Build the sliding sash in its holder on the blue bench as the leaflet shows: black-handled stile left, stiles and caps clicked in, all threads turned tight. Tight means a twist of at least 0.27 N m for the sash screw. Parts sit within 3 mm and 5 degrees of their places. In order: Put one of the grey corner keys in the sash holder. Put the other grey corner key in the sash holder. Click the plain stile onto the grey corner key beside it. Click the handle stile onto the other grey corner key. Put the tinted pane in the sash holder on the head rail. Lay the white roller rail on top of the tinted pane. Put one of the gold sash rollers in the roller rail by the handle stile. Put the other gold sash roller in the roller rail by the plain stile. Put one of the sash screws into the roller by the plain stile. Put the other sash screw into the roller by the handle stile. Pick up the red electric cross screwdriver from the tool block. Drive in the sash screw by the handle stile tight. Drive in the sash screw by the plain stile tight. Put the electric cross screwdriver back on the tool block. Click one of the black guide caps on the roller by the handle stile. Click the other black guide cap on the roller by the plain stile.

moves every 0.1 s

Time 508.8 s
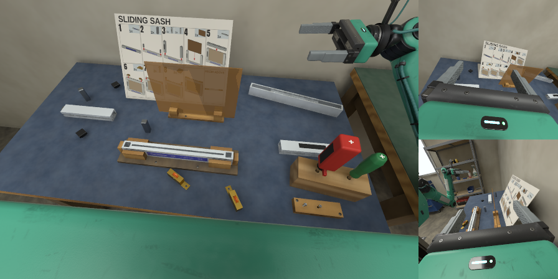C557 R557564356401507510510502599110e637604273 L389554322531519593595490471110e371631241

R500499499 L500499499
hold
L500500499
R500500499e499498499 Le506500497
Re499495497 Le509499496
Re499494497 Le510498495
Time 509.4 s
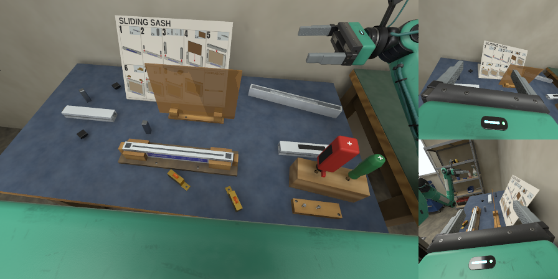C557 R557566356401507510510502599110e637605272 L389556322531519593595490471110e373632240

Re498494496 Le511498494
Re498493496 L501500499e514497493
Re498491496 Le516497492
R501500499e498490495 Le517496491
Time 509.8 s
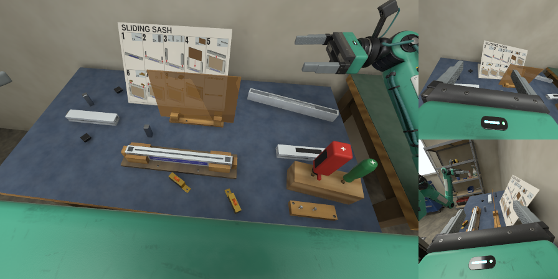C557 R557572356401507510511502599110e637607270 L389561322530519593595490471110e379636237

Re498489495 Le518494490
Re497488495 L500500499e519493489
Re497488495 Le520492489
Re497487495 Le520491489
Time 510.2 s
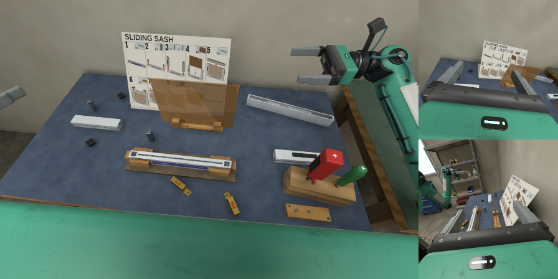C557 R558581356401507510511502599110e636611267 L389571322530519593595490471110e388643232

Re497487495 Le520490489
Re496487496 Le520489489
Re496487496 Le520488489
R500499500e496487496 Le520488490
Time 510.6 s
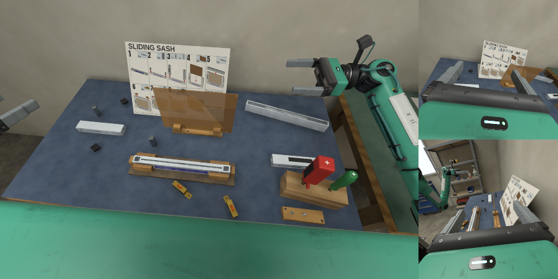C557 R558591356401507510510502599110e635615265 L389580322530519593595490471110e397647227

Re496486496 Le520487490
Re496486496 Le519486490
Re496487496 Le517486491
Re497489497 Le515488493
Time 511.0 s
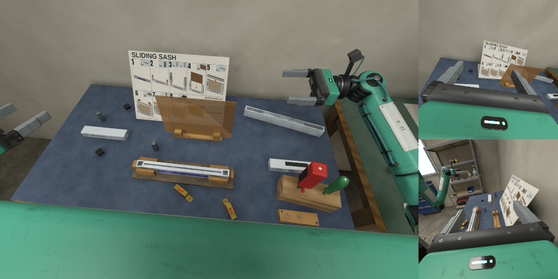C557 R558599356401507510511502599110e633617263 L389588322530519593595490471110e405649223

Re497490498 Le512489494
Re497492499 L500499499e510490495
Re497493499 Le509491496
R500498499
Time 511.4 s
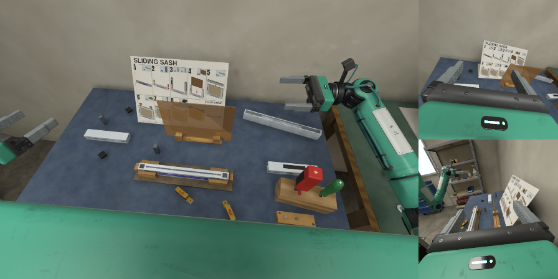C557 R557606356401507510510502599110e632620262 L389595322530519593595490471110e410652220

Re499495500 L500498499e504495498
hold
hold
hold
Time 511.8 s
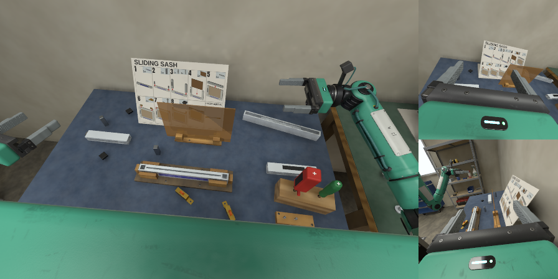C557 R557607356401507510510502599110e632620261 L389597322530519593595490471110e412652219

L500499499
hold
hold
B499502501
B494511505
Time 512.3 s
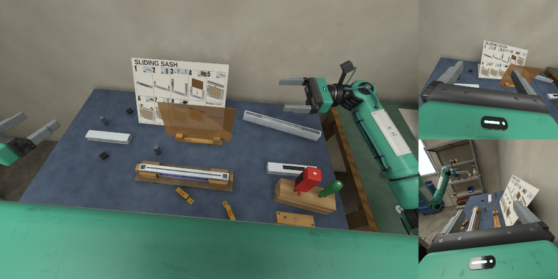C557 R557607356401507510511502599110e631620261 L389596322530520593595490471110e411652219

B487525510
B482536515
B479541517
B479539517
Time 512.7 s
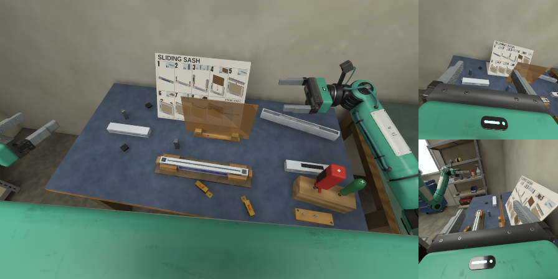C557 R557607356401507510510502599110e635620262 L389597322530519593595490471110e415652221

B485530513
B492515507
hold
hold
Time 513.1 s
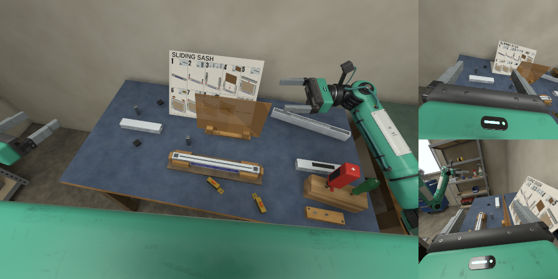C557 R558607356401507510511502599110e632620262 L389597323530519593595490471110e412652220

hold
hold
hold
hold
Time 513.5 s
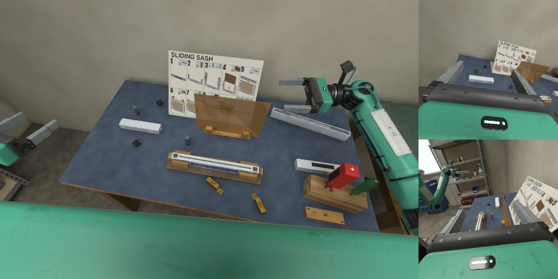C557 R558607356401507510510502599110e632620262 L389597322530519593595490471110e412652219

hold
R503494500497506494500 L502491509498504503460
R504488499495512488500 L503485520495508505460
R507490498494514485500 L504492535493511507460
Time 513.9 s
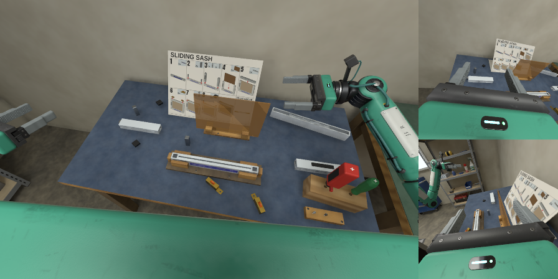C557 R559604356404520521522505597110e637616259 L390593329537526589593493464070e402649224

R511496497493515484500 L505505548492513508472
R515501496493516484500 L506515553492512508500
R518504494493516484500 L507521552493511507500e474483540
R521505492493515484500 L507525550494511507500e482485540
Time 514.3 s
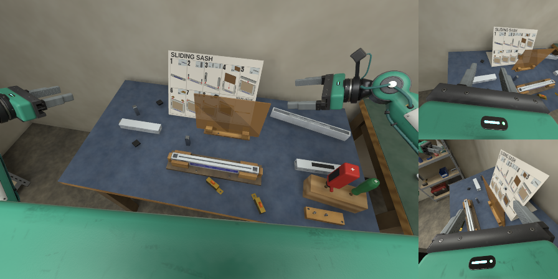C557 R566605354420546539546507588110e649601252 L393600353549540577585498447052e385641241

R524507490493515484500 L507529549494510507500e486485538
R530509486493515484500 L507532547494509506500e490486536
R535509483493515485500 L507534545494509506500e495487537
R534508483494512488500 L508537543495508506500e500489537
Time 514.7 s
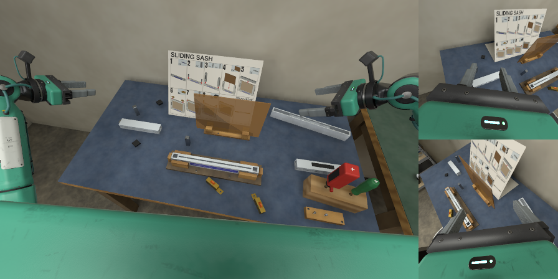C557 R580609349443566549566502575110e657586244 L396615374555552565576500435052e380634258

R529507485496508492500 L509539542495508506500e504490536
R517504491498504496500 L509542539495508505500e508491536
L509544537496507505500e511492535
L510547534496507505500e514493533
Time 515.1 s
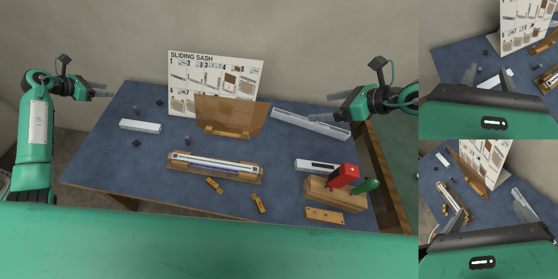C557 R586611346449570550570500571110e660579238 L399632390558560556569501428052e382630273

L511549530496507505500e517493532
L512551526497506504500e519495530
R500499498 L513552522497505503500e520496527
L512547515498504503500e519497522
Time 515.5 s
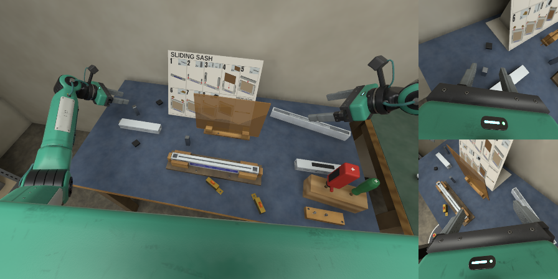C557 R586611345449571550570500571110e660579238 L405657403559567545561500421052e389627286

L510538509499503503500
L507523504
hold
hold
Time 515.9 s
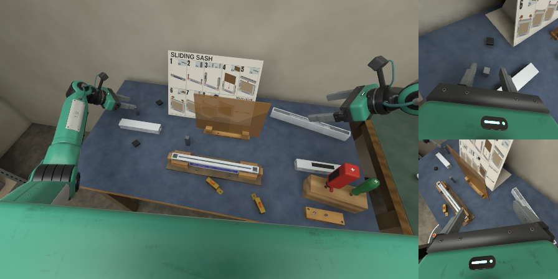C557 R586611345449570550570500571110e660579237 L407665405559568544559500419052e393627290

L500499499
hold
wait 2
R499498498 L499498499
hold
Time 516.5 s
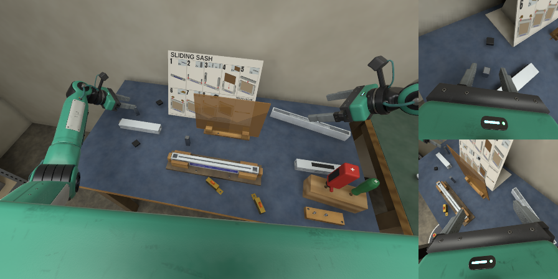C557 R585611345449570550570500571110e660579237 L407665405559568544559500419052e393627290

hold
hold
L503509501500504500500
L506520504500507499500
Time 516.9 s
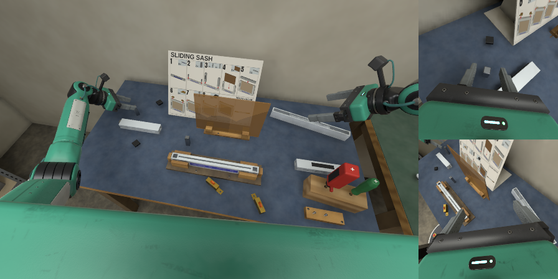C557 R585611345449570550570500571110e660579238 L408669406561568541556500417052e394626291

L507523504500505499500
L506519502
L503511500
hold
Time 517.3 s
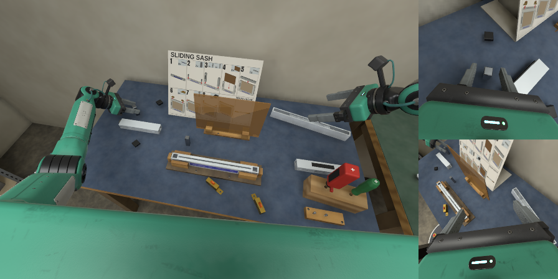C557 R585611345449570550570500571110e660579237 L410676407562568539553500415052e397624295

hold
hold
L500499499500500500460
L500499499500500500460
L500499499501500500460
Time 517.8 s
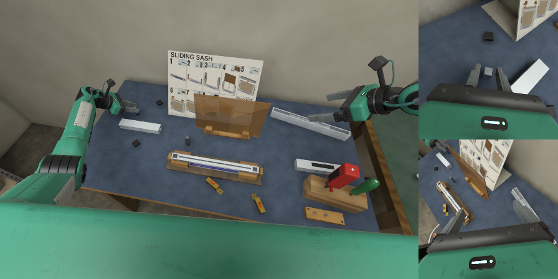C557 R585611345449570550570500571110e660579237 L410676407562568539554500416024e397624296

L500499499501500500475
hold
hold
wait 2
L502485498500501500500
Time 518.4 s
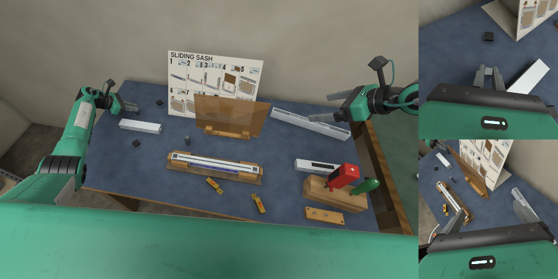C557 R585611345449570550570500571110e660579237 L410675407562568540553500415017e397625295

L506471496500503500500
L517462489500505500500e497505492
L530460480500507500500e499510487
L539463475500508500500e501512486
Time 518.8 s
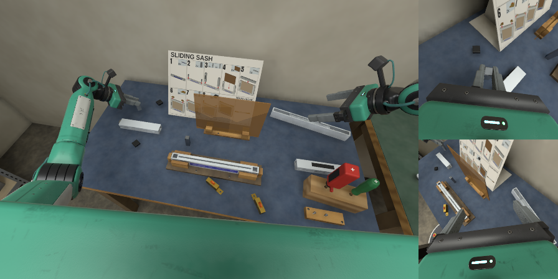C557 R585611345449570550570500571110e660579237 L420659401564568535546501411017e395628290

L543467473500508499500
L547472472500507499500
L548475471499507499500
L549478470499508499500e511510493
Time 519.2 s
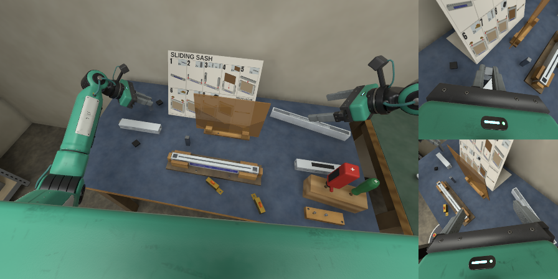C557 R585611345449570550570500571110e660579238 L440647389568568527537501407017e396633284

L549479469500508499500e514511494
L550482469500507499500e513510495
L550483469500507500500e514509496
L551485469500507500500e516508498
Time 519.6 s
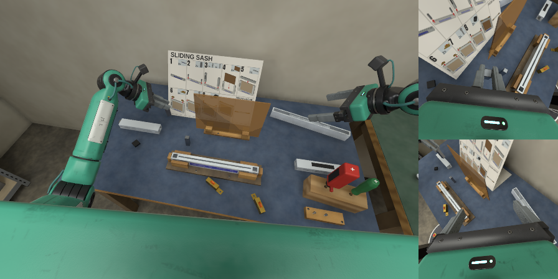C557 R585611345449570550570500571110e660579238 L462639375570568520527501404012e402637281

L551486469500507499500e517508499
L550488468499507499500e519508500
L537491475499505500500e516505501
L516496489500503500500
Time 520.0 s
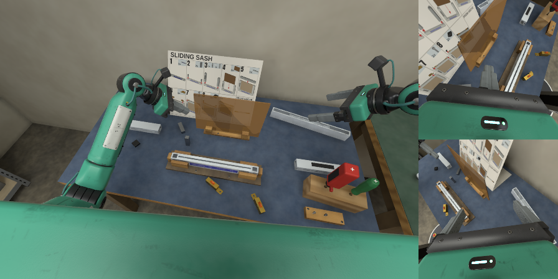C557 R585611345449570550570500571110e659579238 L480635364572568514519500402000e408641281

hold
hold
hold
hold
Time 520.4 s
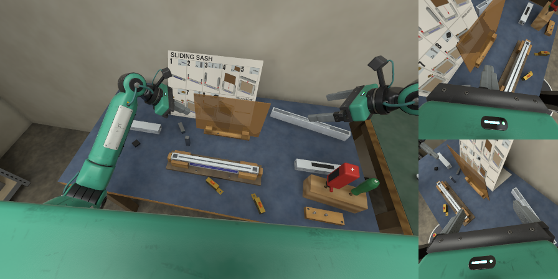C557 R585611345449570550570500571110e660579238 L481635364572568513518500402000e409641281

L495507497500505501540
L490517494500509503540
L487528493500511503540
L486537493500512503522e493500495
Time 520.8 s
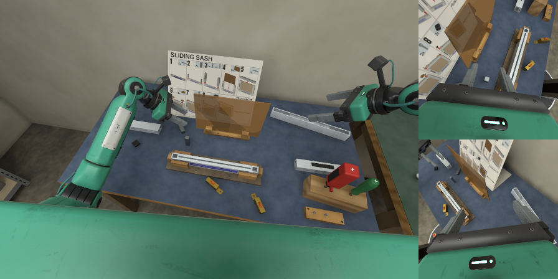C557 R585611345449570550570500571110e660579238 L477645362570571504504501400051e406640280

L489542493500511503500e497502494
L494542494500509502500e500503495
L498535495500506502500
L501525497500504502500
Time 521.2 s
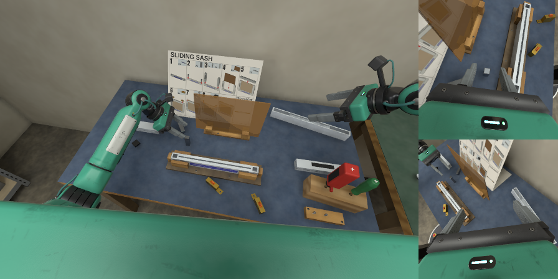C557 R585611345449570550570500571110e660579238 L475662360568573495492501400051e405641278

L501514498
hold
hold
hold
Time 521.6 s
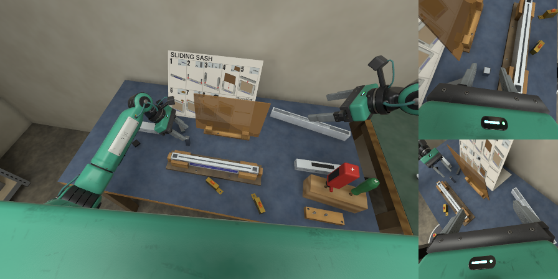C557 R585611345449570550570500571110e660579238 L475664360567574494491501400051e405641278

L501507499500501500500
L503515499500503500500
L505518499501503499500
L505517499501502499500
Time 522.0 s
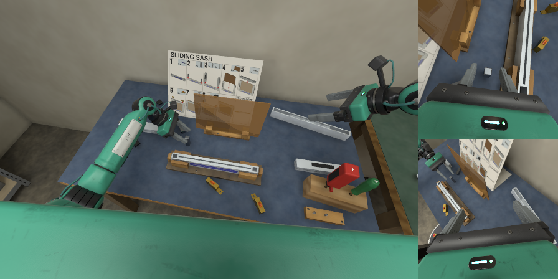C557 R585611345449570550570500571110e660579238 L477671360568573492488501401051e407641278

L503516498500501500500e508503499
L502514498
L502508499
hold
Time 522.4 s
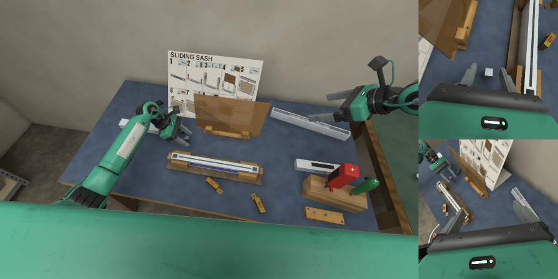C557 R585611345449570550570500571110e660579238 L479676360567573492487501401051e409642277

L499499499
hold
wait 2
L499499499500500500460
L499499499500500500460
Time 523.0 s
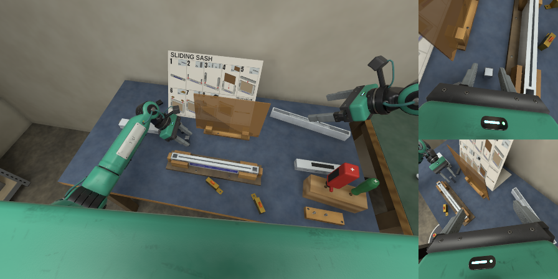C557 R585611345449570550570500571110e660579238 L478676360567574492487501401037e409642277

L500500499500500500460
L500500499500500500474
hold
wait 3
L501486499
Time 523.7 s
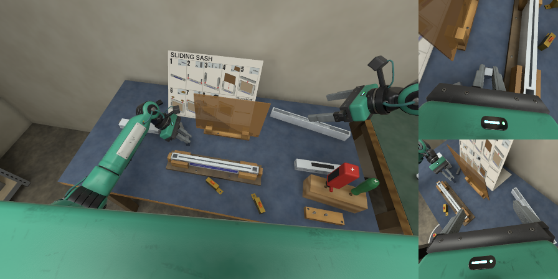C557 R585611345449570550570500571110e660579238 L478676360567574492487501401017e409642277

L505471497
L517462490e504499504
L530460482500501500500e512502503
L541465477e517504503
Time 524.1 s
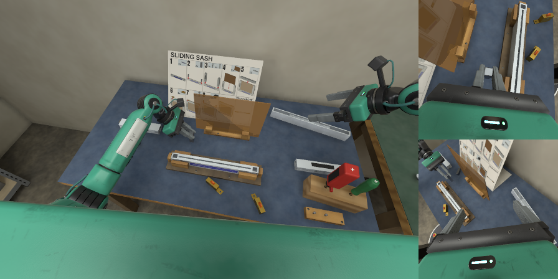C557 R585611345449570550570500571110e660579237 L484664357567574492487501401016e411642278

L546473474e522505502
L549480473500501499500e525507500
L550484472e528506500
L550488472500501499500e530506499
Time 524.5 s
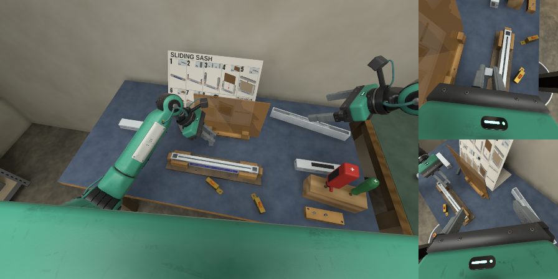C557 R585611345449570550570500571110e659579238 L508652344567574491486501401016e421645278

L551492471500502500500e532506498
L552496470e533505497
L552499471e533505495
L550505471500501499500e532505492
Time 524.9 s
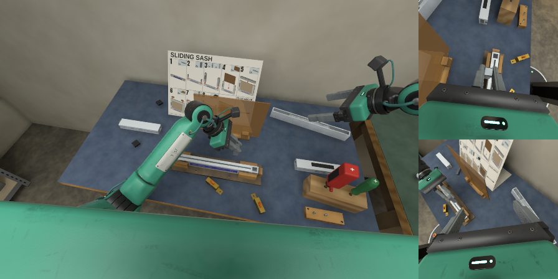C557 R585611345449570550570500571110e659579238 L531650332567574490484500401016e435648277

L546512473e529504489
L535519479e521504489
L522522486501501500500e512503490
L509515494
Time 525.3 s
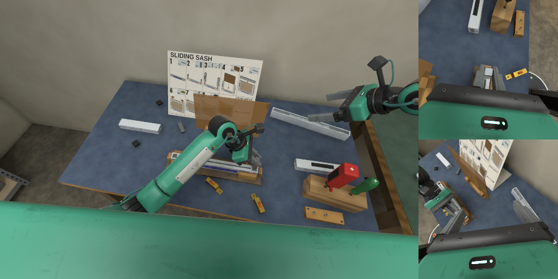C557 R585611345449570550570500571110e659579238 L547658323567574489483501402016e444649272

L502504498
hold
hold
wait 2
L498498499
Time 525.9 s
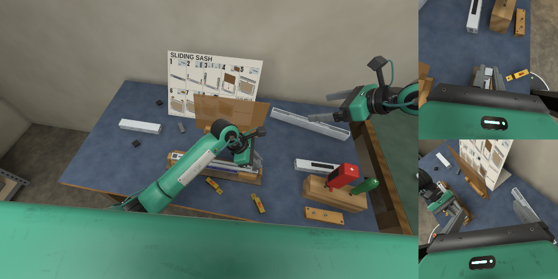C557 R585611345449570550570500571110e659579238 L548659322567574489482501402016e444650271

hold
hold
hold
L499500500499500498500
L498502500496499496500
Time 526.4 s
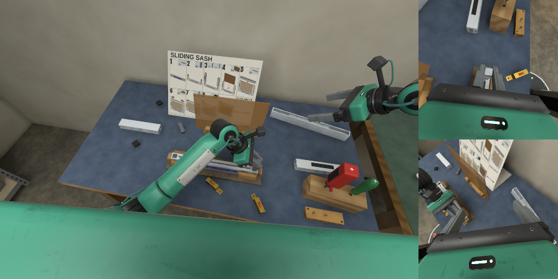C557 R585611345449570550570500571110e659579238 L548659322567573489482501402016e444650271

L498503500495499495500
L498502500495500495500
L498502501494500495500
L499503501495500496500
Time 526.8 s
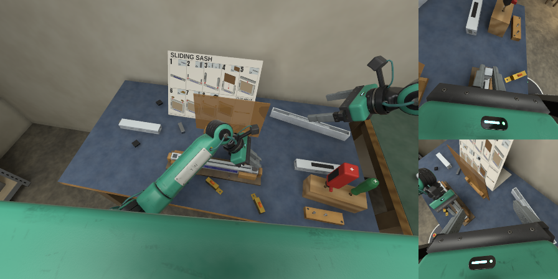C557 R585611345449570550570500571110e659579238 L547661323573566483483493402016e444650270

L499504500496500497500
L498504500497499498500
L497503501
L497502502
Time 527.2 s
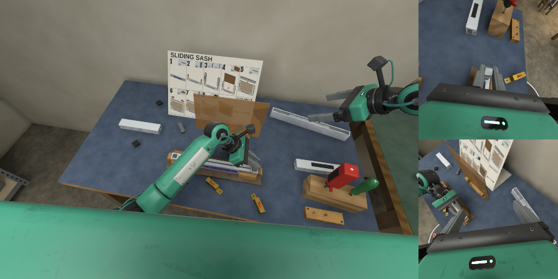C557 R585611345449570550570500571110e659579238 L547663324575563480483489402016e444651269

L498502501503501501500
L500502498506501504500
L501502497507500505500
L501502497507500504500
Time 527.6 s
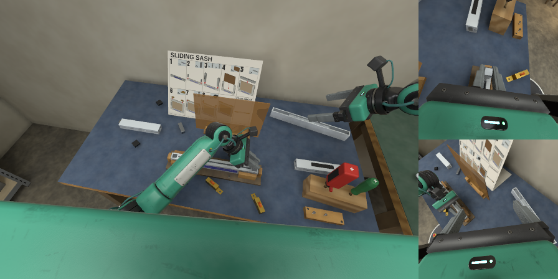C557 R585611345449570550570500571110e659579238 L547664323572568484483495402016e443650269

L501502497506500503500
L500503497503500502500e503501498
L500504498501500501500
L500504499
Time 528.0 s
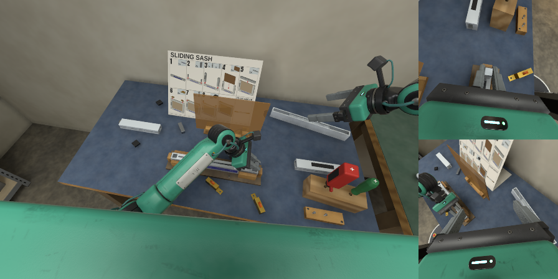C557 R585611345449570550570500571110e659579238 L548665323569571488483500401016e443651268

L499504499
L499505499
L499505499
L499504499
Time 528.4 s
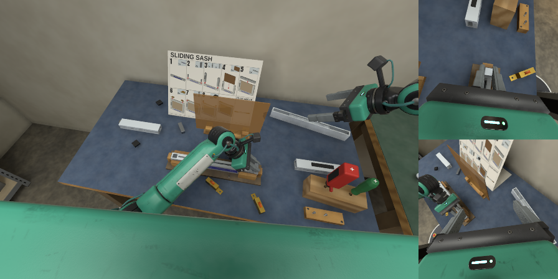C557 R585611345449570550570500571110e659579238 L548668323569571488483500401016e443651268

L499504499
L499504499
hold
L499502499
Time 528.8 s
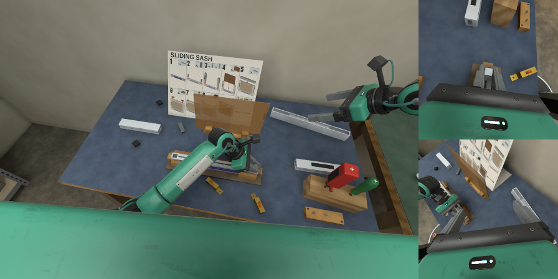C557 R585611345449570550570500571110e659579238 L548669323569571488483500401016e443651268

hold
hold
L499501499500500500535
L498498500
L496487500
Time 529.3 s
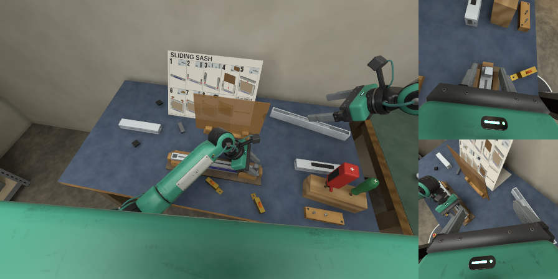C557 R585611345449570550570500571110e659579238 L547669323569571488483500401052e442651268

L493475501e500498505
L490466502500498500500e500498505
L488460503500495500500e499498506
L482454507500489500500e497499504
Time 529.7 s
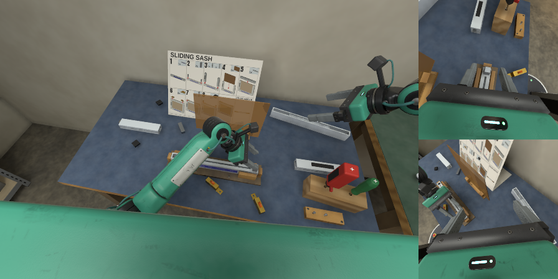C557 R585611345449570550570500571110e659579238 L543653324570571492489500401051e442650270

L476451512500482500500e497500501
L471455517500477500500e497501498
L467463520500474500500e497501496
L465473522500473500500e497502493
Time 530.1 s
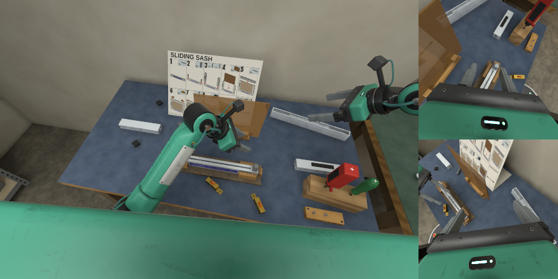C557 R585611345449570550570500571110e659579238 L529635332568571517525500403051e440651269

L465483524500473500500e498503491
L464491525500472500500e499504489
L464497525500472500500e491503493
L464502525501473500500e478500501
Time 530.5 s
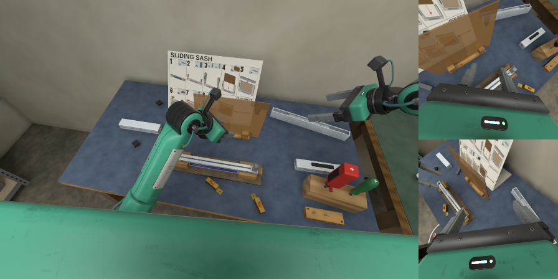C557 R585611345449570550570500571110e659579238 L513632343556571543562499422051e437652265

L466505523501475500500e468496508
L473506518500480500500e459489519
L480506513500485500500e450481529
L482507511501487500500e447474534
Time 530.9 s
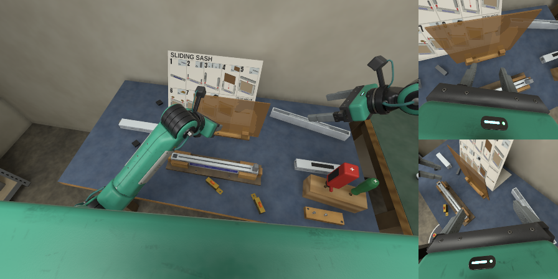C557 R585611345449570550570500571110e659579238 L503635351541571557582499442051e419647272

L483507510500488500500e450469535
L484507509500489500500e455463537
L484507509500489500500e459458537
L483508510500489500500e465455537
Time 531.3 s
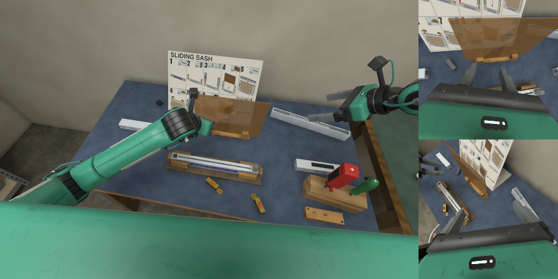C557 R585611345449570550570500571110e660579238 L497638355531571564590499457051e399632288

L483508510500489500500e471451537
L482510511500487500500e477448537
L480512512500486500500e485447535
L478515514500484500500e492450532
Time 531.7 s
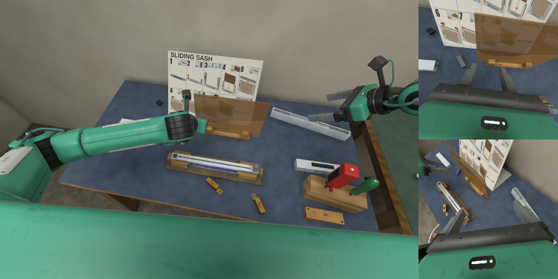C557 R585611345449570550570500571110e660579238 L491643359519571568596500473051e389610304

L475519516500481499500e499457528
L471527518500478499500e507468523
L468534521499475500500e513483517
L470541521500474500500e519500511
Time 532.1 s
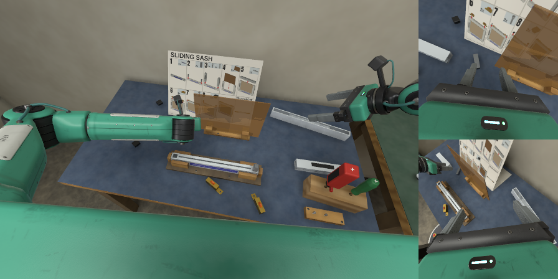C557 R585611345449570550570500571110e660579238 L477658370493571570599499511051e391596314

L473545519500475500500e523509508
L480542514500480500500e523509507
L488534510500486500500e522504509
L494519504500493500500e514501506
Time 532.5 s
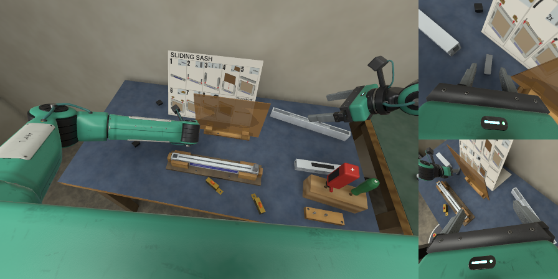C557 R585611345449570550570500571110e660579237 L470675376474571565593499537051e400598317

hold
L499500498
hold
hold
hold
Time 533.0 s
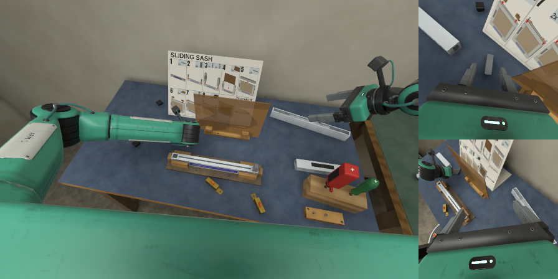C557 R585611345449570550570500571110e660579237 L469676376474571565593499538051e401599317

L500499499
L500499499
hold
hold
L500509502e507498504
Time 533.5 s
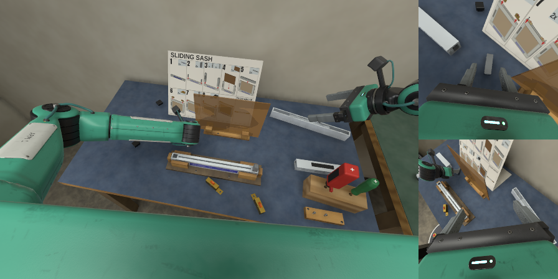C557 R585611345449570550570500571110e660579237 L470676376474571565593499538051e401599317

L500518504e512497507
L499520504e511502504
L498517503e508506500
L498510501
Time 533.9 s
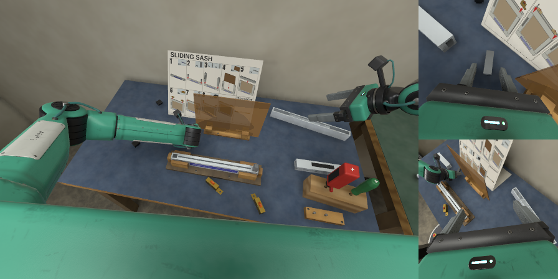C557 R585611345449570550570500571110e659579237 L470684377474571565592499538051e405599319

hold
L500500499499500499500
hold
L499499499500500500500
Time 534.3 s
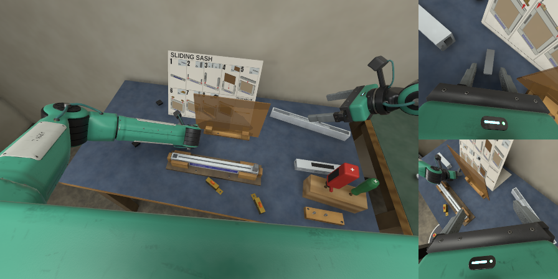C557 R585611345449570550570500571110e660579237 L470685378474572564592499538051e405599319

L499499499500500500460
L499499499500500500460
L499499499500500500460
L499499499500500500471
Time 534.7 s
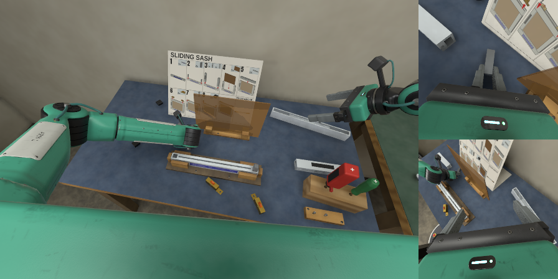C557 R585611345449570550570500571110e660579237 L470685377474572564592499538017e405599319

hold
hold
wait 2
L500488499499499498500
L499476497496497495500
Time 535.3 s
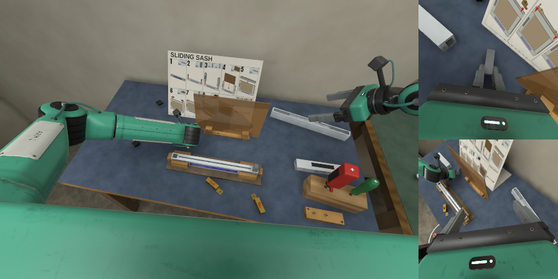C557 R585611345449570550570500571110e659579237 L470682377475574563592498539017e404599319

L498470491492493489500
L497469485488490485500
L497472481486489483500e474485494
L497477478485489482500e474487492
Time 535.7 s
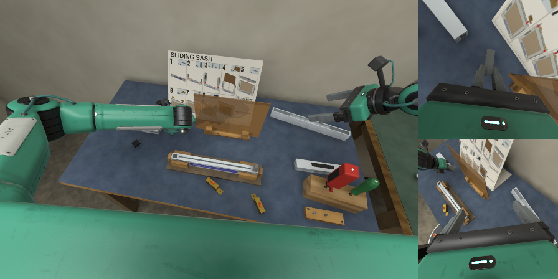C557 R585611345449570550570500571110e660579237 L469669371486588545583486553017e394592317

L497481477485489482500
L497483477485489482500
L497485476485489482500
L497487475486489482500
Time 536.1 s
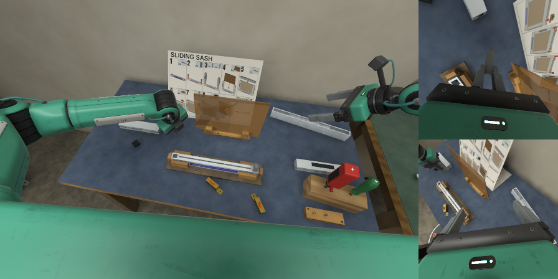C557 R585611345449570550570500571110e660579237 L468662361505597523568479570017e382589311

L497488475486489481500
L497489475485489481500
L498490476485489482500
L498492476485489482500
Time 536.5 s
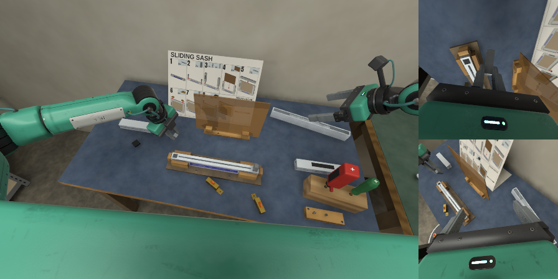C557 R585611345449570550570500571110e660579237 L467657350530595505549480585016e372589302

L498494477485489482500
L498495478486489482500e481501478
L498497479486489482500
L498500480486489482500
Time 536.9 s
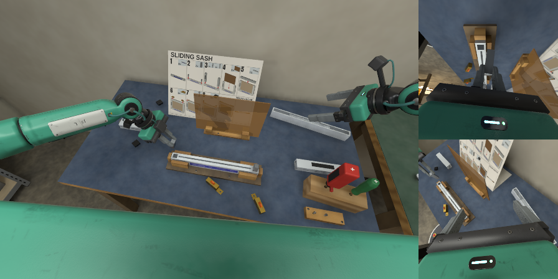C557 R585611345449570550570500571110e660579238 L466655341555583492530489595016e363590292

L499505485486490482500
L500508489488491484500
L500506494493494490500
hold
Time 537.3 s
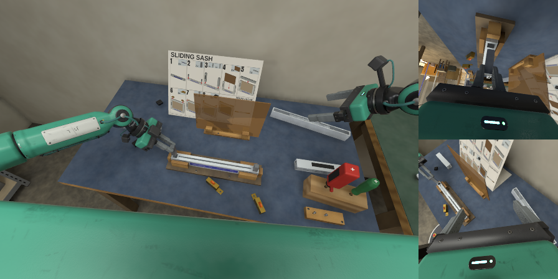C557 R586611345449570550570500571110e660579238 L466658337571569488518499598016e360594284

hold
hold
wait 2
L500499498
hold
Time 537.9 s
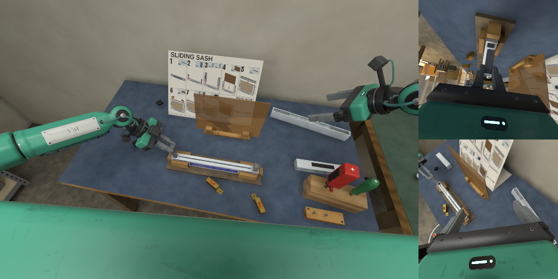C557 R585611345449570550570500571110e660579238 L466658337571570488518499598016e360594284

hold
hold
L500501499499500499500
L499502500497500498500
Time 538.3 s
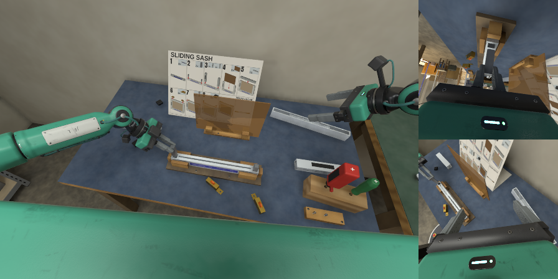C557 R585611345449570550570500571110e660579238 L466658337571569487518500598016e360595284

L499503500496500497500
L499503499495500496500
L499504500495500496500
L499503500496500496500
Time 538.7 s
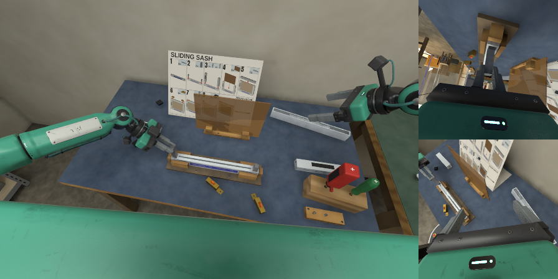C557 R585611345449570550570500571110e660579238 L466660338575564482518506598016e361597284

L499503500497500497500
L499504500497500498500
L499504500498500498500
L498503501499500499500
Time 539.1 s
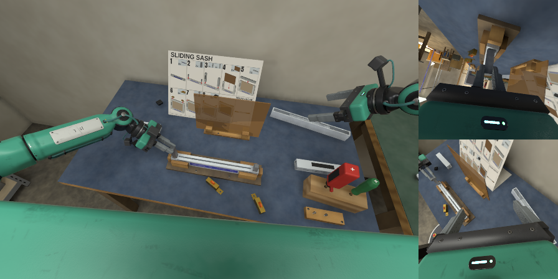C557 R585611345449570550570500571110e660579238 L466662338577560479519510598016e363599284

L497503502
L498504501503500503500
L501504498506500505500
L502502496508500505500
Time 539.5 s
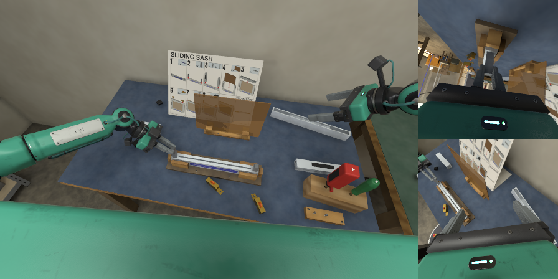C557 R585611345449570550570500571110e660579238 L466664338574564483519505598016e363599284

L502501496507500504500
L501501496505500504500
L501503497503500502500
L500505498
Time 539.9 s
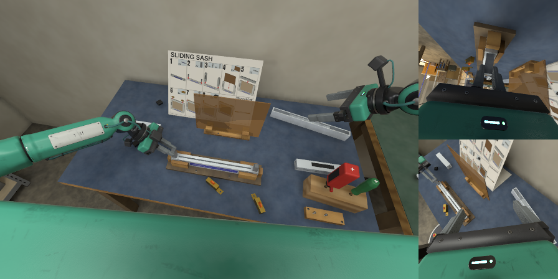C557 R585611345449570550570500571110e660579238 L466665337572569487518499598016e361597284

L500505499
L500505499
L500505499
L500504499
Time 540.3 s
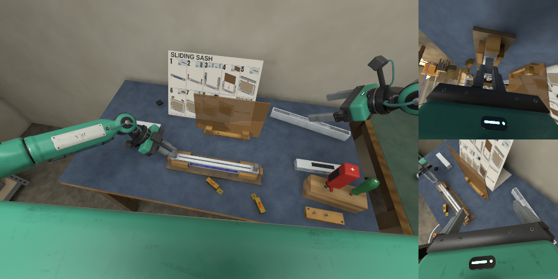C557 R585611345449570550570500571110e660579238 L466668337572569487518499598016e362599284

L500504499
L500505499
L500504499
hold
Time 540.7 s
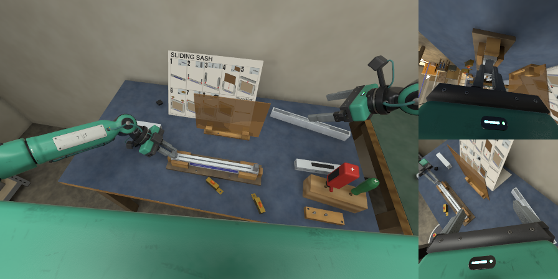C557 R585611345449570550570500571110e660579238 L466669337572568487518499598016e363600284

hold
L499502499500500500540
L498499499500500500540
L496490499500500501540
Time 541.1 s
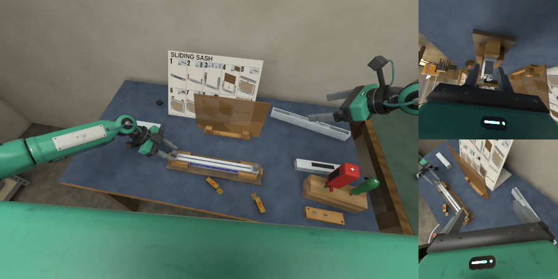C557 R585611345449570549570500571110e660579238 L466668337572568487518499598051e362599284

L493477501500500500536
L490469502
L486467506
L477472518
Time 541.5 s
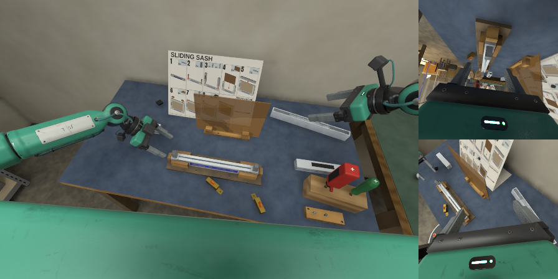C557 R585610345449570550570500571110e660579238 L462657339572568487519499598076e358593282

L467479530500500501500
L463489537
L462497540
L463505539
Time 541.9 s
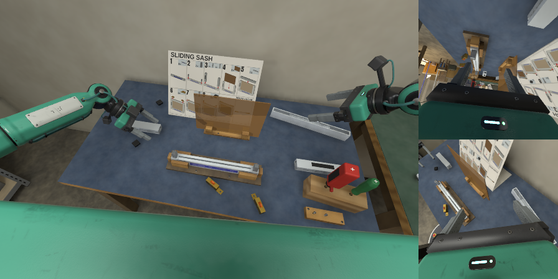C557 R585611345449570550570500571110e660579238 L444652357571569487519499598076e359591285

L464510540
L466515540500500501500
L468519538
L473524534
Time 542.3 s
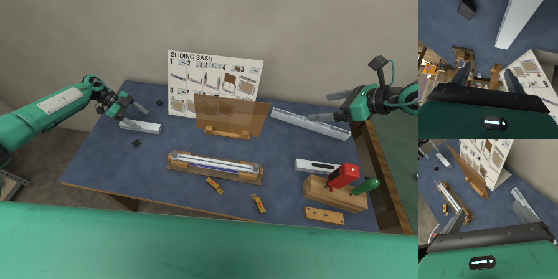C557 R585611345449571550570500571110e660579237 L429660374571569486519500598076e367594293

L478528529501500502500
L487530521
L495528512
L499518504
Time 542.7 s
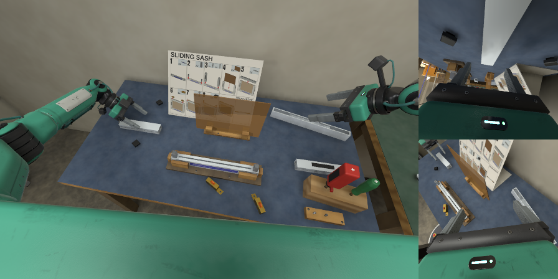C557 R585611345449571550570500571110e660579237 L425672382570570487519500598076e378600302

L500506500
hold
hold
L504511498
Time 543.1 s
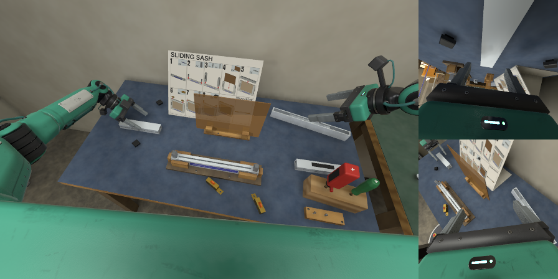C557 R585611345449570550570500571110e660579237 L425673383570570487519499598076e379600303

L507523498
L508525498
L506521498
L504512498
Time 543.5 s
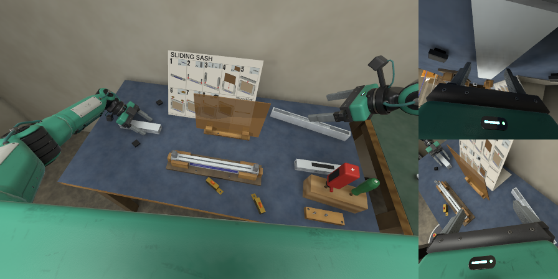C557 R585611345449570550570500571110e660579237 L428684382570570487519500598076e385605304

L501503498
hold
hold
L500499499500500500460
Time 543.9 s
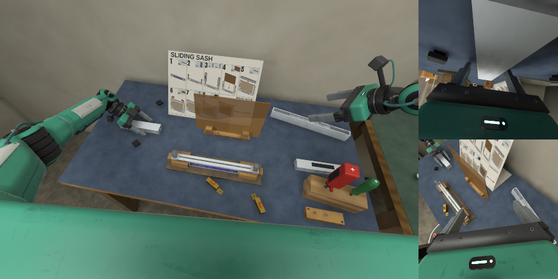C557 R585611345449570550570500571110e660579237 L428684382570570487519500598076e386605304

L500499499500500500460
L500499499500500500460
L500498499500500500460
L500498499500500500490
L500499499501500500490
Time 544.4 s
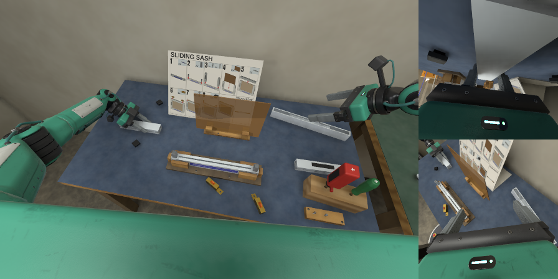C557 R585611345449570550570500571110e660579237 L428684382570570487519500598042e386605304

L500499499501500500490
L500499499500500500500
hold
hold
hold
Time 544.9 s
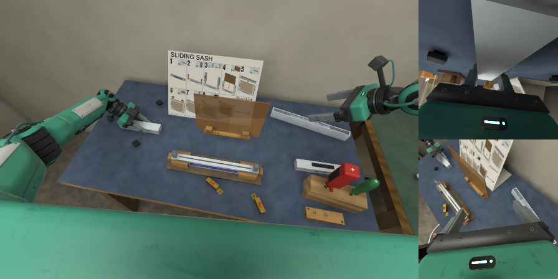C557 R585611345449570550570500571110e660579237 L428684382570570487519500598042e386606304

L500488499
L501476498501501501500
L505468496505505504500
L511465492509508506500
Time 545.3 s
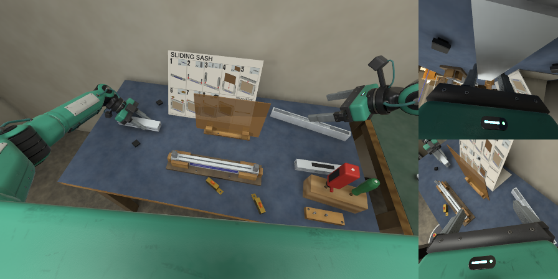C557 R585611345449570550570500571110e660579237 L429676381567573487522497597042e380601302

L520466487512510507500
L527469483512511508500
L535472480513512509500
L540474479514512509500
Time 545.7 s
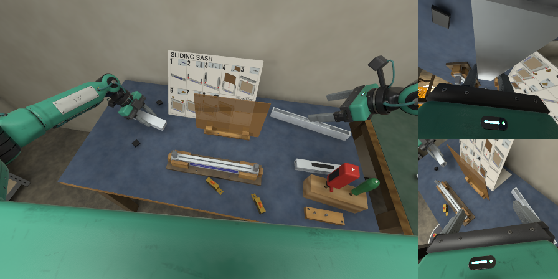C557 R585611345449570550570500571110e660579237 L441662375555583492539482590042e370593298

L542478476514512509500
L544479476514512509500
L545482476513512509500e507490512
L546483476513512509500
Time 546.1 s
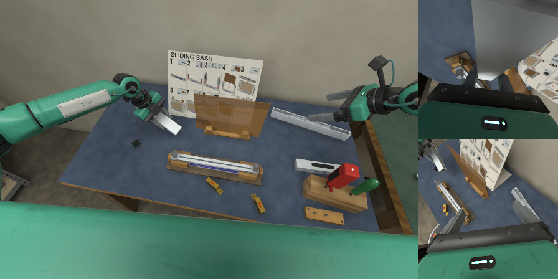C557 R585611345449570550570500571110e660579238 L460654364542591502558471577042e369588300

L546484476513512509500
L546486476513512509500
L546488476514512509500
L547488476514512509500
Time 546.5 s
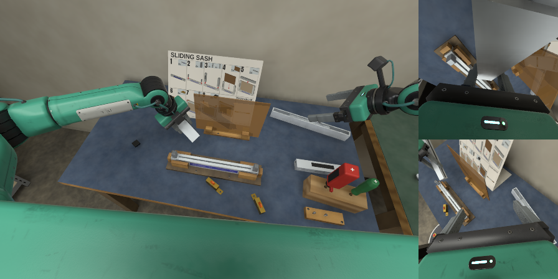C557 R585611345449570550570500571110e660579237 L481648354531594515574466558042e378588308

L547489475513511509500e539501527
L548490475514511509500e544500528
L547491476514512510500e550501527
L548491476514513510500e556501525
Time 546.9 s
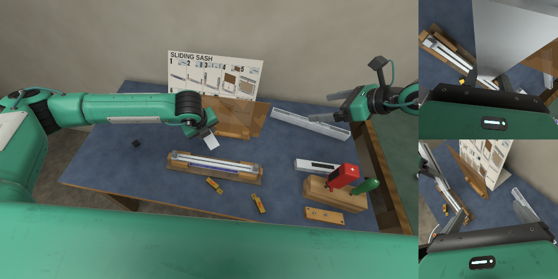C557 R585611345449570550570500571110e660579237 L502643343521593530588468536042e397588320

L548493475514513509500e560500522
L548494475515512509500e564498519
L548496475515513510500
L548497476516513510500
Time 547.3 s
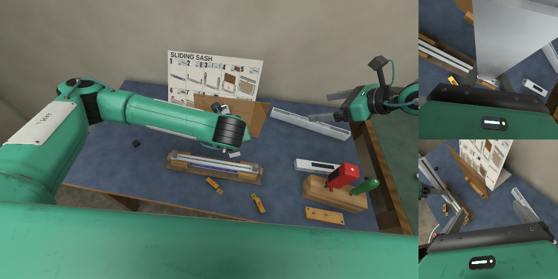C557 R585611345449570550570500571110e659579237 L524641332515587547597477512042e425587329

L547501476517514511500
L545504478517515511500e571484502
L535510483516514510500e561477500
L522513489513511508500e544486496
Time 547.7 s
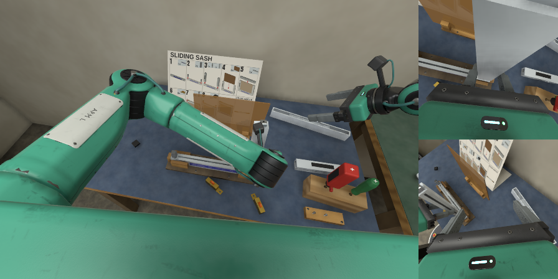C557 R585611345449570550570500571110e659579238 L543644323514575565599493487042e454582330

L510508495507506505500
hold
L498499499
hold
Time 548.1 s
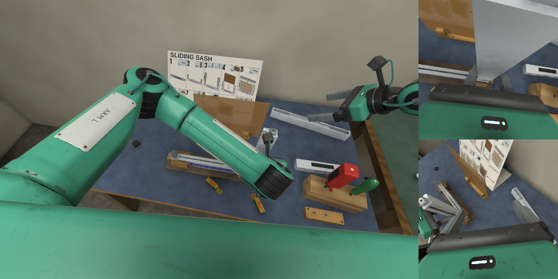C557 R585611345449570550570500571110e659579238 L546647322514571569598499481042e460581329

hold
hold
L499500499
L499502499
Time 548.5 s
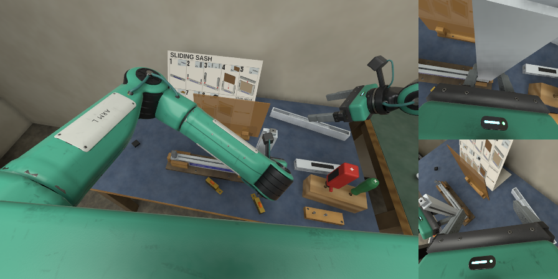C557 R585611345449570550570500571110e659579238 L546647322514571569598499481042e460581329

L499504499501501499500
L499505499
L498505499
L498504499
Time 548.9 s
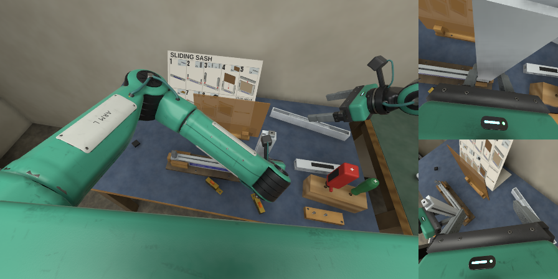C557 R585611345449570550570500571110e659579238 L546649322515571569598498480042e460583329

L499504499
L499504499
L499504499
L499505499
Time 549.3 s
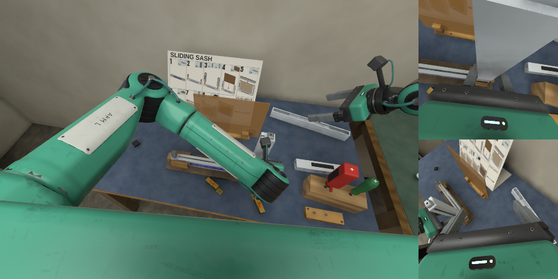C557 R585611345449570550570500571110e659579238 L546652322515571569598498480042e460584328

L499505499
L499504499
L499504499
L499504499
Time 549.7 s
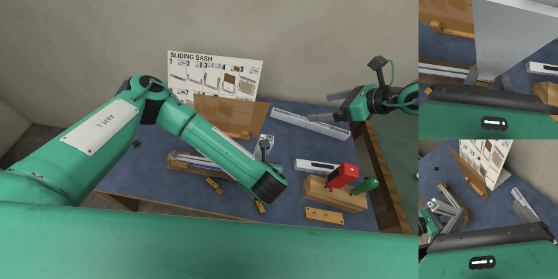C557 R585611345449570550570500571110e659579238 L546654322515571569598498480042e460585328

L499504499
L499504499
L499504499
L499504499
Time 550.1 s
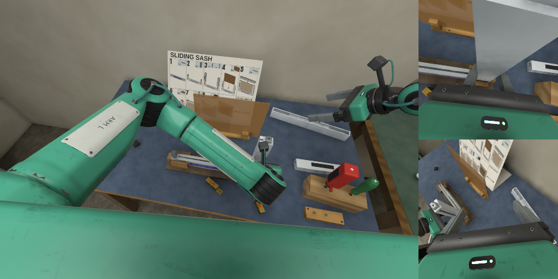C557 R585611345449570550570500571110e659579238 L546657322515571569598498480042e460587327

L499505499
L499505499
L499504499
L499506499
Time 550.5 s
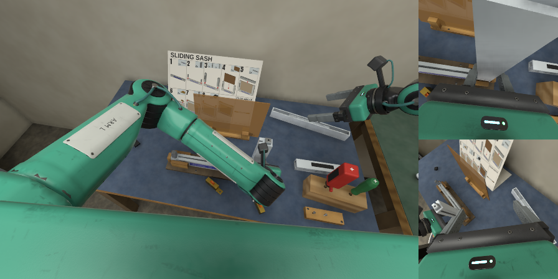C557 R585611345449570550570500571110e659579238 L546659322515570569598498481042e461588327

L499509499
L499511499
L499499499500500500500
hold
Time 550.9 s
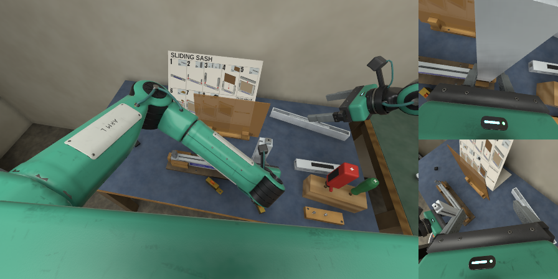C557 R585611345449570550570500571110e659579238 L546659322515569571598498480042e461589327

L499499499498500500500
hold
L499499498500500500500
hold
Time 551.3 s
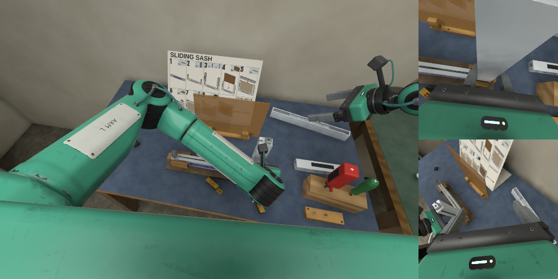C557 R585611345449570550570500571110e659579238 L546659322515570570598498480042e461588327

R500499499500500500464 L499499499499500500521
R506497496500496500500
R514495492500491500500 L499498498
R521502489500489500500 L498490493
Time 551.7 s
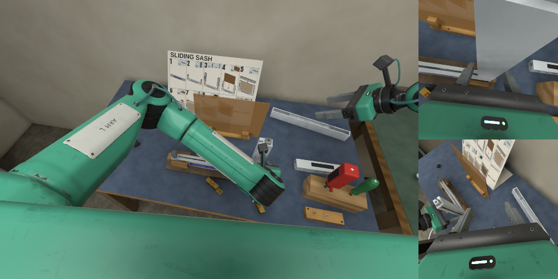C557 R588610344446570546565500576074e660577236 L546659322515571569598498480063e461588327

R526513488500489500500 L497481486
R528521487500489499500 L496475483e509479504
R529527487500489499500 L495473482498500499500e508472506
R530533487500489500500 L488471481489503498500e484476510
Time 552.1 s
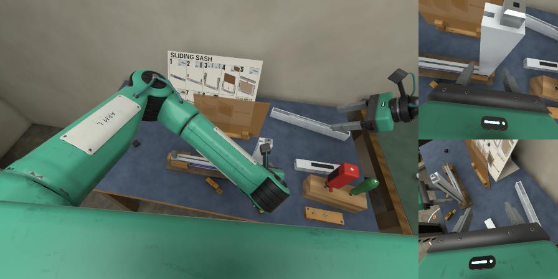C557 R601619339439571536551500586074e661572230 L544649315516571568598497480063e463581329

R530537486500489500500 L478469482480505496500e455481514
R529541486500489499500 L466472490477506492500
R528546486500488499500 L457476499478507489500
R525550487500489499500 L453480507483506488500
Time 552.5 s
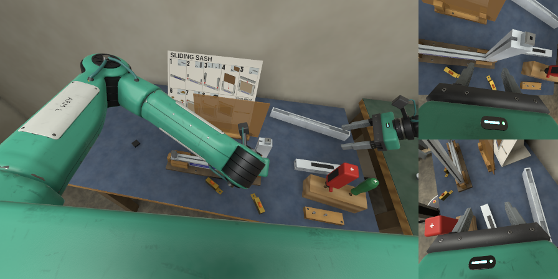C557 R615637333434570525536500593074e660576229 L531637311530586541594480474063e434574333

R522553489500490499500 L451483512488505488500e403497485
R517555490500490499500 L450486515493503489500
R510556492500491499500 L448487518498502491500
R502550495500493499500 L448488520501501493500e426488465
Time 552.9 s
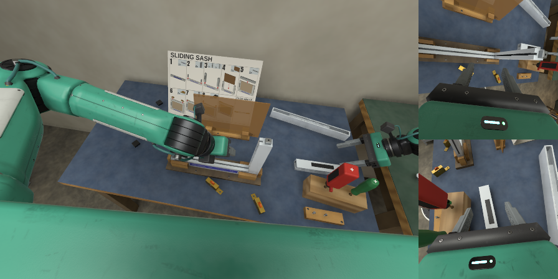C557 R623662328430570515521500598074e656591233 L509630317546584530588462472063e394572323

R497541498500495499500 L448489521503500494500e433484461
R496524499500497499500 L447490522505499496500e440486457
L447490522507498499500e448486457
L446490523508498501500e454484456
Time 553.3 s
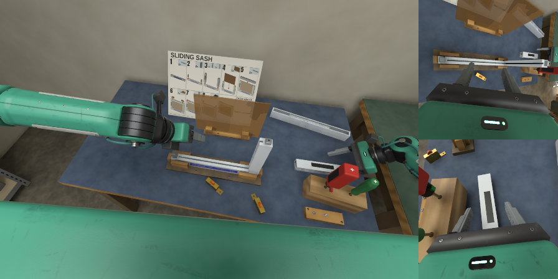C557 R622674328430570511516500599074e653599236 L486626328550579537586459470063e367566304

R500499500 L447490522508498502500e459485455
L447490522508498503500e466488455
L446491522508498504500e470489455
R499499499 L445490522508498506500
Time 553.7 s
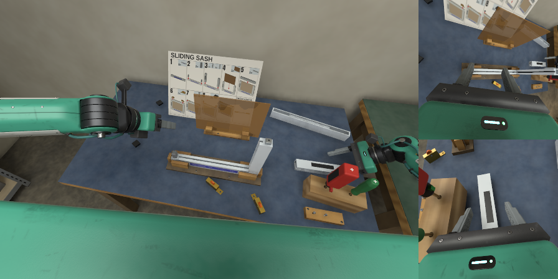C557 R622674328430571511516500599074e653599236 L463622338546575548589467468063e351560284

L446490522508499507500
L445489522508499507500
L446489521508499507500
L446489520507499507500
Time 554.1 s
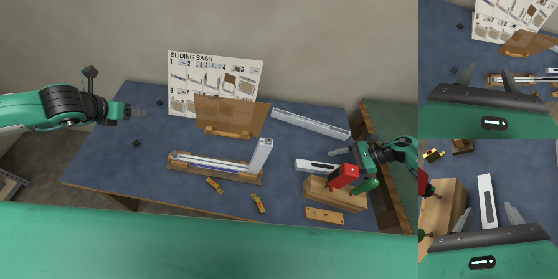C557 R622674328430571512516500599074e653599236 L439617348537573557592480466063e343558265

L446489520506499508500
L446488519506499508500
L447487519505500507500
L452488516504500506500
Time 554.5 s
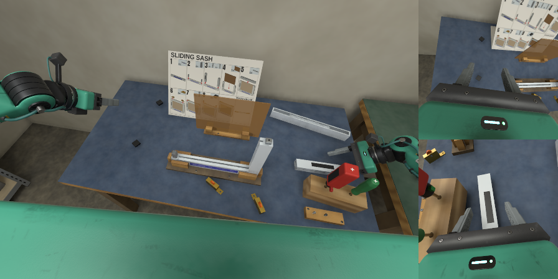C557 R622674328430571512516500599074e653599236 L415612358528572564594494465063e340558252

L459489514504500505500
L476494508
L492498502
L499499499
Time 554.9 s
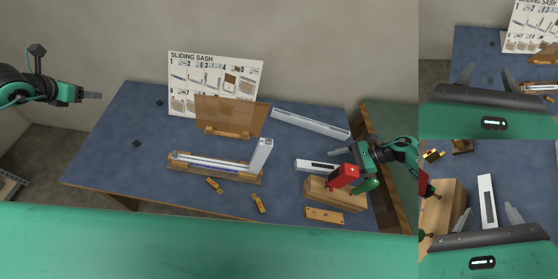C557 R622674328430571512516500599074e653599237 L404610362525570566594499465063e339557248

hold
hold
R498506498
R497513498
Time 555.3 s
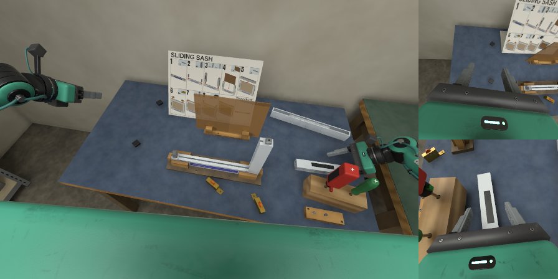C557 R622676328430571511516500599074e653599237 L404610362525570566594499465063e339557248

R496517498
R495517499
R495517499
R496514499
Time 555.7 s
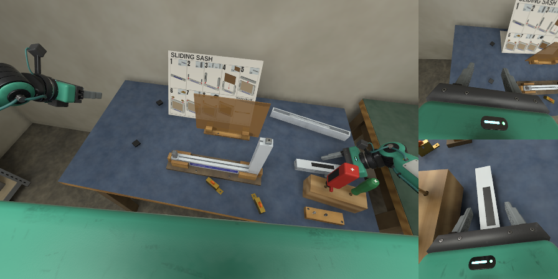C557 R620684328430571511516500599074e651604238 L404610362525570566594499465063e339557248

R497508499
hold
hold
hold
hold
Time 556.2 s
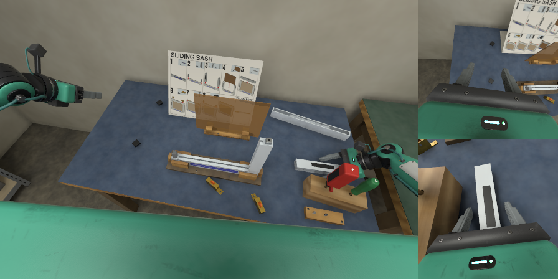C557 R619685328430571511516500599074e650605238 L404610362525570566594499465063e339557248

R500499500500500500460
R500499500500500500460
R500499499500500500460
R500499499500500500460
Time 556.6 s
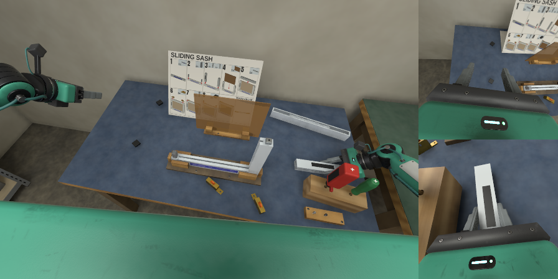C557 R620685328430571511516500599040e650605238 L404610362525570566594499465063e339557248

R500499499500500500490
R500499499500500500490
R500499499500500500490
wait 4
R500488499
R498474500501499499500
R492462504503496495500
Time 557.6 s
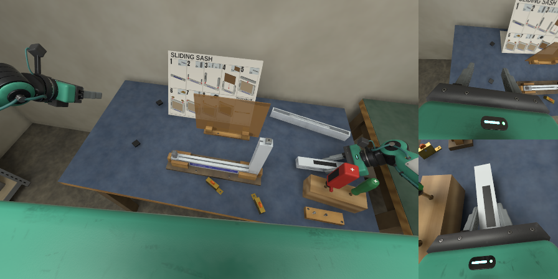C557 R619680328431571511516500599040e651602237 L404610362525570566594499465063e339557247

R484455508506493492500
R475455512507491490500
R467460514508491489500
R460465516508491489500
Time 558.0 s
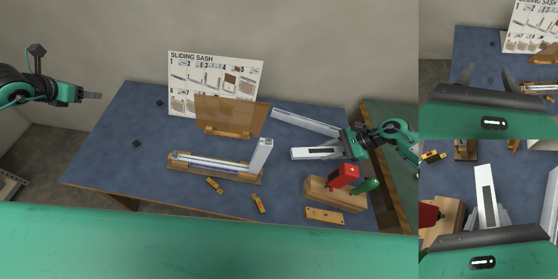C557 R607660334443581511500486599040e655594238 L404610362525570566594499465063e339557248

R457468516508490490500
R455471515508490490500
R454474514508491490500
R451477513508491490500
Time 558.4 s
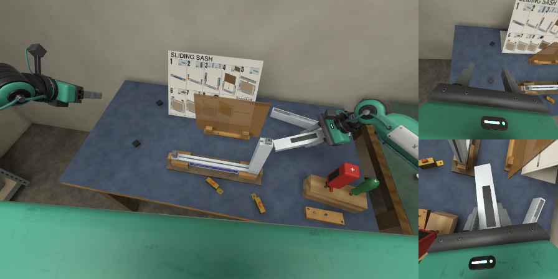C557 R586648341455588514483476596040e652596248 L404610362525570566594499465063e339557248

R450478513508490489500
R450479512508490489500
R449481510508490489500
R449483508508491489500
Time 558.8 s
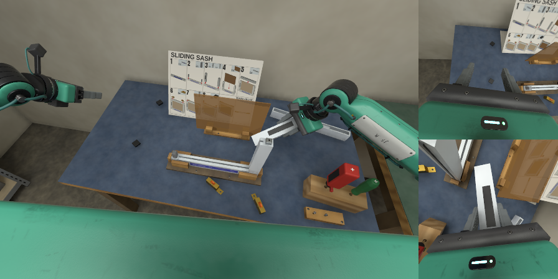C557 R564640346468593519464470588040e644601265 L404610362525570566594499465063e339557247

R449483507508491489500
R448484506508490489500
R447485504508490489500
R447487503509490489500
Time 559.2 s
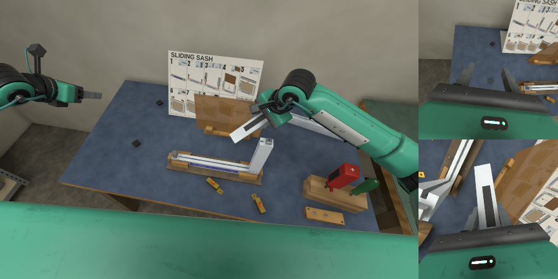C557 R540633349481595527446467577040e629604284 L404610362525570566594499465063e340557247

R447488501509490489500
R447488499508490488500
R446489498508489488500
R446491496509489488500
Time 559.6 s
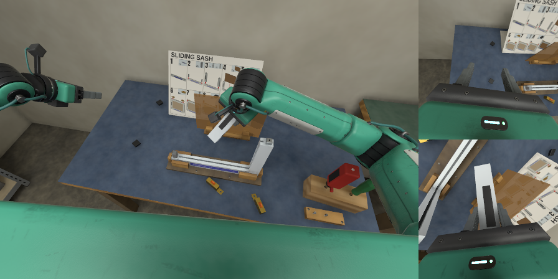C557 R516629349494593537428470563040e609602302 L404610361525570566594499465063e340557247

R446492494509490488500e450477536
R446493491509489488500e450460538
R448495490509489487500e447453535
R448498488509488487500e441452529
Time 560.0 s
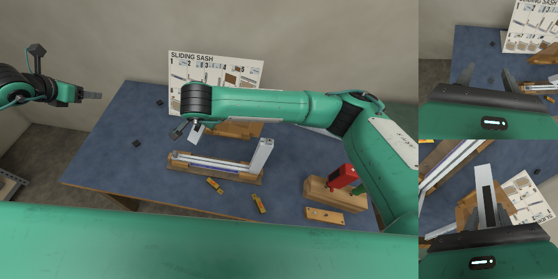C557 R492627346505586550414478546040e586587318 L404610361525570566594499465063e340557247

R448501486509488487500e436460520
R450505484510487486500e431466512
R455510483511487485500e433477504
R467516486509488487500
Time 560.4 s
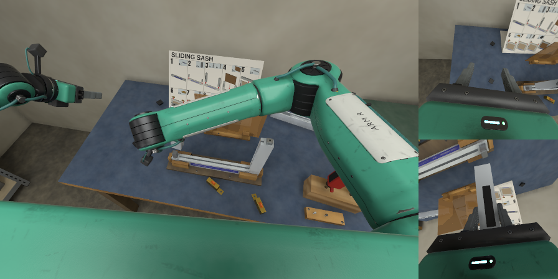C557 R471631340512575565404494526040e557572324 L404610361525570566594499465063e340558247

R480519490507490489500
R492512495504494494500
R499503497
hold
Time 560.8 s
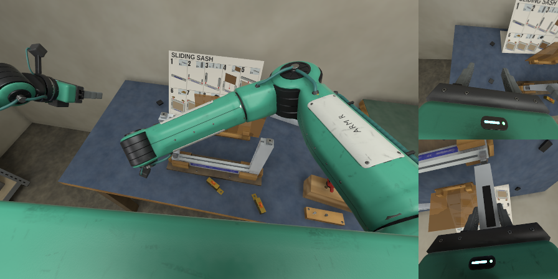C557 R467636338513571569402500518040e547573322 L405610361525570566594499465063e340557247

hold
hold
hold
hold
R502499499
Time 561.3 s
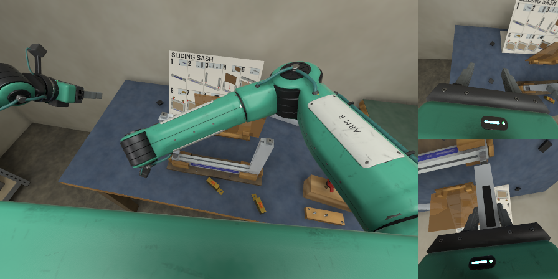C557 R467636338513571569402500518040e547573322 L405610361525570566594499465063e340557247

hold
hold
hold
R501500498
R500502498
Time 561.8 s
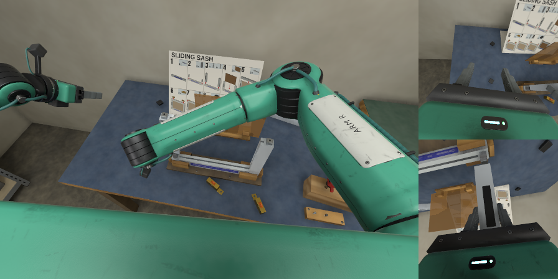C557 R468636338513571569402500519040e548573322 L405610361525570566594499465063e340557247

R500504498
R500504499501500499500
R501504499
R501504499
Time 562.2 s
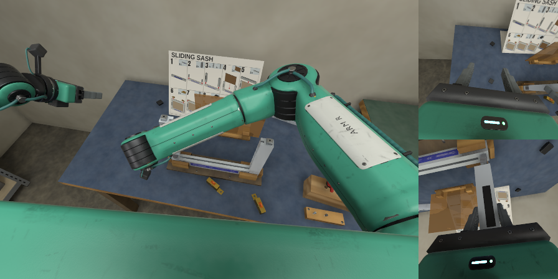C557 R467639338514571569402501518040e546574322 L405610361525570566594499465063e340557247

R501504499
R501504499
R501504499
R501507499
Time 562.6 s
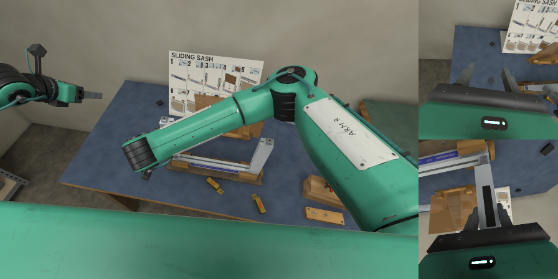C557 R467640338514570570402501519040e546575322 L404610362525570567594499465063e340557248

R501509500
R501499500500500500500
R501495501500500500500
hold
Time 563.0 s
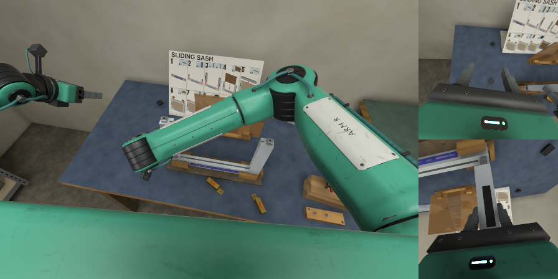C557 R467640338514571569402501518040e546574322 L405610362525571566594499465063e340557247

R501498498
hold
hold
hold
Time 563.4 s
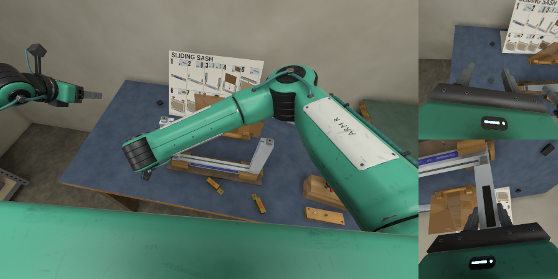C557 R467640338514571570402501518040e546574322 L404610361525570566594499465063e340557247

R501500499
R501503499500500501500
R501504499
R501504499
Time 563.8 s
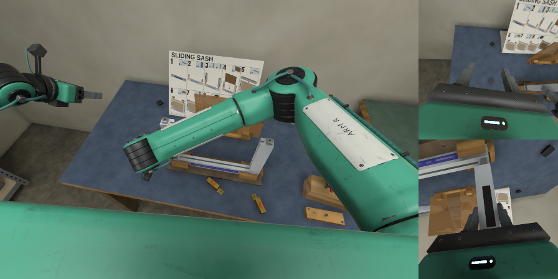C557 R467642338513571569402500518040e546575322 L405610361525570566594499465063e340557247

R501505499
R501505499
R501504499
R501504499
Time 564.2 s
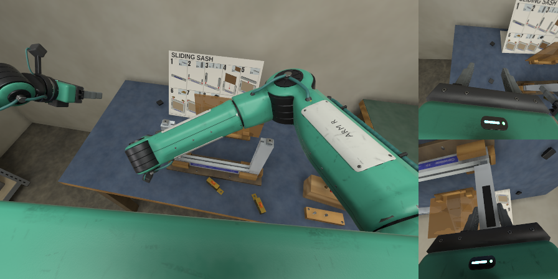C557 R467645338513571569402500518040e546576322 L405610361525570566594499465063e340557247

R501504499
R501504499
R501504499
R501504499
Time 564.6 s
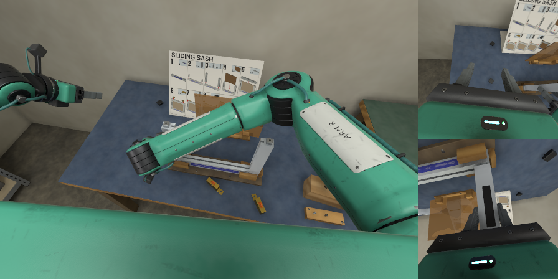C557 R467647338513571569402500518040e546578321 L405610361525570566594499465063e340557247

R501505499
R501505499
R501506499
R501508499
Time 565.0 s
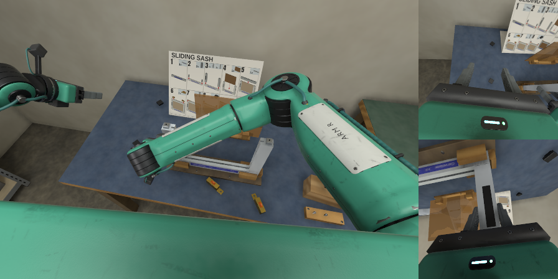C557 R467648338513570570402500519040e545579322 L404610362525570567594499465063e340558248

R501510500
R502511500
R501499499
hold
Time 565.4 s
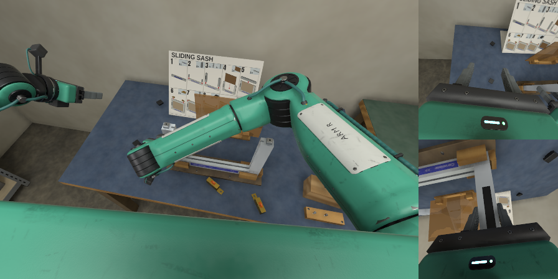C557 R467648338513570570402500519039e545578321 L404610362525571566594499465063e340557248

hold
hold
hold
hold
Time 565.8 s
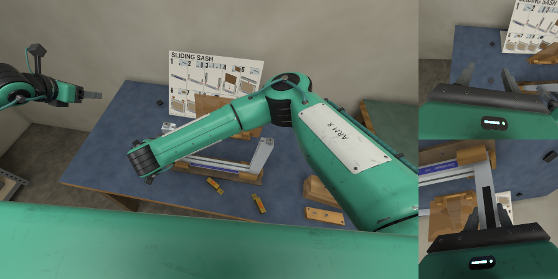C557 R467648338513570570402500519040e545578321 L405610361525570566594499465063e340557247

hold
R501499499500500500521
R501498498
R500490493
R499481487
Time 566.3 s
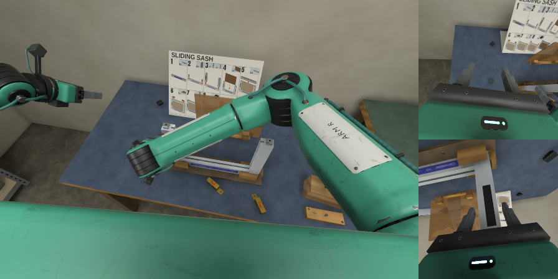C557 R467647337513570570402500519061e545578321 L405610361525570566594499465063e340557247

R498476483500500501500
R498473480499501502500
R501464477496505505500e498478503
R505456476493509510500e506465506
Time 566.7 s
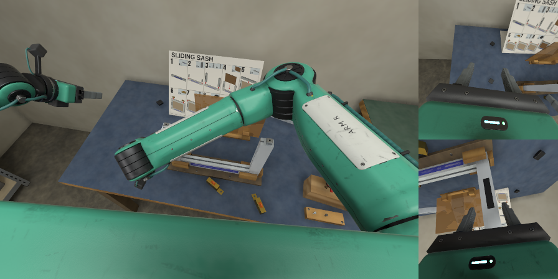C557 R466634328512573567402496522061e544571322 L405610361525570566594499465063e340557247

R513456482490512515500e522470507
R521461492488514517500e537475507
R527468503487515518500e547481505
R529475510487516518500e553494502
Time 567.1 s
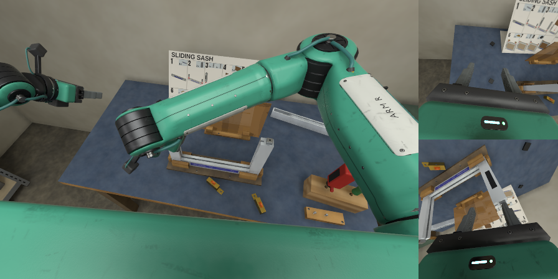C557 R474617325505585552412479542061e559559325 L405610362525570566594499465063e340557248

R531481516487516518500e557507498
R532486520488515518500
R533489523488515518500
R533492525488515518500
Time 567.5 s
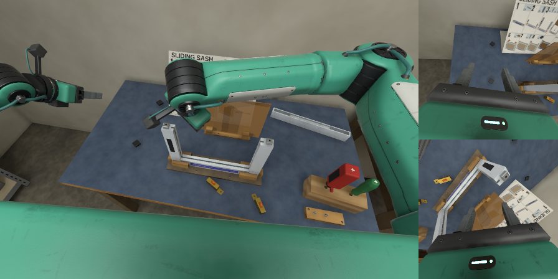C557 R487610333490593535433468567061e585564323 L404610361525570566594499465063e340557247

R533495527488514518500
R533497529488514518500
R533499530488515518500
R533501531488515518500
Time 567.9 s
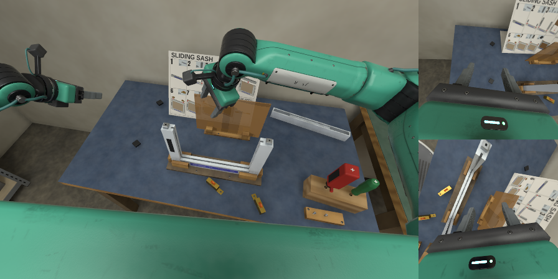C557 R501609347471593522459467585061e607573314 L404610361525570566594499465063e340557247

R532504532488514518500
R531506533488514518500
R529508533488515518500
R527511532488515518500
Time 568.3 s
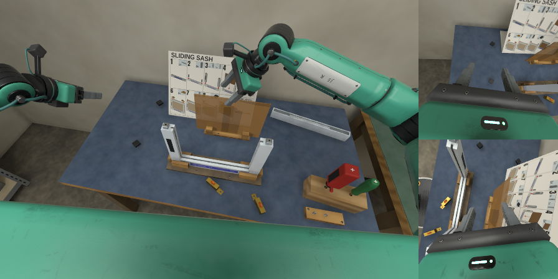C557 R513612360452587514484476596061e619582304 L404610361525570566594499465063e340557247

R524515530488515518500
R520518528488514517500
R512522521490513515500
R504523514492511513500
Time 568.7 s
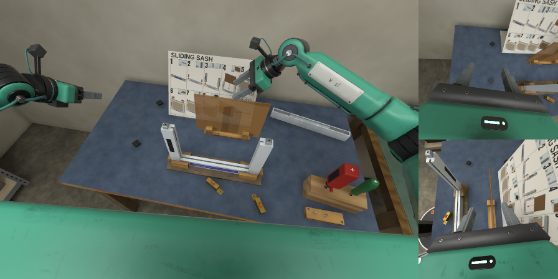C557 R523621374432572512513496599061e621592298 L404610361525570566594499465063e339557247

R500514506496506508500
R500503501499502502500
hold
hold
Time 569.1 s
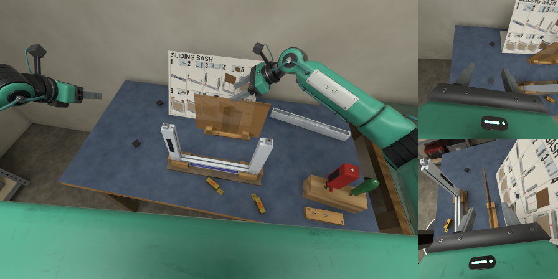C557 R523624376428568513519502598061e621596297 L404610361525570566594499465063e340557247

R498507499500500500477
R496514499
R495518499
R496517500
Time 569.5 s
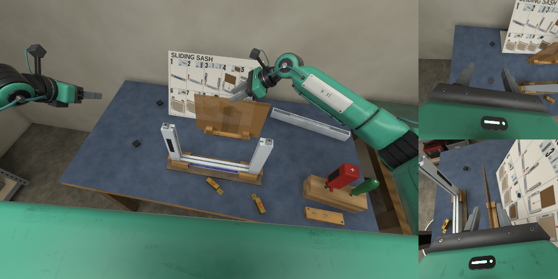C557 R521630376428568512519502598038e619598297 L404610361525570566594499465063e340557247

R496516500
R496513499
R498507499
hold
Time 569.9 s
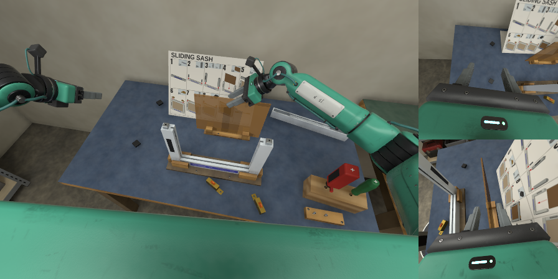C557 R519636376428568512519502598038e617601297 L404610361525570566594499465063e340557247

hold
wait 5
R502499499500499500462
hold
R501499499500500500500
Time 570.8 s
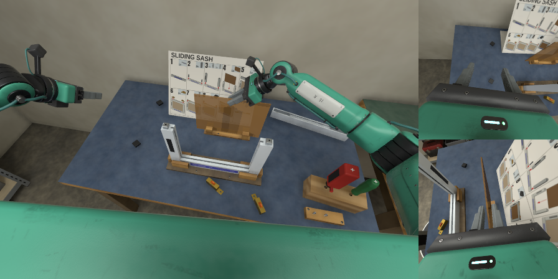C557 R520636376428568512518502598006e617601297 L404610361525570566594499465063e340557247

hold
hold
hold
R501488499
R501477499
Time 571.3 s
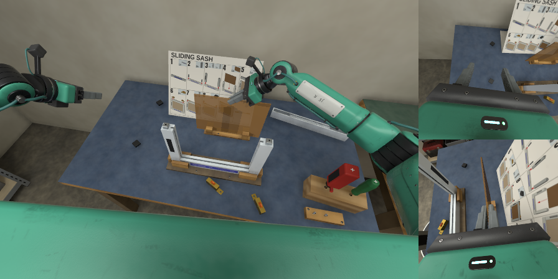C557 R520635376428569512518502598004e618600297 L404610361525570566594499465063e340557247

R501470500
R501469499
R501463497
R500457495
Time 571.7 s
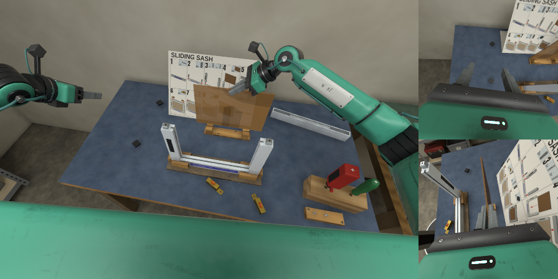C557 R520622376429569512518502598004e619595299 L404610361525570566594499465063e340557247

R498455492
R496455488
R495455485501500500500
R495455482
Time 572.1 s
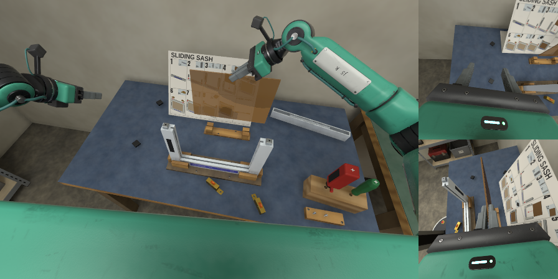C557 R518603372429569512518502598004e621586301 L404610361525570566594499465063e340557247

R494457479
R492460477
R491462474500500500500
R491463472
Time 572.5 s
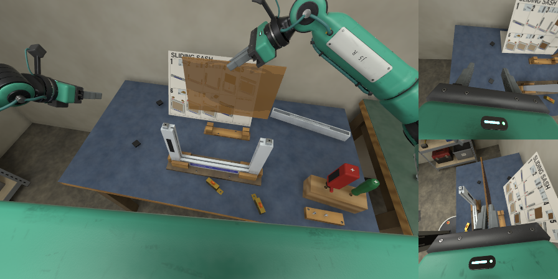C557 R514585362429570512519502598004e623579303 L404610361525570566594499465063e340557247

R490465470501499500500
R489467468501499500500
R488470466
R488472464500500500500
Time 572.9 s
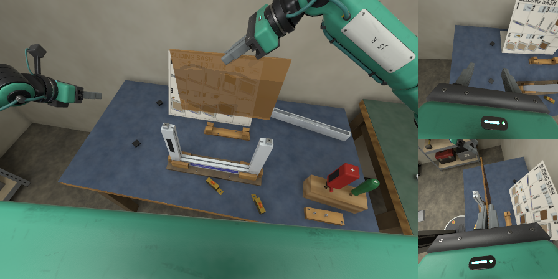C557 R509572349430570512518501598004e623571304 L404610361525570566594499465063e340557247

R487477462
R486483461501500499500
R489496467
R493507477
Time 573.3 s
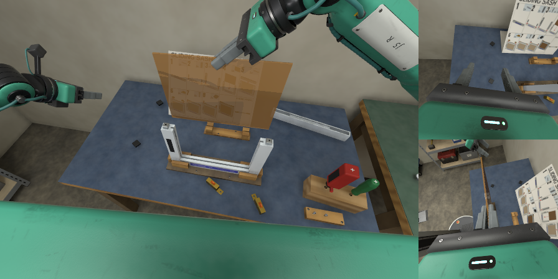C557 R503566333431571513519500598004e622567306 L404610361525570566594499465063e340557247

R498508488
hold
hold
hold
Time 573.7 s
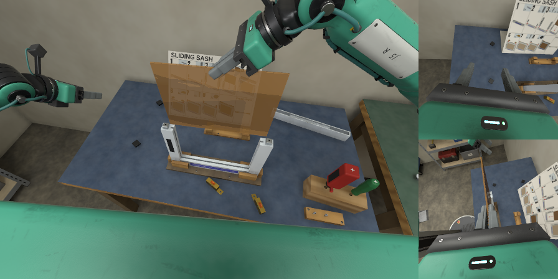C557 R502568331431571513519501598004e622568306 L404610361525570566594499465063e340557247

hold
hold
R501499498
R502501498e501499499
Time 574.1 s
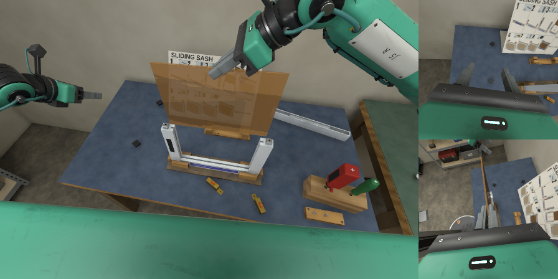C557 R502568331431571513519500598004e622568306 L404610361525570566594499465063e340557247

R502503499e503500498
R502503499
R502503498
R502503498
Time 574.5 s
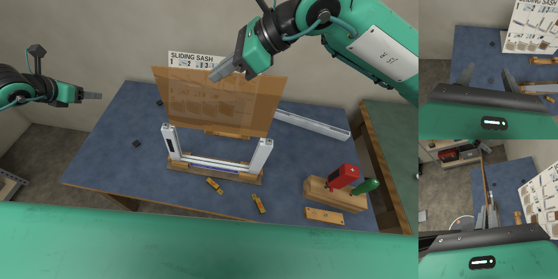C557 R502571331431571513519500598004e623569305 L404610361525570566594499465063e340557247

R502503498500499500500
R502504499
R501504499
R501503498
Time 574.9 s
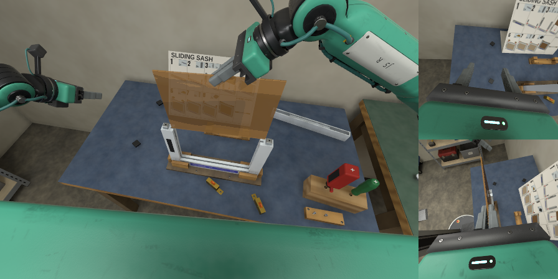C557 R502573331431571512518501598004e623570304 L404610361525570566594499465063e340557247

R500501499
R498500499
R496499499
R498500499
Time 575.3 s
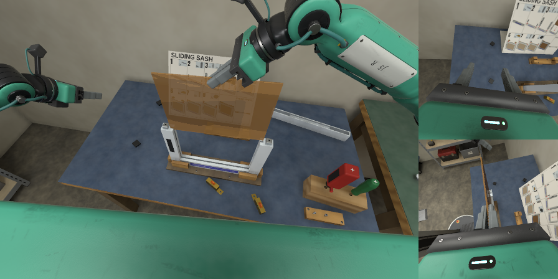C557 R501575331432572512518501598004e622571305 L404610361525570566594499465063e340557247

R500501499
R501503498
R501503498
R502502498500500502500
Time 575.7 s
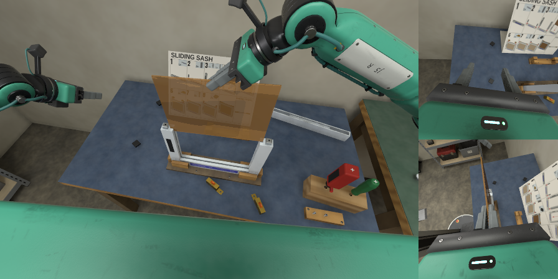C557 R501577331432572512518501598004e622572305 L404610361525570566594499465063e339557247

R503501498500500503500
R505500498501500504500
R505500498501500504500
R504499498
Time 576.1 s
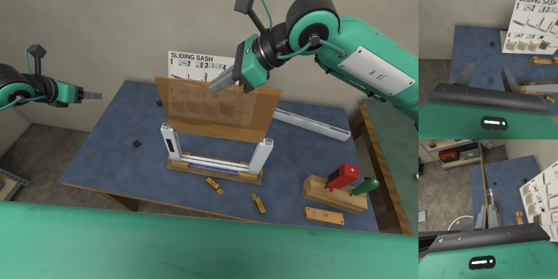C557 R502578331429570512518501598004e624574303 L404610361525570566594499465063e340557247

hold
hold
hold
hold
R503505498500500502500
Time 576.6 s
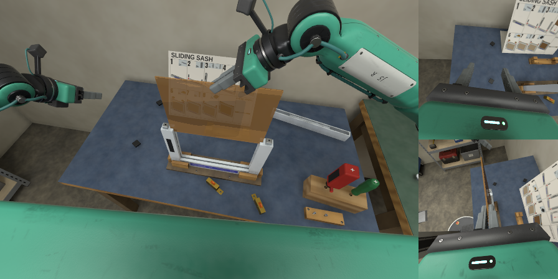C557 R502578331429569512518501598004e625574302 L404610361525570566594499465063e340557247

R505514498
R504525498500500502500
R502532498
R501535498
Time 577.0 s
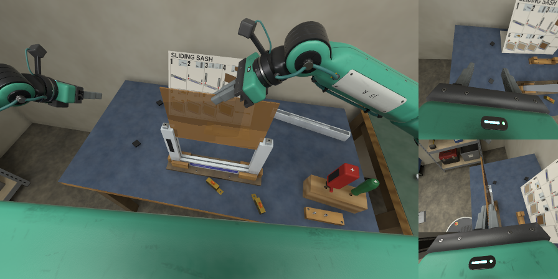C557 R503589330428568513518501598004e627582298 L404610361525570566594499465063e339557247

R501535499
R501535499
R501535498
R501535498e501515491
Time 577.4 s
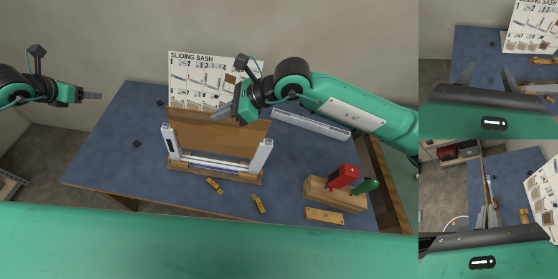C557 R503606330428568513518501598004e628591294 L404610361525570566594499465063e340557247

R501535499
R501535499
R501532498
R501519498
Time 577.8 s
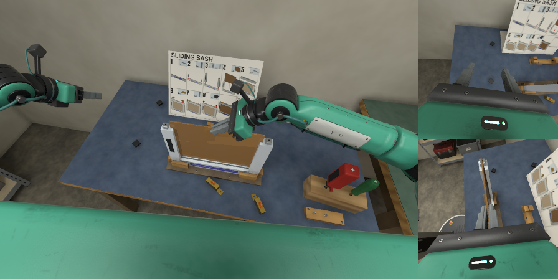C557 R503623330428568513518501598004e628598289 L404610361525570566594499465063e340557247

R501504498
hold
hold
hold
hold
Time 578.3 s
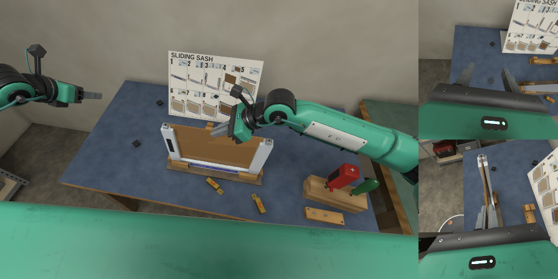C557 R503624330428568513518501598004e628599289 L404610361525570566594499465063e340557247

R501499499
R501501499
R501503498
R500503498
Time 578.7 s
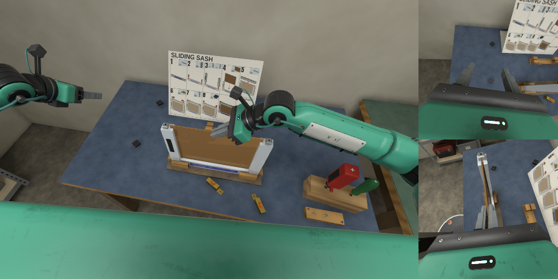C557 R503626330428568513518501598004e628599288 L404610361525570566594499465063e340557247

R500503499
R501503499
R501504499
hold
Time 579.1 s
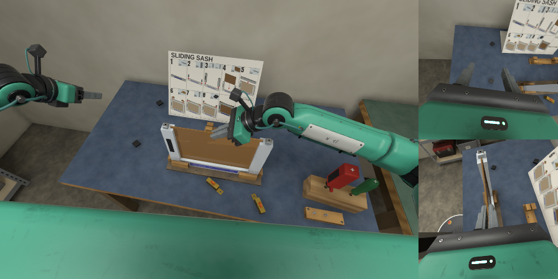C557 R503628330428568512518501598004e628600288 L404610362525570566594499465063e340557247

R501498499
hold
hold
hold
hold
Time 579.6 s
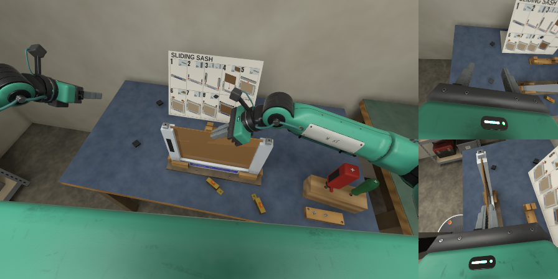C557 R503627330428568512518501598004e628600288 L404610361525570566594499465063e340557247

hold
R500499499500500500540
R500499499500500500540
R500500498500500500540
R501500498500500500531
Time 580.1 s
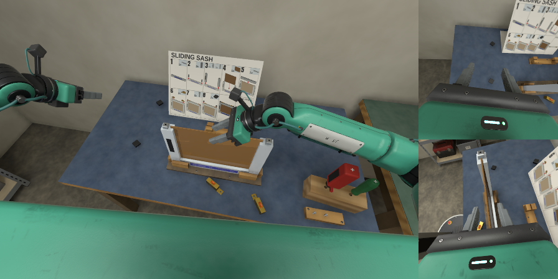C557 R503627330428568512518501598047e628600288 L404610362525570566594499465063e340557247

hold
hold
R502497499
R504488498
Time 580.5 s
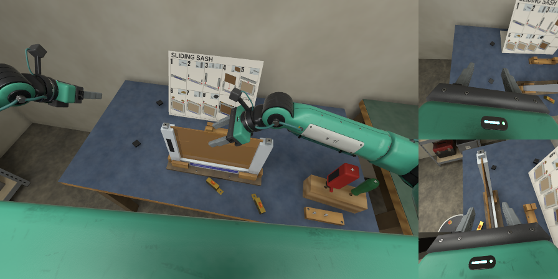C557 R503627330428568512518501598062e628600288 L404610362525570566594499465063e340557247

R507478498
R510471498
R514470499500501500500
R529477506500502499500
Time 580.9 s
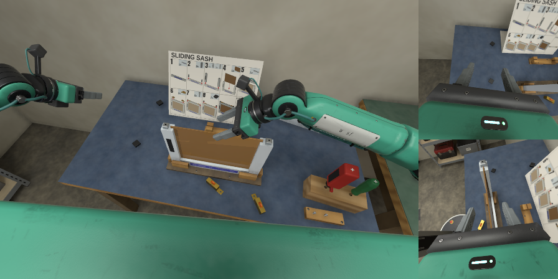C557 R507616330428568513519501598062e632594288 L404610362525570566594499465063e340557247

R545485514500503499500
R553496519500503499500
R554504521500503499500
R553508522500503499500
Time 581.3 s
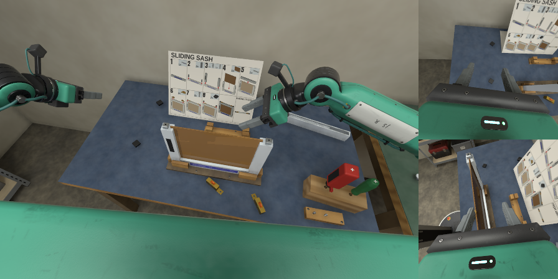C557 R528613338430569516523501597062e643588277 L404610362525570566594499465063e339557247

R552511522500503499500
R551513522500503499500e514492480
R551515522500503499500
R551516523500503499500
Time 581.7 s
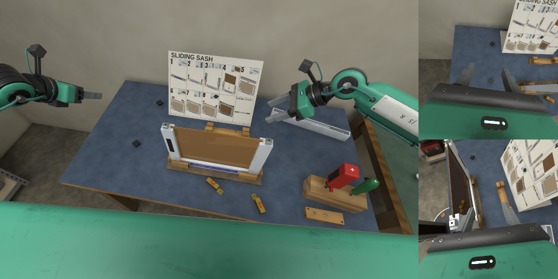C557 R551619349431570519528501596062e650585268 L404610362525570566594499465063e339557247

R550517522500503499500
R549518522500503499500
R549520522500503499500
R549521523500503498500
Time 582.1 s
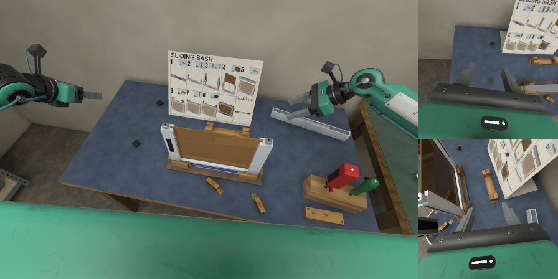C557 R573628359433571522531501595062e651586263 L404610362525570566594499465063e339557247

R548522523500503498500
R546523522500503499500
R546525522500503499500
R545527522500503499500
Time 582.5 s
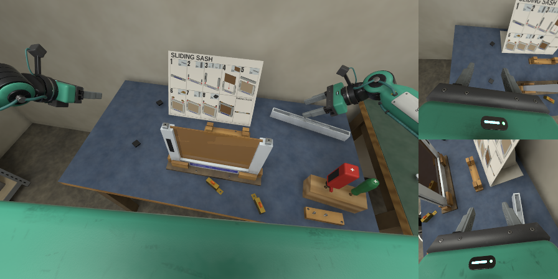C557 R594639369435572524535501594062e649589265 L404610362525570566594499465063e339557247

R544529523500503498500
R542531523500503498500
R539534522500503498500
R532537520500503498500
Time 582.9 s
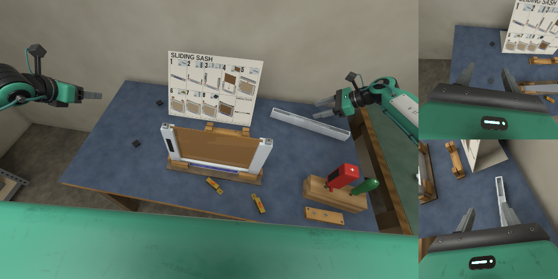C557 R613653379437573526539501592062e642594274 L404610362525570566594499465063e339557247

R526539518500503498500
R515537514
R505532509500502499500
R501518504
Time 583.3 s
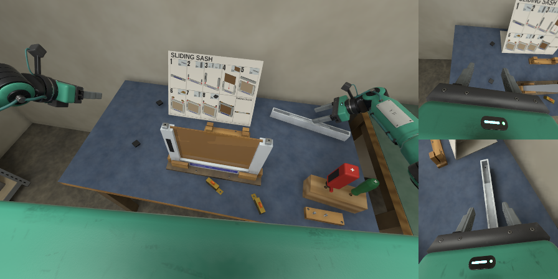C557 R621669385438574528542501591062e631600284 L404610361525571566594499465063e339557247

R500505500
hold
hold
hold
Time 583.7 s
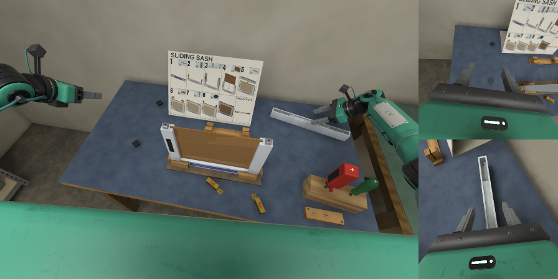C557 R621671386439574528542500591062e630600285 L404610361525570566594499465063e339557247

hold
R499499500
R499499500
hold
hold
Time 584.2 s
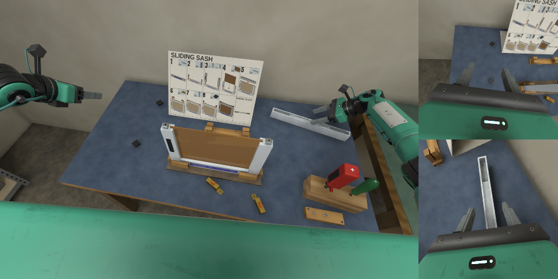C557 R621671386439574528542500591062e630600286 L404610361525570566594499465063e339557247

R497510500
R494522501
R493526502500500499500
R494521502
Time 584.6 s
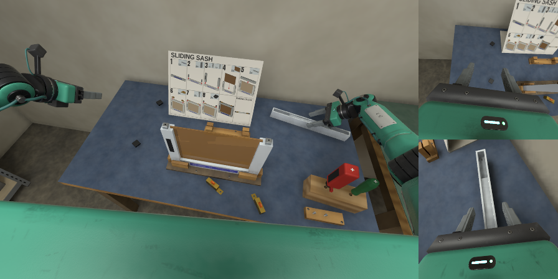C557 R619679387439574528542500591062e624603289 L404610361525570566594499465063e339557247

R497511500
R499503499500500500500
hold
hold
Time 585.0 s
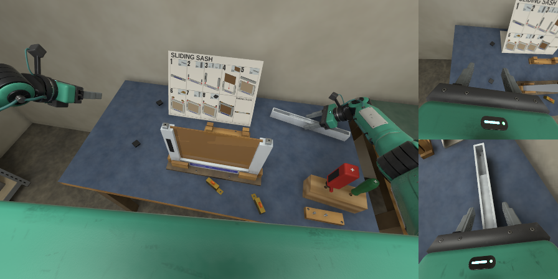C557 R618682387440575528542500591062e621604292 L404610361525570566594499465063e339557247

hold
hold
R500498498
R500498497
hold
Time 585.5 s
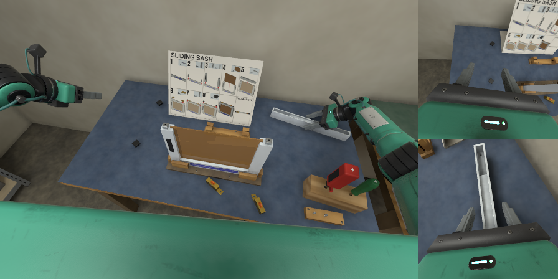C557 R618682387440575528542500591062e622604291 L404610361525570566594499465063e339557247

hold
hold
R500499499500500500460
R500499499500500500460
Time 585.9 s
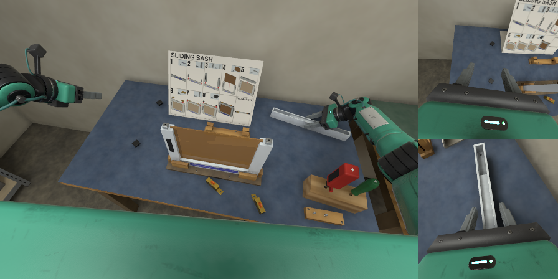C557 R618682387440575528542500591039e621604291 L404610361525570566594499465063e339557247

R500499498500500500460
R499498498500500500472
hold
hold
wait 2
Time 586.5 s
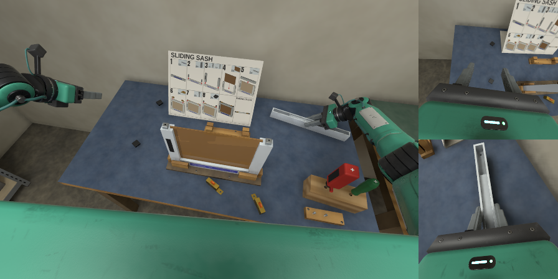C557 R618682387440575528542501591028e622604291 L404610361525570566594499465063e339557247

R500487499
R499474498
R496460495500499500500
R489451492
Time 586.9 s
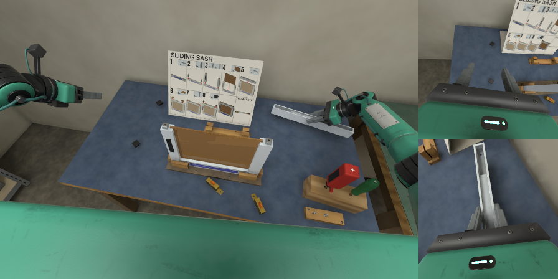C557 R617675387440575528542501591028e630601285 L404610361525570566594499465063e339557247

R481448489501498501500
R475451486501497501500
R469454483500497501500e520483484
R464457481500497501500e517483486
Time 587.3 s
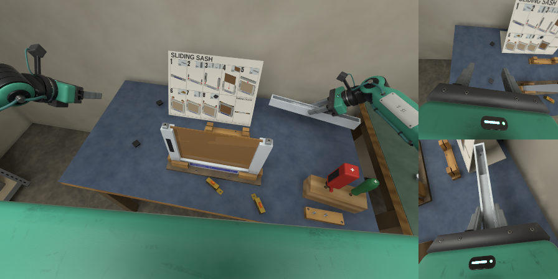C557 R606652381439575526539500592028e642594275 L404610361525570566594499465063e339557247

R461460480500497501500e514484488
R459463479e510488491
R458465478500497501500e507491494
R457468477e506490496
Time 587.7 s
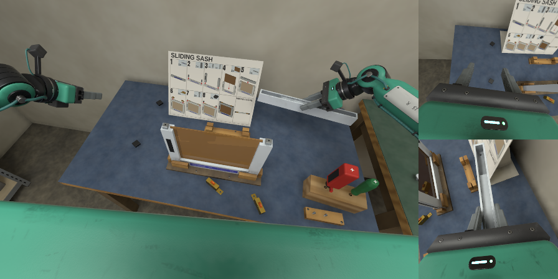C557 R589636372438575524536500593028e647588270 L404610361525570566594499465063e339557247

R455470476500497500500e504492498
R455472476500497500500e501494502
R454474476500497501500
R453475476500497501500
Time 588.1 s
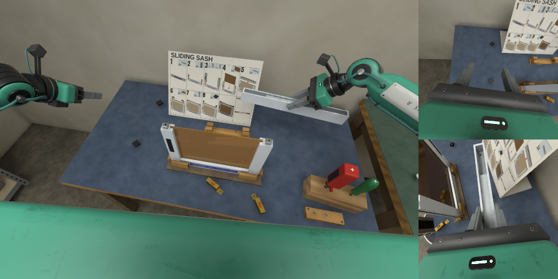C557 R569624362437575521533500595028e649584269 L404610362525570566594499465063e339557247

R452476475500497501500
R453478474500497501500
R453479474500497500500
R452481474500497500500
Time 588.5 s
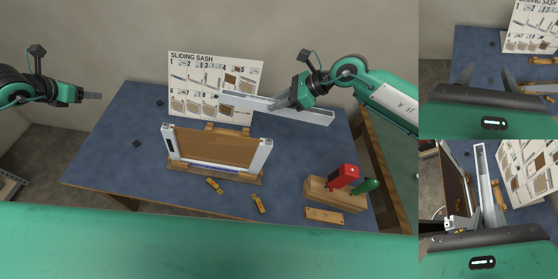C557 R547615351437575519529500596028e646583274 L404610362525570566594499465063e339557247

R452483474500497501500
R451485474500497501500
R451487474500497500500e479500528
R451489473500497500500e477500529
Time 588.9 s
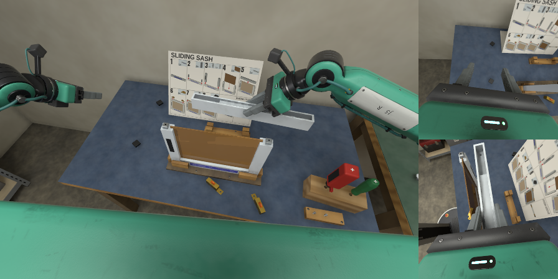C557 R525608340436575516525500597028e639584285 L404610362525570566594499465063e339557247

R451493472500496501500e474504528
R453497474500496501500
R463505479500497500500
R475512486500497500500
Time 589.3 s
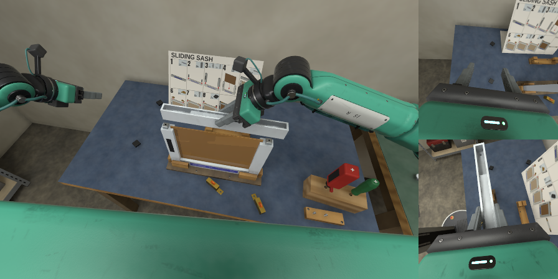C557 R505608330435575513520500598028e628586296 L404610361525570566594499465063e340557247

R489509492
hold
hold
hold
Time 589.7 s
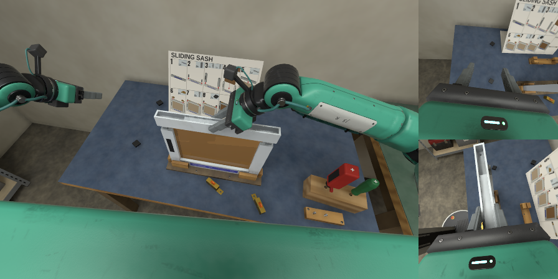C557 R502611328435575512518501598028e626588297 L404610361525570566594499465063e340557247

hold
hold
R501499499
R502500499
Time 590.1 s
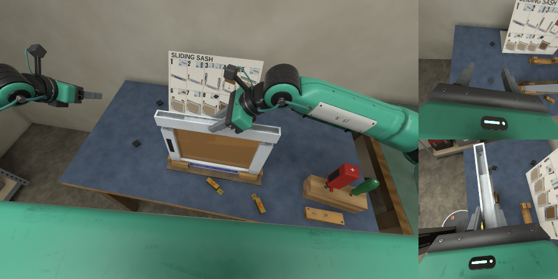C557 R502611328435575512518501598028e626588297 L404610361525570566594499465063e340557247

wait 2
R501498499
hold
R501499500
R501502501
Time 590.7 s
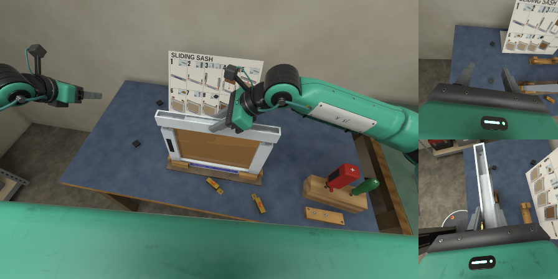C557 R502611329435575512518501598028e626589297 L404610361525570566594499465063e340557247

R502503501
R502503502
R502503502
R501504501
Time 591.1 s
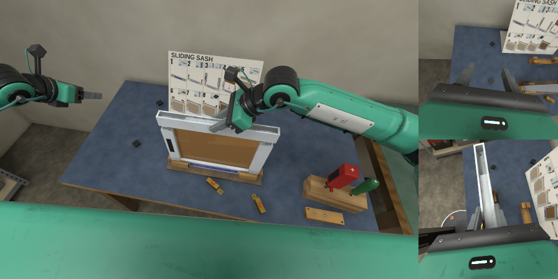C557 R503613330435575512518501598028e626589296 L404610361525570566594499465063e340557247

R501504501
R501504500
R501504499
R501504499
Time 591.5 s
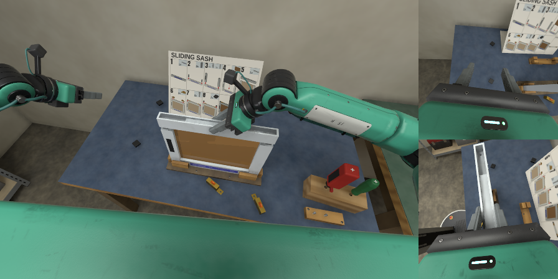C557 R503616330435575512518501598028e626591296 L404610361525570566594499465063e340557247

R501504499
R501504499
R502505499
R501505499
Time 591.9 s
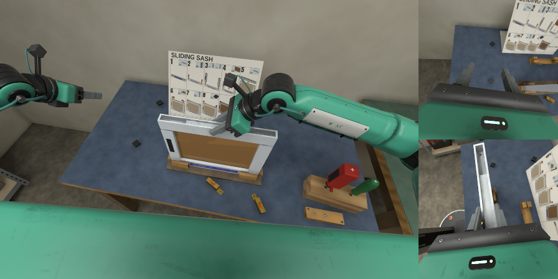C557 R503618331435575512518501598028e626592295 L404610361525570566594499465063e340557247

R501504499
R501504499
R501505499
R501507499
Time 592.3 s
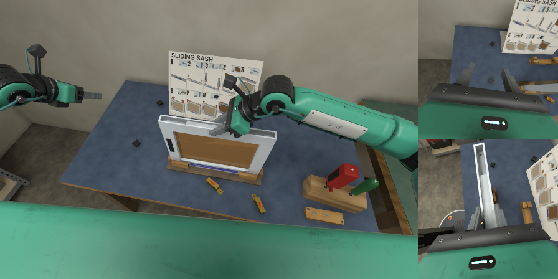C557 R503619331435575512518500598028e626593295 L404610362525570567594499465063e340558248

R501508499
R501499500500500500500
R501499499
hold
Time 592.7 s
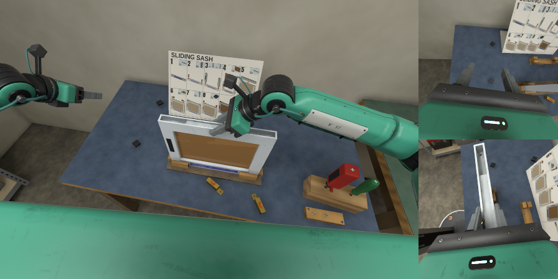C557 R503619331434575512518501598028e626593295 L404610362525571566594499465063e340557247

hold
hold
hold
R501500499500500500524
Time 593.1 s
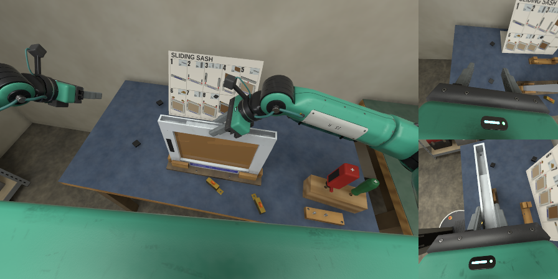C557 R503619331434575512518500598028e626593295 L404610362525570566594499465063e340557247

hold
hold
R501499499
hold
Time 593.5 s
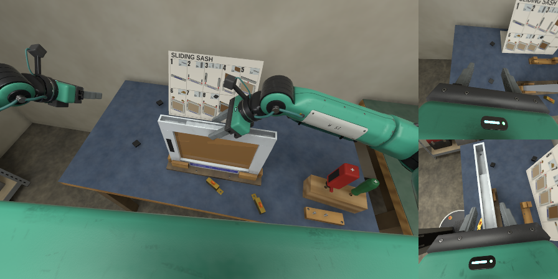C557 R503619331435575512518500598052e626593295 L404610362525570566594499465063e340557247

R503491498
R506480497
R507473497
R507471496500499502500
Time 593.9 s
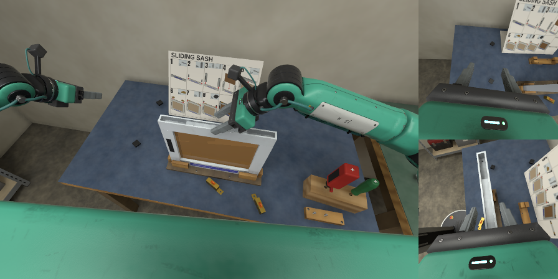C557 R505610330434574512518500598052e627589295 L404610362525570566594499465063e340557247

R503474488498495509500
R499480478496491518500
R496486469497490524500
R494492464498493526500
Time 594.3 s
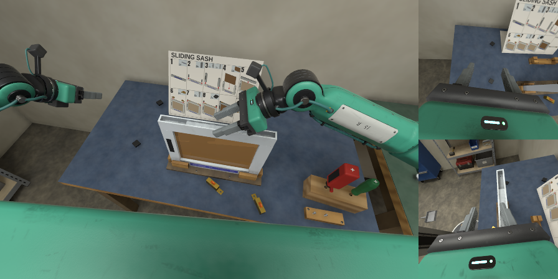C557 R504603322418558502507507600052e633593287 L404610361525570566594499465063e340557247

R495498461498497527500
R497503460498501527500
R500507462499505526500
R503509464500509524500
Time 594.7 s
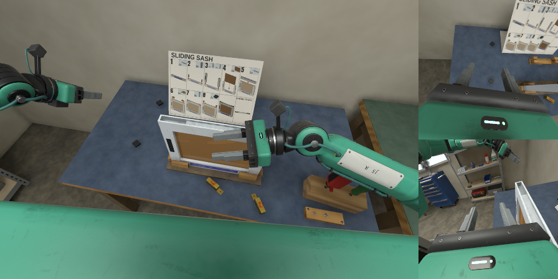C557 R503604304402517503506511599052e639609266 L404610362525570566594499465063e340557247

R506511469499512520500
R508513474499514516500
R510514479499514512500
R511514483498514509500
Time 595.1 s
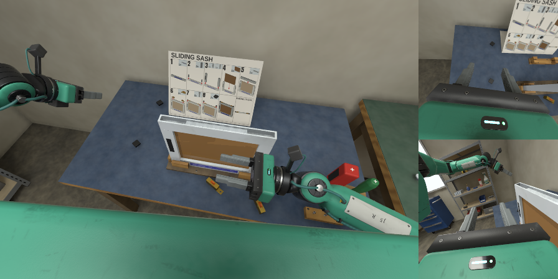C557 R507610293403496524523516596052e641619238 L404610362525570566594499465063e340558248

R512515485497515507500
R513516486497516505500
R516519487497517503500
R519522488496519501500
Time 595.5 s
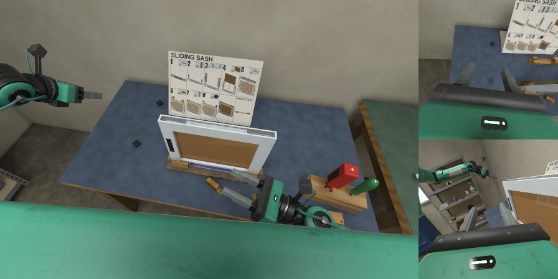C557 R513618288413492548545522586052e635625207 L404610362525570566594499465063e339557248

R522526490494521498500
R526530491492522495500
R529533493490521492500
R529534495489519490500e512478486
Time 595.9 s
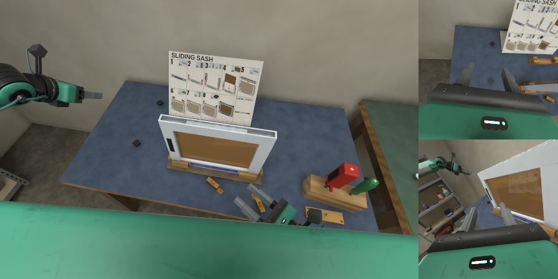C557 R525632285432508573572526564052e629619182 L404610362525570566594499465063e340558249

R529534498489517489500e521480506
R528534499488515487500e525484519
R529536501487513485500e524489527
R530540502485511483500e519495529
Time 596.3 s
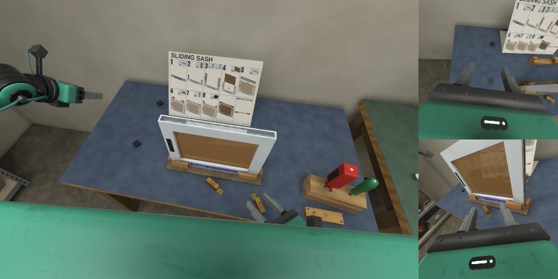C557 R537648285453534582589519543052e638612188 L404610362525570566594499465063e340557249

R529544504484509482500
R526547505483507482500
R519544506483505483500
R512540507485503486500
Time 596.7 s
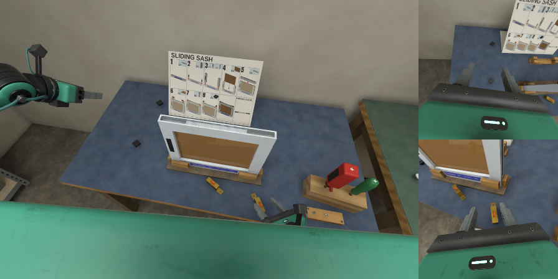C557 R547668288474563573595503531052e641615200 L404610362525570566594499465063e339558248

R506526505491501491500
R502509501496500496500
hold
R500499499
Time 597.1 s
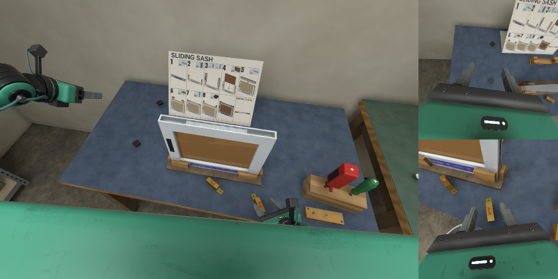C557 R548673289478569569595499531052e639619205 L404610362525570566594499465063e340558248

hold
R500506502
R500516504501500501500
R499520505
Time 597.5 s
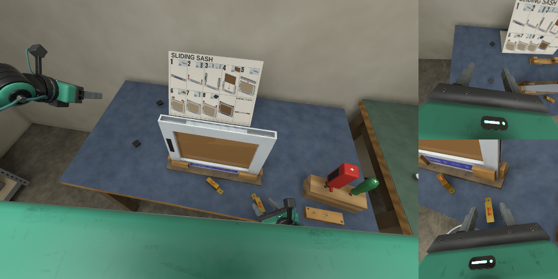C557 R548678290478569569595500531052e638620205 L404610362525570566594499465063e340558248

R499519504
R499513503
hold
R501500499
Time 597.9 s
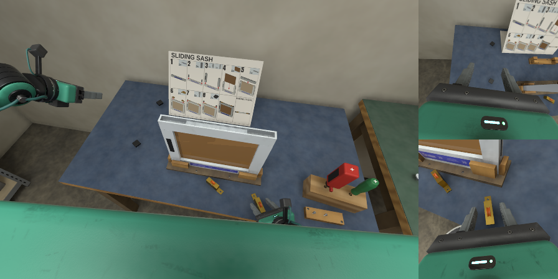C557 R547682291478568569595500531052e636623205 L404610362525570566594499465063e340558248

hold
R501499499500500500460
R500499499500500500460
R500500499500500500461
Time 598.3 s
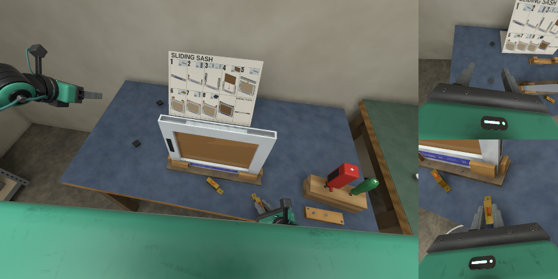C557 R547682291478569569595500531017e636623205 L404610362525570566594499465063e340558248

hold
hold
hold
R500484500502500502500
R499467501505500504500
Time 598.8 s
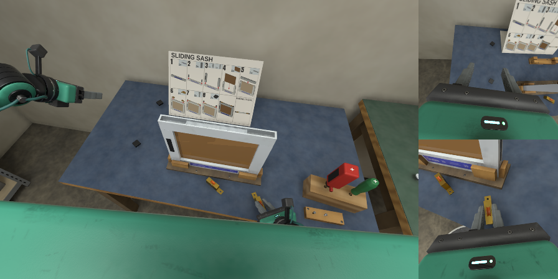C557 R547677291476567571595501531017e637622205 L404610362525570566594499465063e340558248

R495453503509499509500
R491443506514498514500e508485488
R486437509516496516500e505489486
R482436511518494518500e501494489
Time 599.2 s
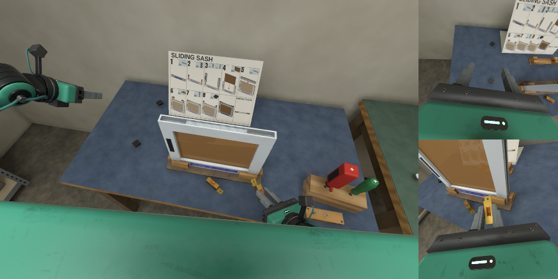C557 R542652295461545580592514536017e640616201 L404610362525570566594499465063e340558248

R478438513518492519500e497501493
R474438514518489520500
R472440515517486519500
R471443515516483517500
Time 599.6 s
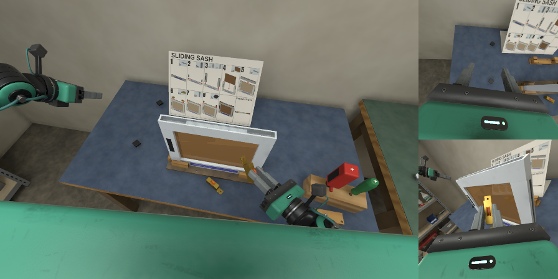C557 R530626302439510578578527557017e638618201 L404610362525570566594499465063e340558248

R469445516514481514500
R468449516513479512500
R469455514511478509500
R471460512509479505500
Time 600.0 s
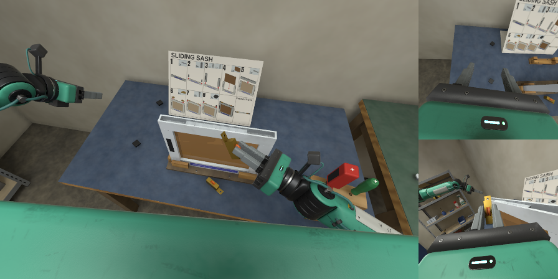C557 R516605308418486556551526582017e638623223 L404610362525571566594499465063e340558248

R474466511507481502500
R476472511506482500500
R477476510505483497500
R479479510503485495500
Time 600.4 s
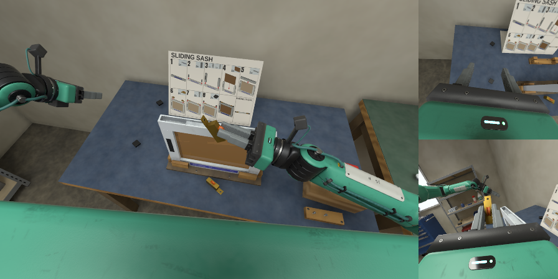C557 R505593313406484531528518594017e640614254 L404610362525570566594499465063e340558248

R480482510503486494500
R479483510503486492500
R478484511502487490500
R479486512502488489500e489447552
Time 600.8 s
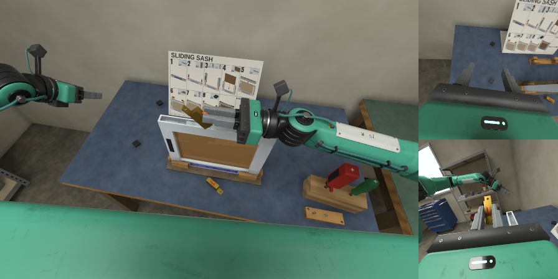C557 R496586318401495511510512599017e639595279 L404610362525570566594499465063e340557247

R478488512502489487500e485443548
R478490512502491484500e480435546
R478494513501493482500e475428542
R478497514501495481500e471423537
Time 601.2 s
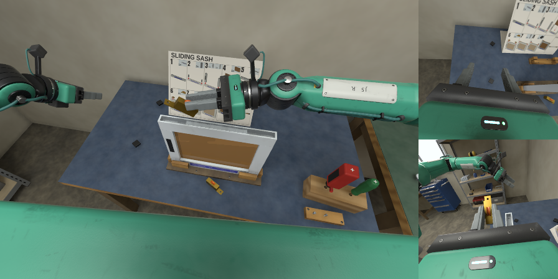C557 R485583325402519497499510600017e630568299 L404610361525570566594499465063e340558247

R478502515502498479500e464419530
R478509517502502476500e454412524
R479521518502506474500e440406517
R483532517503509474500e424405508
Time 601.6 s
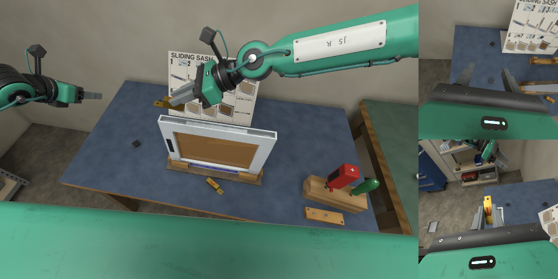C557 R475591332415553502506507600017e610530310 L404610361525570566594499465063e340557247

R490538513504511479500
R497539508504510485500
R501527503502506491500
hold
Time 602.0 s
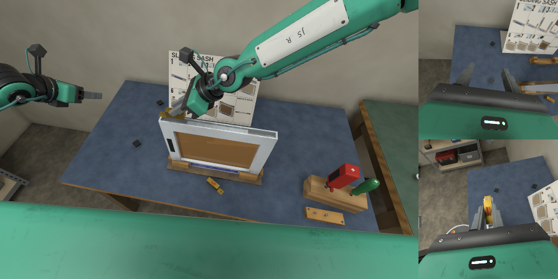C557 R474604336428568513518500598017e583506310 L404610361525570566594499465063e340557247

R502500499
hold
hold
hold
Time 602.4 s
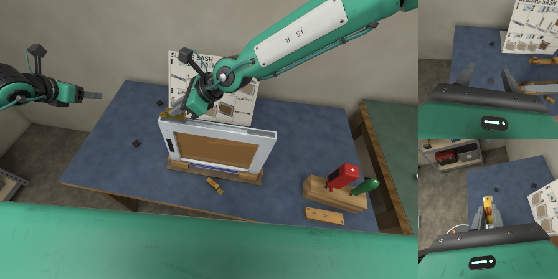C557 R474604336428568513518500598017e582505309 L404610361525570566594499465063e340557247

R500499498
R500499497
hold
hold
hold
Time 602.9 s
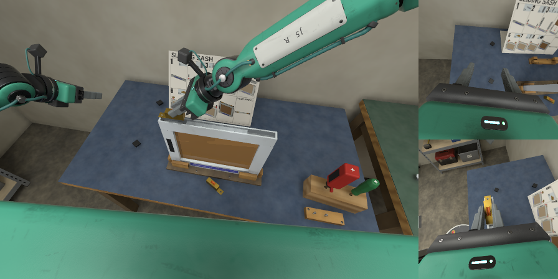C557 R473604336428568513518500598017e581505309 L404610361525570566594499465063e340557247

R501501499498500501500
R502503499495501501500
R503504499494500501500
R502503500494500502500
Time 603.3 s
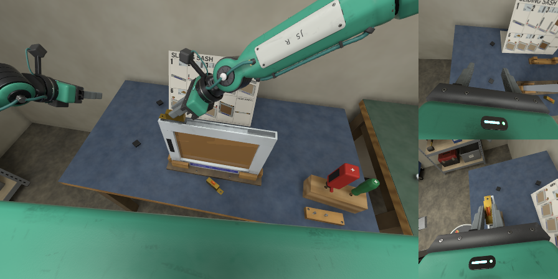C557 R474606336427568509518506598017e585510311 L404610361525570566594499465063e340557247

R503504500494500502500
R502504499494500502500
R502504499496500501500
R501503500498500501500
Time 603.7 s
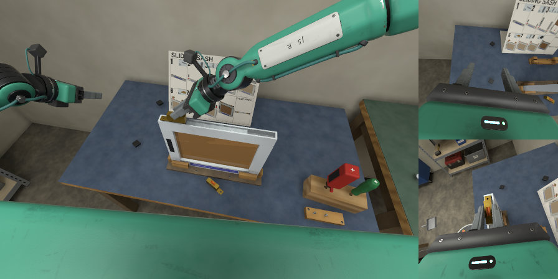C557 R474608336426567504518515597017e589518314 L404610361525570566594499465063e340557247

R501501501
R501500502501500500500
R501501500505500499500
R500501498508501498500
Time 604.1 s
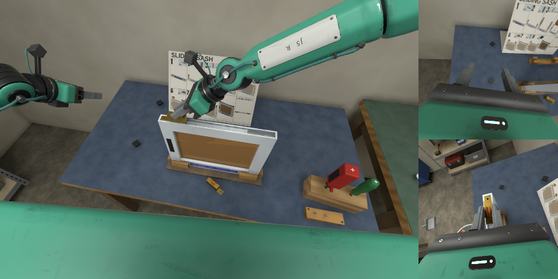C557 R474609337426567505518513597017e589518314 L404610361525570566594499465063e340557247

R499501496509501498500
R498501495508500498500
R498501497506500499500
R499503498
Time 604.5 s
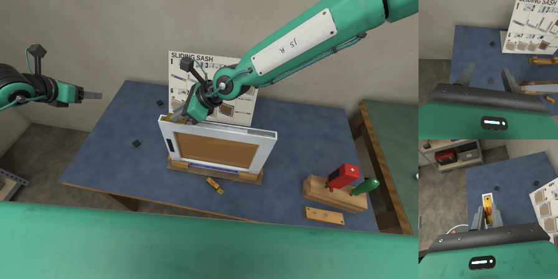C557 R474610336428568513519501598017e580508311 L404610362525570566594499465063e340557247

R500504499
R500505499500500500500
R500505498
R500505498
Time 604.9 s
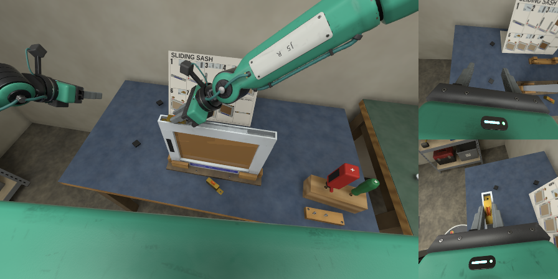C557 R473612336428568514519500598017e578509312 L404610361525570566594499465063e340557247

R500504498
hold
hold
R501501499500500500535
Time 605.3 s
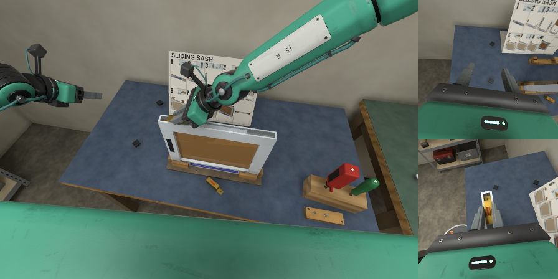C557 R473613336428568514519500598017e578510312 L404610362525570566594499465063e340557247

R502498499
R505489498
R507476497499499501500
R510465493498495502500
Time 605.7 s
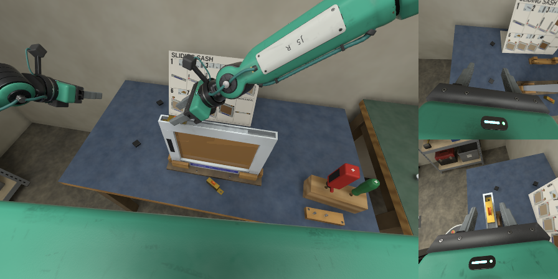C557 R476606335427568512517501598052e583508310 L404610361525570566594499465063e340557247

R512458489497491502500
R511456484496487503500
R509456479495484505500
R507461471494480508500
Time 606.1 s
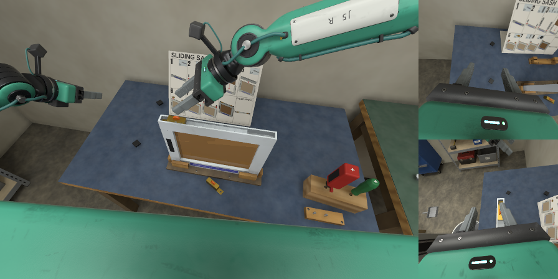C557 R480587328423563492497508600052e603516307 L404610362525570566594499465063e340557247

R505469464494478511500
R503479460496478515500e525558506
R503489458498480518500e521562504
R504502458501485522500e519572500
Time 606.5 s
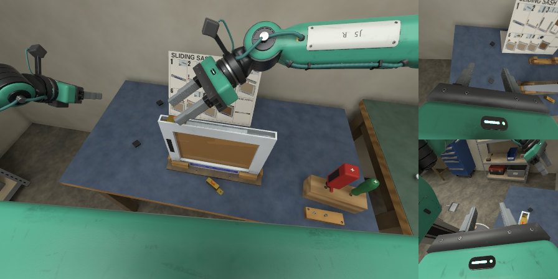C557 R481580311417544466465507593052e616539309 L404610361525570566594499465063e340557247

R505515459503491524500e522579492 Le500499503
R508529464504500524500e526581481
R511540472504509521500
R514545482503517514500
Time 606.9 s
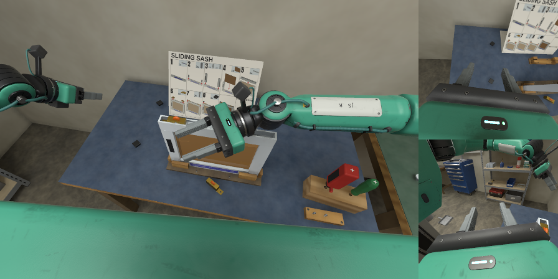C557 R485594297405517473471489595052e627573301 L404610361525570566594499465063e340557247

R516549490501523508500
R517549497499524502500
R517549502498524498500
R517549505496523495500
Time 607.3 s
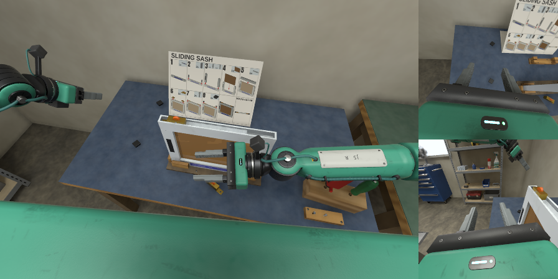C557 R492617297402516509507491599052e636589286 L404610362525570566594499465063e339558248

R517548507494522492500
R517549510493521489500e496497507
R518551512492521487500e492500511
R518554513490520486500
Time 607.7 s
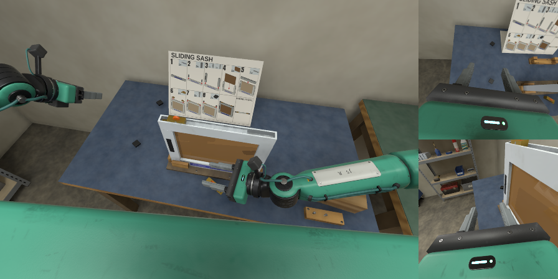C557 R499639302413534536538498593052e635589287 L404610362525570566594499465063e340557248

R516554513489519485500
R514556513489518483500
R512556513488516483500
R507551512489513485500
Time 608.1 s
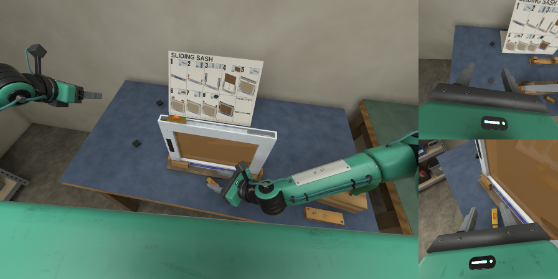C557 R505664308436560547560501580052e626592295 L404610362525570566594499465063e340557247

R502542509491510488500
R500523504495506493500
R501507500
hold
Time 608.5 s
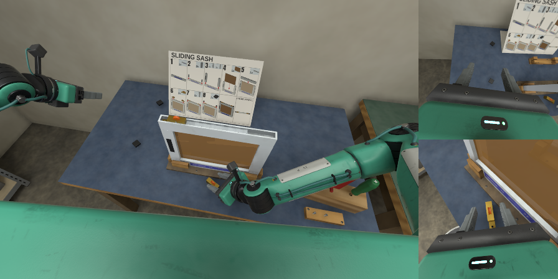C557 R505673310445568548566500575052e618596300 L404610362525570566594499465063e340557247

hold
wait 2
R501499500
R501499501
hold
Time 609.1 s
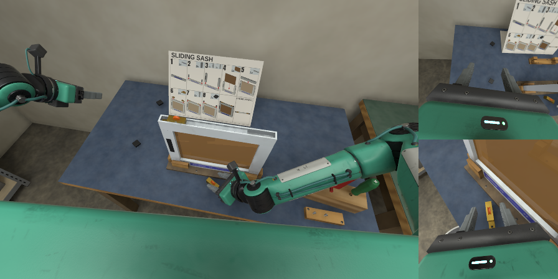C557 R505673310445568548566500576052e618595300 L404610362525570566594499465063e340557247

hold
hold
R498508500
R496518502
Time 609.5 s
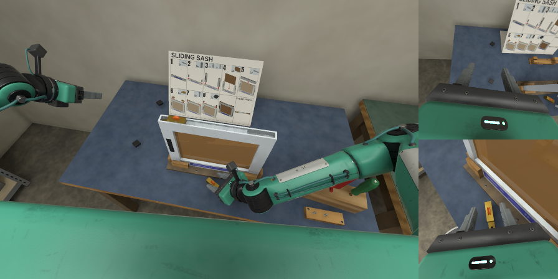C557 R504676310445568548566500576052e617596300 L404610362525570566594499465063e340557247

R496520503
R496517502
R498510500
R500502500500500499500
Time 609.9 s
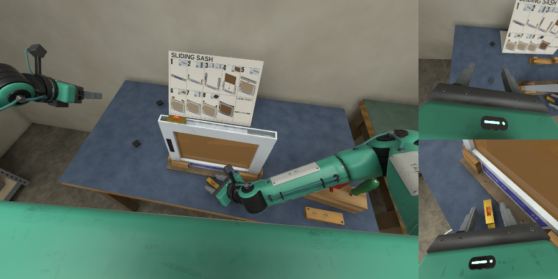C557 R503682311445569548566500576052e615601299 L404610362525570566594499465063e340557247

hold
R501499499
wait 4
R501500499
hold
R501499499
hold
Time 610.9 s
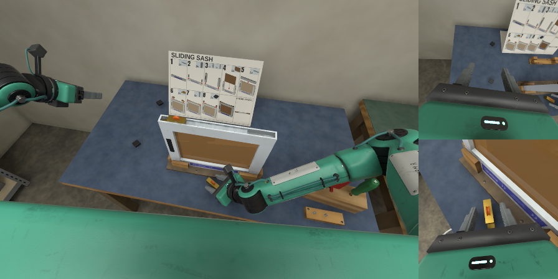C557 R503682311445569547566500576052e614601299 L404610362525570566594499465063e340557247

R501499499500500501460
R501499499500500501460
R501499499500500500461
hold
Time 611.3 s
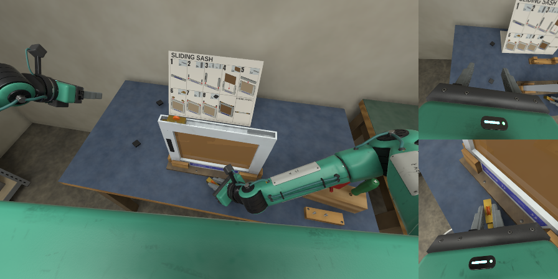C557 R503682311445569547566500576017e615601299 L404610362525570566594499465063e340557247

hold
hold
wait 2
R501484499501500501500e501488506
R501466499501499502500e507479506
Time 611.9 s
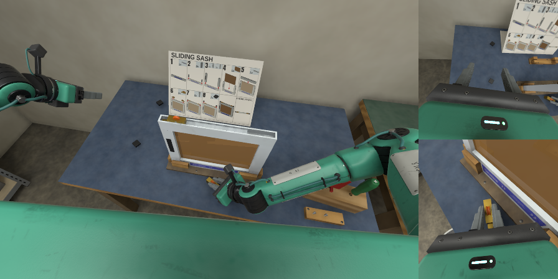C557 R503679311445568548565500576017e615599300 L404610362525570566594499465063e340557247

R502452499500499505500e515473503
R502443500501499507500
R502438501502498508500
R503437501502497510500
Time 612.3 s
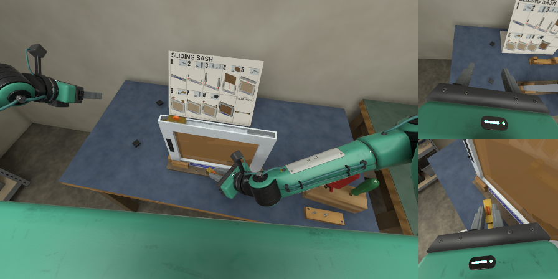C557 R504655312438562547564505577017e623586301 L404610362525570566594499465063e340557247

R505438501502497511500
R507437502502496511500
R508438503502494511500
R510439503503493511500
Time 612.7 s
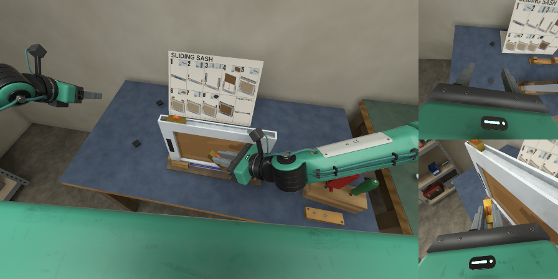C557 R506628313426550544557513581017e635570294 L404610362525570566594499465063e340557247

R512440504503492511500
R514441505503490511500
R516444505503488509500
R518448505502487506500
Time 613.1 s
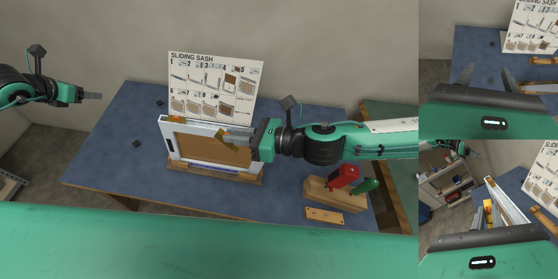C557 R512602316413536534542517589017e647553280 L404610362525570566594499465063e339557247

R519455505502486503500
R520462506503486500500
R522471508503486495500e496448484
R525481509503487489500e491448487
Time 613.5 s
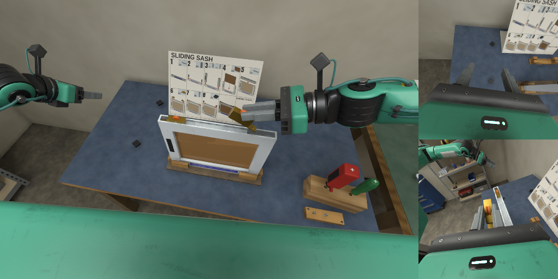C557 R521585319408535516522514597017e649531270 L404610362525570566594499465063e339557248

R528499510503490482500e486453493
R528517511503494478500e483460500
R522530510503499480500e483474508
R514536507502502484500e485487514
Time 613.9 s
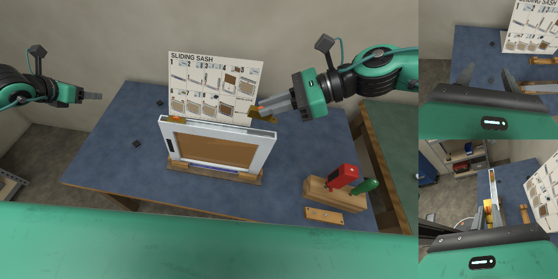C557 R531588323417556509514505599017e643515269 L404610362525570566594499465063e340558248

R509540504502502488500e487497519
R506537502502502491500e488500520
R503523500501502495500
hold
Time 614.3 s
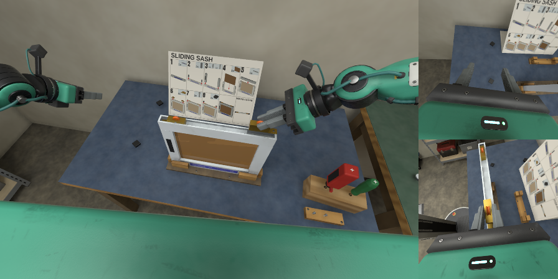C557 R534605325428568513518500598017e639514275 L404610362525570566594499465063e339557247

hold
hold
R501500499
R500502500497500501500
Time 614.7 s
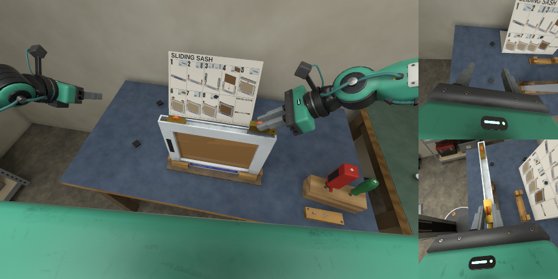C557 R535605325428569513518500598017e639514276 L404610362525570566594499465063e339558248

R500503500494500501500e504515505
R500504500492500501500
R500504500493499502500e504518506
R500504500494499502500e504520506
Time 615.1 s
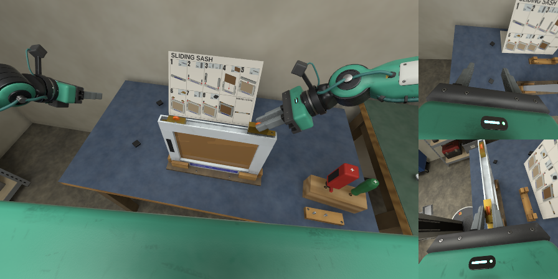C557 R534607325427568505517511598017e640520278 L404610362525570566594499465063e339557247

R500504500495500501500e504516505
R501503500497501500500e503512503
R501502501499500500500e503511502
R501501502e502508502
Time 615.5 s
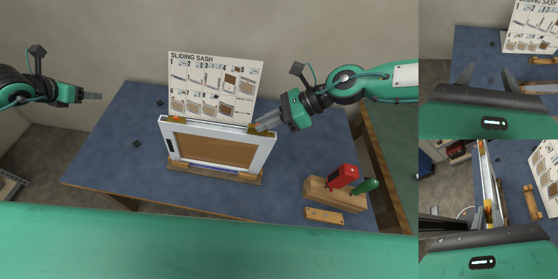C557 R534608326427568502517516597017e642525279 L404610362525570566594499465063e339557247

R501501500504500500500e503506499
R501501498508500499500e504504496
R502501496509500498500e504502495
R502501495508500498500e504501495
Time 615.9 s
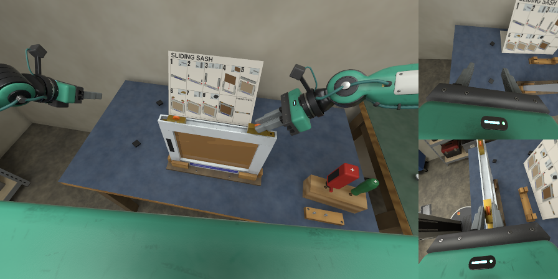C557 R534609326428569508518507598017e644527277 L404610362525570566594499465063e339557247

R502501496507500499500e503501496
R502503497e503504498
R501504498e500505502
R501505499e500506503
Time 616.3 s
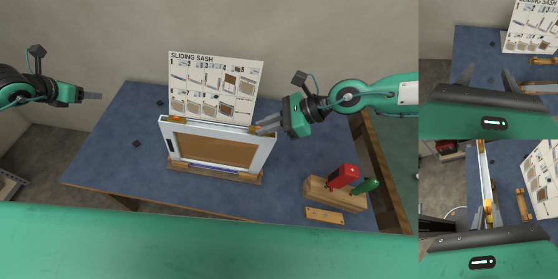C557 R535611325428569513518501598017e645528276 L404610362525570566594499465063e340557247

R500505499e501507503
R500505498e500506503
R500504498e500505503
hold
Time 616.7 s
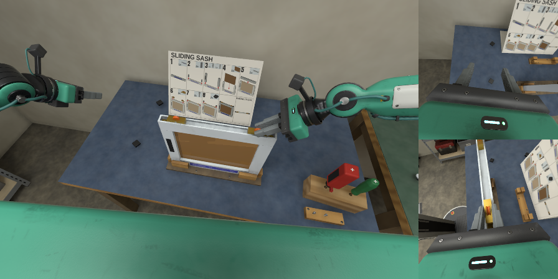C557 R534613325428569513518501598017e645530277 L404610362525570566594499465063e339557247

hold
hold
R501500499500500500521
hold
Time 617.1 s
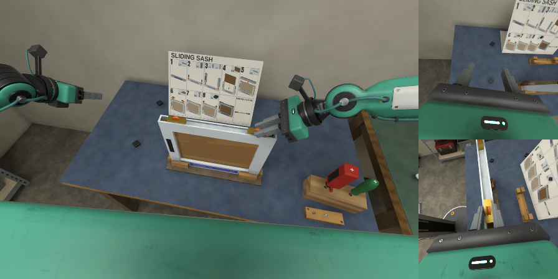C557 R535613325428569513518501598018e645530277 L404610362525570566594499465063e339558247

R501498499e502505499
R503488498e508507491
R507478497500498499500e513511484
R511475494502492498500e514515482
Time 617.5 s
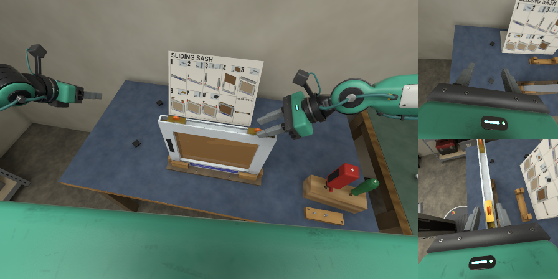C557 R536608324429569512517500599038e648533273 L404610362525570566594499465063e340557247

R514479490504485498500e512515484
R518487486505479498500
R522495483507477498500
R526502479510477499500
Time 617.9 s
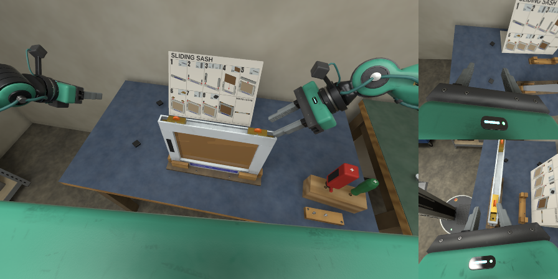C557 R544602319430571497488492599038e654540265 L404610362525570566594499465063e339557247

R530508475512477499500
R535516472514480499500
R538523471515484498500
R539530472515490496500
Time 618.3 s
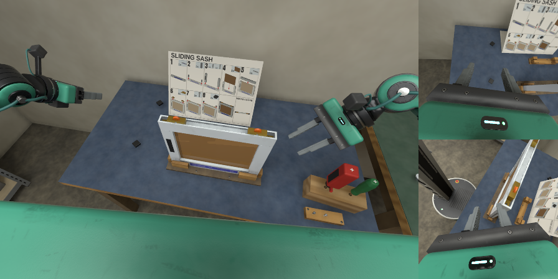C557 R559609308433574492459473587038e660549248 L404610362525570566594499465063e339557247

R539534473514495495500
R536537474511500492500
R535539476508504489500
R533541479505507486500
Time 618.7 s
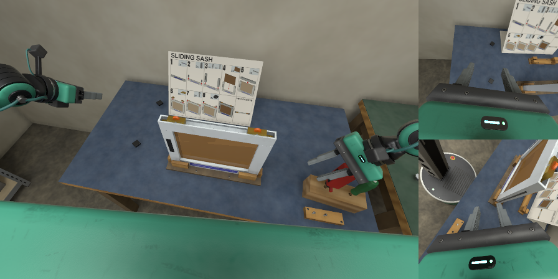C557 R575626297442581504454463581038e663558224 L404610362525570566594499465063e339558248

R529541481503508484500
R526540483500508484500
R525540484498509484500
R522541485496509483500
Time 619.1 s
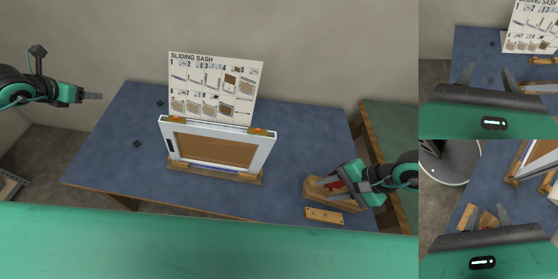C557 R587644289464593511457473586038e663560217 L404610362525570566594499465063e339558248

R519543487495508482500
R517545488494507482500e500505539
R515545490493507483500e498512543
R511543492493506486500
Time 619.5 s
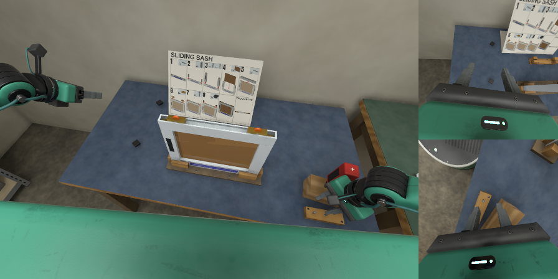C557 R594661284487599506462490592038e663562232 L404610362525570566594499465063e339558248

R506537494494505489500
R503521497
R501506498
hold
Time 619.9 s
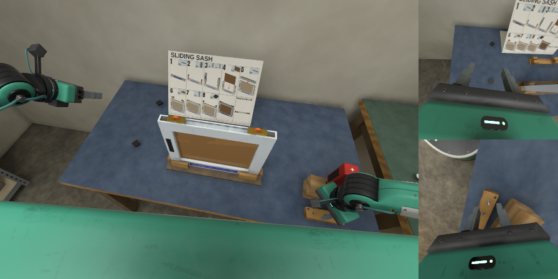C557 R597674282500600499466501594038e661566242 L404610362525570566594499465063e339557247

hold
R500499500
hold
hold
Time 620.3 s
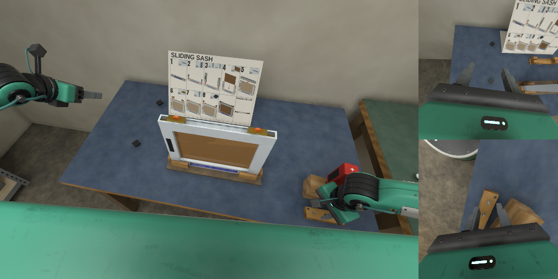C557 R597674283500600499466501594038e662566242 L404610362525570566594499465063e339557248

R499499500
hold
R500500500
hold
hold
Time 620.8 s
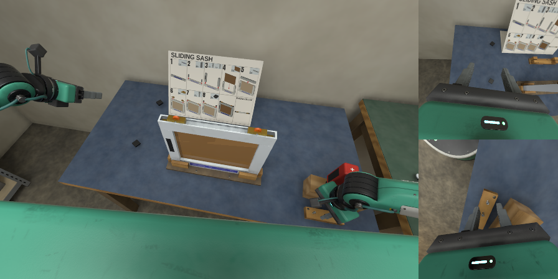C557 R597674283500600499466501594038e661566243 L404610362525570566594499465063e339557248

R500505499500500499493
R500512499
R500514499
R500513499
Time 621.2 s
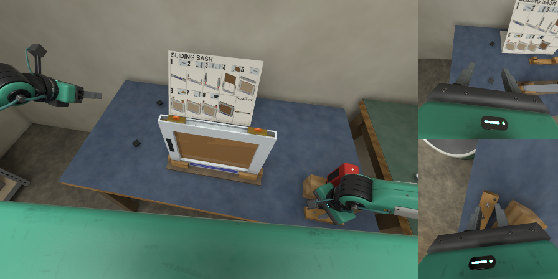C557 R597679283501600499466501594031e661568246 L404610362525570566594499465063e339557248

R500507499
hold
hold
hold
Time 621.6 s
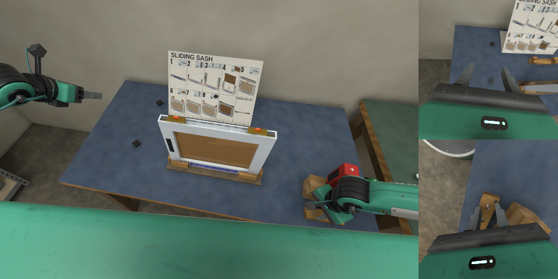C557 R597681283501600499466501594031e660569247 L404610362525570566594499465063e339557248

R500500499
R500500499500500500492
hold
R501499499500500500492
hold
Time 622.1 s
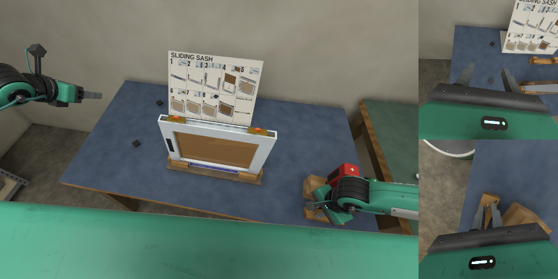C557 R597681283501600499466501594015e660569247 L404610362525570566594499465063e339557248

R500500499500500500494
hold
R500499499500500500497
hold
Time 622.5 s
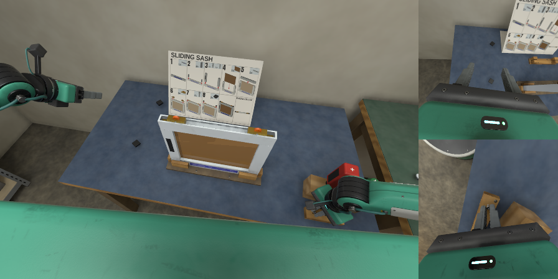C557 R597681283501600499466501594008e660569247 L404610362525570566594499465063e339557248

R500500500500500500497
hold
R500499499
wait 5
R500500498
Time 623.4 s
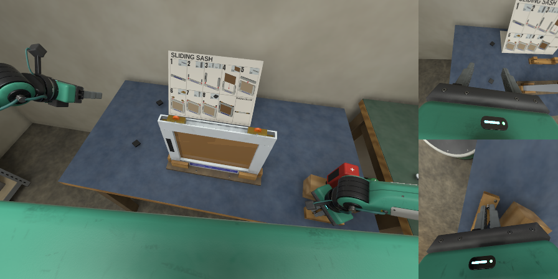C557 R597681283501600499466501594007e660569247 L404610362525570566594499465063e339557248

hold
hold
hold
R500486499
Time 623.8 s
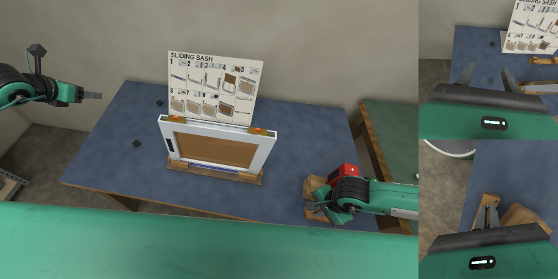C557 R597681282501600499466501594007e660569247 L404610362525570566594499465063e339557248

R500470501500501500500
R498455505500502500500
R496447511500503500500
R493444518500504500500
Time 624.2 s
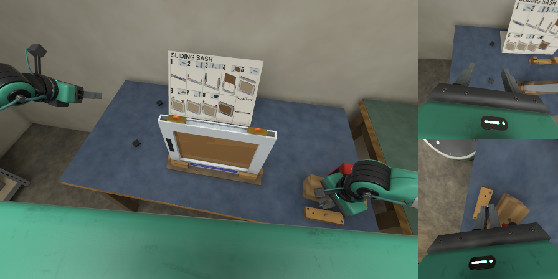C557 R595660286501600499470501595007e662563239 L404610362525570567594499465063e339558248

R490446524500504500500e500488507
R487448529500504500500e498486520
R485451531500505500500
R482453533500506500500
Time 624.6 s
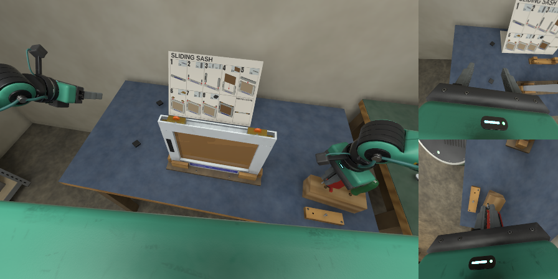C557 R589638299501600499477501597007e662558245 L404610362525570566594499465063e339557248

R480454534500506500500
R477455534500507500500
R474457533500508500500
R470458532500508500500e480478546
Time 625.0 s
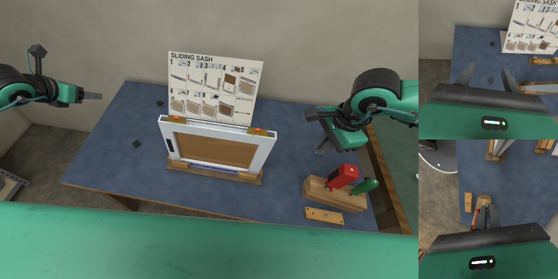C557 R578618314501600499488501599007e656552262 L404610362525570566594499465063e339557248

R467459530500508500500
R462462525500509500500
R457466519500511500500
R452477508500512500500
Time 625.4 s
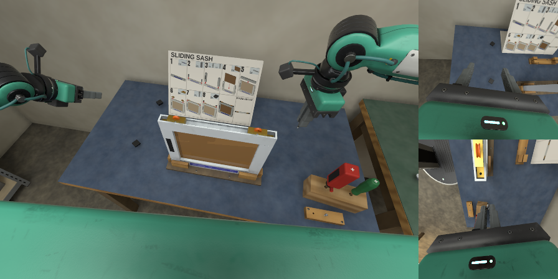C557 R560602325501600498503502600007e645542282 L404609362525570566594499465063e339557247

R451489498500513501500
R464508493500511501500e476495527
R480521492501508501500e486504516
R493517493
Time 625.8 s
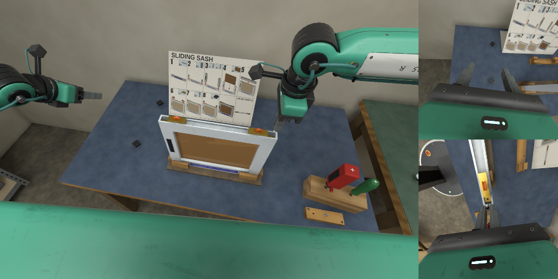C557 R547606322501600498518501598008e635540294 L404610361525570566594499465063e340557247

R500506496
R501500499500500500500
hold
hold
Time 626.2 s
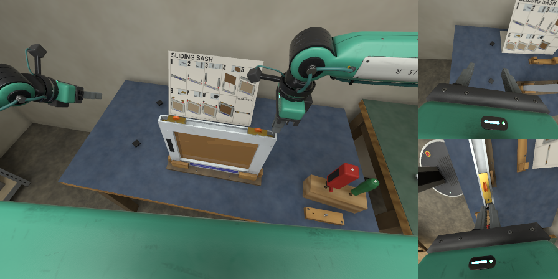C557 R546607322501600498518501598008e634541294 L404610362525570566594499465063e340557247

R501502499
R501504499
R501505499
R501505499
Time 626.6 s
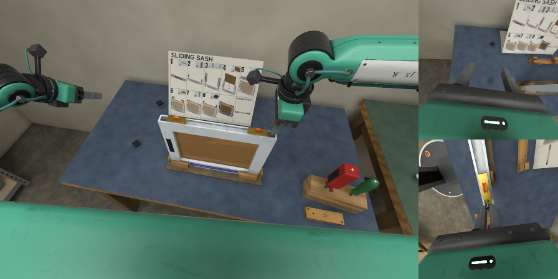C557 R546609322501600498518501598008e634542295 L404610362525570566594499465063e340557247

R501505499
R501505499
R501505499
R501505499
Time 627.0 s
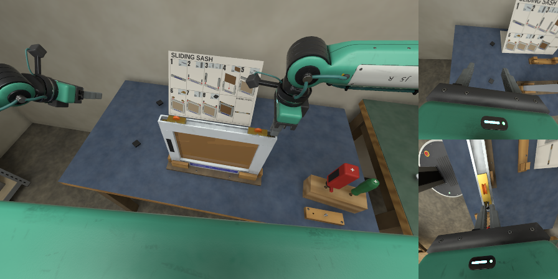C557 R546612322501600498518501598008e634544295 L404610362525570566594499465063e340557247

R501505499
R501505499
R501505499
R501504499
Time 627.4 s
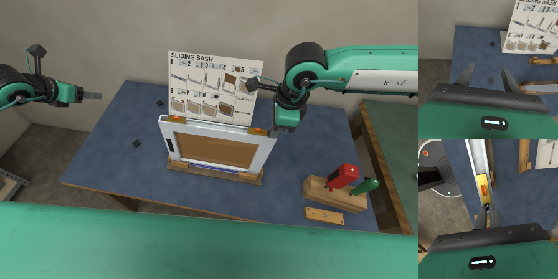C557 R547614322501600498518501598008e634545295 L404610362525570566594499465063e340557247

R501504499
R501504499
R501499499
hold
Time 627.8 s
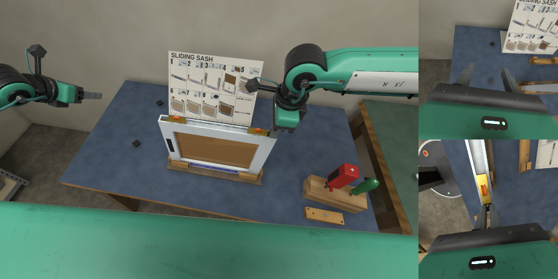C557 R547614323501600499518501598008e634545295 L404610362525570566594499465063e340557247

hold
hold
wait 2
R500500499500500500523
hold
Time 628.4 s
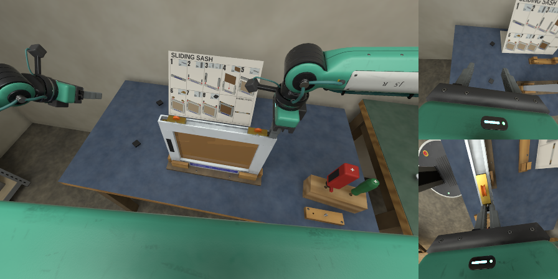C557 R546615323501600498518501598008e634545296 L404610362525570566594499465063e340557247

hold
hold
hold
hold
R501498499
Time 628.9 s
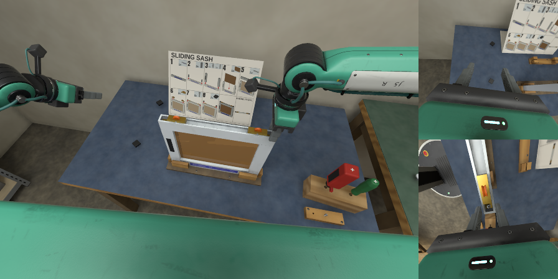C557 R546615323501600498518501598030e634545296 L404610362525570566594499465063e340557247

R501489498
R502478498500500501500
R505468494499495505500
R510464490499490510500
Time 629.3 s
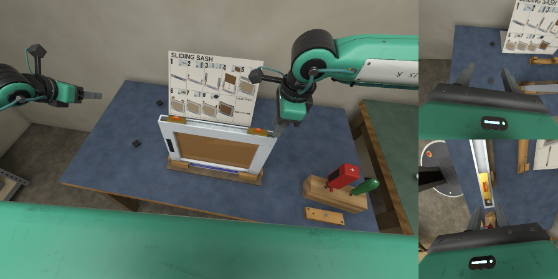C557 R547606322497600498515503599031e637543292 L404610361525570566594499465063e340557247

R520470483500487513500
R530479476501485514500
R538491471502485513500
R541501469504486510500e536517430
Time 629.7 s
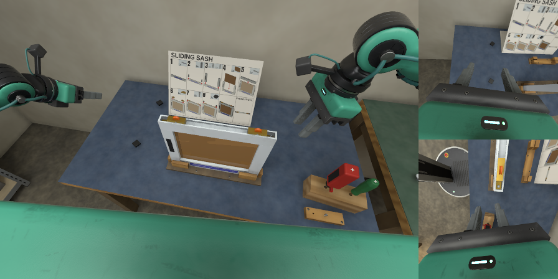C557 R559596312478598497493502600031e653547269 L404610362525570566594499465063e339557247

R542510469505487506500e527516431
R543517469505487502500e521516431
R541524471505487499500
R539530473505487496500
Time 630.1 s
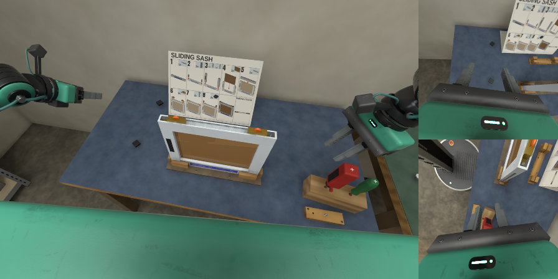C557 R578604300473596500473493596031e662554239 L404610362525570566594499465063e339558248

R537536475504487494500
R534539477504487493500
R531543479503487493500
R527545481502487492500
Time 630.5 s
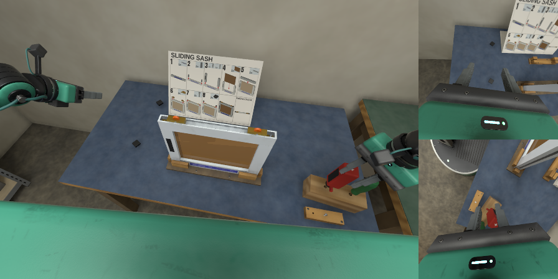C557 R593621290482598501454490588031e663557219 L404610362525570566594499465063e339558248

R524548484502487492500
R521550486501487493500
R517552488500488494500
R513553491501489494500
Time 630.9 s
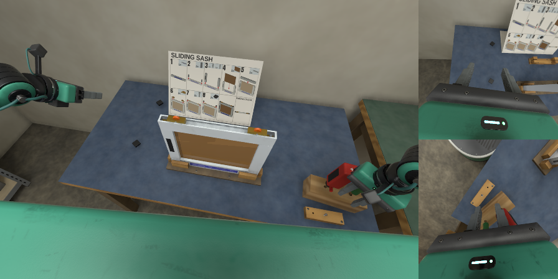C557 R602644283492600500436495577031e663558217 L404610362525570566594499465063e339558248

R510552493501490495500
R508551494500491496500
R505549496500493496500
R503544497500494497500e499512532
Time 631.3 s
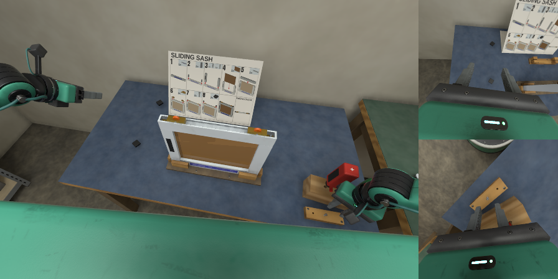C557 R606668281499600499426500567031e663562227 L404610362525570566594499465063e339557248

R501527498
R501508500
hold
hold
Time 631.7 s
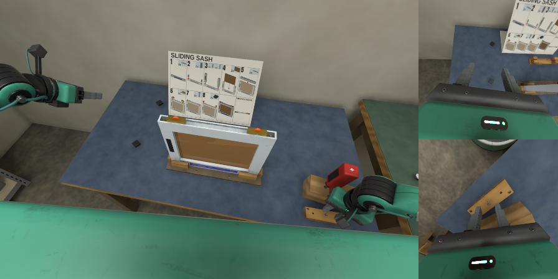C557 R606675280500600499424500565031e663564232 L404610362525570566594499465063e339558248

hold
hold
hold
R499499500
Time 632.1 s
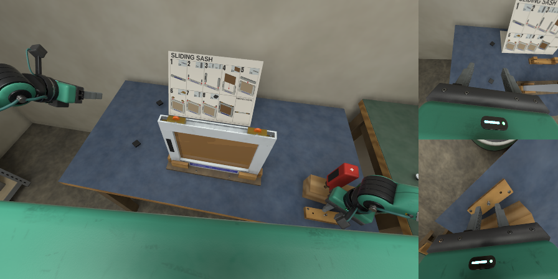C557 R606675281500600499424500565031e663564232 L404610362525570566594499465063e339558248

hold
hold
hold
R501506500
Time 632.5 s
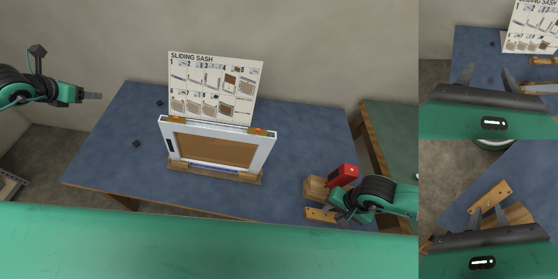C557 R606675281500600499424500565031e663564233 L404610362525570566594499465063e339558248

R501512500
R500514499
R500512499500500499500
R500507499
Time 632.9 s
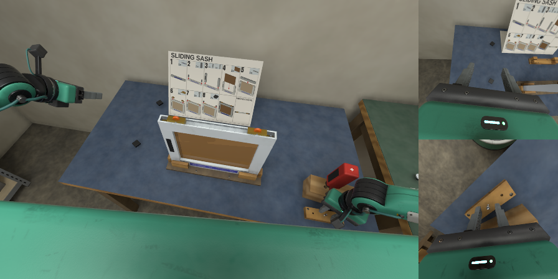C557 R606680281501600499424501565031e662566237 L404610362525570566594499465063e339558248

hold
hold
hold
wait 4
R500500498500500500492
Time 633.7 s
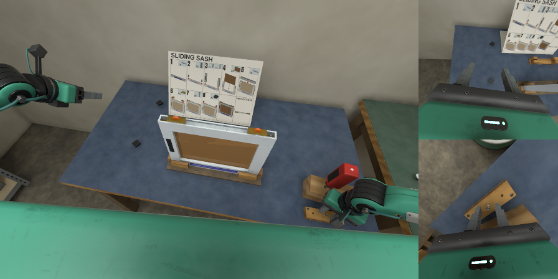C557 R606681281501600499424501565031e662567237 L404610362525570566594499465063e339557248

hold
R500499499500500500492
R500499500500500500492
R500499500500500500492
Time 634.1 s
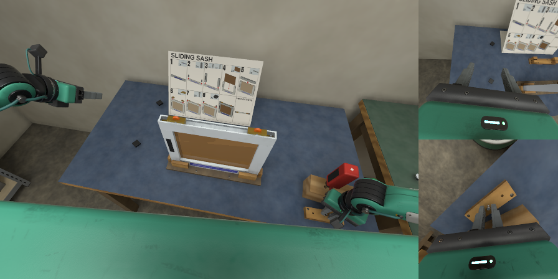C557 R606681281501600499424501565011e662567237 L404610362525570566594499465063e339558248

R501500499501500500494
R501500499501500500496
R500500499500500500497
hold
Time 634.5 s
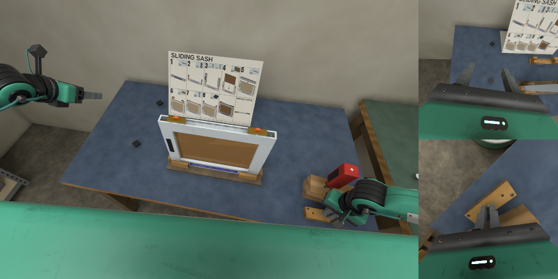C557 R607681281501600500424501565008e662567237 L404610362525570566594499465063e339558248

R500500499500500500497
hold
hold
R500487499
R499472499500501500500
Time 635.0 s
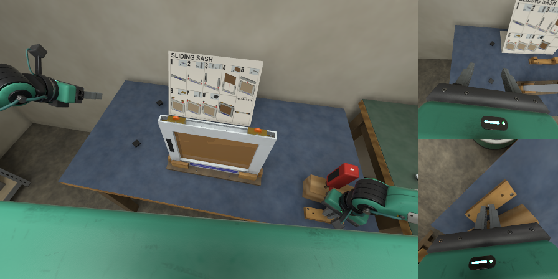C557 R606679281501600500424501565007e662566235 L404610362525570566594499465063e339557248

R495458501500503500500
R490449503500505500500
R483446506500506500500
R477447509500507500500
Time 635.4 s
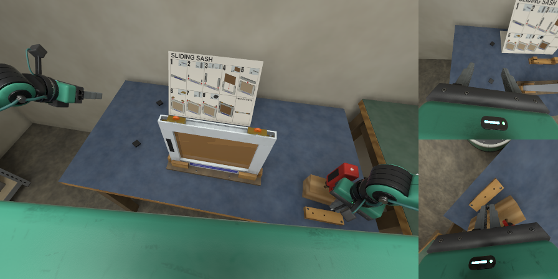C557 R602658283501600500429501570007e663561227 L404610362525570567594499465063e339558248

R471451512500507500500
R466454513500508500500
R462457514499508500500e496497546
R459460515499508500500e493494555
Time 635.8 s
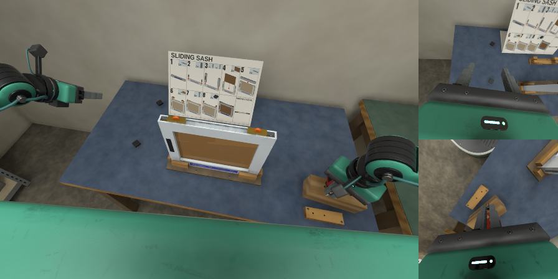C557 R587637288501600499438501578007e662560239 L404610362525570566594499465063e339558248

R457462517500509500500e487491562
R456466517500509500500
R454468518500508500500
R453470518500508501500
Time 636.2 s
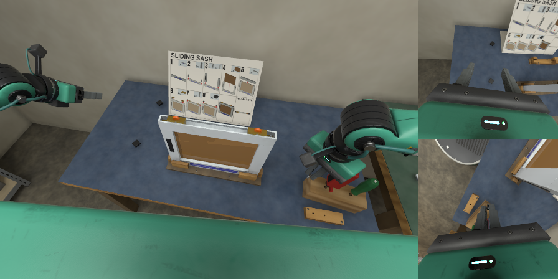C557 R568622296501600499448501586007e655556267 L404610362525570566594499465063e339557248

R452472518500509501500e465484561
R451474518500509500500e461483559
R451476518500509500500e456484554
R451477519500509501500e454485547
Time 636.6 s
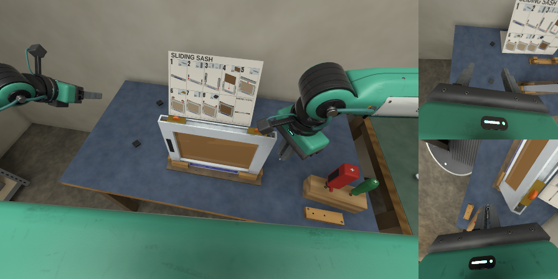C557 R546610305501600499461501592007e637549292 L404610362525570566594499465063e340557247

R450479519500509501500e453485542
R449480519501509501500
R449482520501509500500
R449484520500509500500
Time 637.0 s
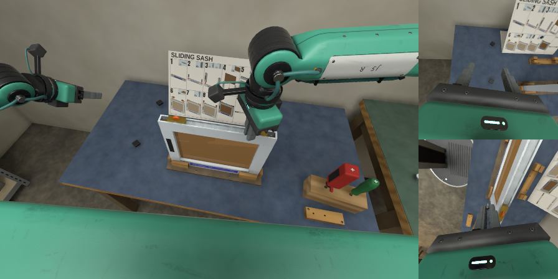C557 R523601314501600499474501597007e615542310 L404610362525570566594499465063e340557247

R449486520500509501500
R448488520501510501500e449490521
R448490521501510501500e447492518
R448493521501510501500e446496515
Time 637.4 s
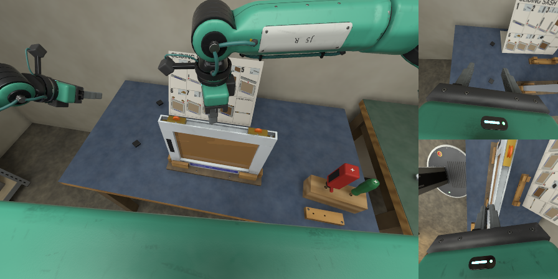C557 R500596323501600499489501599007e592538319 L404610361525570566594499465063e340557247

R447497521501510501500e446498512
R447501521501511501500
R449509520501512501500
R454517519501512501500
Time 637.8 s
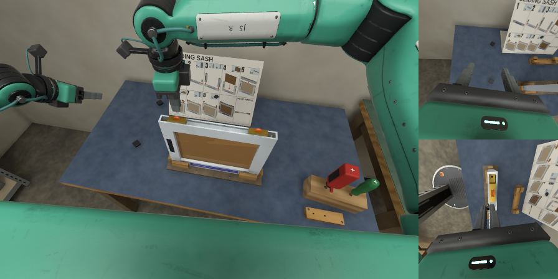C557 R476597333501600499506501600007e568538323 L404610361525570566594499465063e340557247

R468524514501510500500
R483527508501508500500
R494518503
R501505501501501501500
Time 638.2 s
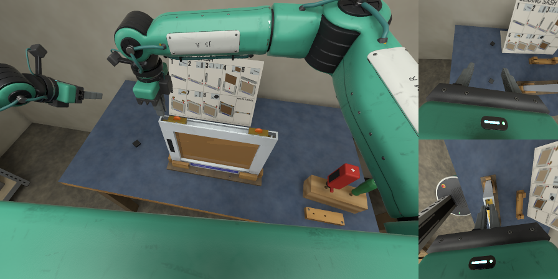C557 R466607337501600499518501598007e557544324 L405610361525570566594499465063e340557247

hold
hold
R501500499
R501502499
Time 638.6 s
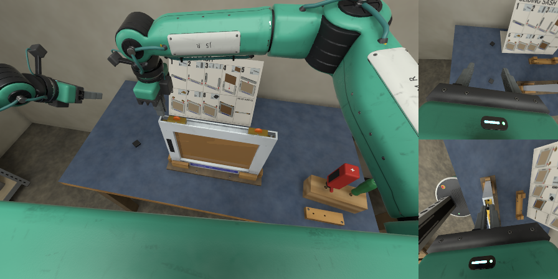C557 R466607337500600499518501598007e558544324 L404610361525570566594499465063e340557247

R501504499
R501505499
R501505499
R501504499
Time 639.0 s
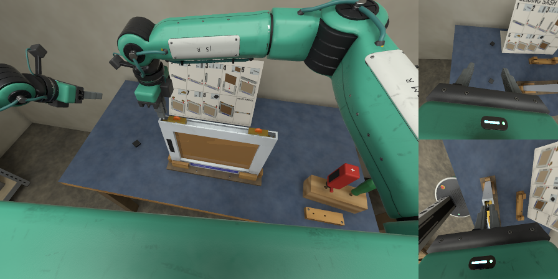C557 R466610337500600499518501598007e557545324 L404610361525570566594499465063e340557247

R501504499
R501505499500500501500
R501505499
R502504499
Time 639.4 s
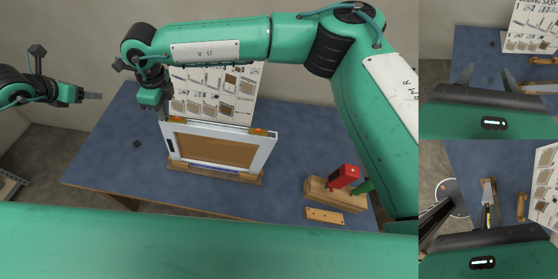C557 R466612337500600499518501598007e558547324 L404610361525570566594499465063e340557247

R501504499
R501505499
R501505499
R501504499
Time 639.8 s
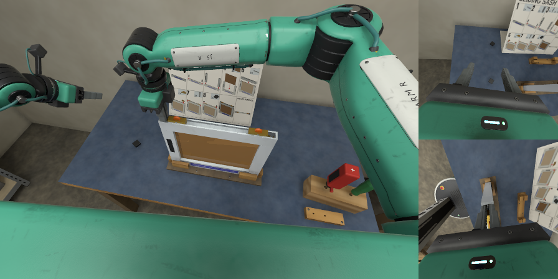C557 R466615337500600499518501598007e558548325 L404610361525570566594499465063e340557247

R501499499
hold
hold
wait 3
R501499498500500500540
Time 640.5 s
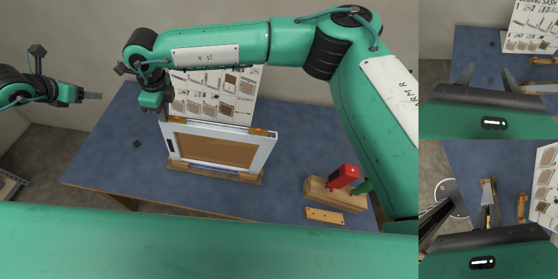C557 R466615337500600499518501598007e558548325 L404610361525570566594499465063e340557247

R501499498500500500540
R501499499500500500540
R501499499500500500539
hold
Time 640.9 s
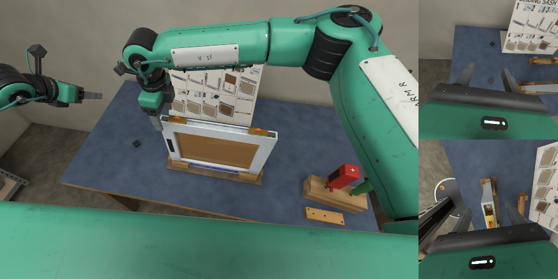C557 R466615337500600499518501598076e558548325 L404610361525570566594499465063e340557247

hold
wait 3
R501492499
R501480499
R507468500497500504500
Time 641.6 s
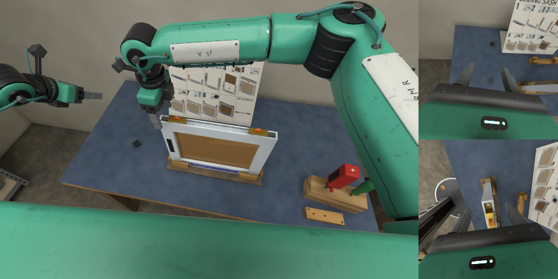C557 R466611337500600499518501598076e558546324 L404610361525570566594499465063e340557247

R517461502492500511500
R532464505489500516500
R546473505489501517500
R554482504492502515500
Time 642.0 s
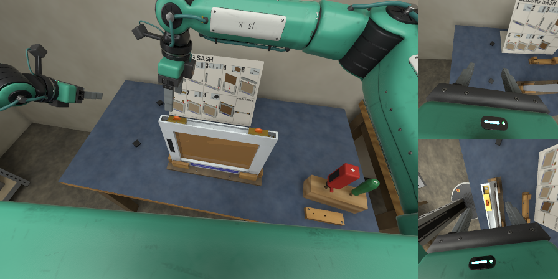C557 R478596339479597485517518597076e580548323 L405610361525570566594499465063e340557247

R556488501494503513500
R556493497496504511500
R558496495497505509500
R559499493498506507500
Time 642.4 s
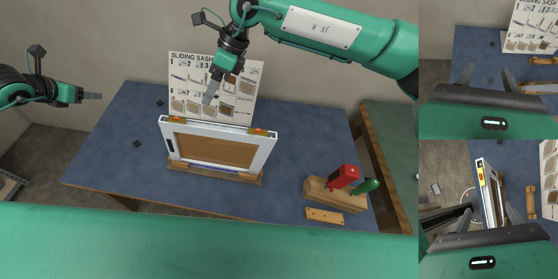C557 R503593339462590481519527594076e610555314 L404610361525570566594499465063e340557247

R559500492500506506500
R558502489501506503500e550506463
R558504487501505501500e548503459
R558506485501505500500e543503457
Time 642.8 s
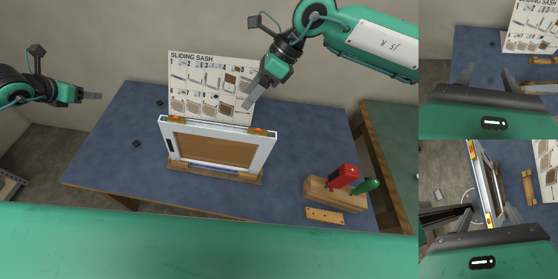C557 R528593335455588486526527593076e633558297 L404610361525570566594499465063e339557247

R558508484502505498500e539502455
R558509482502505496500
R557510481502504495500
R557512479502503494500
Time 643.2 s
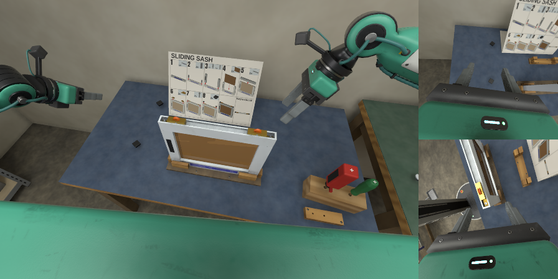C557 R554598328458590493534523591076e650560275 L404611361525570566594499465063e339558247

R556513478503502492500
R555514476503501491500
R554516475502501490500
R554519474502500489500
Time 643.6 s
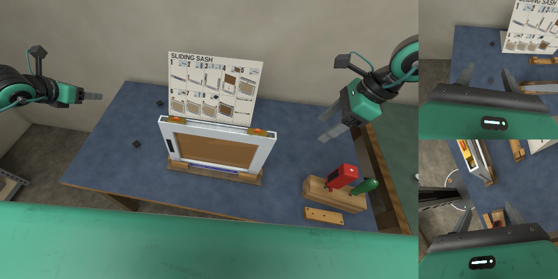C557 R578605318470595498538514591076e660560253 L404611362525570566594499465063e339558248

R553521473501499488500
R550525473501498487500
R546530473501496486500
R537533478501495487500
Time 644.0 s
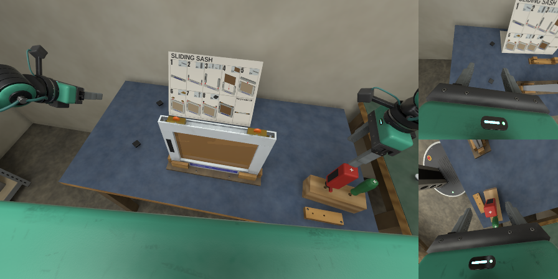C557 R601617307488599499537505593076e663559233 L404610362525570566594499465063e339558248

R525533485500495488500
R513523492500497492500
R504509497
R501501499500500499500
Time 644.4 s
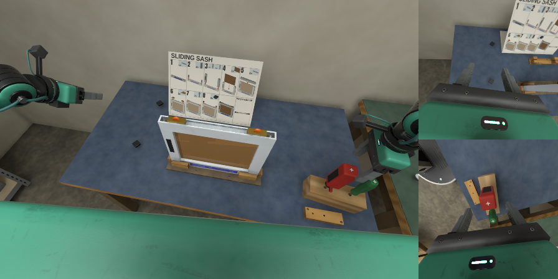C557 R608627303500600499533501594076e663559229 L404611362525570566594499465063e339558248

hold
hold
R499506499
R499516499501499500500
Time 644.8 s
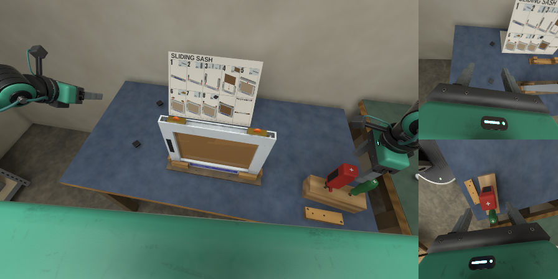C557 R608628303500600499533501594076e663560230 L404611362525570566594499465063e339558248

R500523499
R499525499
R499524499
R500522499
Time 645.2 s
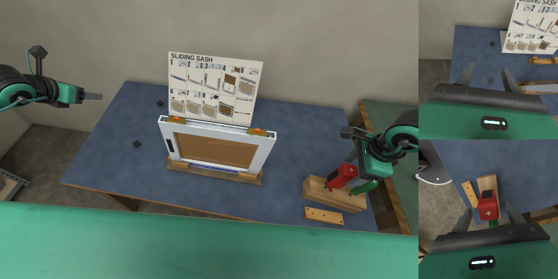C557 R607639302500600500532500595076e663562231 L404611362525570566594499465063e339558248

R500520499
R500519499
R500514499
hold
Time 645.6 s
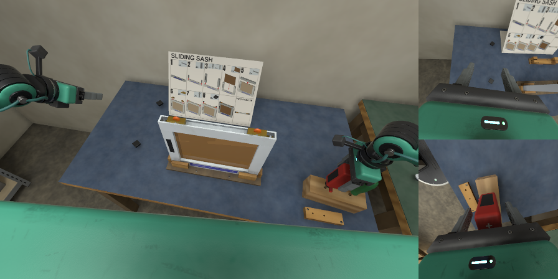C557 R607647302500600500532500595076e663564233 L404611362525570566594499465063e339558248

hold
hold
hold
R500499499500500500460
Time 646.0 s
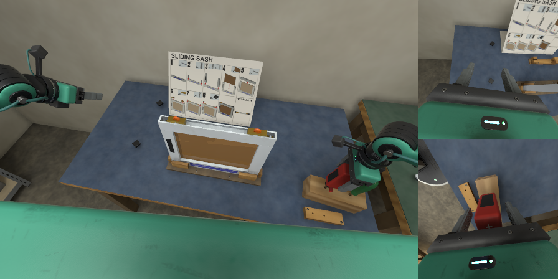C557 R607647302500600500532500595076e663564234 L404611362525570566594499465063e339558248

R501499499500500500460
R500499500500500500460
R500500500500500500460
R500500499500500500490
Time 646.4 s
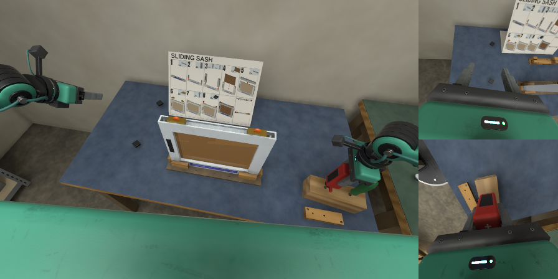C557 R608647303501600500532500595042e663564234 L404611362525570566594499465063e339558248

R500500498500500500490
R500500498500500500490
hold
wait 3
R500486499
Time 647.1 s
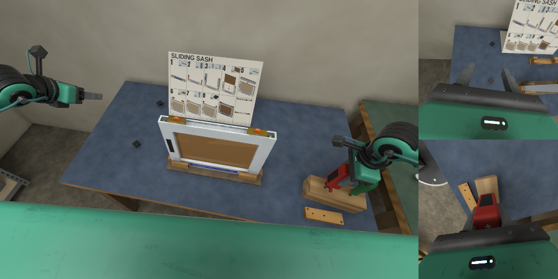C557 R608647302501600500532500595042e663564233 L404611362525570566594499465063e339558248

R500473499
R500465499
R500462499
R499459499
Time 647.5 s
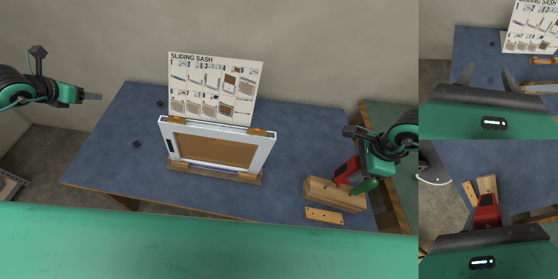C557 R608634302500600500532500595042e663561230 L404610362525570566594499465063e339558248

R498455500500498499500
R494449501500497500500
R489444502500495500500
R482444504500494500500e499493521 Le500501501
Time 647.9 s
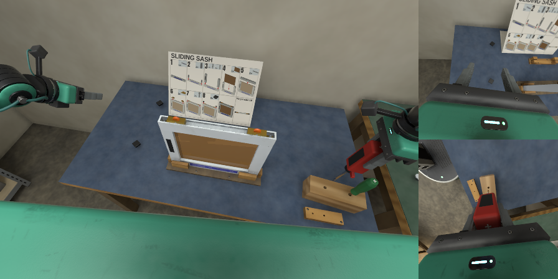C557 R605612303501600500527500596042e663558231 L404610362525570566594499465063e339558248

R476446505500493500500
R469447508500492500500
R463452509500492500500
R459457510500491500500
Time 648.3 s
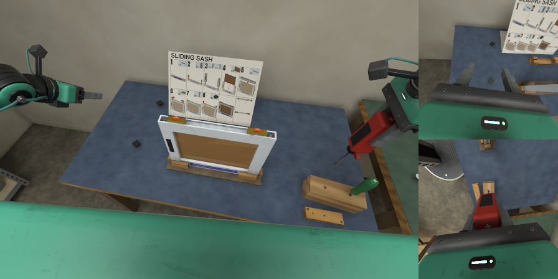C557 R592589307501600500516500599042e661554248 L404610362525570566594499465063e339558248

R455461510500491500500e482482557
R452465511500491500500e476480559
R450468511500491500500e472478557
R448472512500490500500e468468551
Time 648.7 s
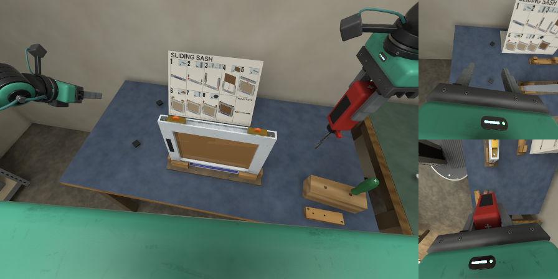C557 R574575311501600500504500600042e650545273 L404610362525570566594499465063e339557247

R447476512500490501500e464466546
R446479512501490501500e461466541
R445481512501490501500e457469539
R445484513500490500500e454477539
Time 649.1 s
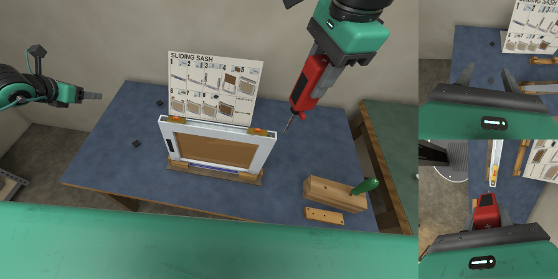C557 R547564317501600500487500599042e633530292 L404610362525570566594499465063e339557247

R445487514500490500500e452483537
R444489513500490501500
R443490513501490501500
R443493514501490501500
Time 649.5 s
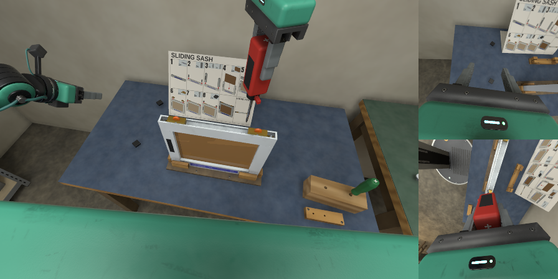C557 R522559323501600499472501596042e610524307 L404610361525570566594499465063e340557247

R444496514500490501500
R444499514500489501500e445496520
R443501514501489501500
R444503514501489501500
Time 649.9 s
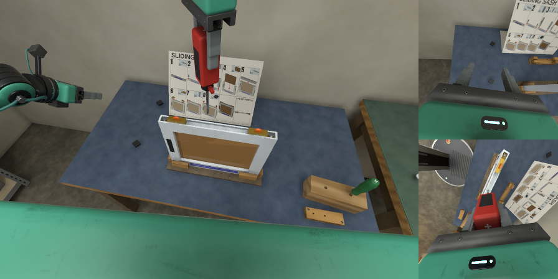C557 R499559329501600499458501591042e586521316 L404610361525570566594499465063e340557247

R444507514500488501500
R446513514500488501500
R451518513501488500500
R464522510501489501500
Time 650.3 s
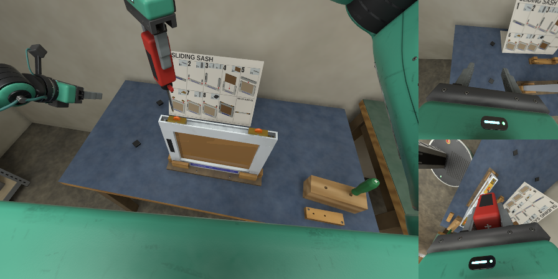C557 R472565336501600499441502580042e562525320 L404610361525570566594499465063e340557247

R478523506501491501500
R492514503501494501500
R499504501
hold
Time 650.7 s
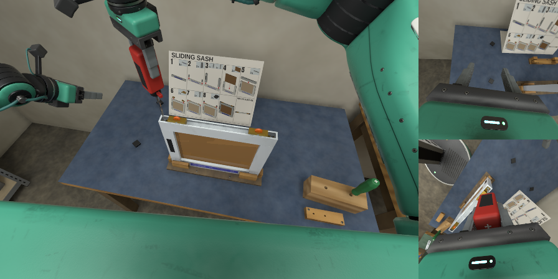C557 R465572338500600500433500575042e556529321 L405610361525570566594499465063e340557247

hold
R501499499
R502501499
R502503499
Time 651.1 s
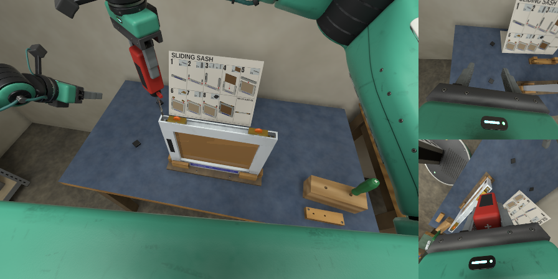C557 R465572338500600500433500575042e556529321 L404610361525570566594499465063e340557247

R502503499
R502503498499500500500
R502503498
R501504499
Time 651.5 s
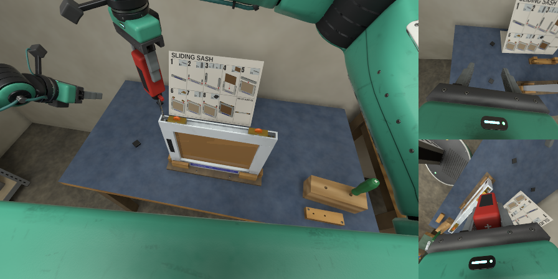C557 R466575338500600499434501575042e557531321 L404610361525570566594499465063e340557247

R501504499
R501504498
R501503498
R501503498
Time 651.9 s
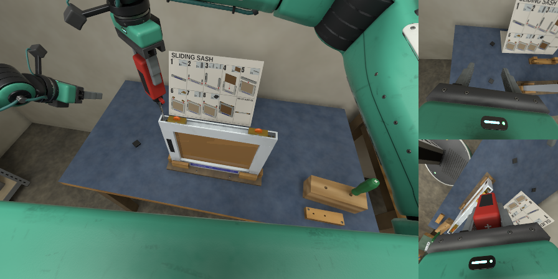C557 R465577338500600499434501575042e557532322 L404610361525570566594499465063e340557247

R501498499
R501498499
hold
hold
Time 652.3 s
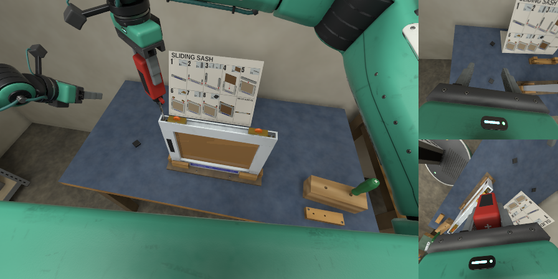C557 R465577338500600498434501575042e557532322 L404610361525570566594499465063e340557247

hold
hold
R501499499
R501502499
R501505499
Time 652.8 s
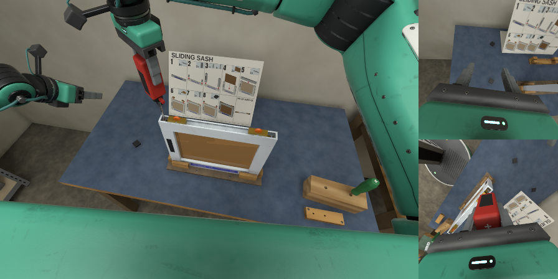C557 R465577338500600499434501575042e557532322 L404610361525570566594499465063e340558247

R501507499
R501508499
hold
R501508499500501500500
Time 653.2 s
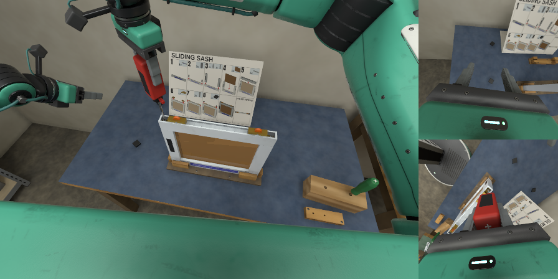C557 R465577338500600499434501575041e556532322 L404610362525570566594499465063e340558248

hold
hold
hold
hold
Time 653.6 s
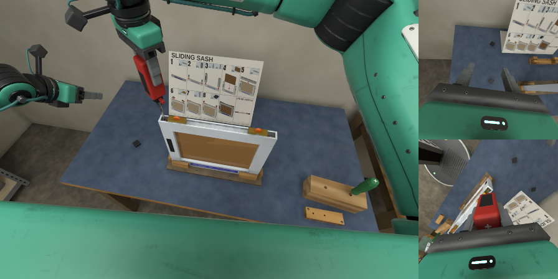C557 R465577338500600499434501575042e557532322 L404610362525570566594499465063e340558248

hold
R501508499
hold
hold
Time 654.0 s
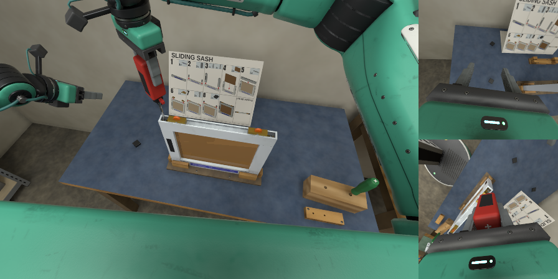C557 R465577338500600499434501575042e557532322 L404610362525570566594499465063e340558248

hold
R501508499
hold
R501508499500501500500
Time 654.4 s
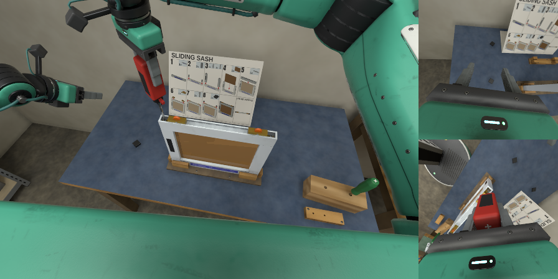C557 R465578338500600499434501575042e557532322 L404610362525570566594499465063e340558248

hold
hold
R501508499
hold
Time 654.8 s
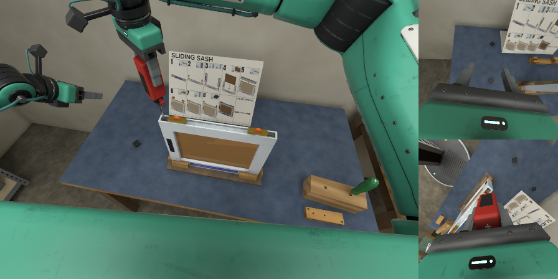C557 R465578338500600499435501576042e557532322 L404610362525570566594499465063e340558248

R501508499
hold
hold
R501508499
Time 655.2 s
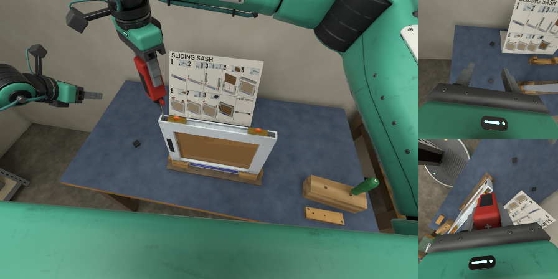C557 R465578338500600499435501576042e557533322 L404610362525570566594499465063e340558248

hold
R501508499
R501508499500501500500
R501498499500501500500
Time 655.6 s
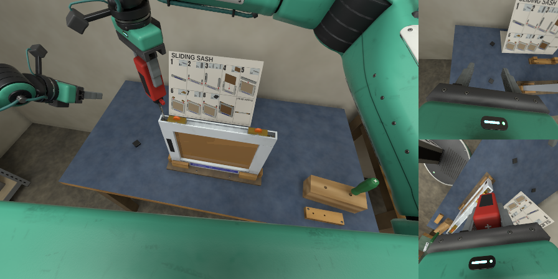C557 R465578338500600499433501574042e557533322 L404610362525570566594499465063e340558248

hold
hold
hold
hold
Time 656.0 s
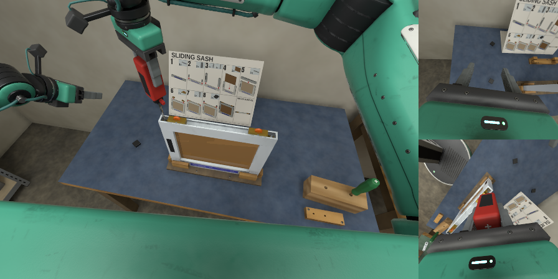C557 R465578337500600499432501574042e557532322 L404610361525570566594499465063e340557247

R501498499
hold
R501497499500500500500
R501496499501497500500
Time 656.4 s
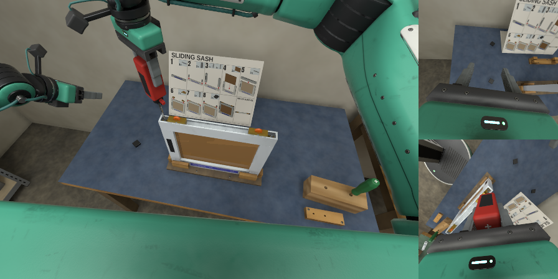C557 R465578338500600499431501572042e557532322 L404610361525570566594499465063e340557247

R501492498
R502484498500499500500
R505472497500497500500
R510464496500495500500
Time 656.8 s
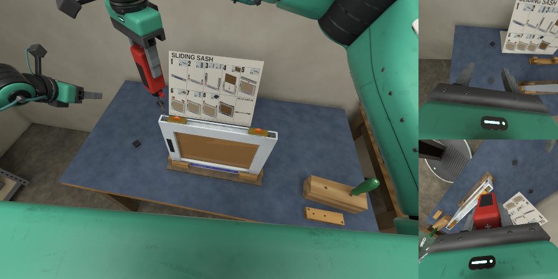C557 R467569337500600499428501570042e557529321 L405610361525570566594499465063e340557247

R527465494500492500500
R546470491500489500500e542478493
R557479489500488501500e553481491
R560486487500488500500e554495492
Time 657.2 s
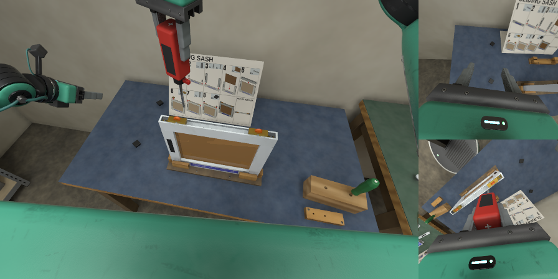C557 R486559334499600500418500557042e573521318 L405610361525570566594499465063e340557247

R560493487500488500500e554498489
R559496488500489499500e555492483
R559499488499489499500e555498481
R560501487499489500500e554509481
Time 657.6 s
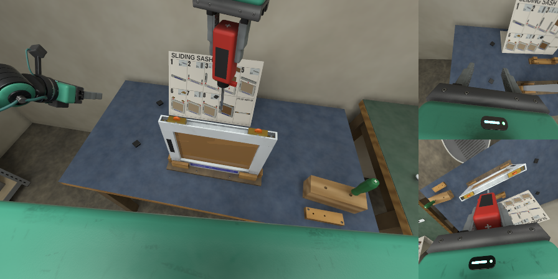C557 R512557329500600500409500542042e598520311 L404610361525570566594499465063e340557247

R561505487500489500500e554517480
R560509488500488500500e552519477
R558515489499488499500e549521475
R553520489499488499500e544524475
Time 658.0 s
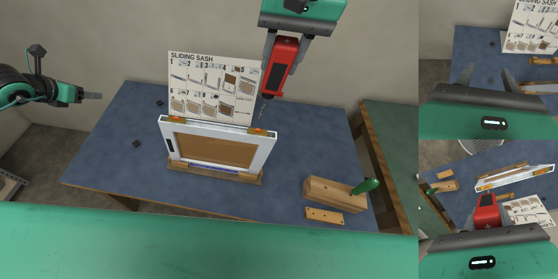C557 R537563325500600500403500525042e622527301 L404610361525570566594499465063e339558247

R539525491500490500500e533524480
R525526494500492500500e522520486
R512516497
hold
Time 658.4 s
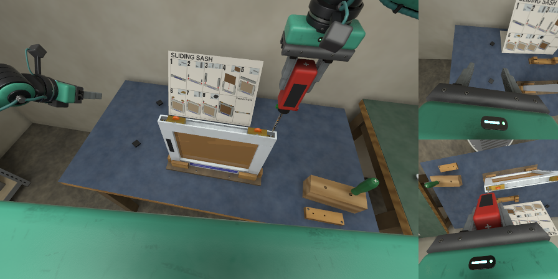C557 R546572323499600500401499516042e632535294 L404610361525570566594499465063e339557247

hold
R501498498500499500500
hold
hold
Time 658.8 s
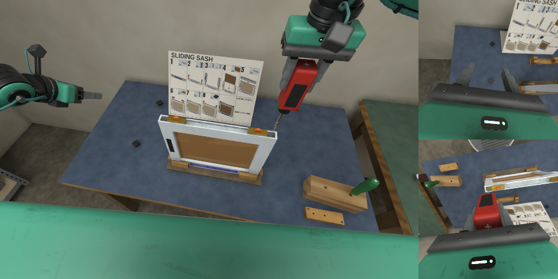C557 R546571323500600500401500515042e633536294 L404610361525570566594499465063e340557247

hold
hold
R500500499
R500502499
R501504498
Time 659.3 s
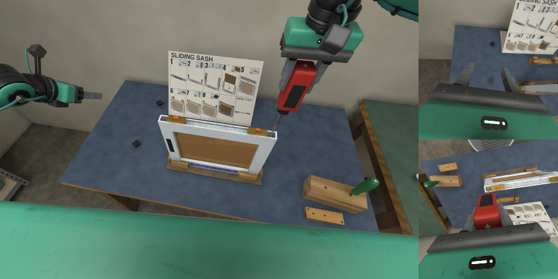C557 R546573323500600500401500515042e633536294 L404610361525570566594499465063e340557247

R501504498
R501504499
R501504499
R501504499499499500500
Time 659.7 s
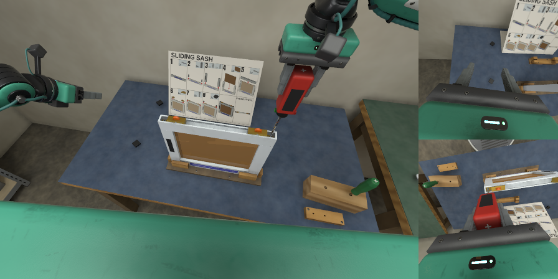C557 R546575323500600499401500514042e633537294 L404610361525570566594499465063e340557247

R501504498
R501504498500500500500
R501504499
R500504499
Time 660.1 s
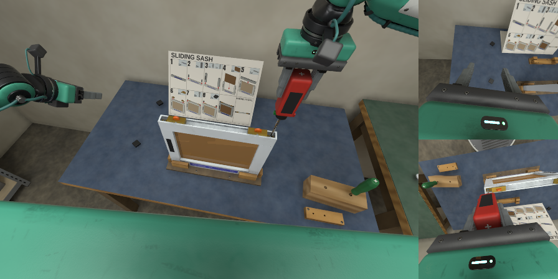C557 R546577323500600499401500514042e633539295 L404610362525570566594499465063e340558247

R501498499
R501498499
hold
hold
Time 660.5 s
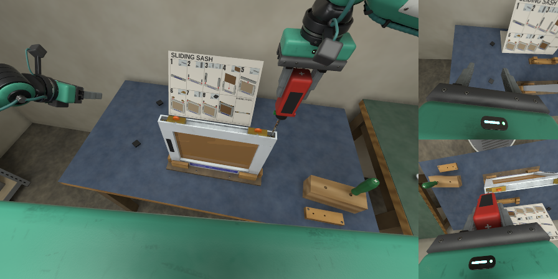C557 R546577323500600498401500514042e633539295 L404610361525570566594499465063e339557247

hold
hold
R501499499
R501502499
R501505499
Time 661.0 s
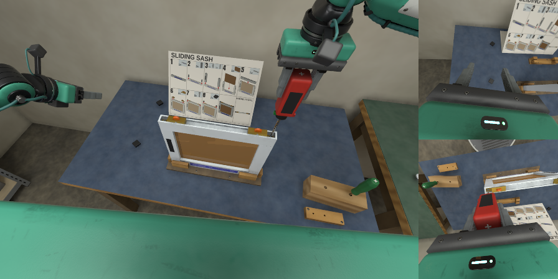C557 R546577323500600499401500514042e633539295 L404610362525570566594499465063e340558247

R500507499
R501508499
hold
hold
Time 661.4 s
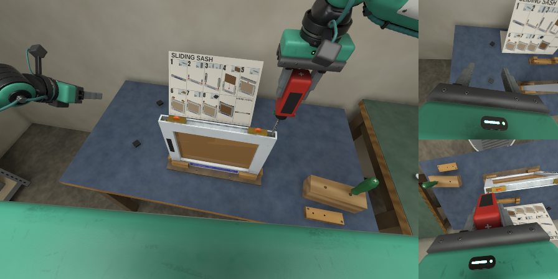C557 R546577323500600499401500514042e633539295 L404610362525570566594499465063e340558248

R501508499500501500500
hold
hold
hold
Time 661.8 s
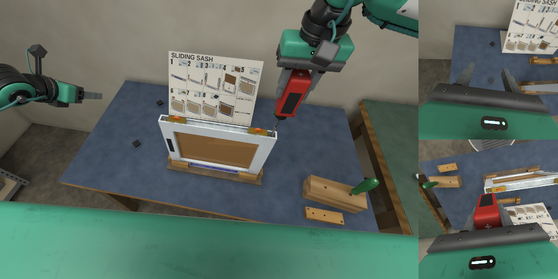C557 R546577323500600499401500515042e633539296 L404610362525570566594499465063e340558248

hold
hold
hold
hold
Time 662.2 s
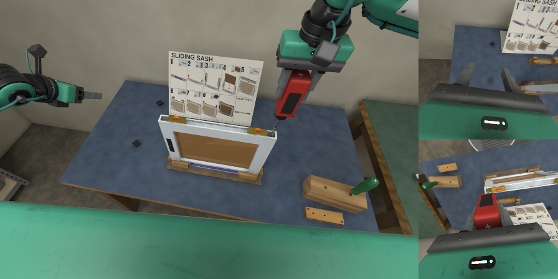C557 R546577323500600499401500515042e633539295 L404610362525570566594499465063e340558248

R501508499
hold
hold
hold
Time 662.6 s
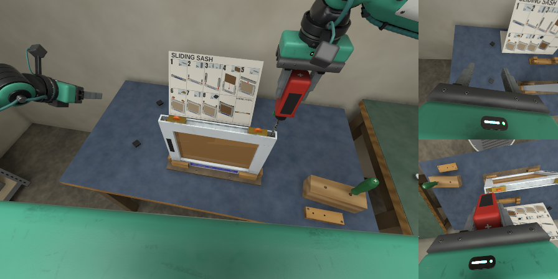C557 R546578323500600499401501515042e633539296 L404610362525570566594499465063e340558248

R501507499500501501500
R501508499
hold
hold
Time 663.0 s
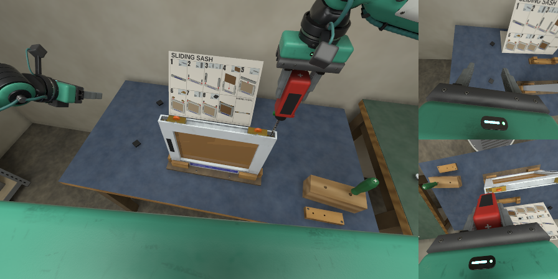C557 R546578323500600499401500516042e633539296 L404610362525570566594499465063e340558248

hold
hold
hold
R501508499
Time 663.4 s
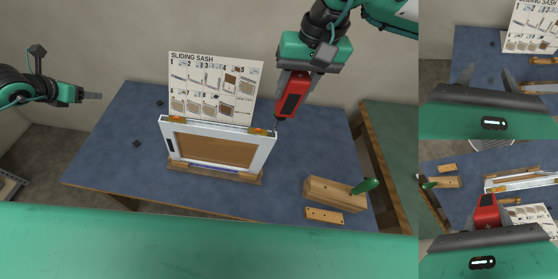C557 R546578323500600499401500515042e633539296 L404610362525570566594499465063e340558248

hold
hold
hold
hold
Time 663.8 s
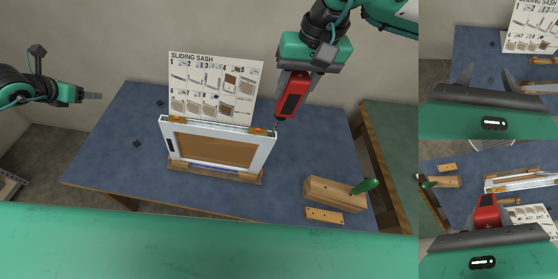C557 R546578323500600499401500514042e633539296 L404610362525570566594499465063e340558248

hold
R501499499500500500500
hold
hold
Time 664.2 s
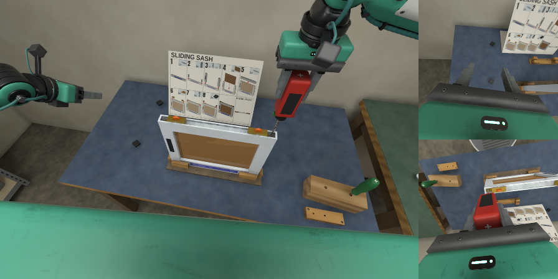C557 R546578323500600498401500512042e633539295 L404610362525571566594499465063e340557247

hold
hold
R501498499
hold
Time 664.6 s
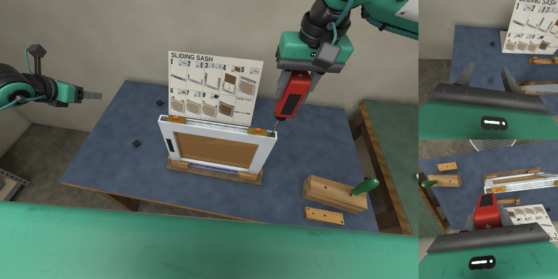C557 R546578323500600499401500512042e633539295 L404610361525570566594499465063e340557247

R501498499500499500500
R501497499500497500500
R501492499500498500500
R501485498
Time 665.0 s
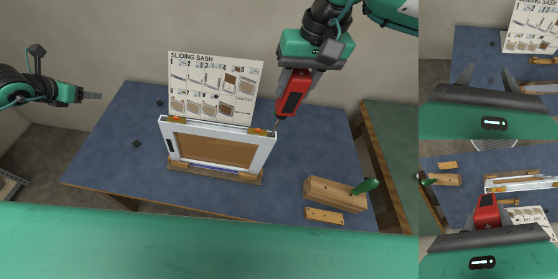C557 R546576323500600498400500509042e633539295 L404610361525570566594499465063e339557247

R502475497500503502500
R505468496499507505500
R515474493498514508500
R524486489496521511500e528505469
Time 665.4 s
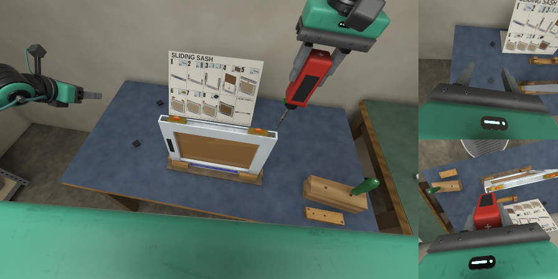C557 R550565321491600497404492526042e637536291 L404610361525570566594499465063e340557247

R531497487496525511500e533510461
R534505487496526509500e533515458
R535511487495526507500e530516456
R536516487495526505500
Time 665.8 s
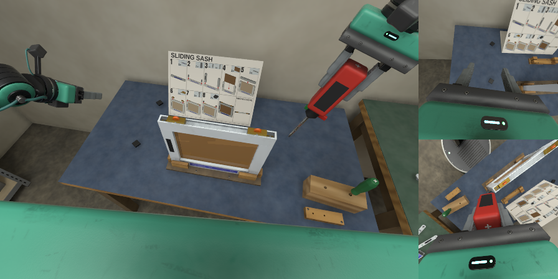C557 R565569316476597497423484562042e650542272 L404610362525570566594499465063e339557247

R538519487495526503500
R538522486495526501500
R539527486494527499500
R540531487495527497500
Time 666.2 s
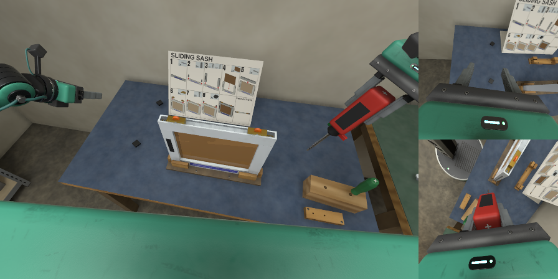C557 R582580311475597499455490589042e660550251 L404610362525570566594499465063e339557248

R540536487495527495500
R539539487495526493500
R536543488496524492500
R532547489497521492500
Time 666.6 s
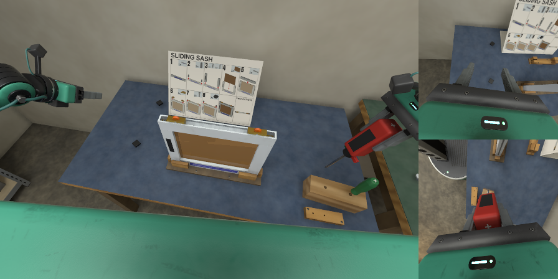C557 R599600306486599500492499600042e663555234 L404610362525570566594499465063e339557248

R528551490498519491500
R522551493498516491500
R514547495499511493500
R507539497500508495500
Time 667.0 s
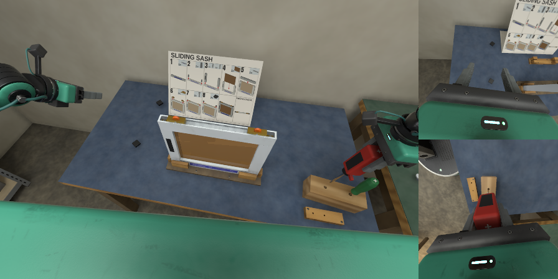C557 R607622303498600499514501599042e663558228 L404610362525570566594499465063e339557248

R503521498500504497500
R500505499
hold
hold
hold
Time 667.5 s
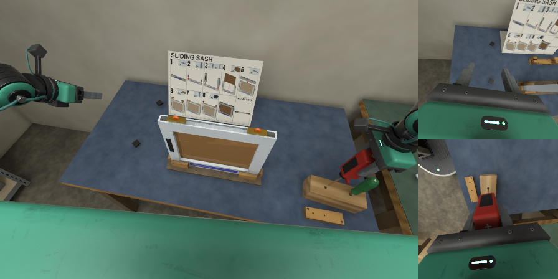C557 R608626303499600499516501599042e663558229 L404610362525570566594499465063e339557248

hold
R500506500
R500514500
R500516499
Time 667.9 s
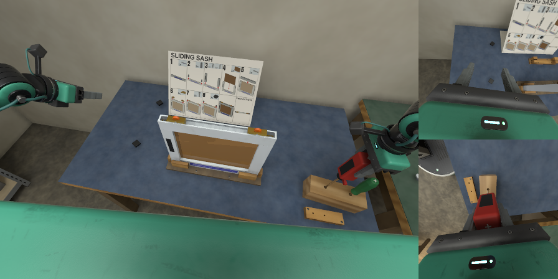C557 R608630303499600499516501599042e663559230 L404610362525570566594499465063e339558248

R500514499
R500515498
R499517499
R499521499
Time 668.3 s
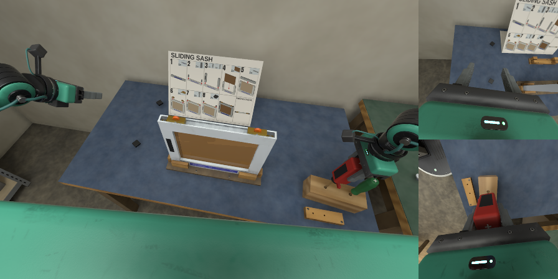C557 R608638303500600499515501599042e663560231 L404610362525570566594499465063e339558248

R500523499e500502508
R500519499e500500508
R500513499
R500506499
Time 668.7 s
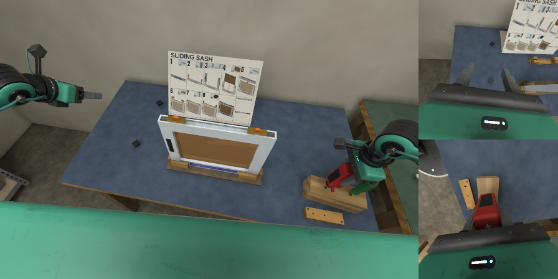C557 R608646303499600499516501599042e663561234 L404610362525570566594499465063e339557248

hold
hold
R500500499500500500521 L504511496500506500500
R500498499 L508524493499511501500
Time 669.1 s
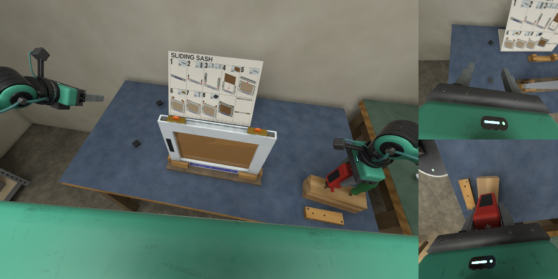C557 R608647303500600499516501599056e663561235 L405614361529571565592500460063e339558248

R500490499 L510539492499513501500
R500482499 L511549492499513501500
R500478499 L512555492499512501500
R500476499 L512556494499510500500
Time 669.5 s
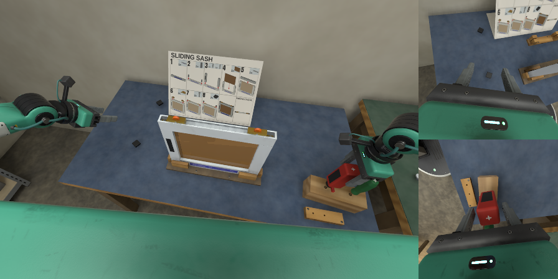C557 R608639303500600499516501599063e663560232 L410636358539572557582500443063e340560254

R500475500 L511557496499509500500
R500477499 L511556498499509501500e510512534
R500477499 L511556500499508501500e512513536
R501479499 L511554502500506501500e515516537
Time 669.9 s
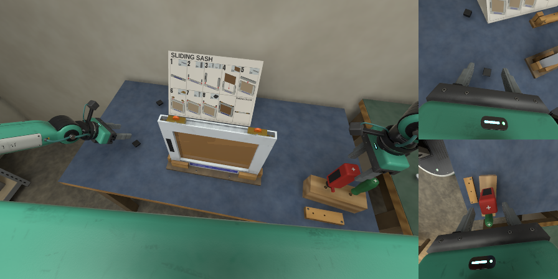C557 R608630303499600499516501599063e663558230 L415658358545573551575499434063e344565268

R500487499 L509549502500505501500e515517532
L507538503500503500500e514517525
L503520502500501500500e508511513
L501505500
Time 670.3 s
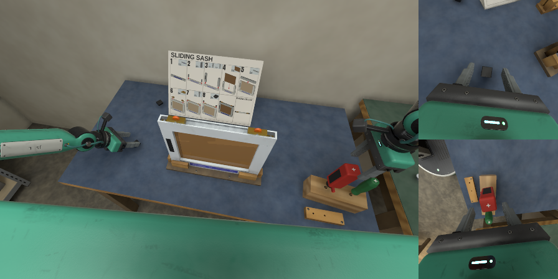C557 R608626303499600499516501599063e663558229 L418675359547573549572499431063e350571278

hold
hold
hold
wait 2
L500498500
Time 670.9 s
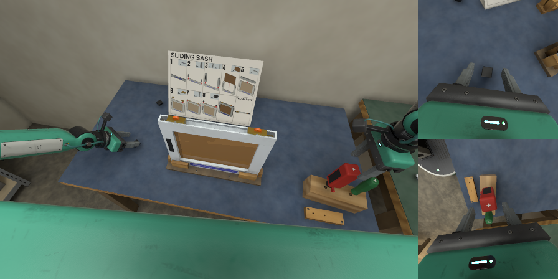C557 R608626303499600499516501599063e663558229 L418675359547573549572499431063e350572278

hold
hold
hold
L502507500
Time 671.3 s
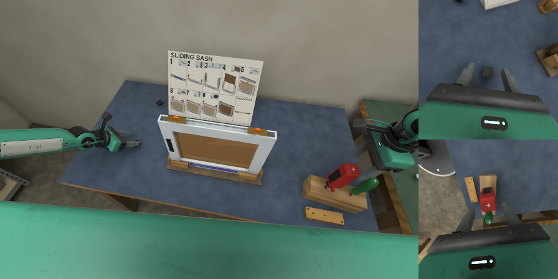C557 R608626303499600499516501599063e663558229 L418675360547573549572500431063e350571278

L503514500500499500500
L503516501
L503514502
L502508500
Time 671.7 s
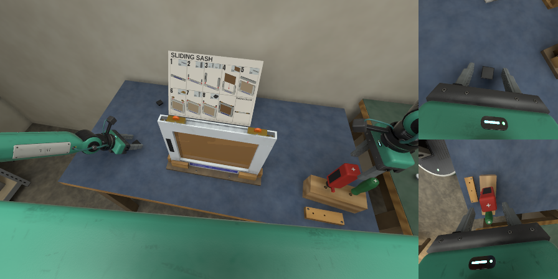C557 R608626303499600499516501599063e663558229 L420682361547573549573499431063e352576281

hold
hold
hold
L500499499500500500460
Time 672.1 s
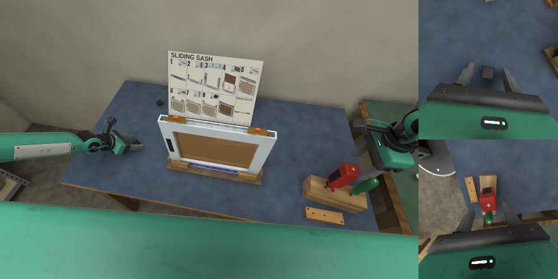C557 R608626303499600499516501599063e663558229 L419682361547573549573499431063e352576281

L500499499500500500460
L501499499500500500460
L501500499500500500460
hold
hold
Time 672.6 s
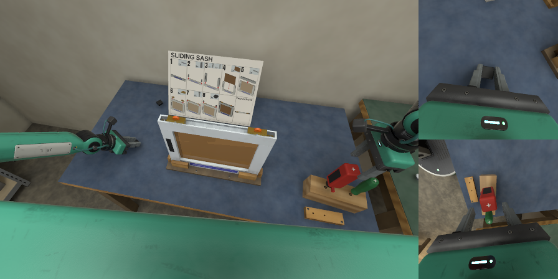C557 R608626303499600499516501599063e663558229 L419682361547573549573499431026e352576282

hold
hold
L501486498500501500500
L501470498500502500500e491489487
L504455497500504500500e488483482
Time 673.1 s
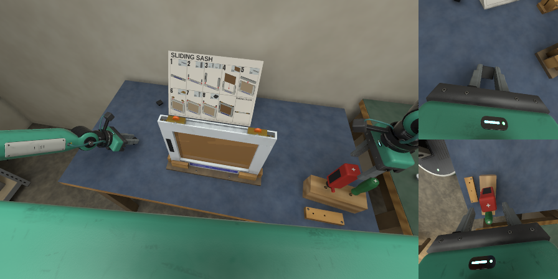C557 R608626303499600499516501599063e663558229 L419674360548574548571499430026e350574278

L508447495500507500500
L513443494500509499500
L518443492500511499500
L521443490500512500500
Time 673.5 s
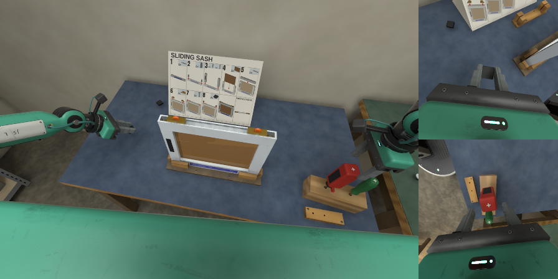C557 R608627303499600499516501599063e663558229 L425649357554574541560500420026e345566270

L524445489500513500500
L527447487500514499500
L530449486500515499500
L533450485500516500500e503489510
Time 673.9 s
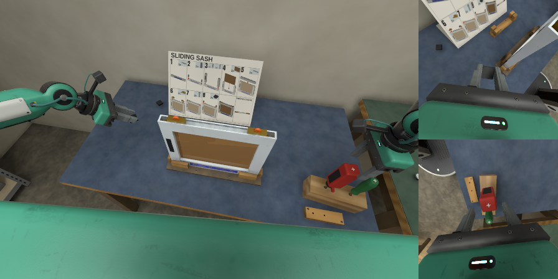C557 R608627303499600499516501599063e663558230 L437626352561574529542500409026e344562267

L535452484500517500500
L538454482500519500500
L539458481499520499500
L542462480499522499500
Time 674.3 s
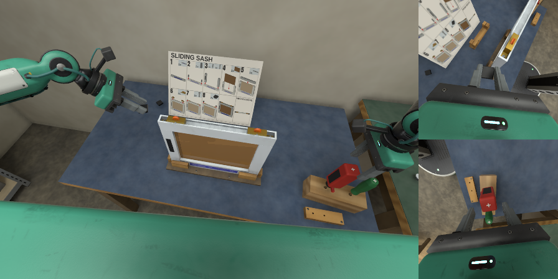C557 R608627303499600499516501599063e663558230 L454607344567574509514500401026e347558275

L543470478500524500500
L536487481500523500500e518497534
L524503486500519499500e516501528
L511506492500511499500
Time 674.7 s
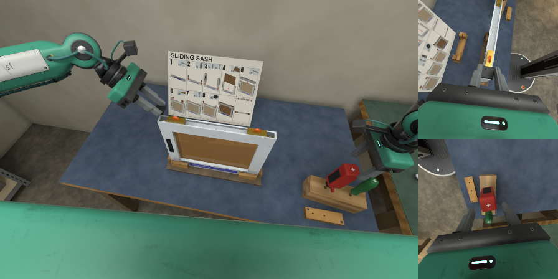C557 R608627303499600499516501599063e663558229 L467603336567574488482500402026e354556288

L502502497
hold
hold
hold
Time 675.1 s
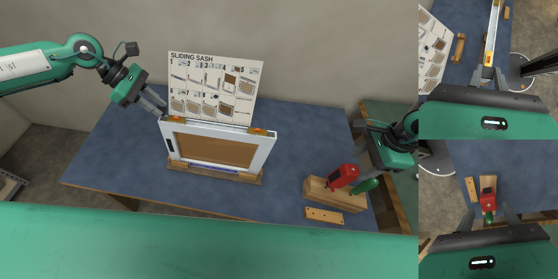C557 R608626303499600499516501599063e663558229 L467604336567574488481500402026e354557289

hold
L500501499
R500499499 L500503499
L500504499
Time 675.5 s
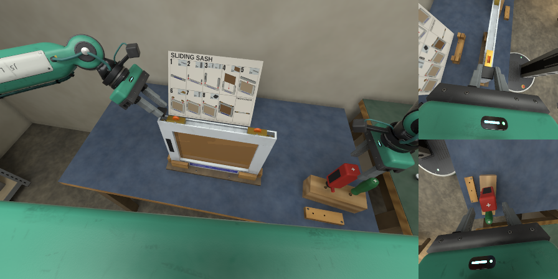C557 R608627303499600499516501599063e663558229 L468605336567574488481500402026e355557289

L500505499
L500505499
L499505499
L499505499
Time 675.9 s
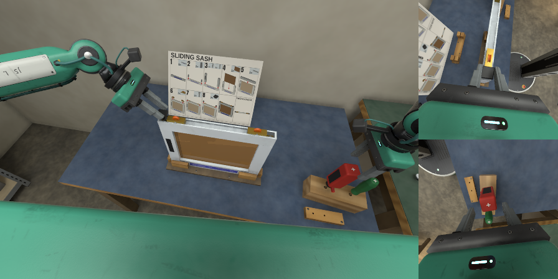C557 R608627303499600499516501599063e663558229 L468607336567573488481500402026e355558289

L499505499
L500505499
L500505499
L499505499
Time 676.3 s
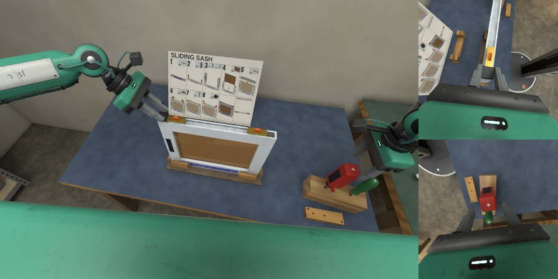C557 R608627303499600499516501599063e663558229 L468610336567574488481500402026e355559290

L499504499
L500504499
L500505499
L500507499
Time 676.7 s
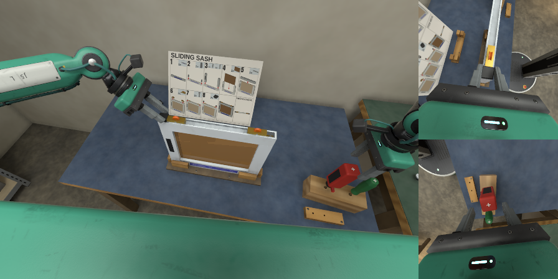C557 R608627303499600499516501599063e663558229 L468611337567573488482501402026e355560290

L500509499500500501500
L500500500500500500500
hold
L500500499500500501500
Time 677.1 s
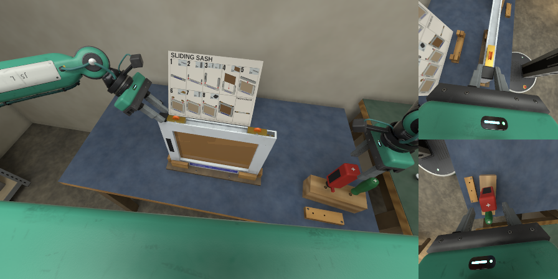C557 R608627303499600499516501599063e663558229 L468611337567573488481500402026e355560290

hold
hold
hold
L500500499500500500535
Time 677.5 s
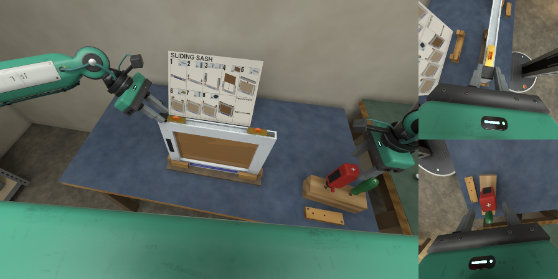C557 R608626303499600499516501599063e663558229 L468611337567573488481501402026e355560290

hold
L500500499500500501500
hold
hold
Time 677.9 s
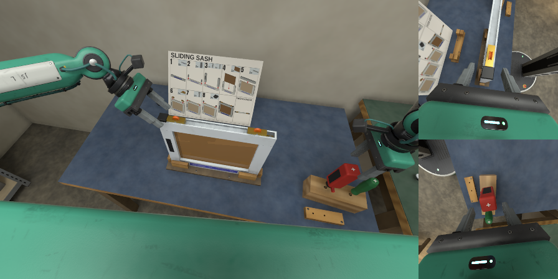C557 R608627303499600499516501599063e663558229 L468611337566574488481500402061e355560290

L498491499
L495480500
L488474510500496499500
L480475524501489498500
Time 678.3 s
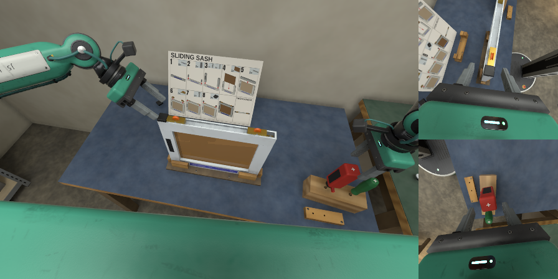C557 R608627303499600499516501599063e663558229 L464603340567573491486501401061e354558288

L474487537501485498500
L472502547500484498500
L472515551500484499500e503502505
L474523551501485499500
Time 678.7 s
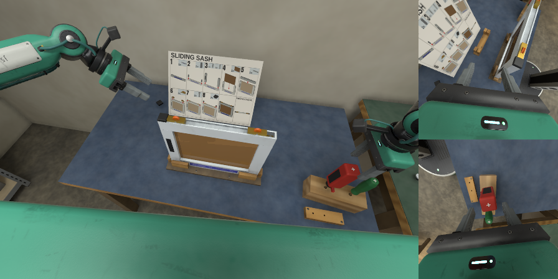C557 R608627303499600499516501599063e663558229 L452605361569572508510501401061e353558286

L476526550501486499500
L477530548501487499500
L478533547501487499500
L479534546501487499500
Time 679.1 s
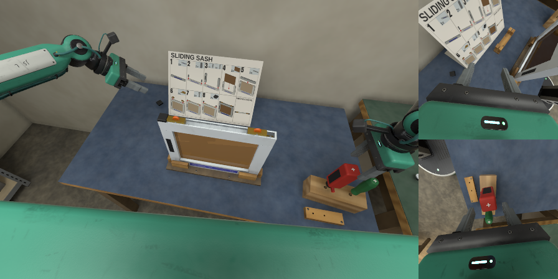C557 R608627303499600499516501599063e663558229 L442619383568570522530501405061e356563291

L482536544501488499500e516513520
L484539543501488500500e519517521
L486542542501488500500e522522522
L488545539501489499500
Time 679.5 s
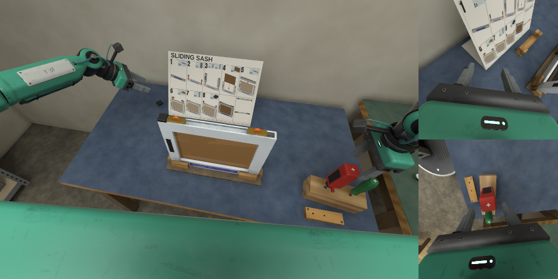C557 R608627303499600499516501599063e663558229 L435637402564569533546500411061e364571300

L491546537501490500500
L493548535501490500500
L497551531501491500500
L501553526501492500500
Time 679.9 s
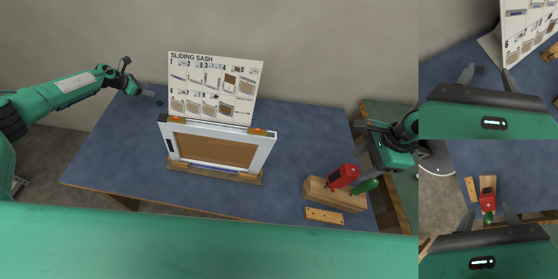C557 R608627303499600499516501599063e663558229 L433659418560568542558500418061e377585309

L504550521501493500500
L506544515501494500500
L506530508501496500500
L503513502
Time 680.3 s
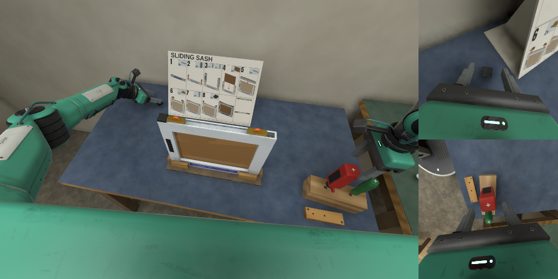C557 R608627302499600499516501599063e663558228 L434675423557568546563499423061e393597313

hold
hold
hold
hold
L502505500500499500500
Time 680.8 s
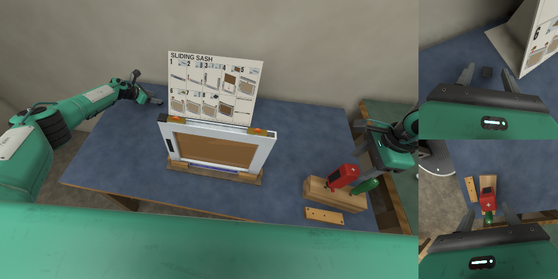C557 R608627303499600499516501599063e663558229 L434676424557568547564500423061e394598314

L504512501500498500500
L505515501
L503513501
L502507500
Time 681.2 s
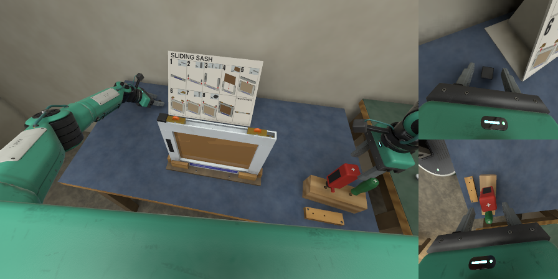C557 R608627303499600499516501599063e663558229 L436682425556568547565500424061e400602315

hold
hold
hold
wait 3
L499498498
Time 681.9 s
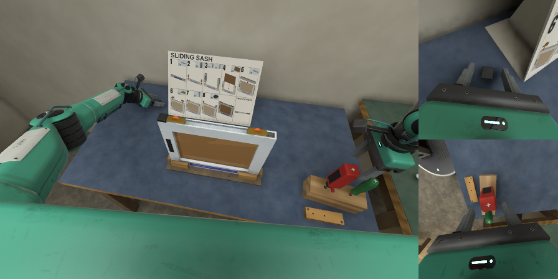C557 R608627303499600499516501599063e663558229 L436682425556568548565500424061e401602315

hold
hold
hold
L500499499500500500460
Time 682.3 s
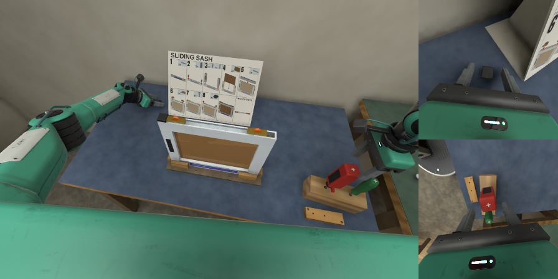C557 R608627303499600499516501599063e663558229 L436682425556568548565500424061e401602315

L500499499500500500460
L500498498500500499460
L500498498500500499462
hold
hold
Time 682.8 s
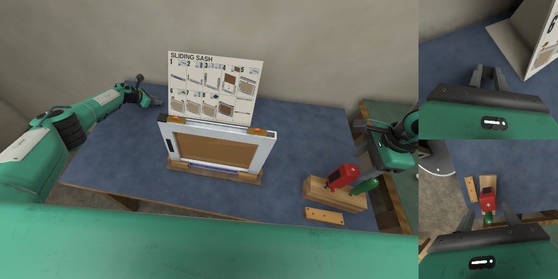C557 R608627303499600499516501599063e663558229 L436682425556568547565499424026e401602315

hold
hold
L500484498
L500469497
L501455495500502500500
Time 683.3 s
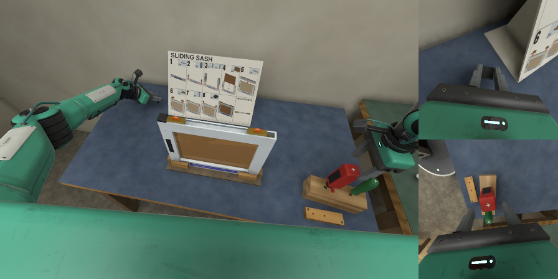C557 R608627302499600499516501599063e663558229 L436674424556568547565499424026e394598314

L505446492500504500500e469464498
L509442488500505500500e471461499
L513443485500505500500e475463497
L518445482500506500500
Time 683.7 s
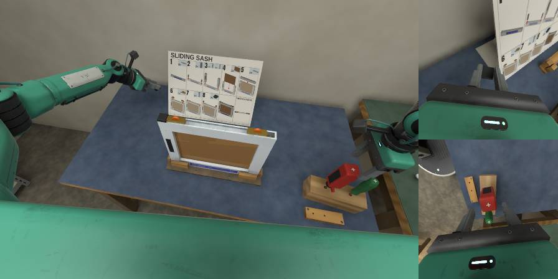C557 R608627303499600499516501599063e663558229 L441649419559568544559500420026e380581312

L522448478499507499500
L526451475499507499500
L529454473500507500500
L533457470500507500500
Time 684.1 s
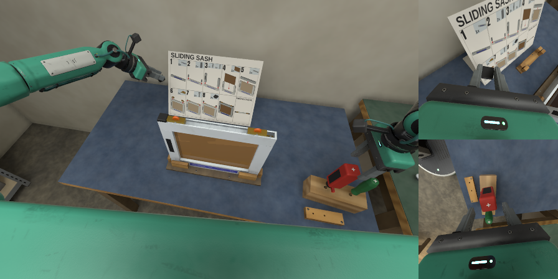C557 R608627303499600499516501599063e663558229 L453628408563568538551500414026e373568309

L535460468499508500500
L537463466500508500500e497477499
L538466465500508500500e499478500
L538469464500508500500e502482502
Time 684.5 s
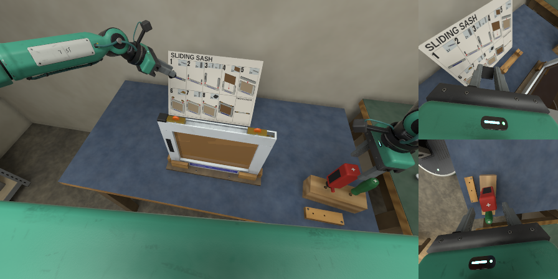C557 R608627303499600499516501599063e663558229 L469613393567568530541500409026e371558308

L540472463500508499500e506484505
L541475462499508499500e509484507
L542477462499509500500
L542479462500509500500
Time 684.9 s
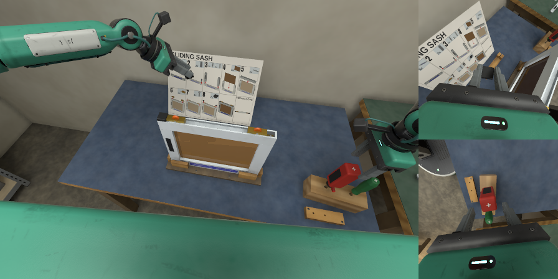C557 R608626303499600499516501599063e663558229 L488601376570568521529500404026e373549310

L543482460500508500500
L543484459500508500500
L543486460500509500500
L544488460500509499500e524486515
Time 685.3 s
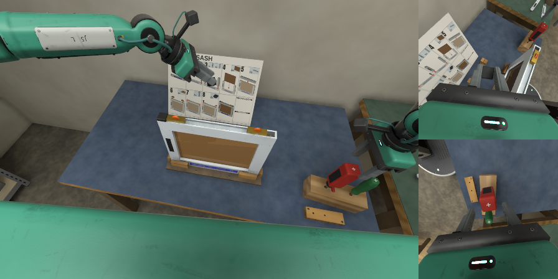C557 R608626303499600499516501599063e663558229 L507595359572568512516500401026e381543315

L544490459500509499500
L544493458500509500500
L544496458500509500500
L544498458500509500500
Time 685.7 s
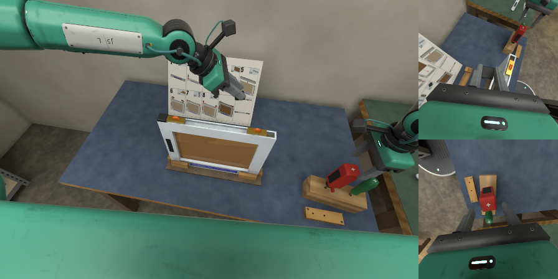C557 R608627303499600499516501599063e663558229 L527594341573568502502500400026e394538323

L543502459500510500500
L542507459501510499500e542498515
L539513461500510499500e542503514
L529519470500510500500e534513512
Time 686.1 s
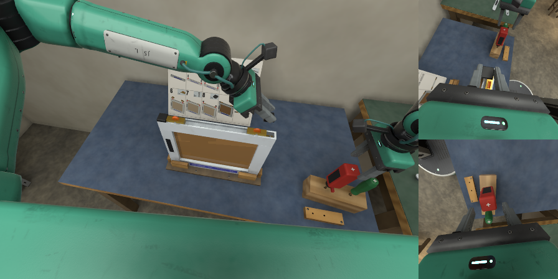C557 R608627303499600499516501599063e663558229 L545599323573568490487500401026e412537329

L517522481500508500500e522520509
L506515490500505499500e511513504
L500504496e503504501
Le501504501
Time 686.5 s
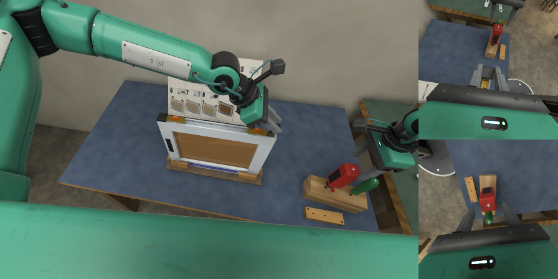C557 R607626303499600499515501599063e663558229 L548603320572568486481500402026e418541331

hold
hold
hold
hold
L498499499
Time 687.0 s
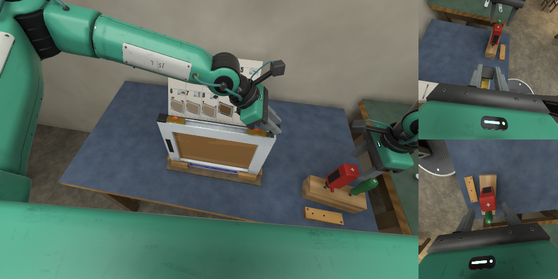C557 R608627303499600499516501599063e663558229 L548604320572568486481500402026e418542331

hold
L498500499
hold
hold
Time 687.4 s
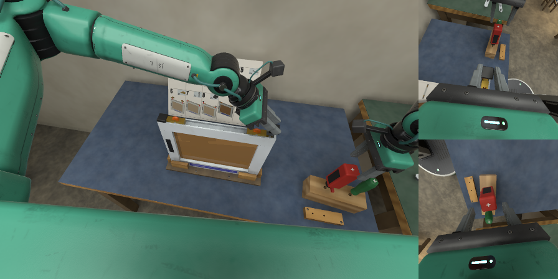C557 R608627303499600499516501599063e663558229 L548604320572568486481500402026e418542331

hold
L499500499
L499502499
L499504499
L499505499
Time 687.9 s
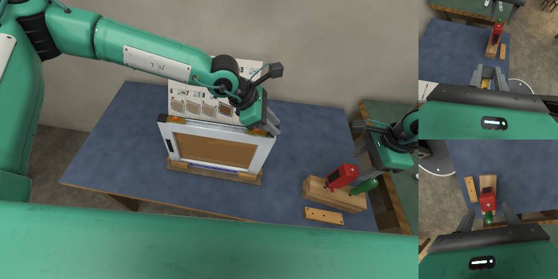C557 R608627303499600499516501599063e663558229 L548606320572568486481500402026e418543332

L499505499
L498505499
L498505499
L499504499
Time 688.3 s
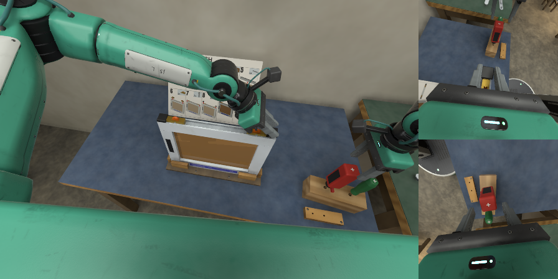C557 R608627303499600499516501599063e663558229 L548608320572568486481500402026e418544332

L499504499
L499505499
L499505498
L499505498
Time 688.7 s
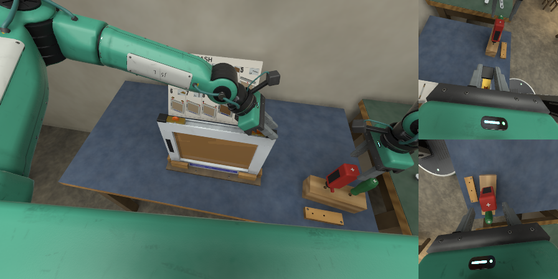C557 R608627303499600499516501599063e663558229 L548610320572568486481500402026e419545332

L499505499
L499508499
L499509499
L499500499500500500500
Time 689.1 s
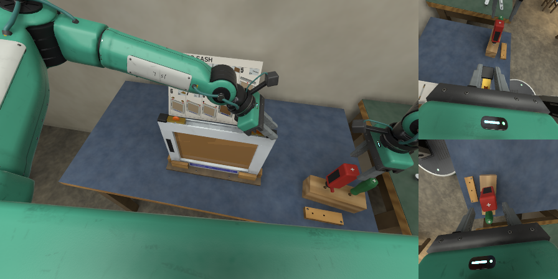C557 R608627303499600499516501599063e663558230 L548611321573566486481500402026e418547333

L499500499500500501500
hold
L499500499500500501500
hold
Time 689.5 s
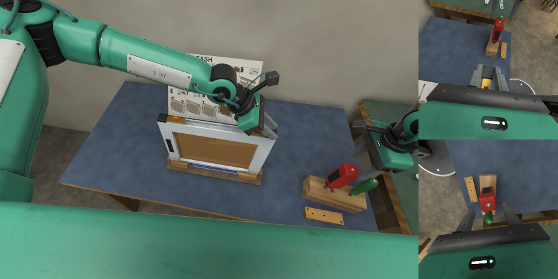C557 R608627303499600499516501599063e663558229 L548611321573567486481500402026e418546332

hold
L499500498500500500521
L499499498500500501500
hold
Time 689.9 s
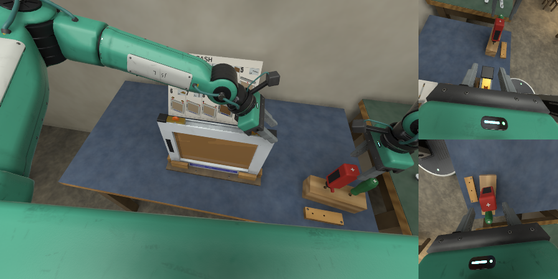C557 R608627303499600499516501599063e663558229 L548611320572568486481500402047e419546332

hold
L498498499
L495488499
L492477499
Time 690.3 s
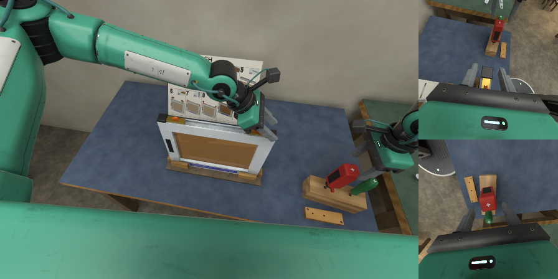C557 R607627303499600499516501599063e663558229 L547607320572568486481500402047e418545332

L485470495
L477467489
L470470482
L466475477e467481485
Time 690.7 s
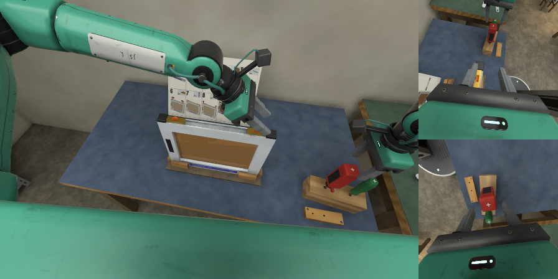C557 R608627303499600499516501599063e663558229 L536594315572568486481500402047e407537328

L467480477e469485485
L472484480
L483491487
hold
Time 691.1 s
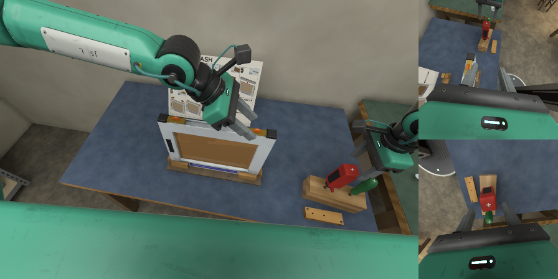C557 R608627303499600499516501599063e663558229 L527589308572568486481500402047e396532322

hold
hold
hold
hold
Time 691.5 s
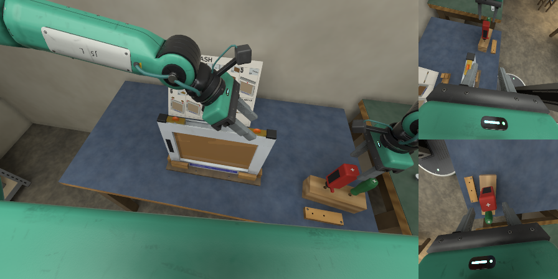C557 R608627303499600499516501599063e663558229 L527589308572568486481500402047e396532322

hold
hold
L499499499
hold
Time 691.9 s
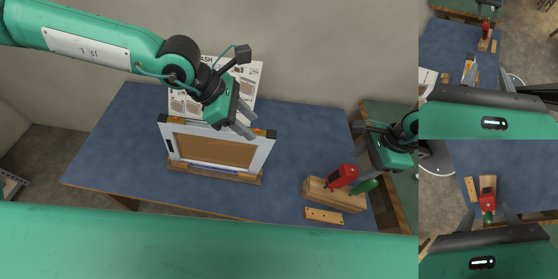C557 R608627303499600499516501599063e663558229 L527589308572568486481500402047e396532322

hold
hold
hold
hold
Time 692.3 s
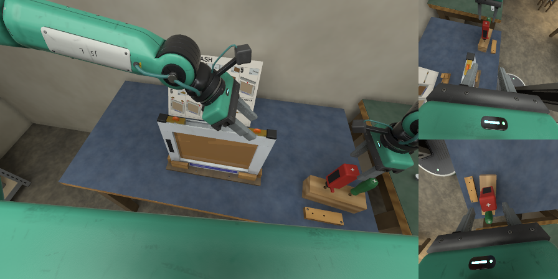C557 R608627303499600499516501599063e663558229 L527589308572568486481500402047e396532322

done
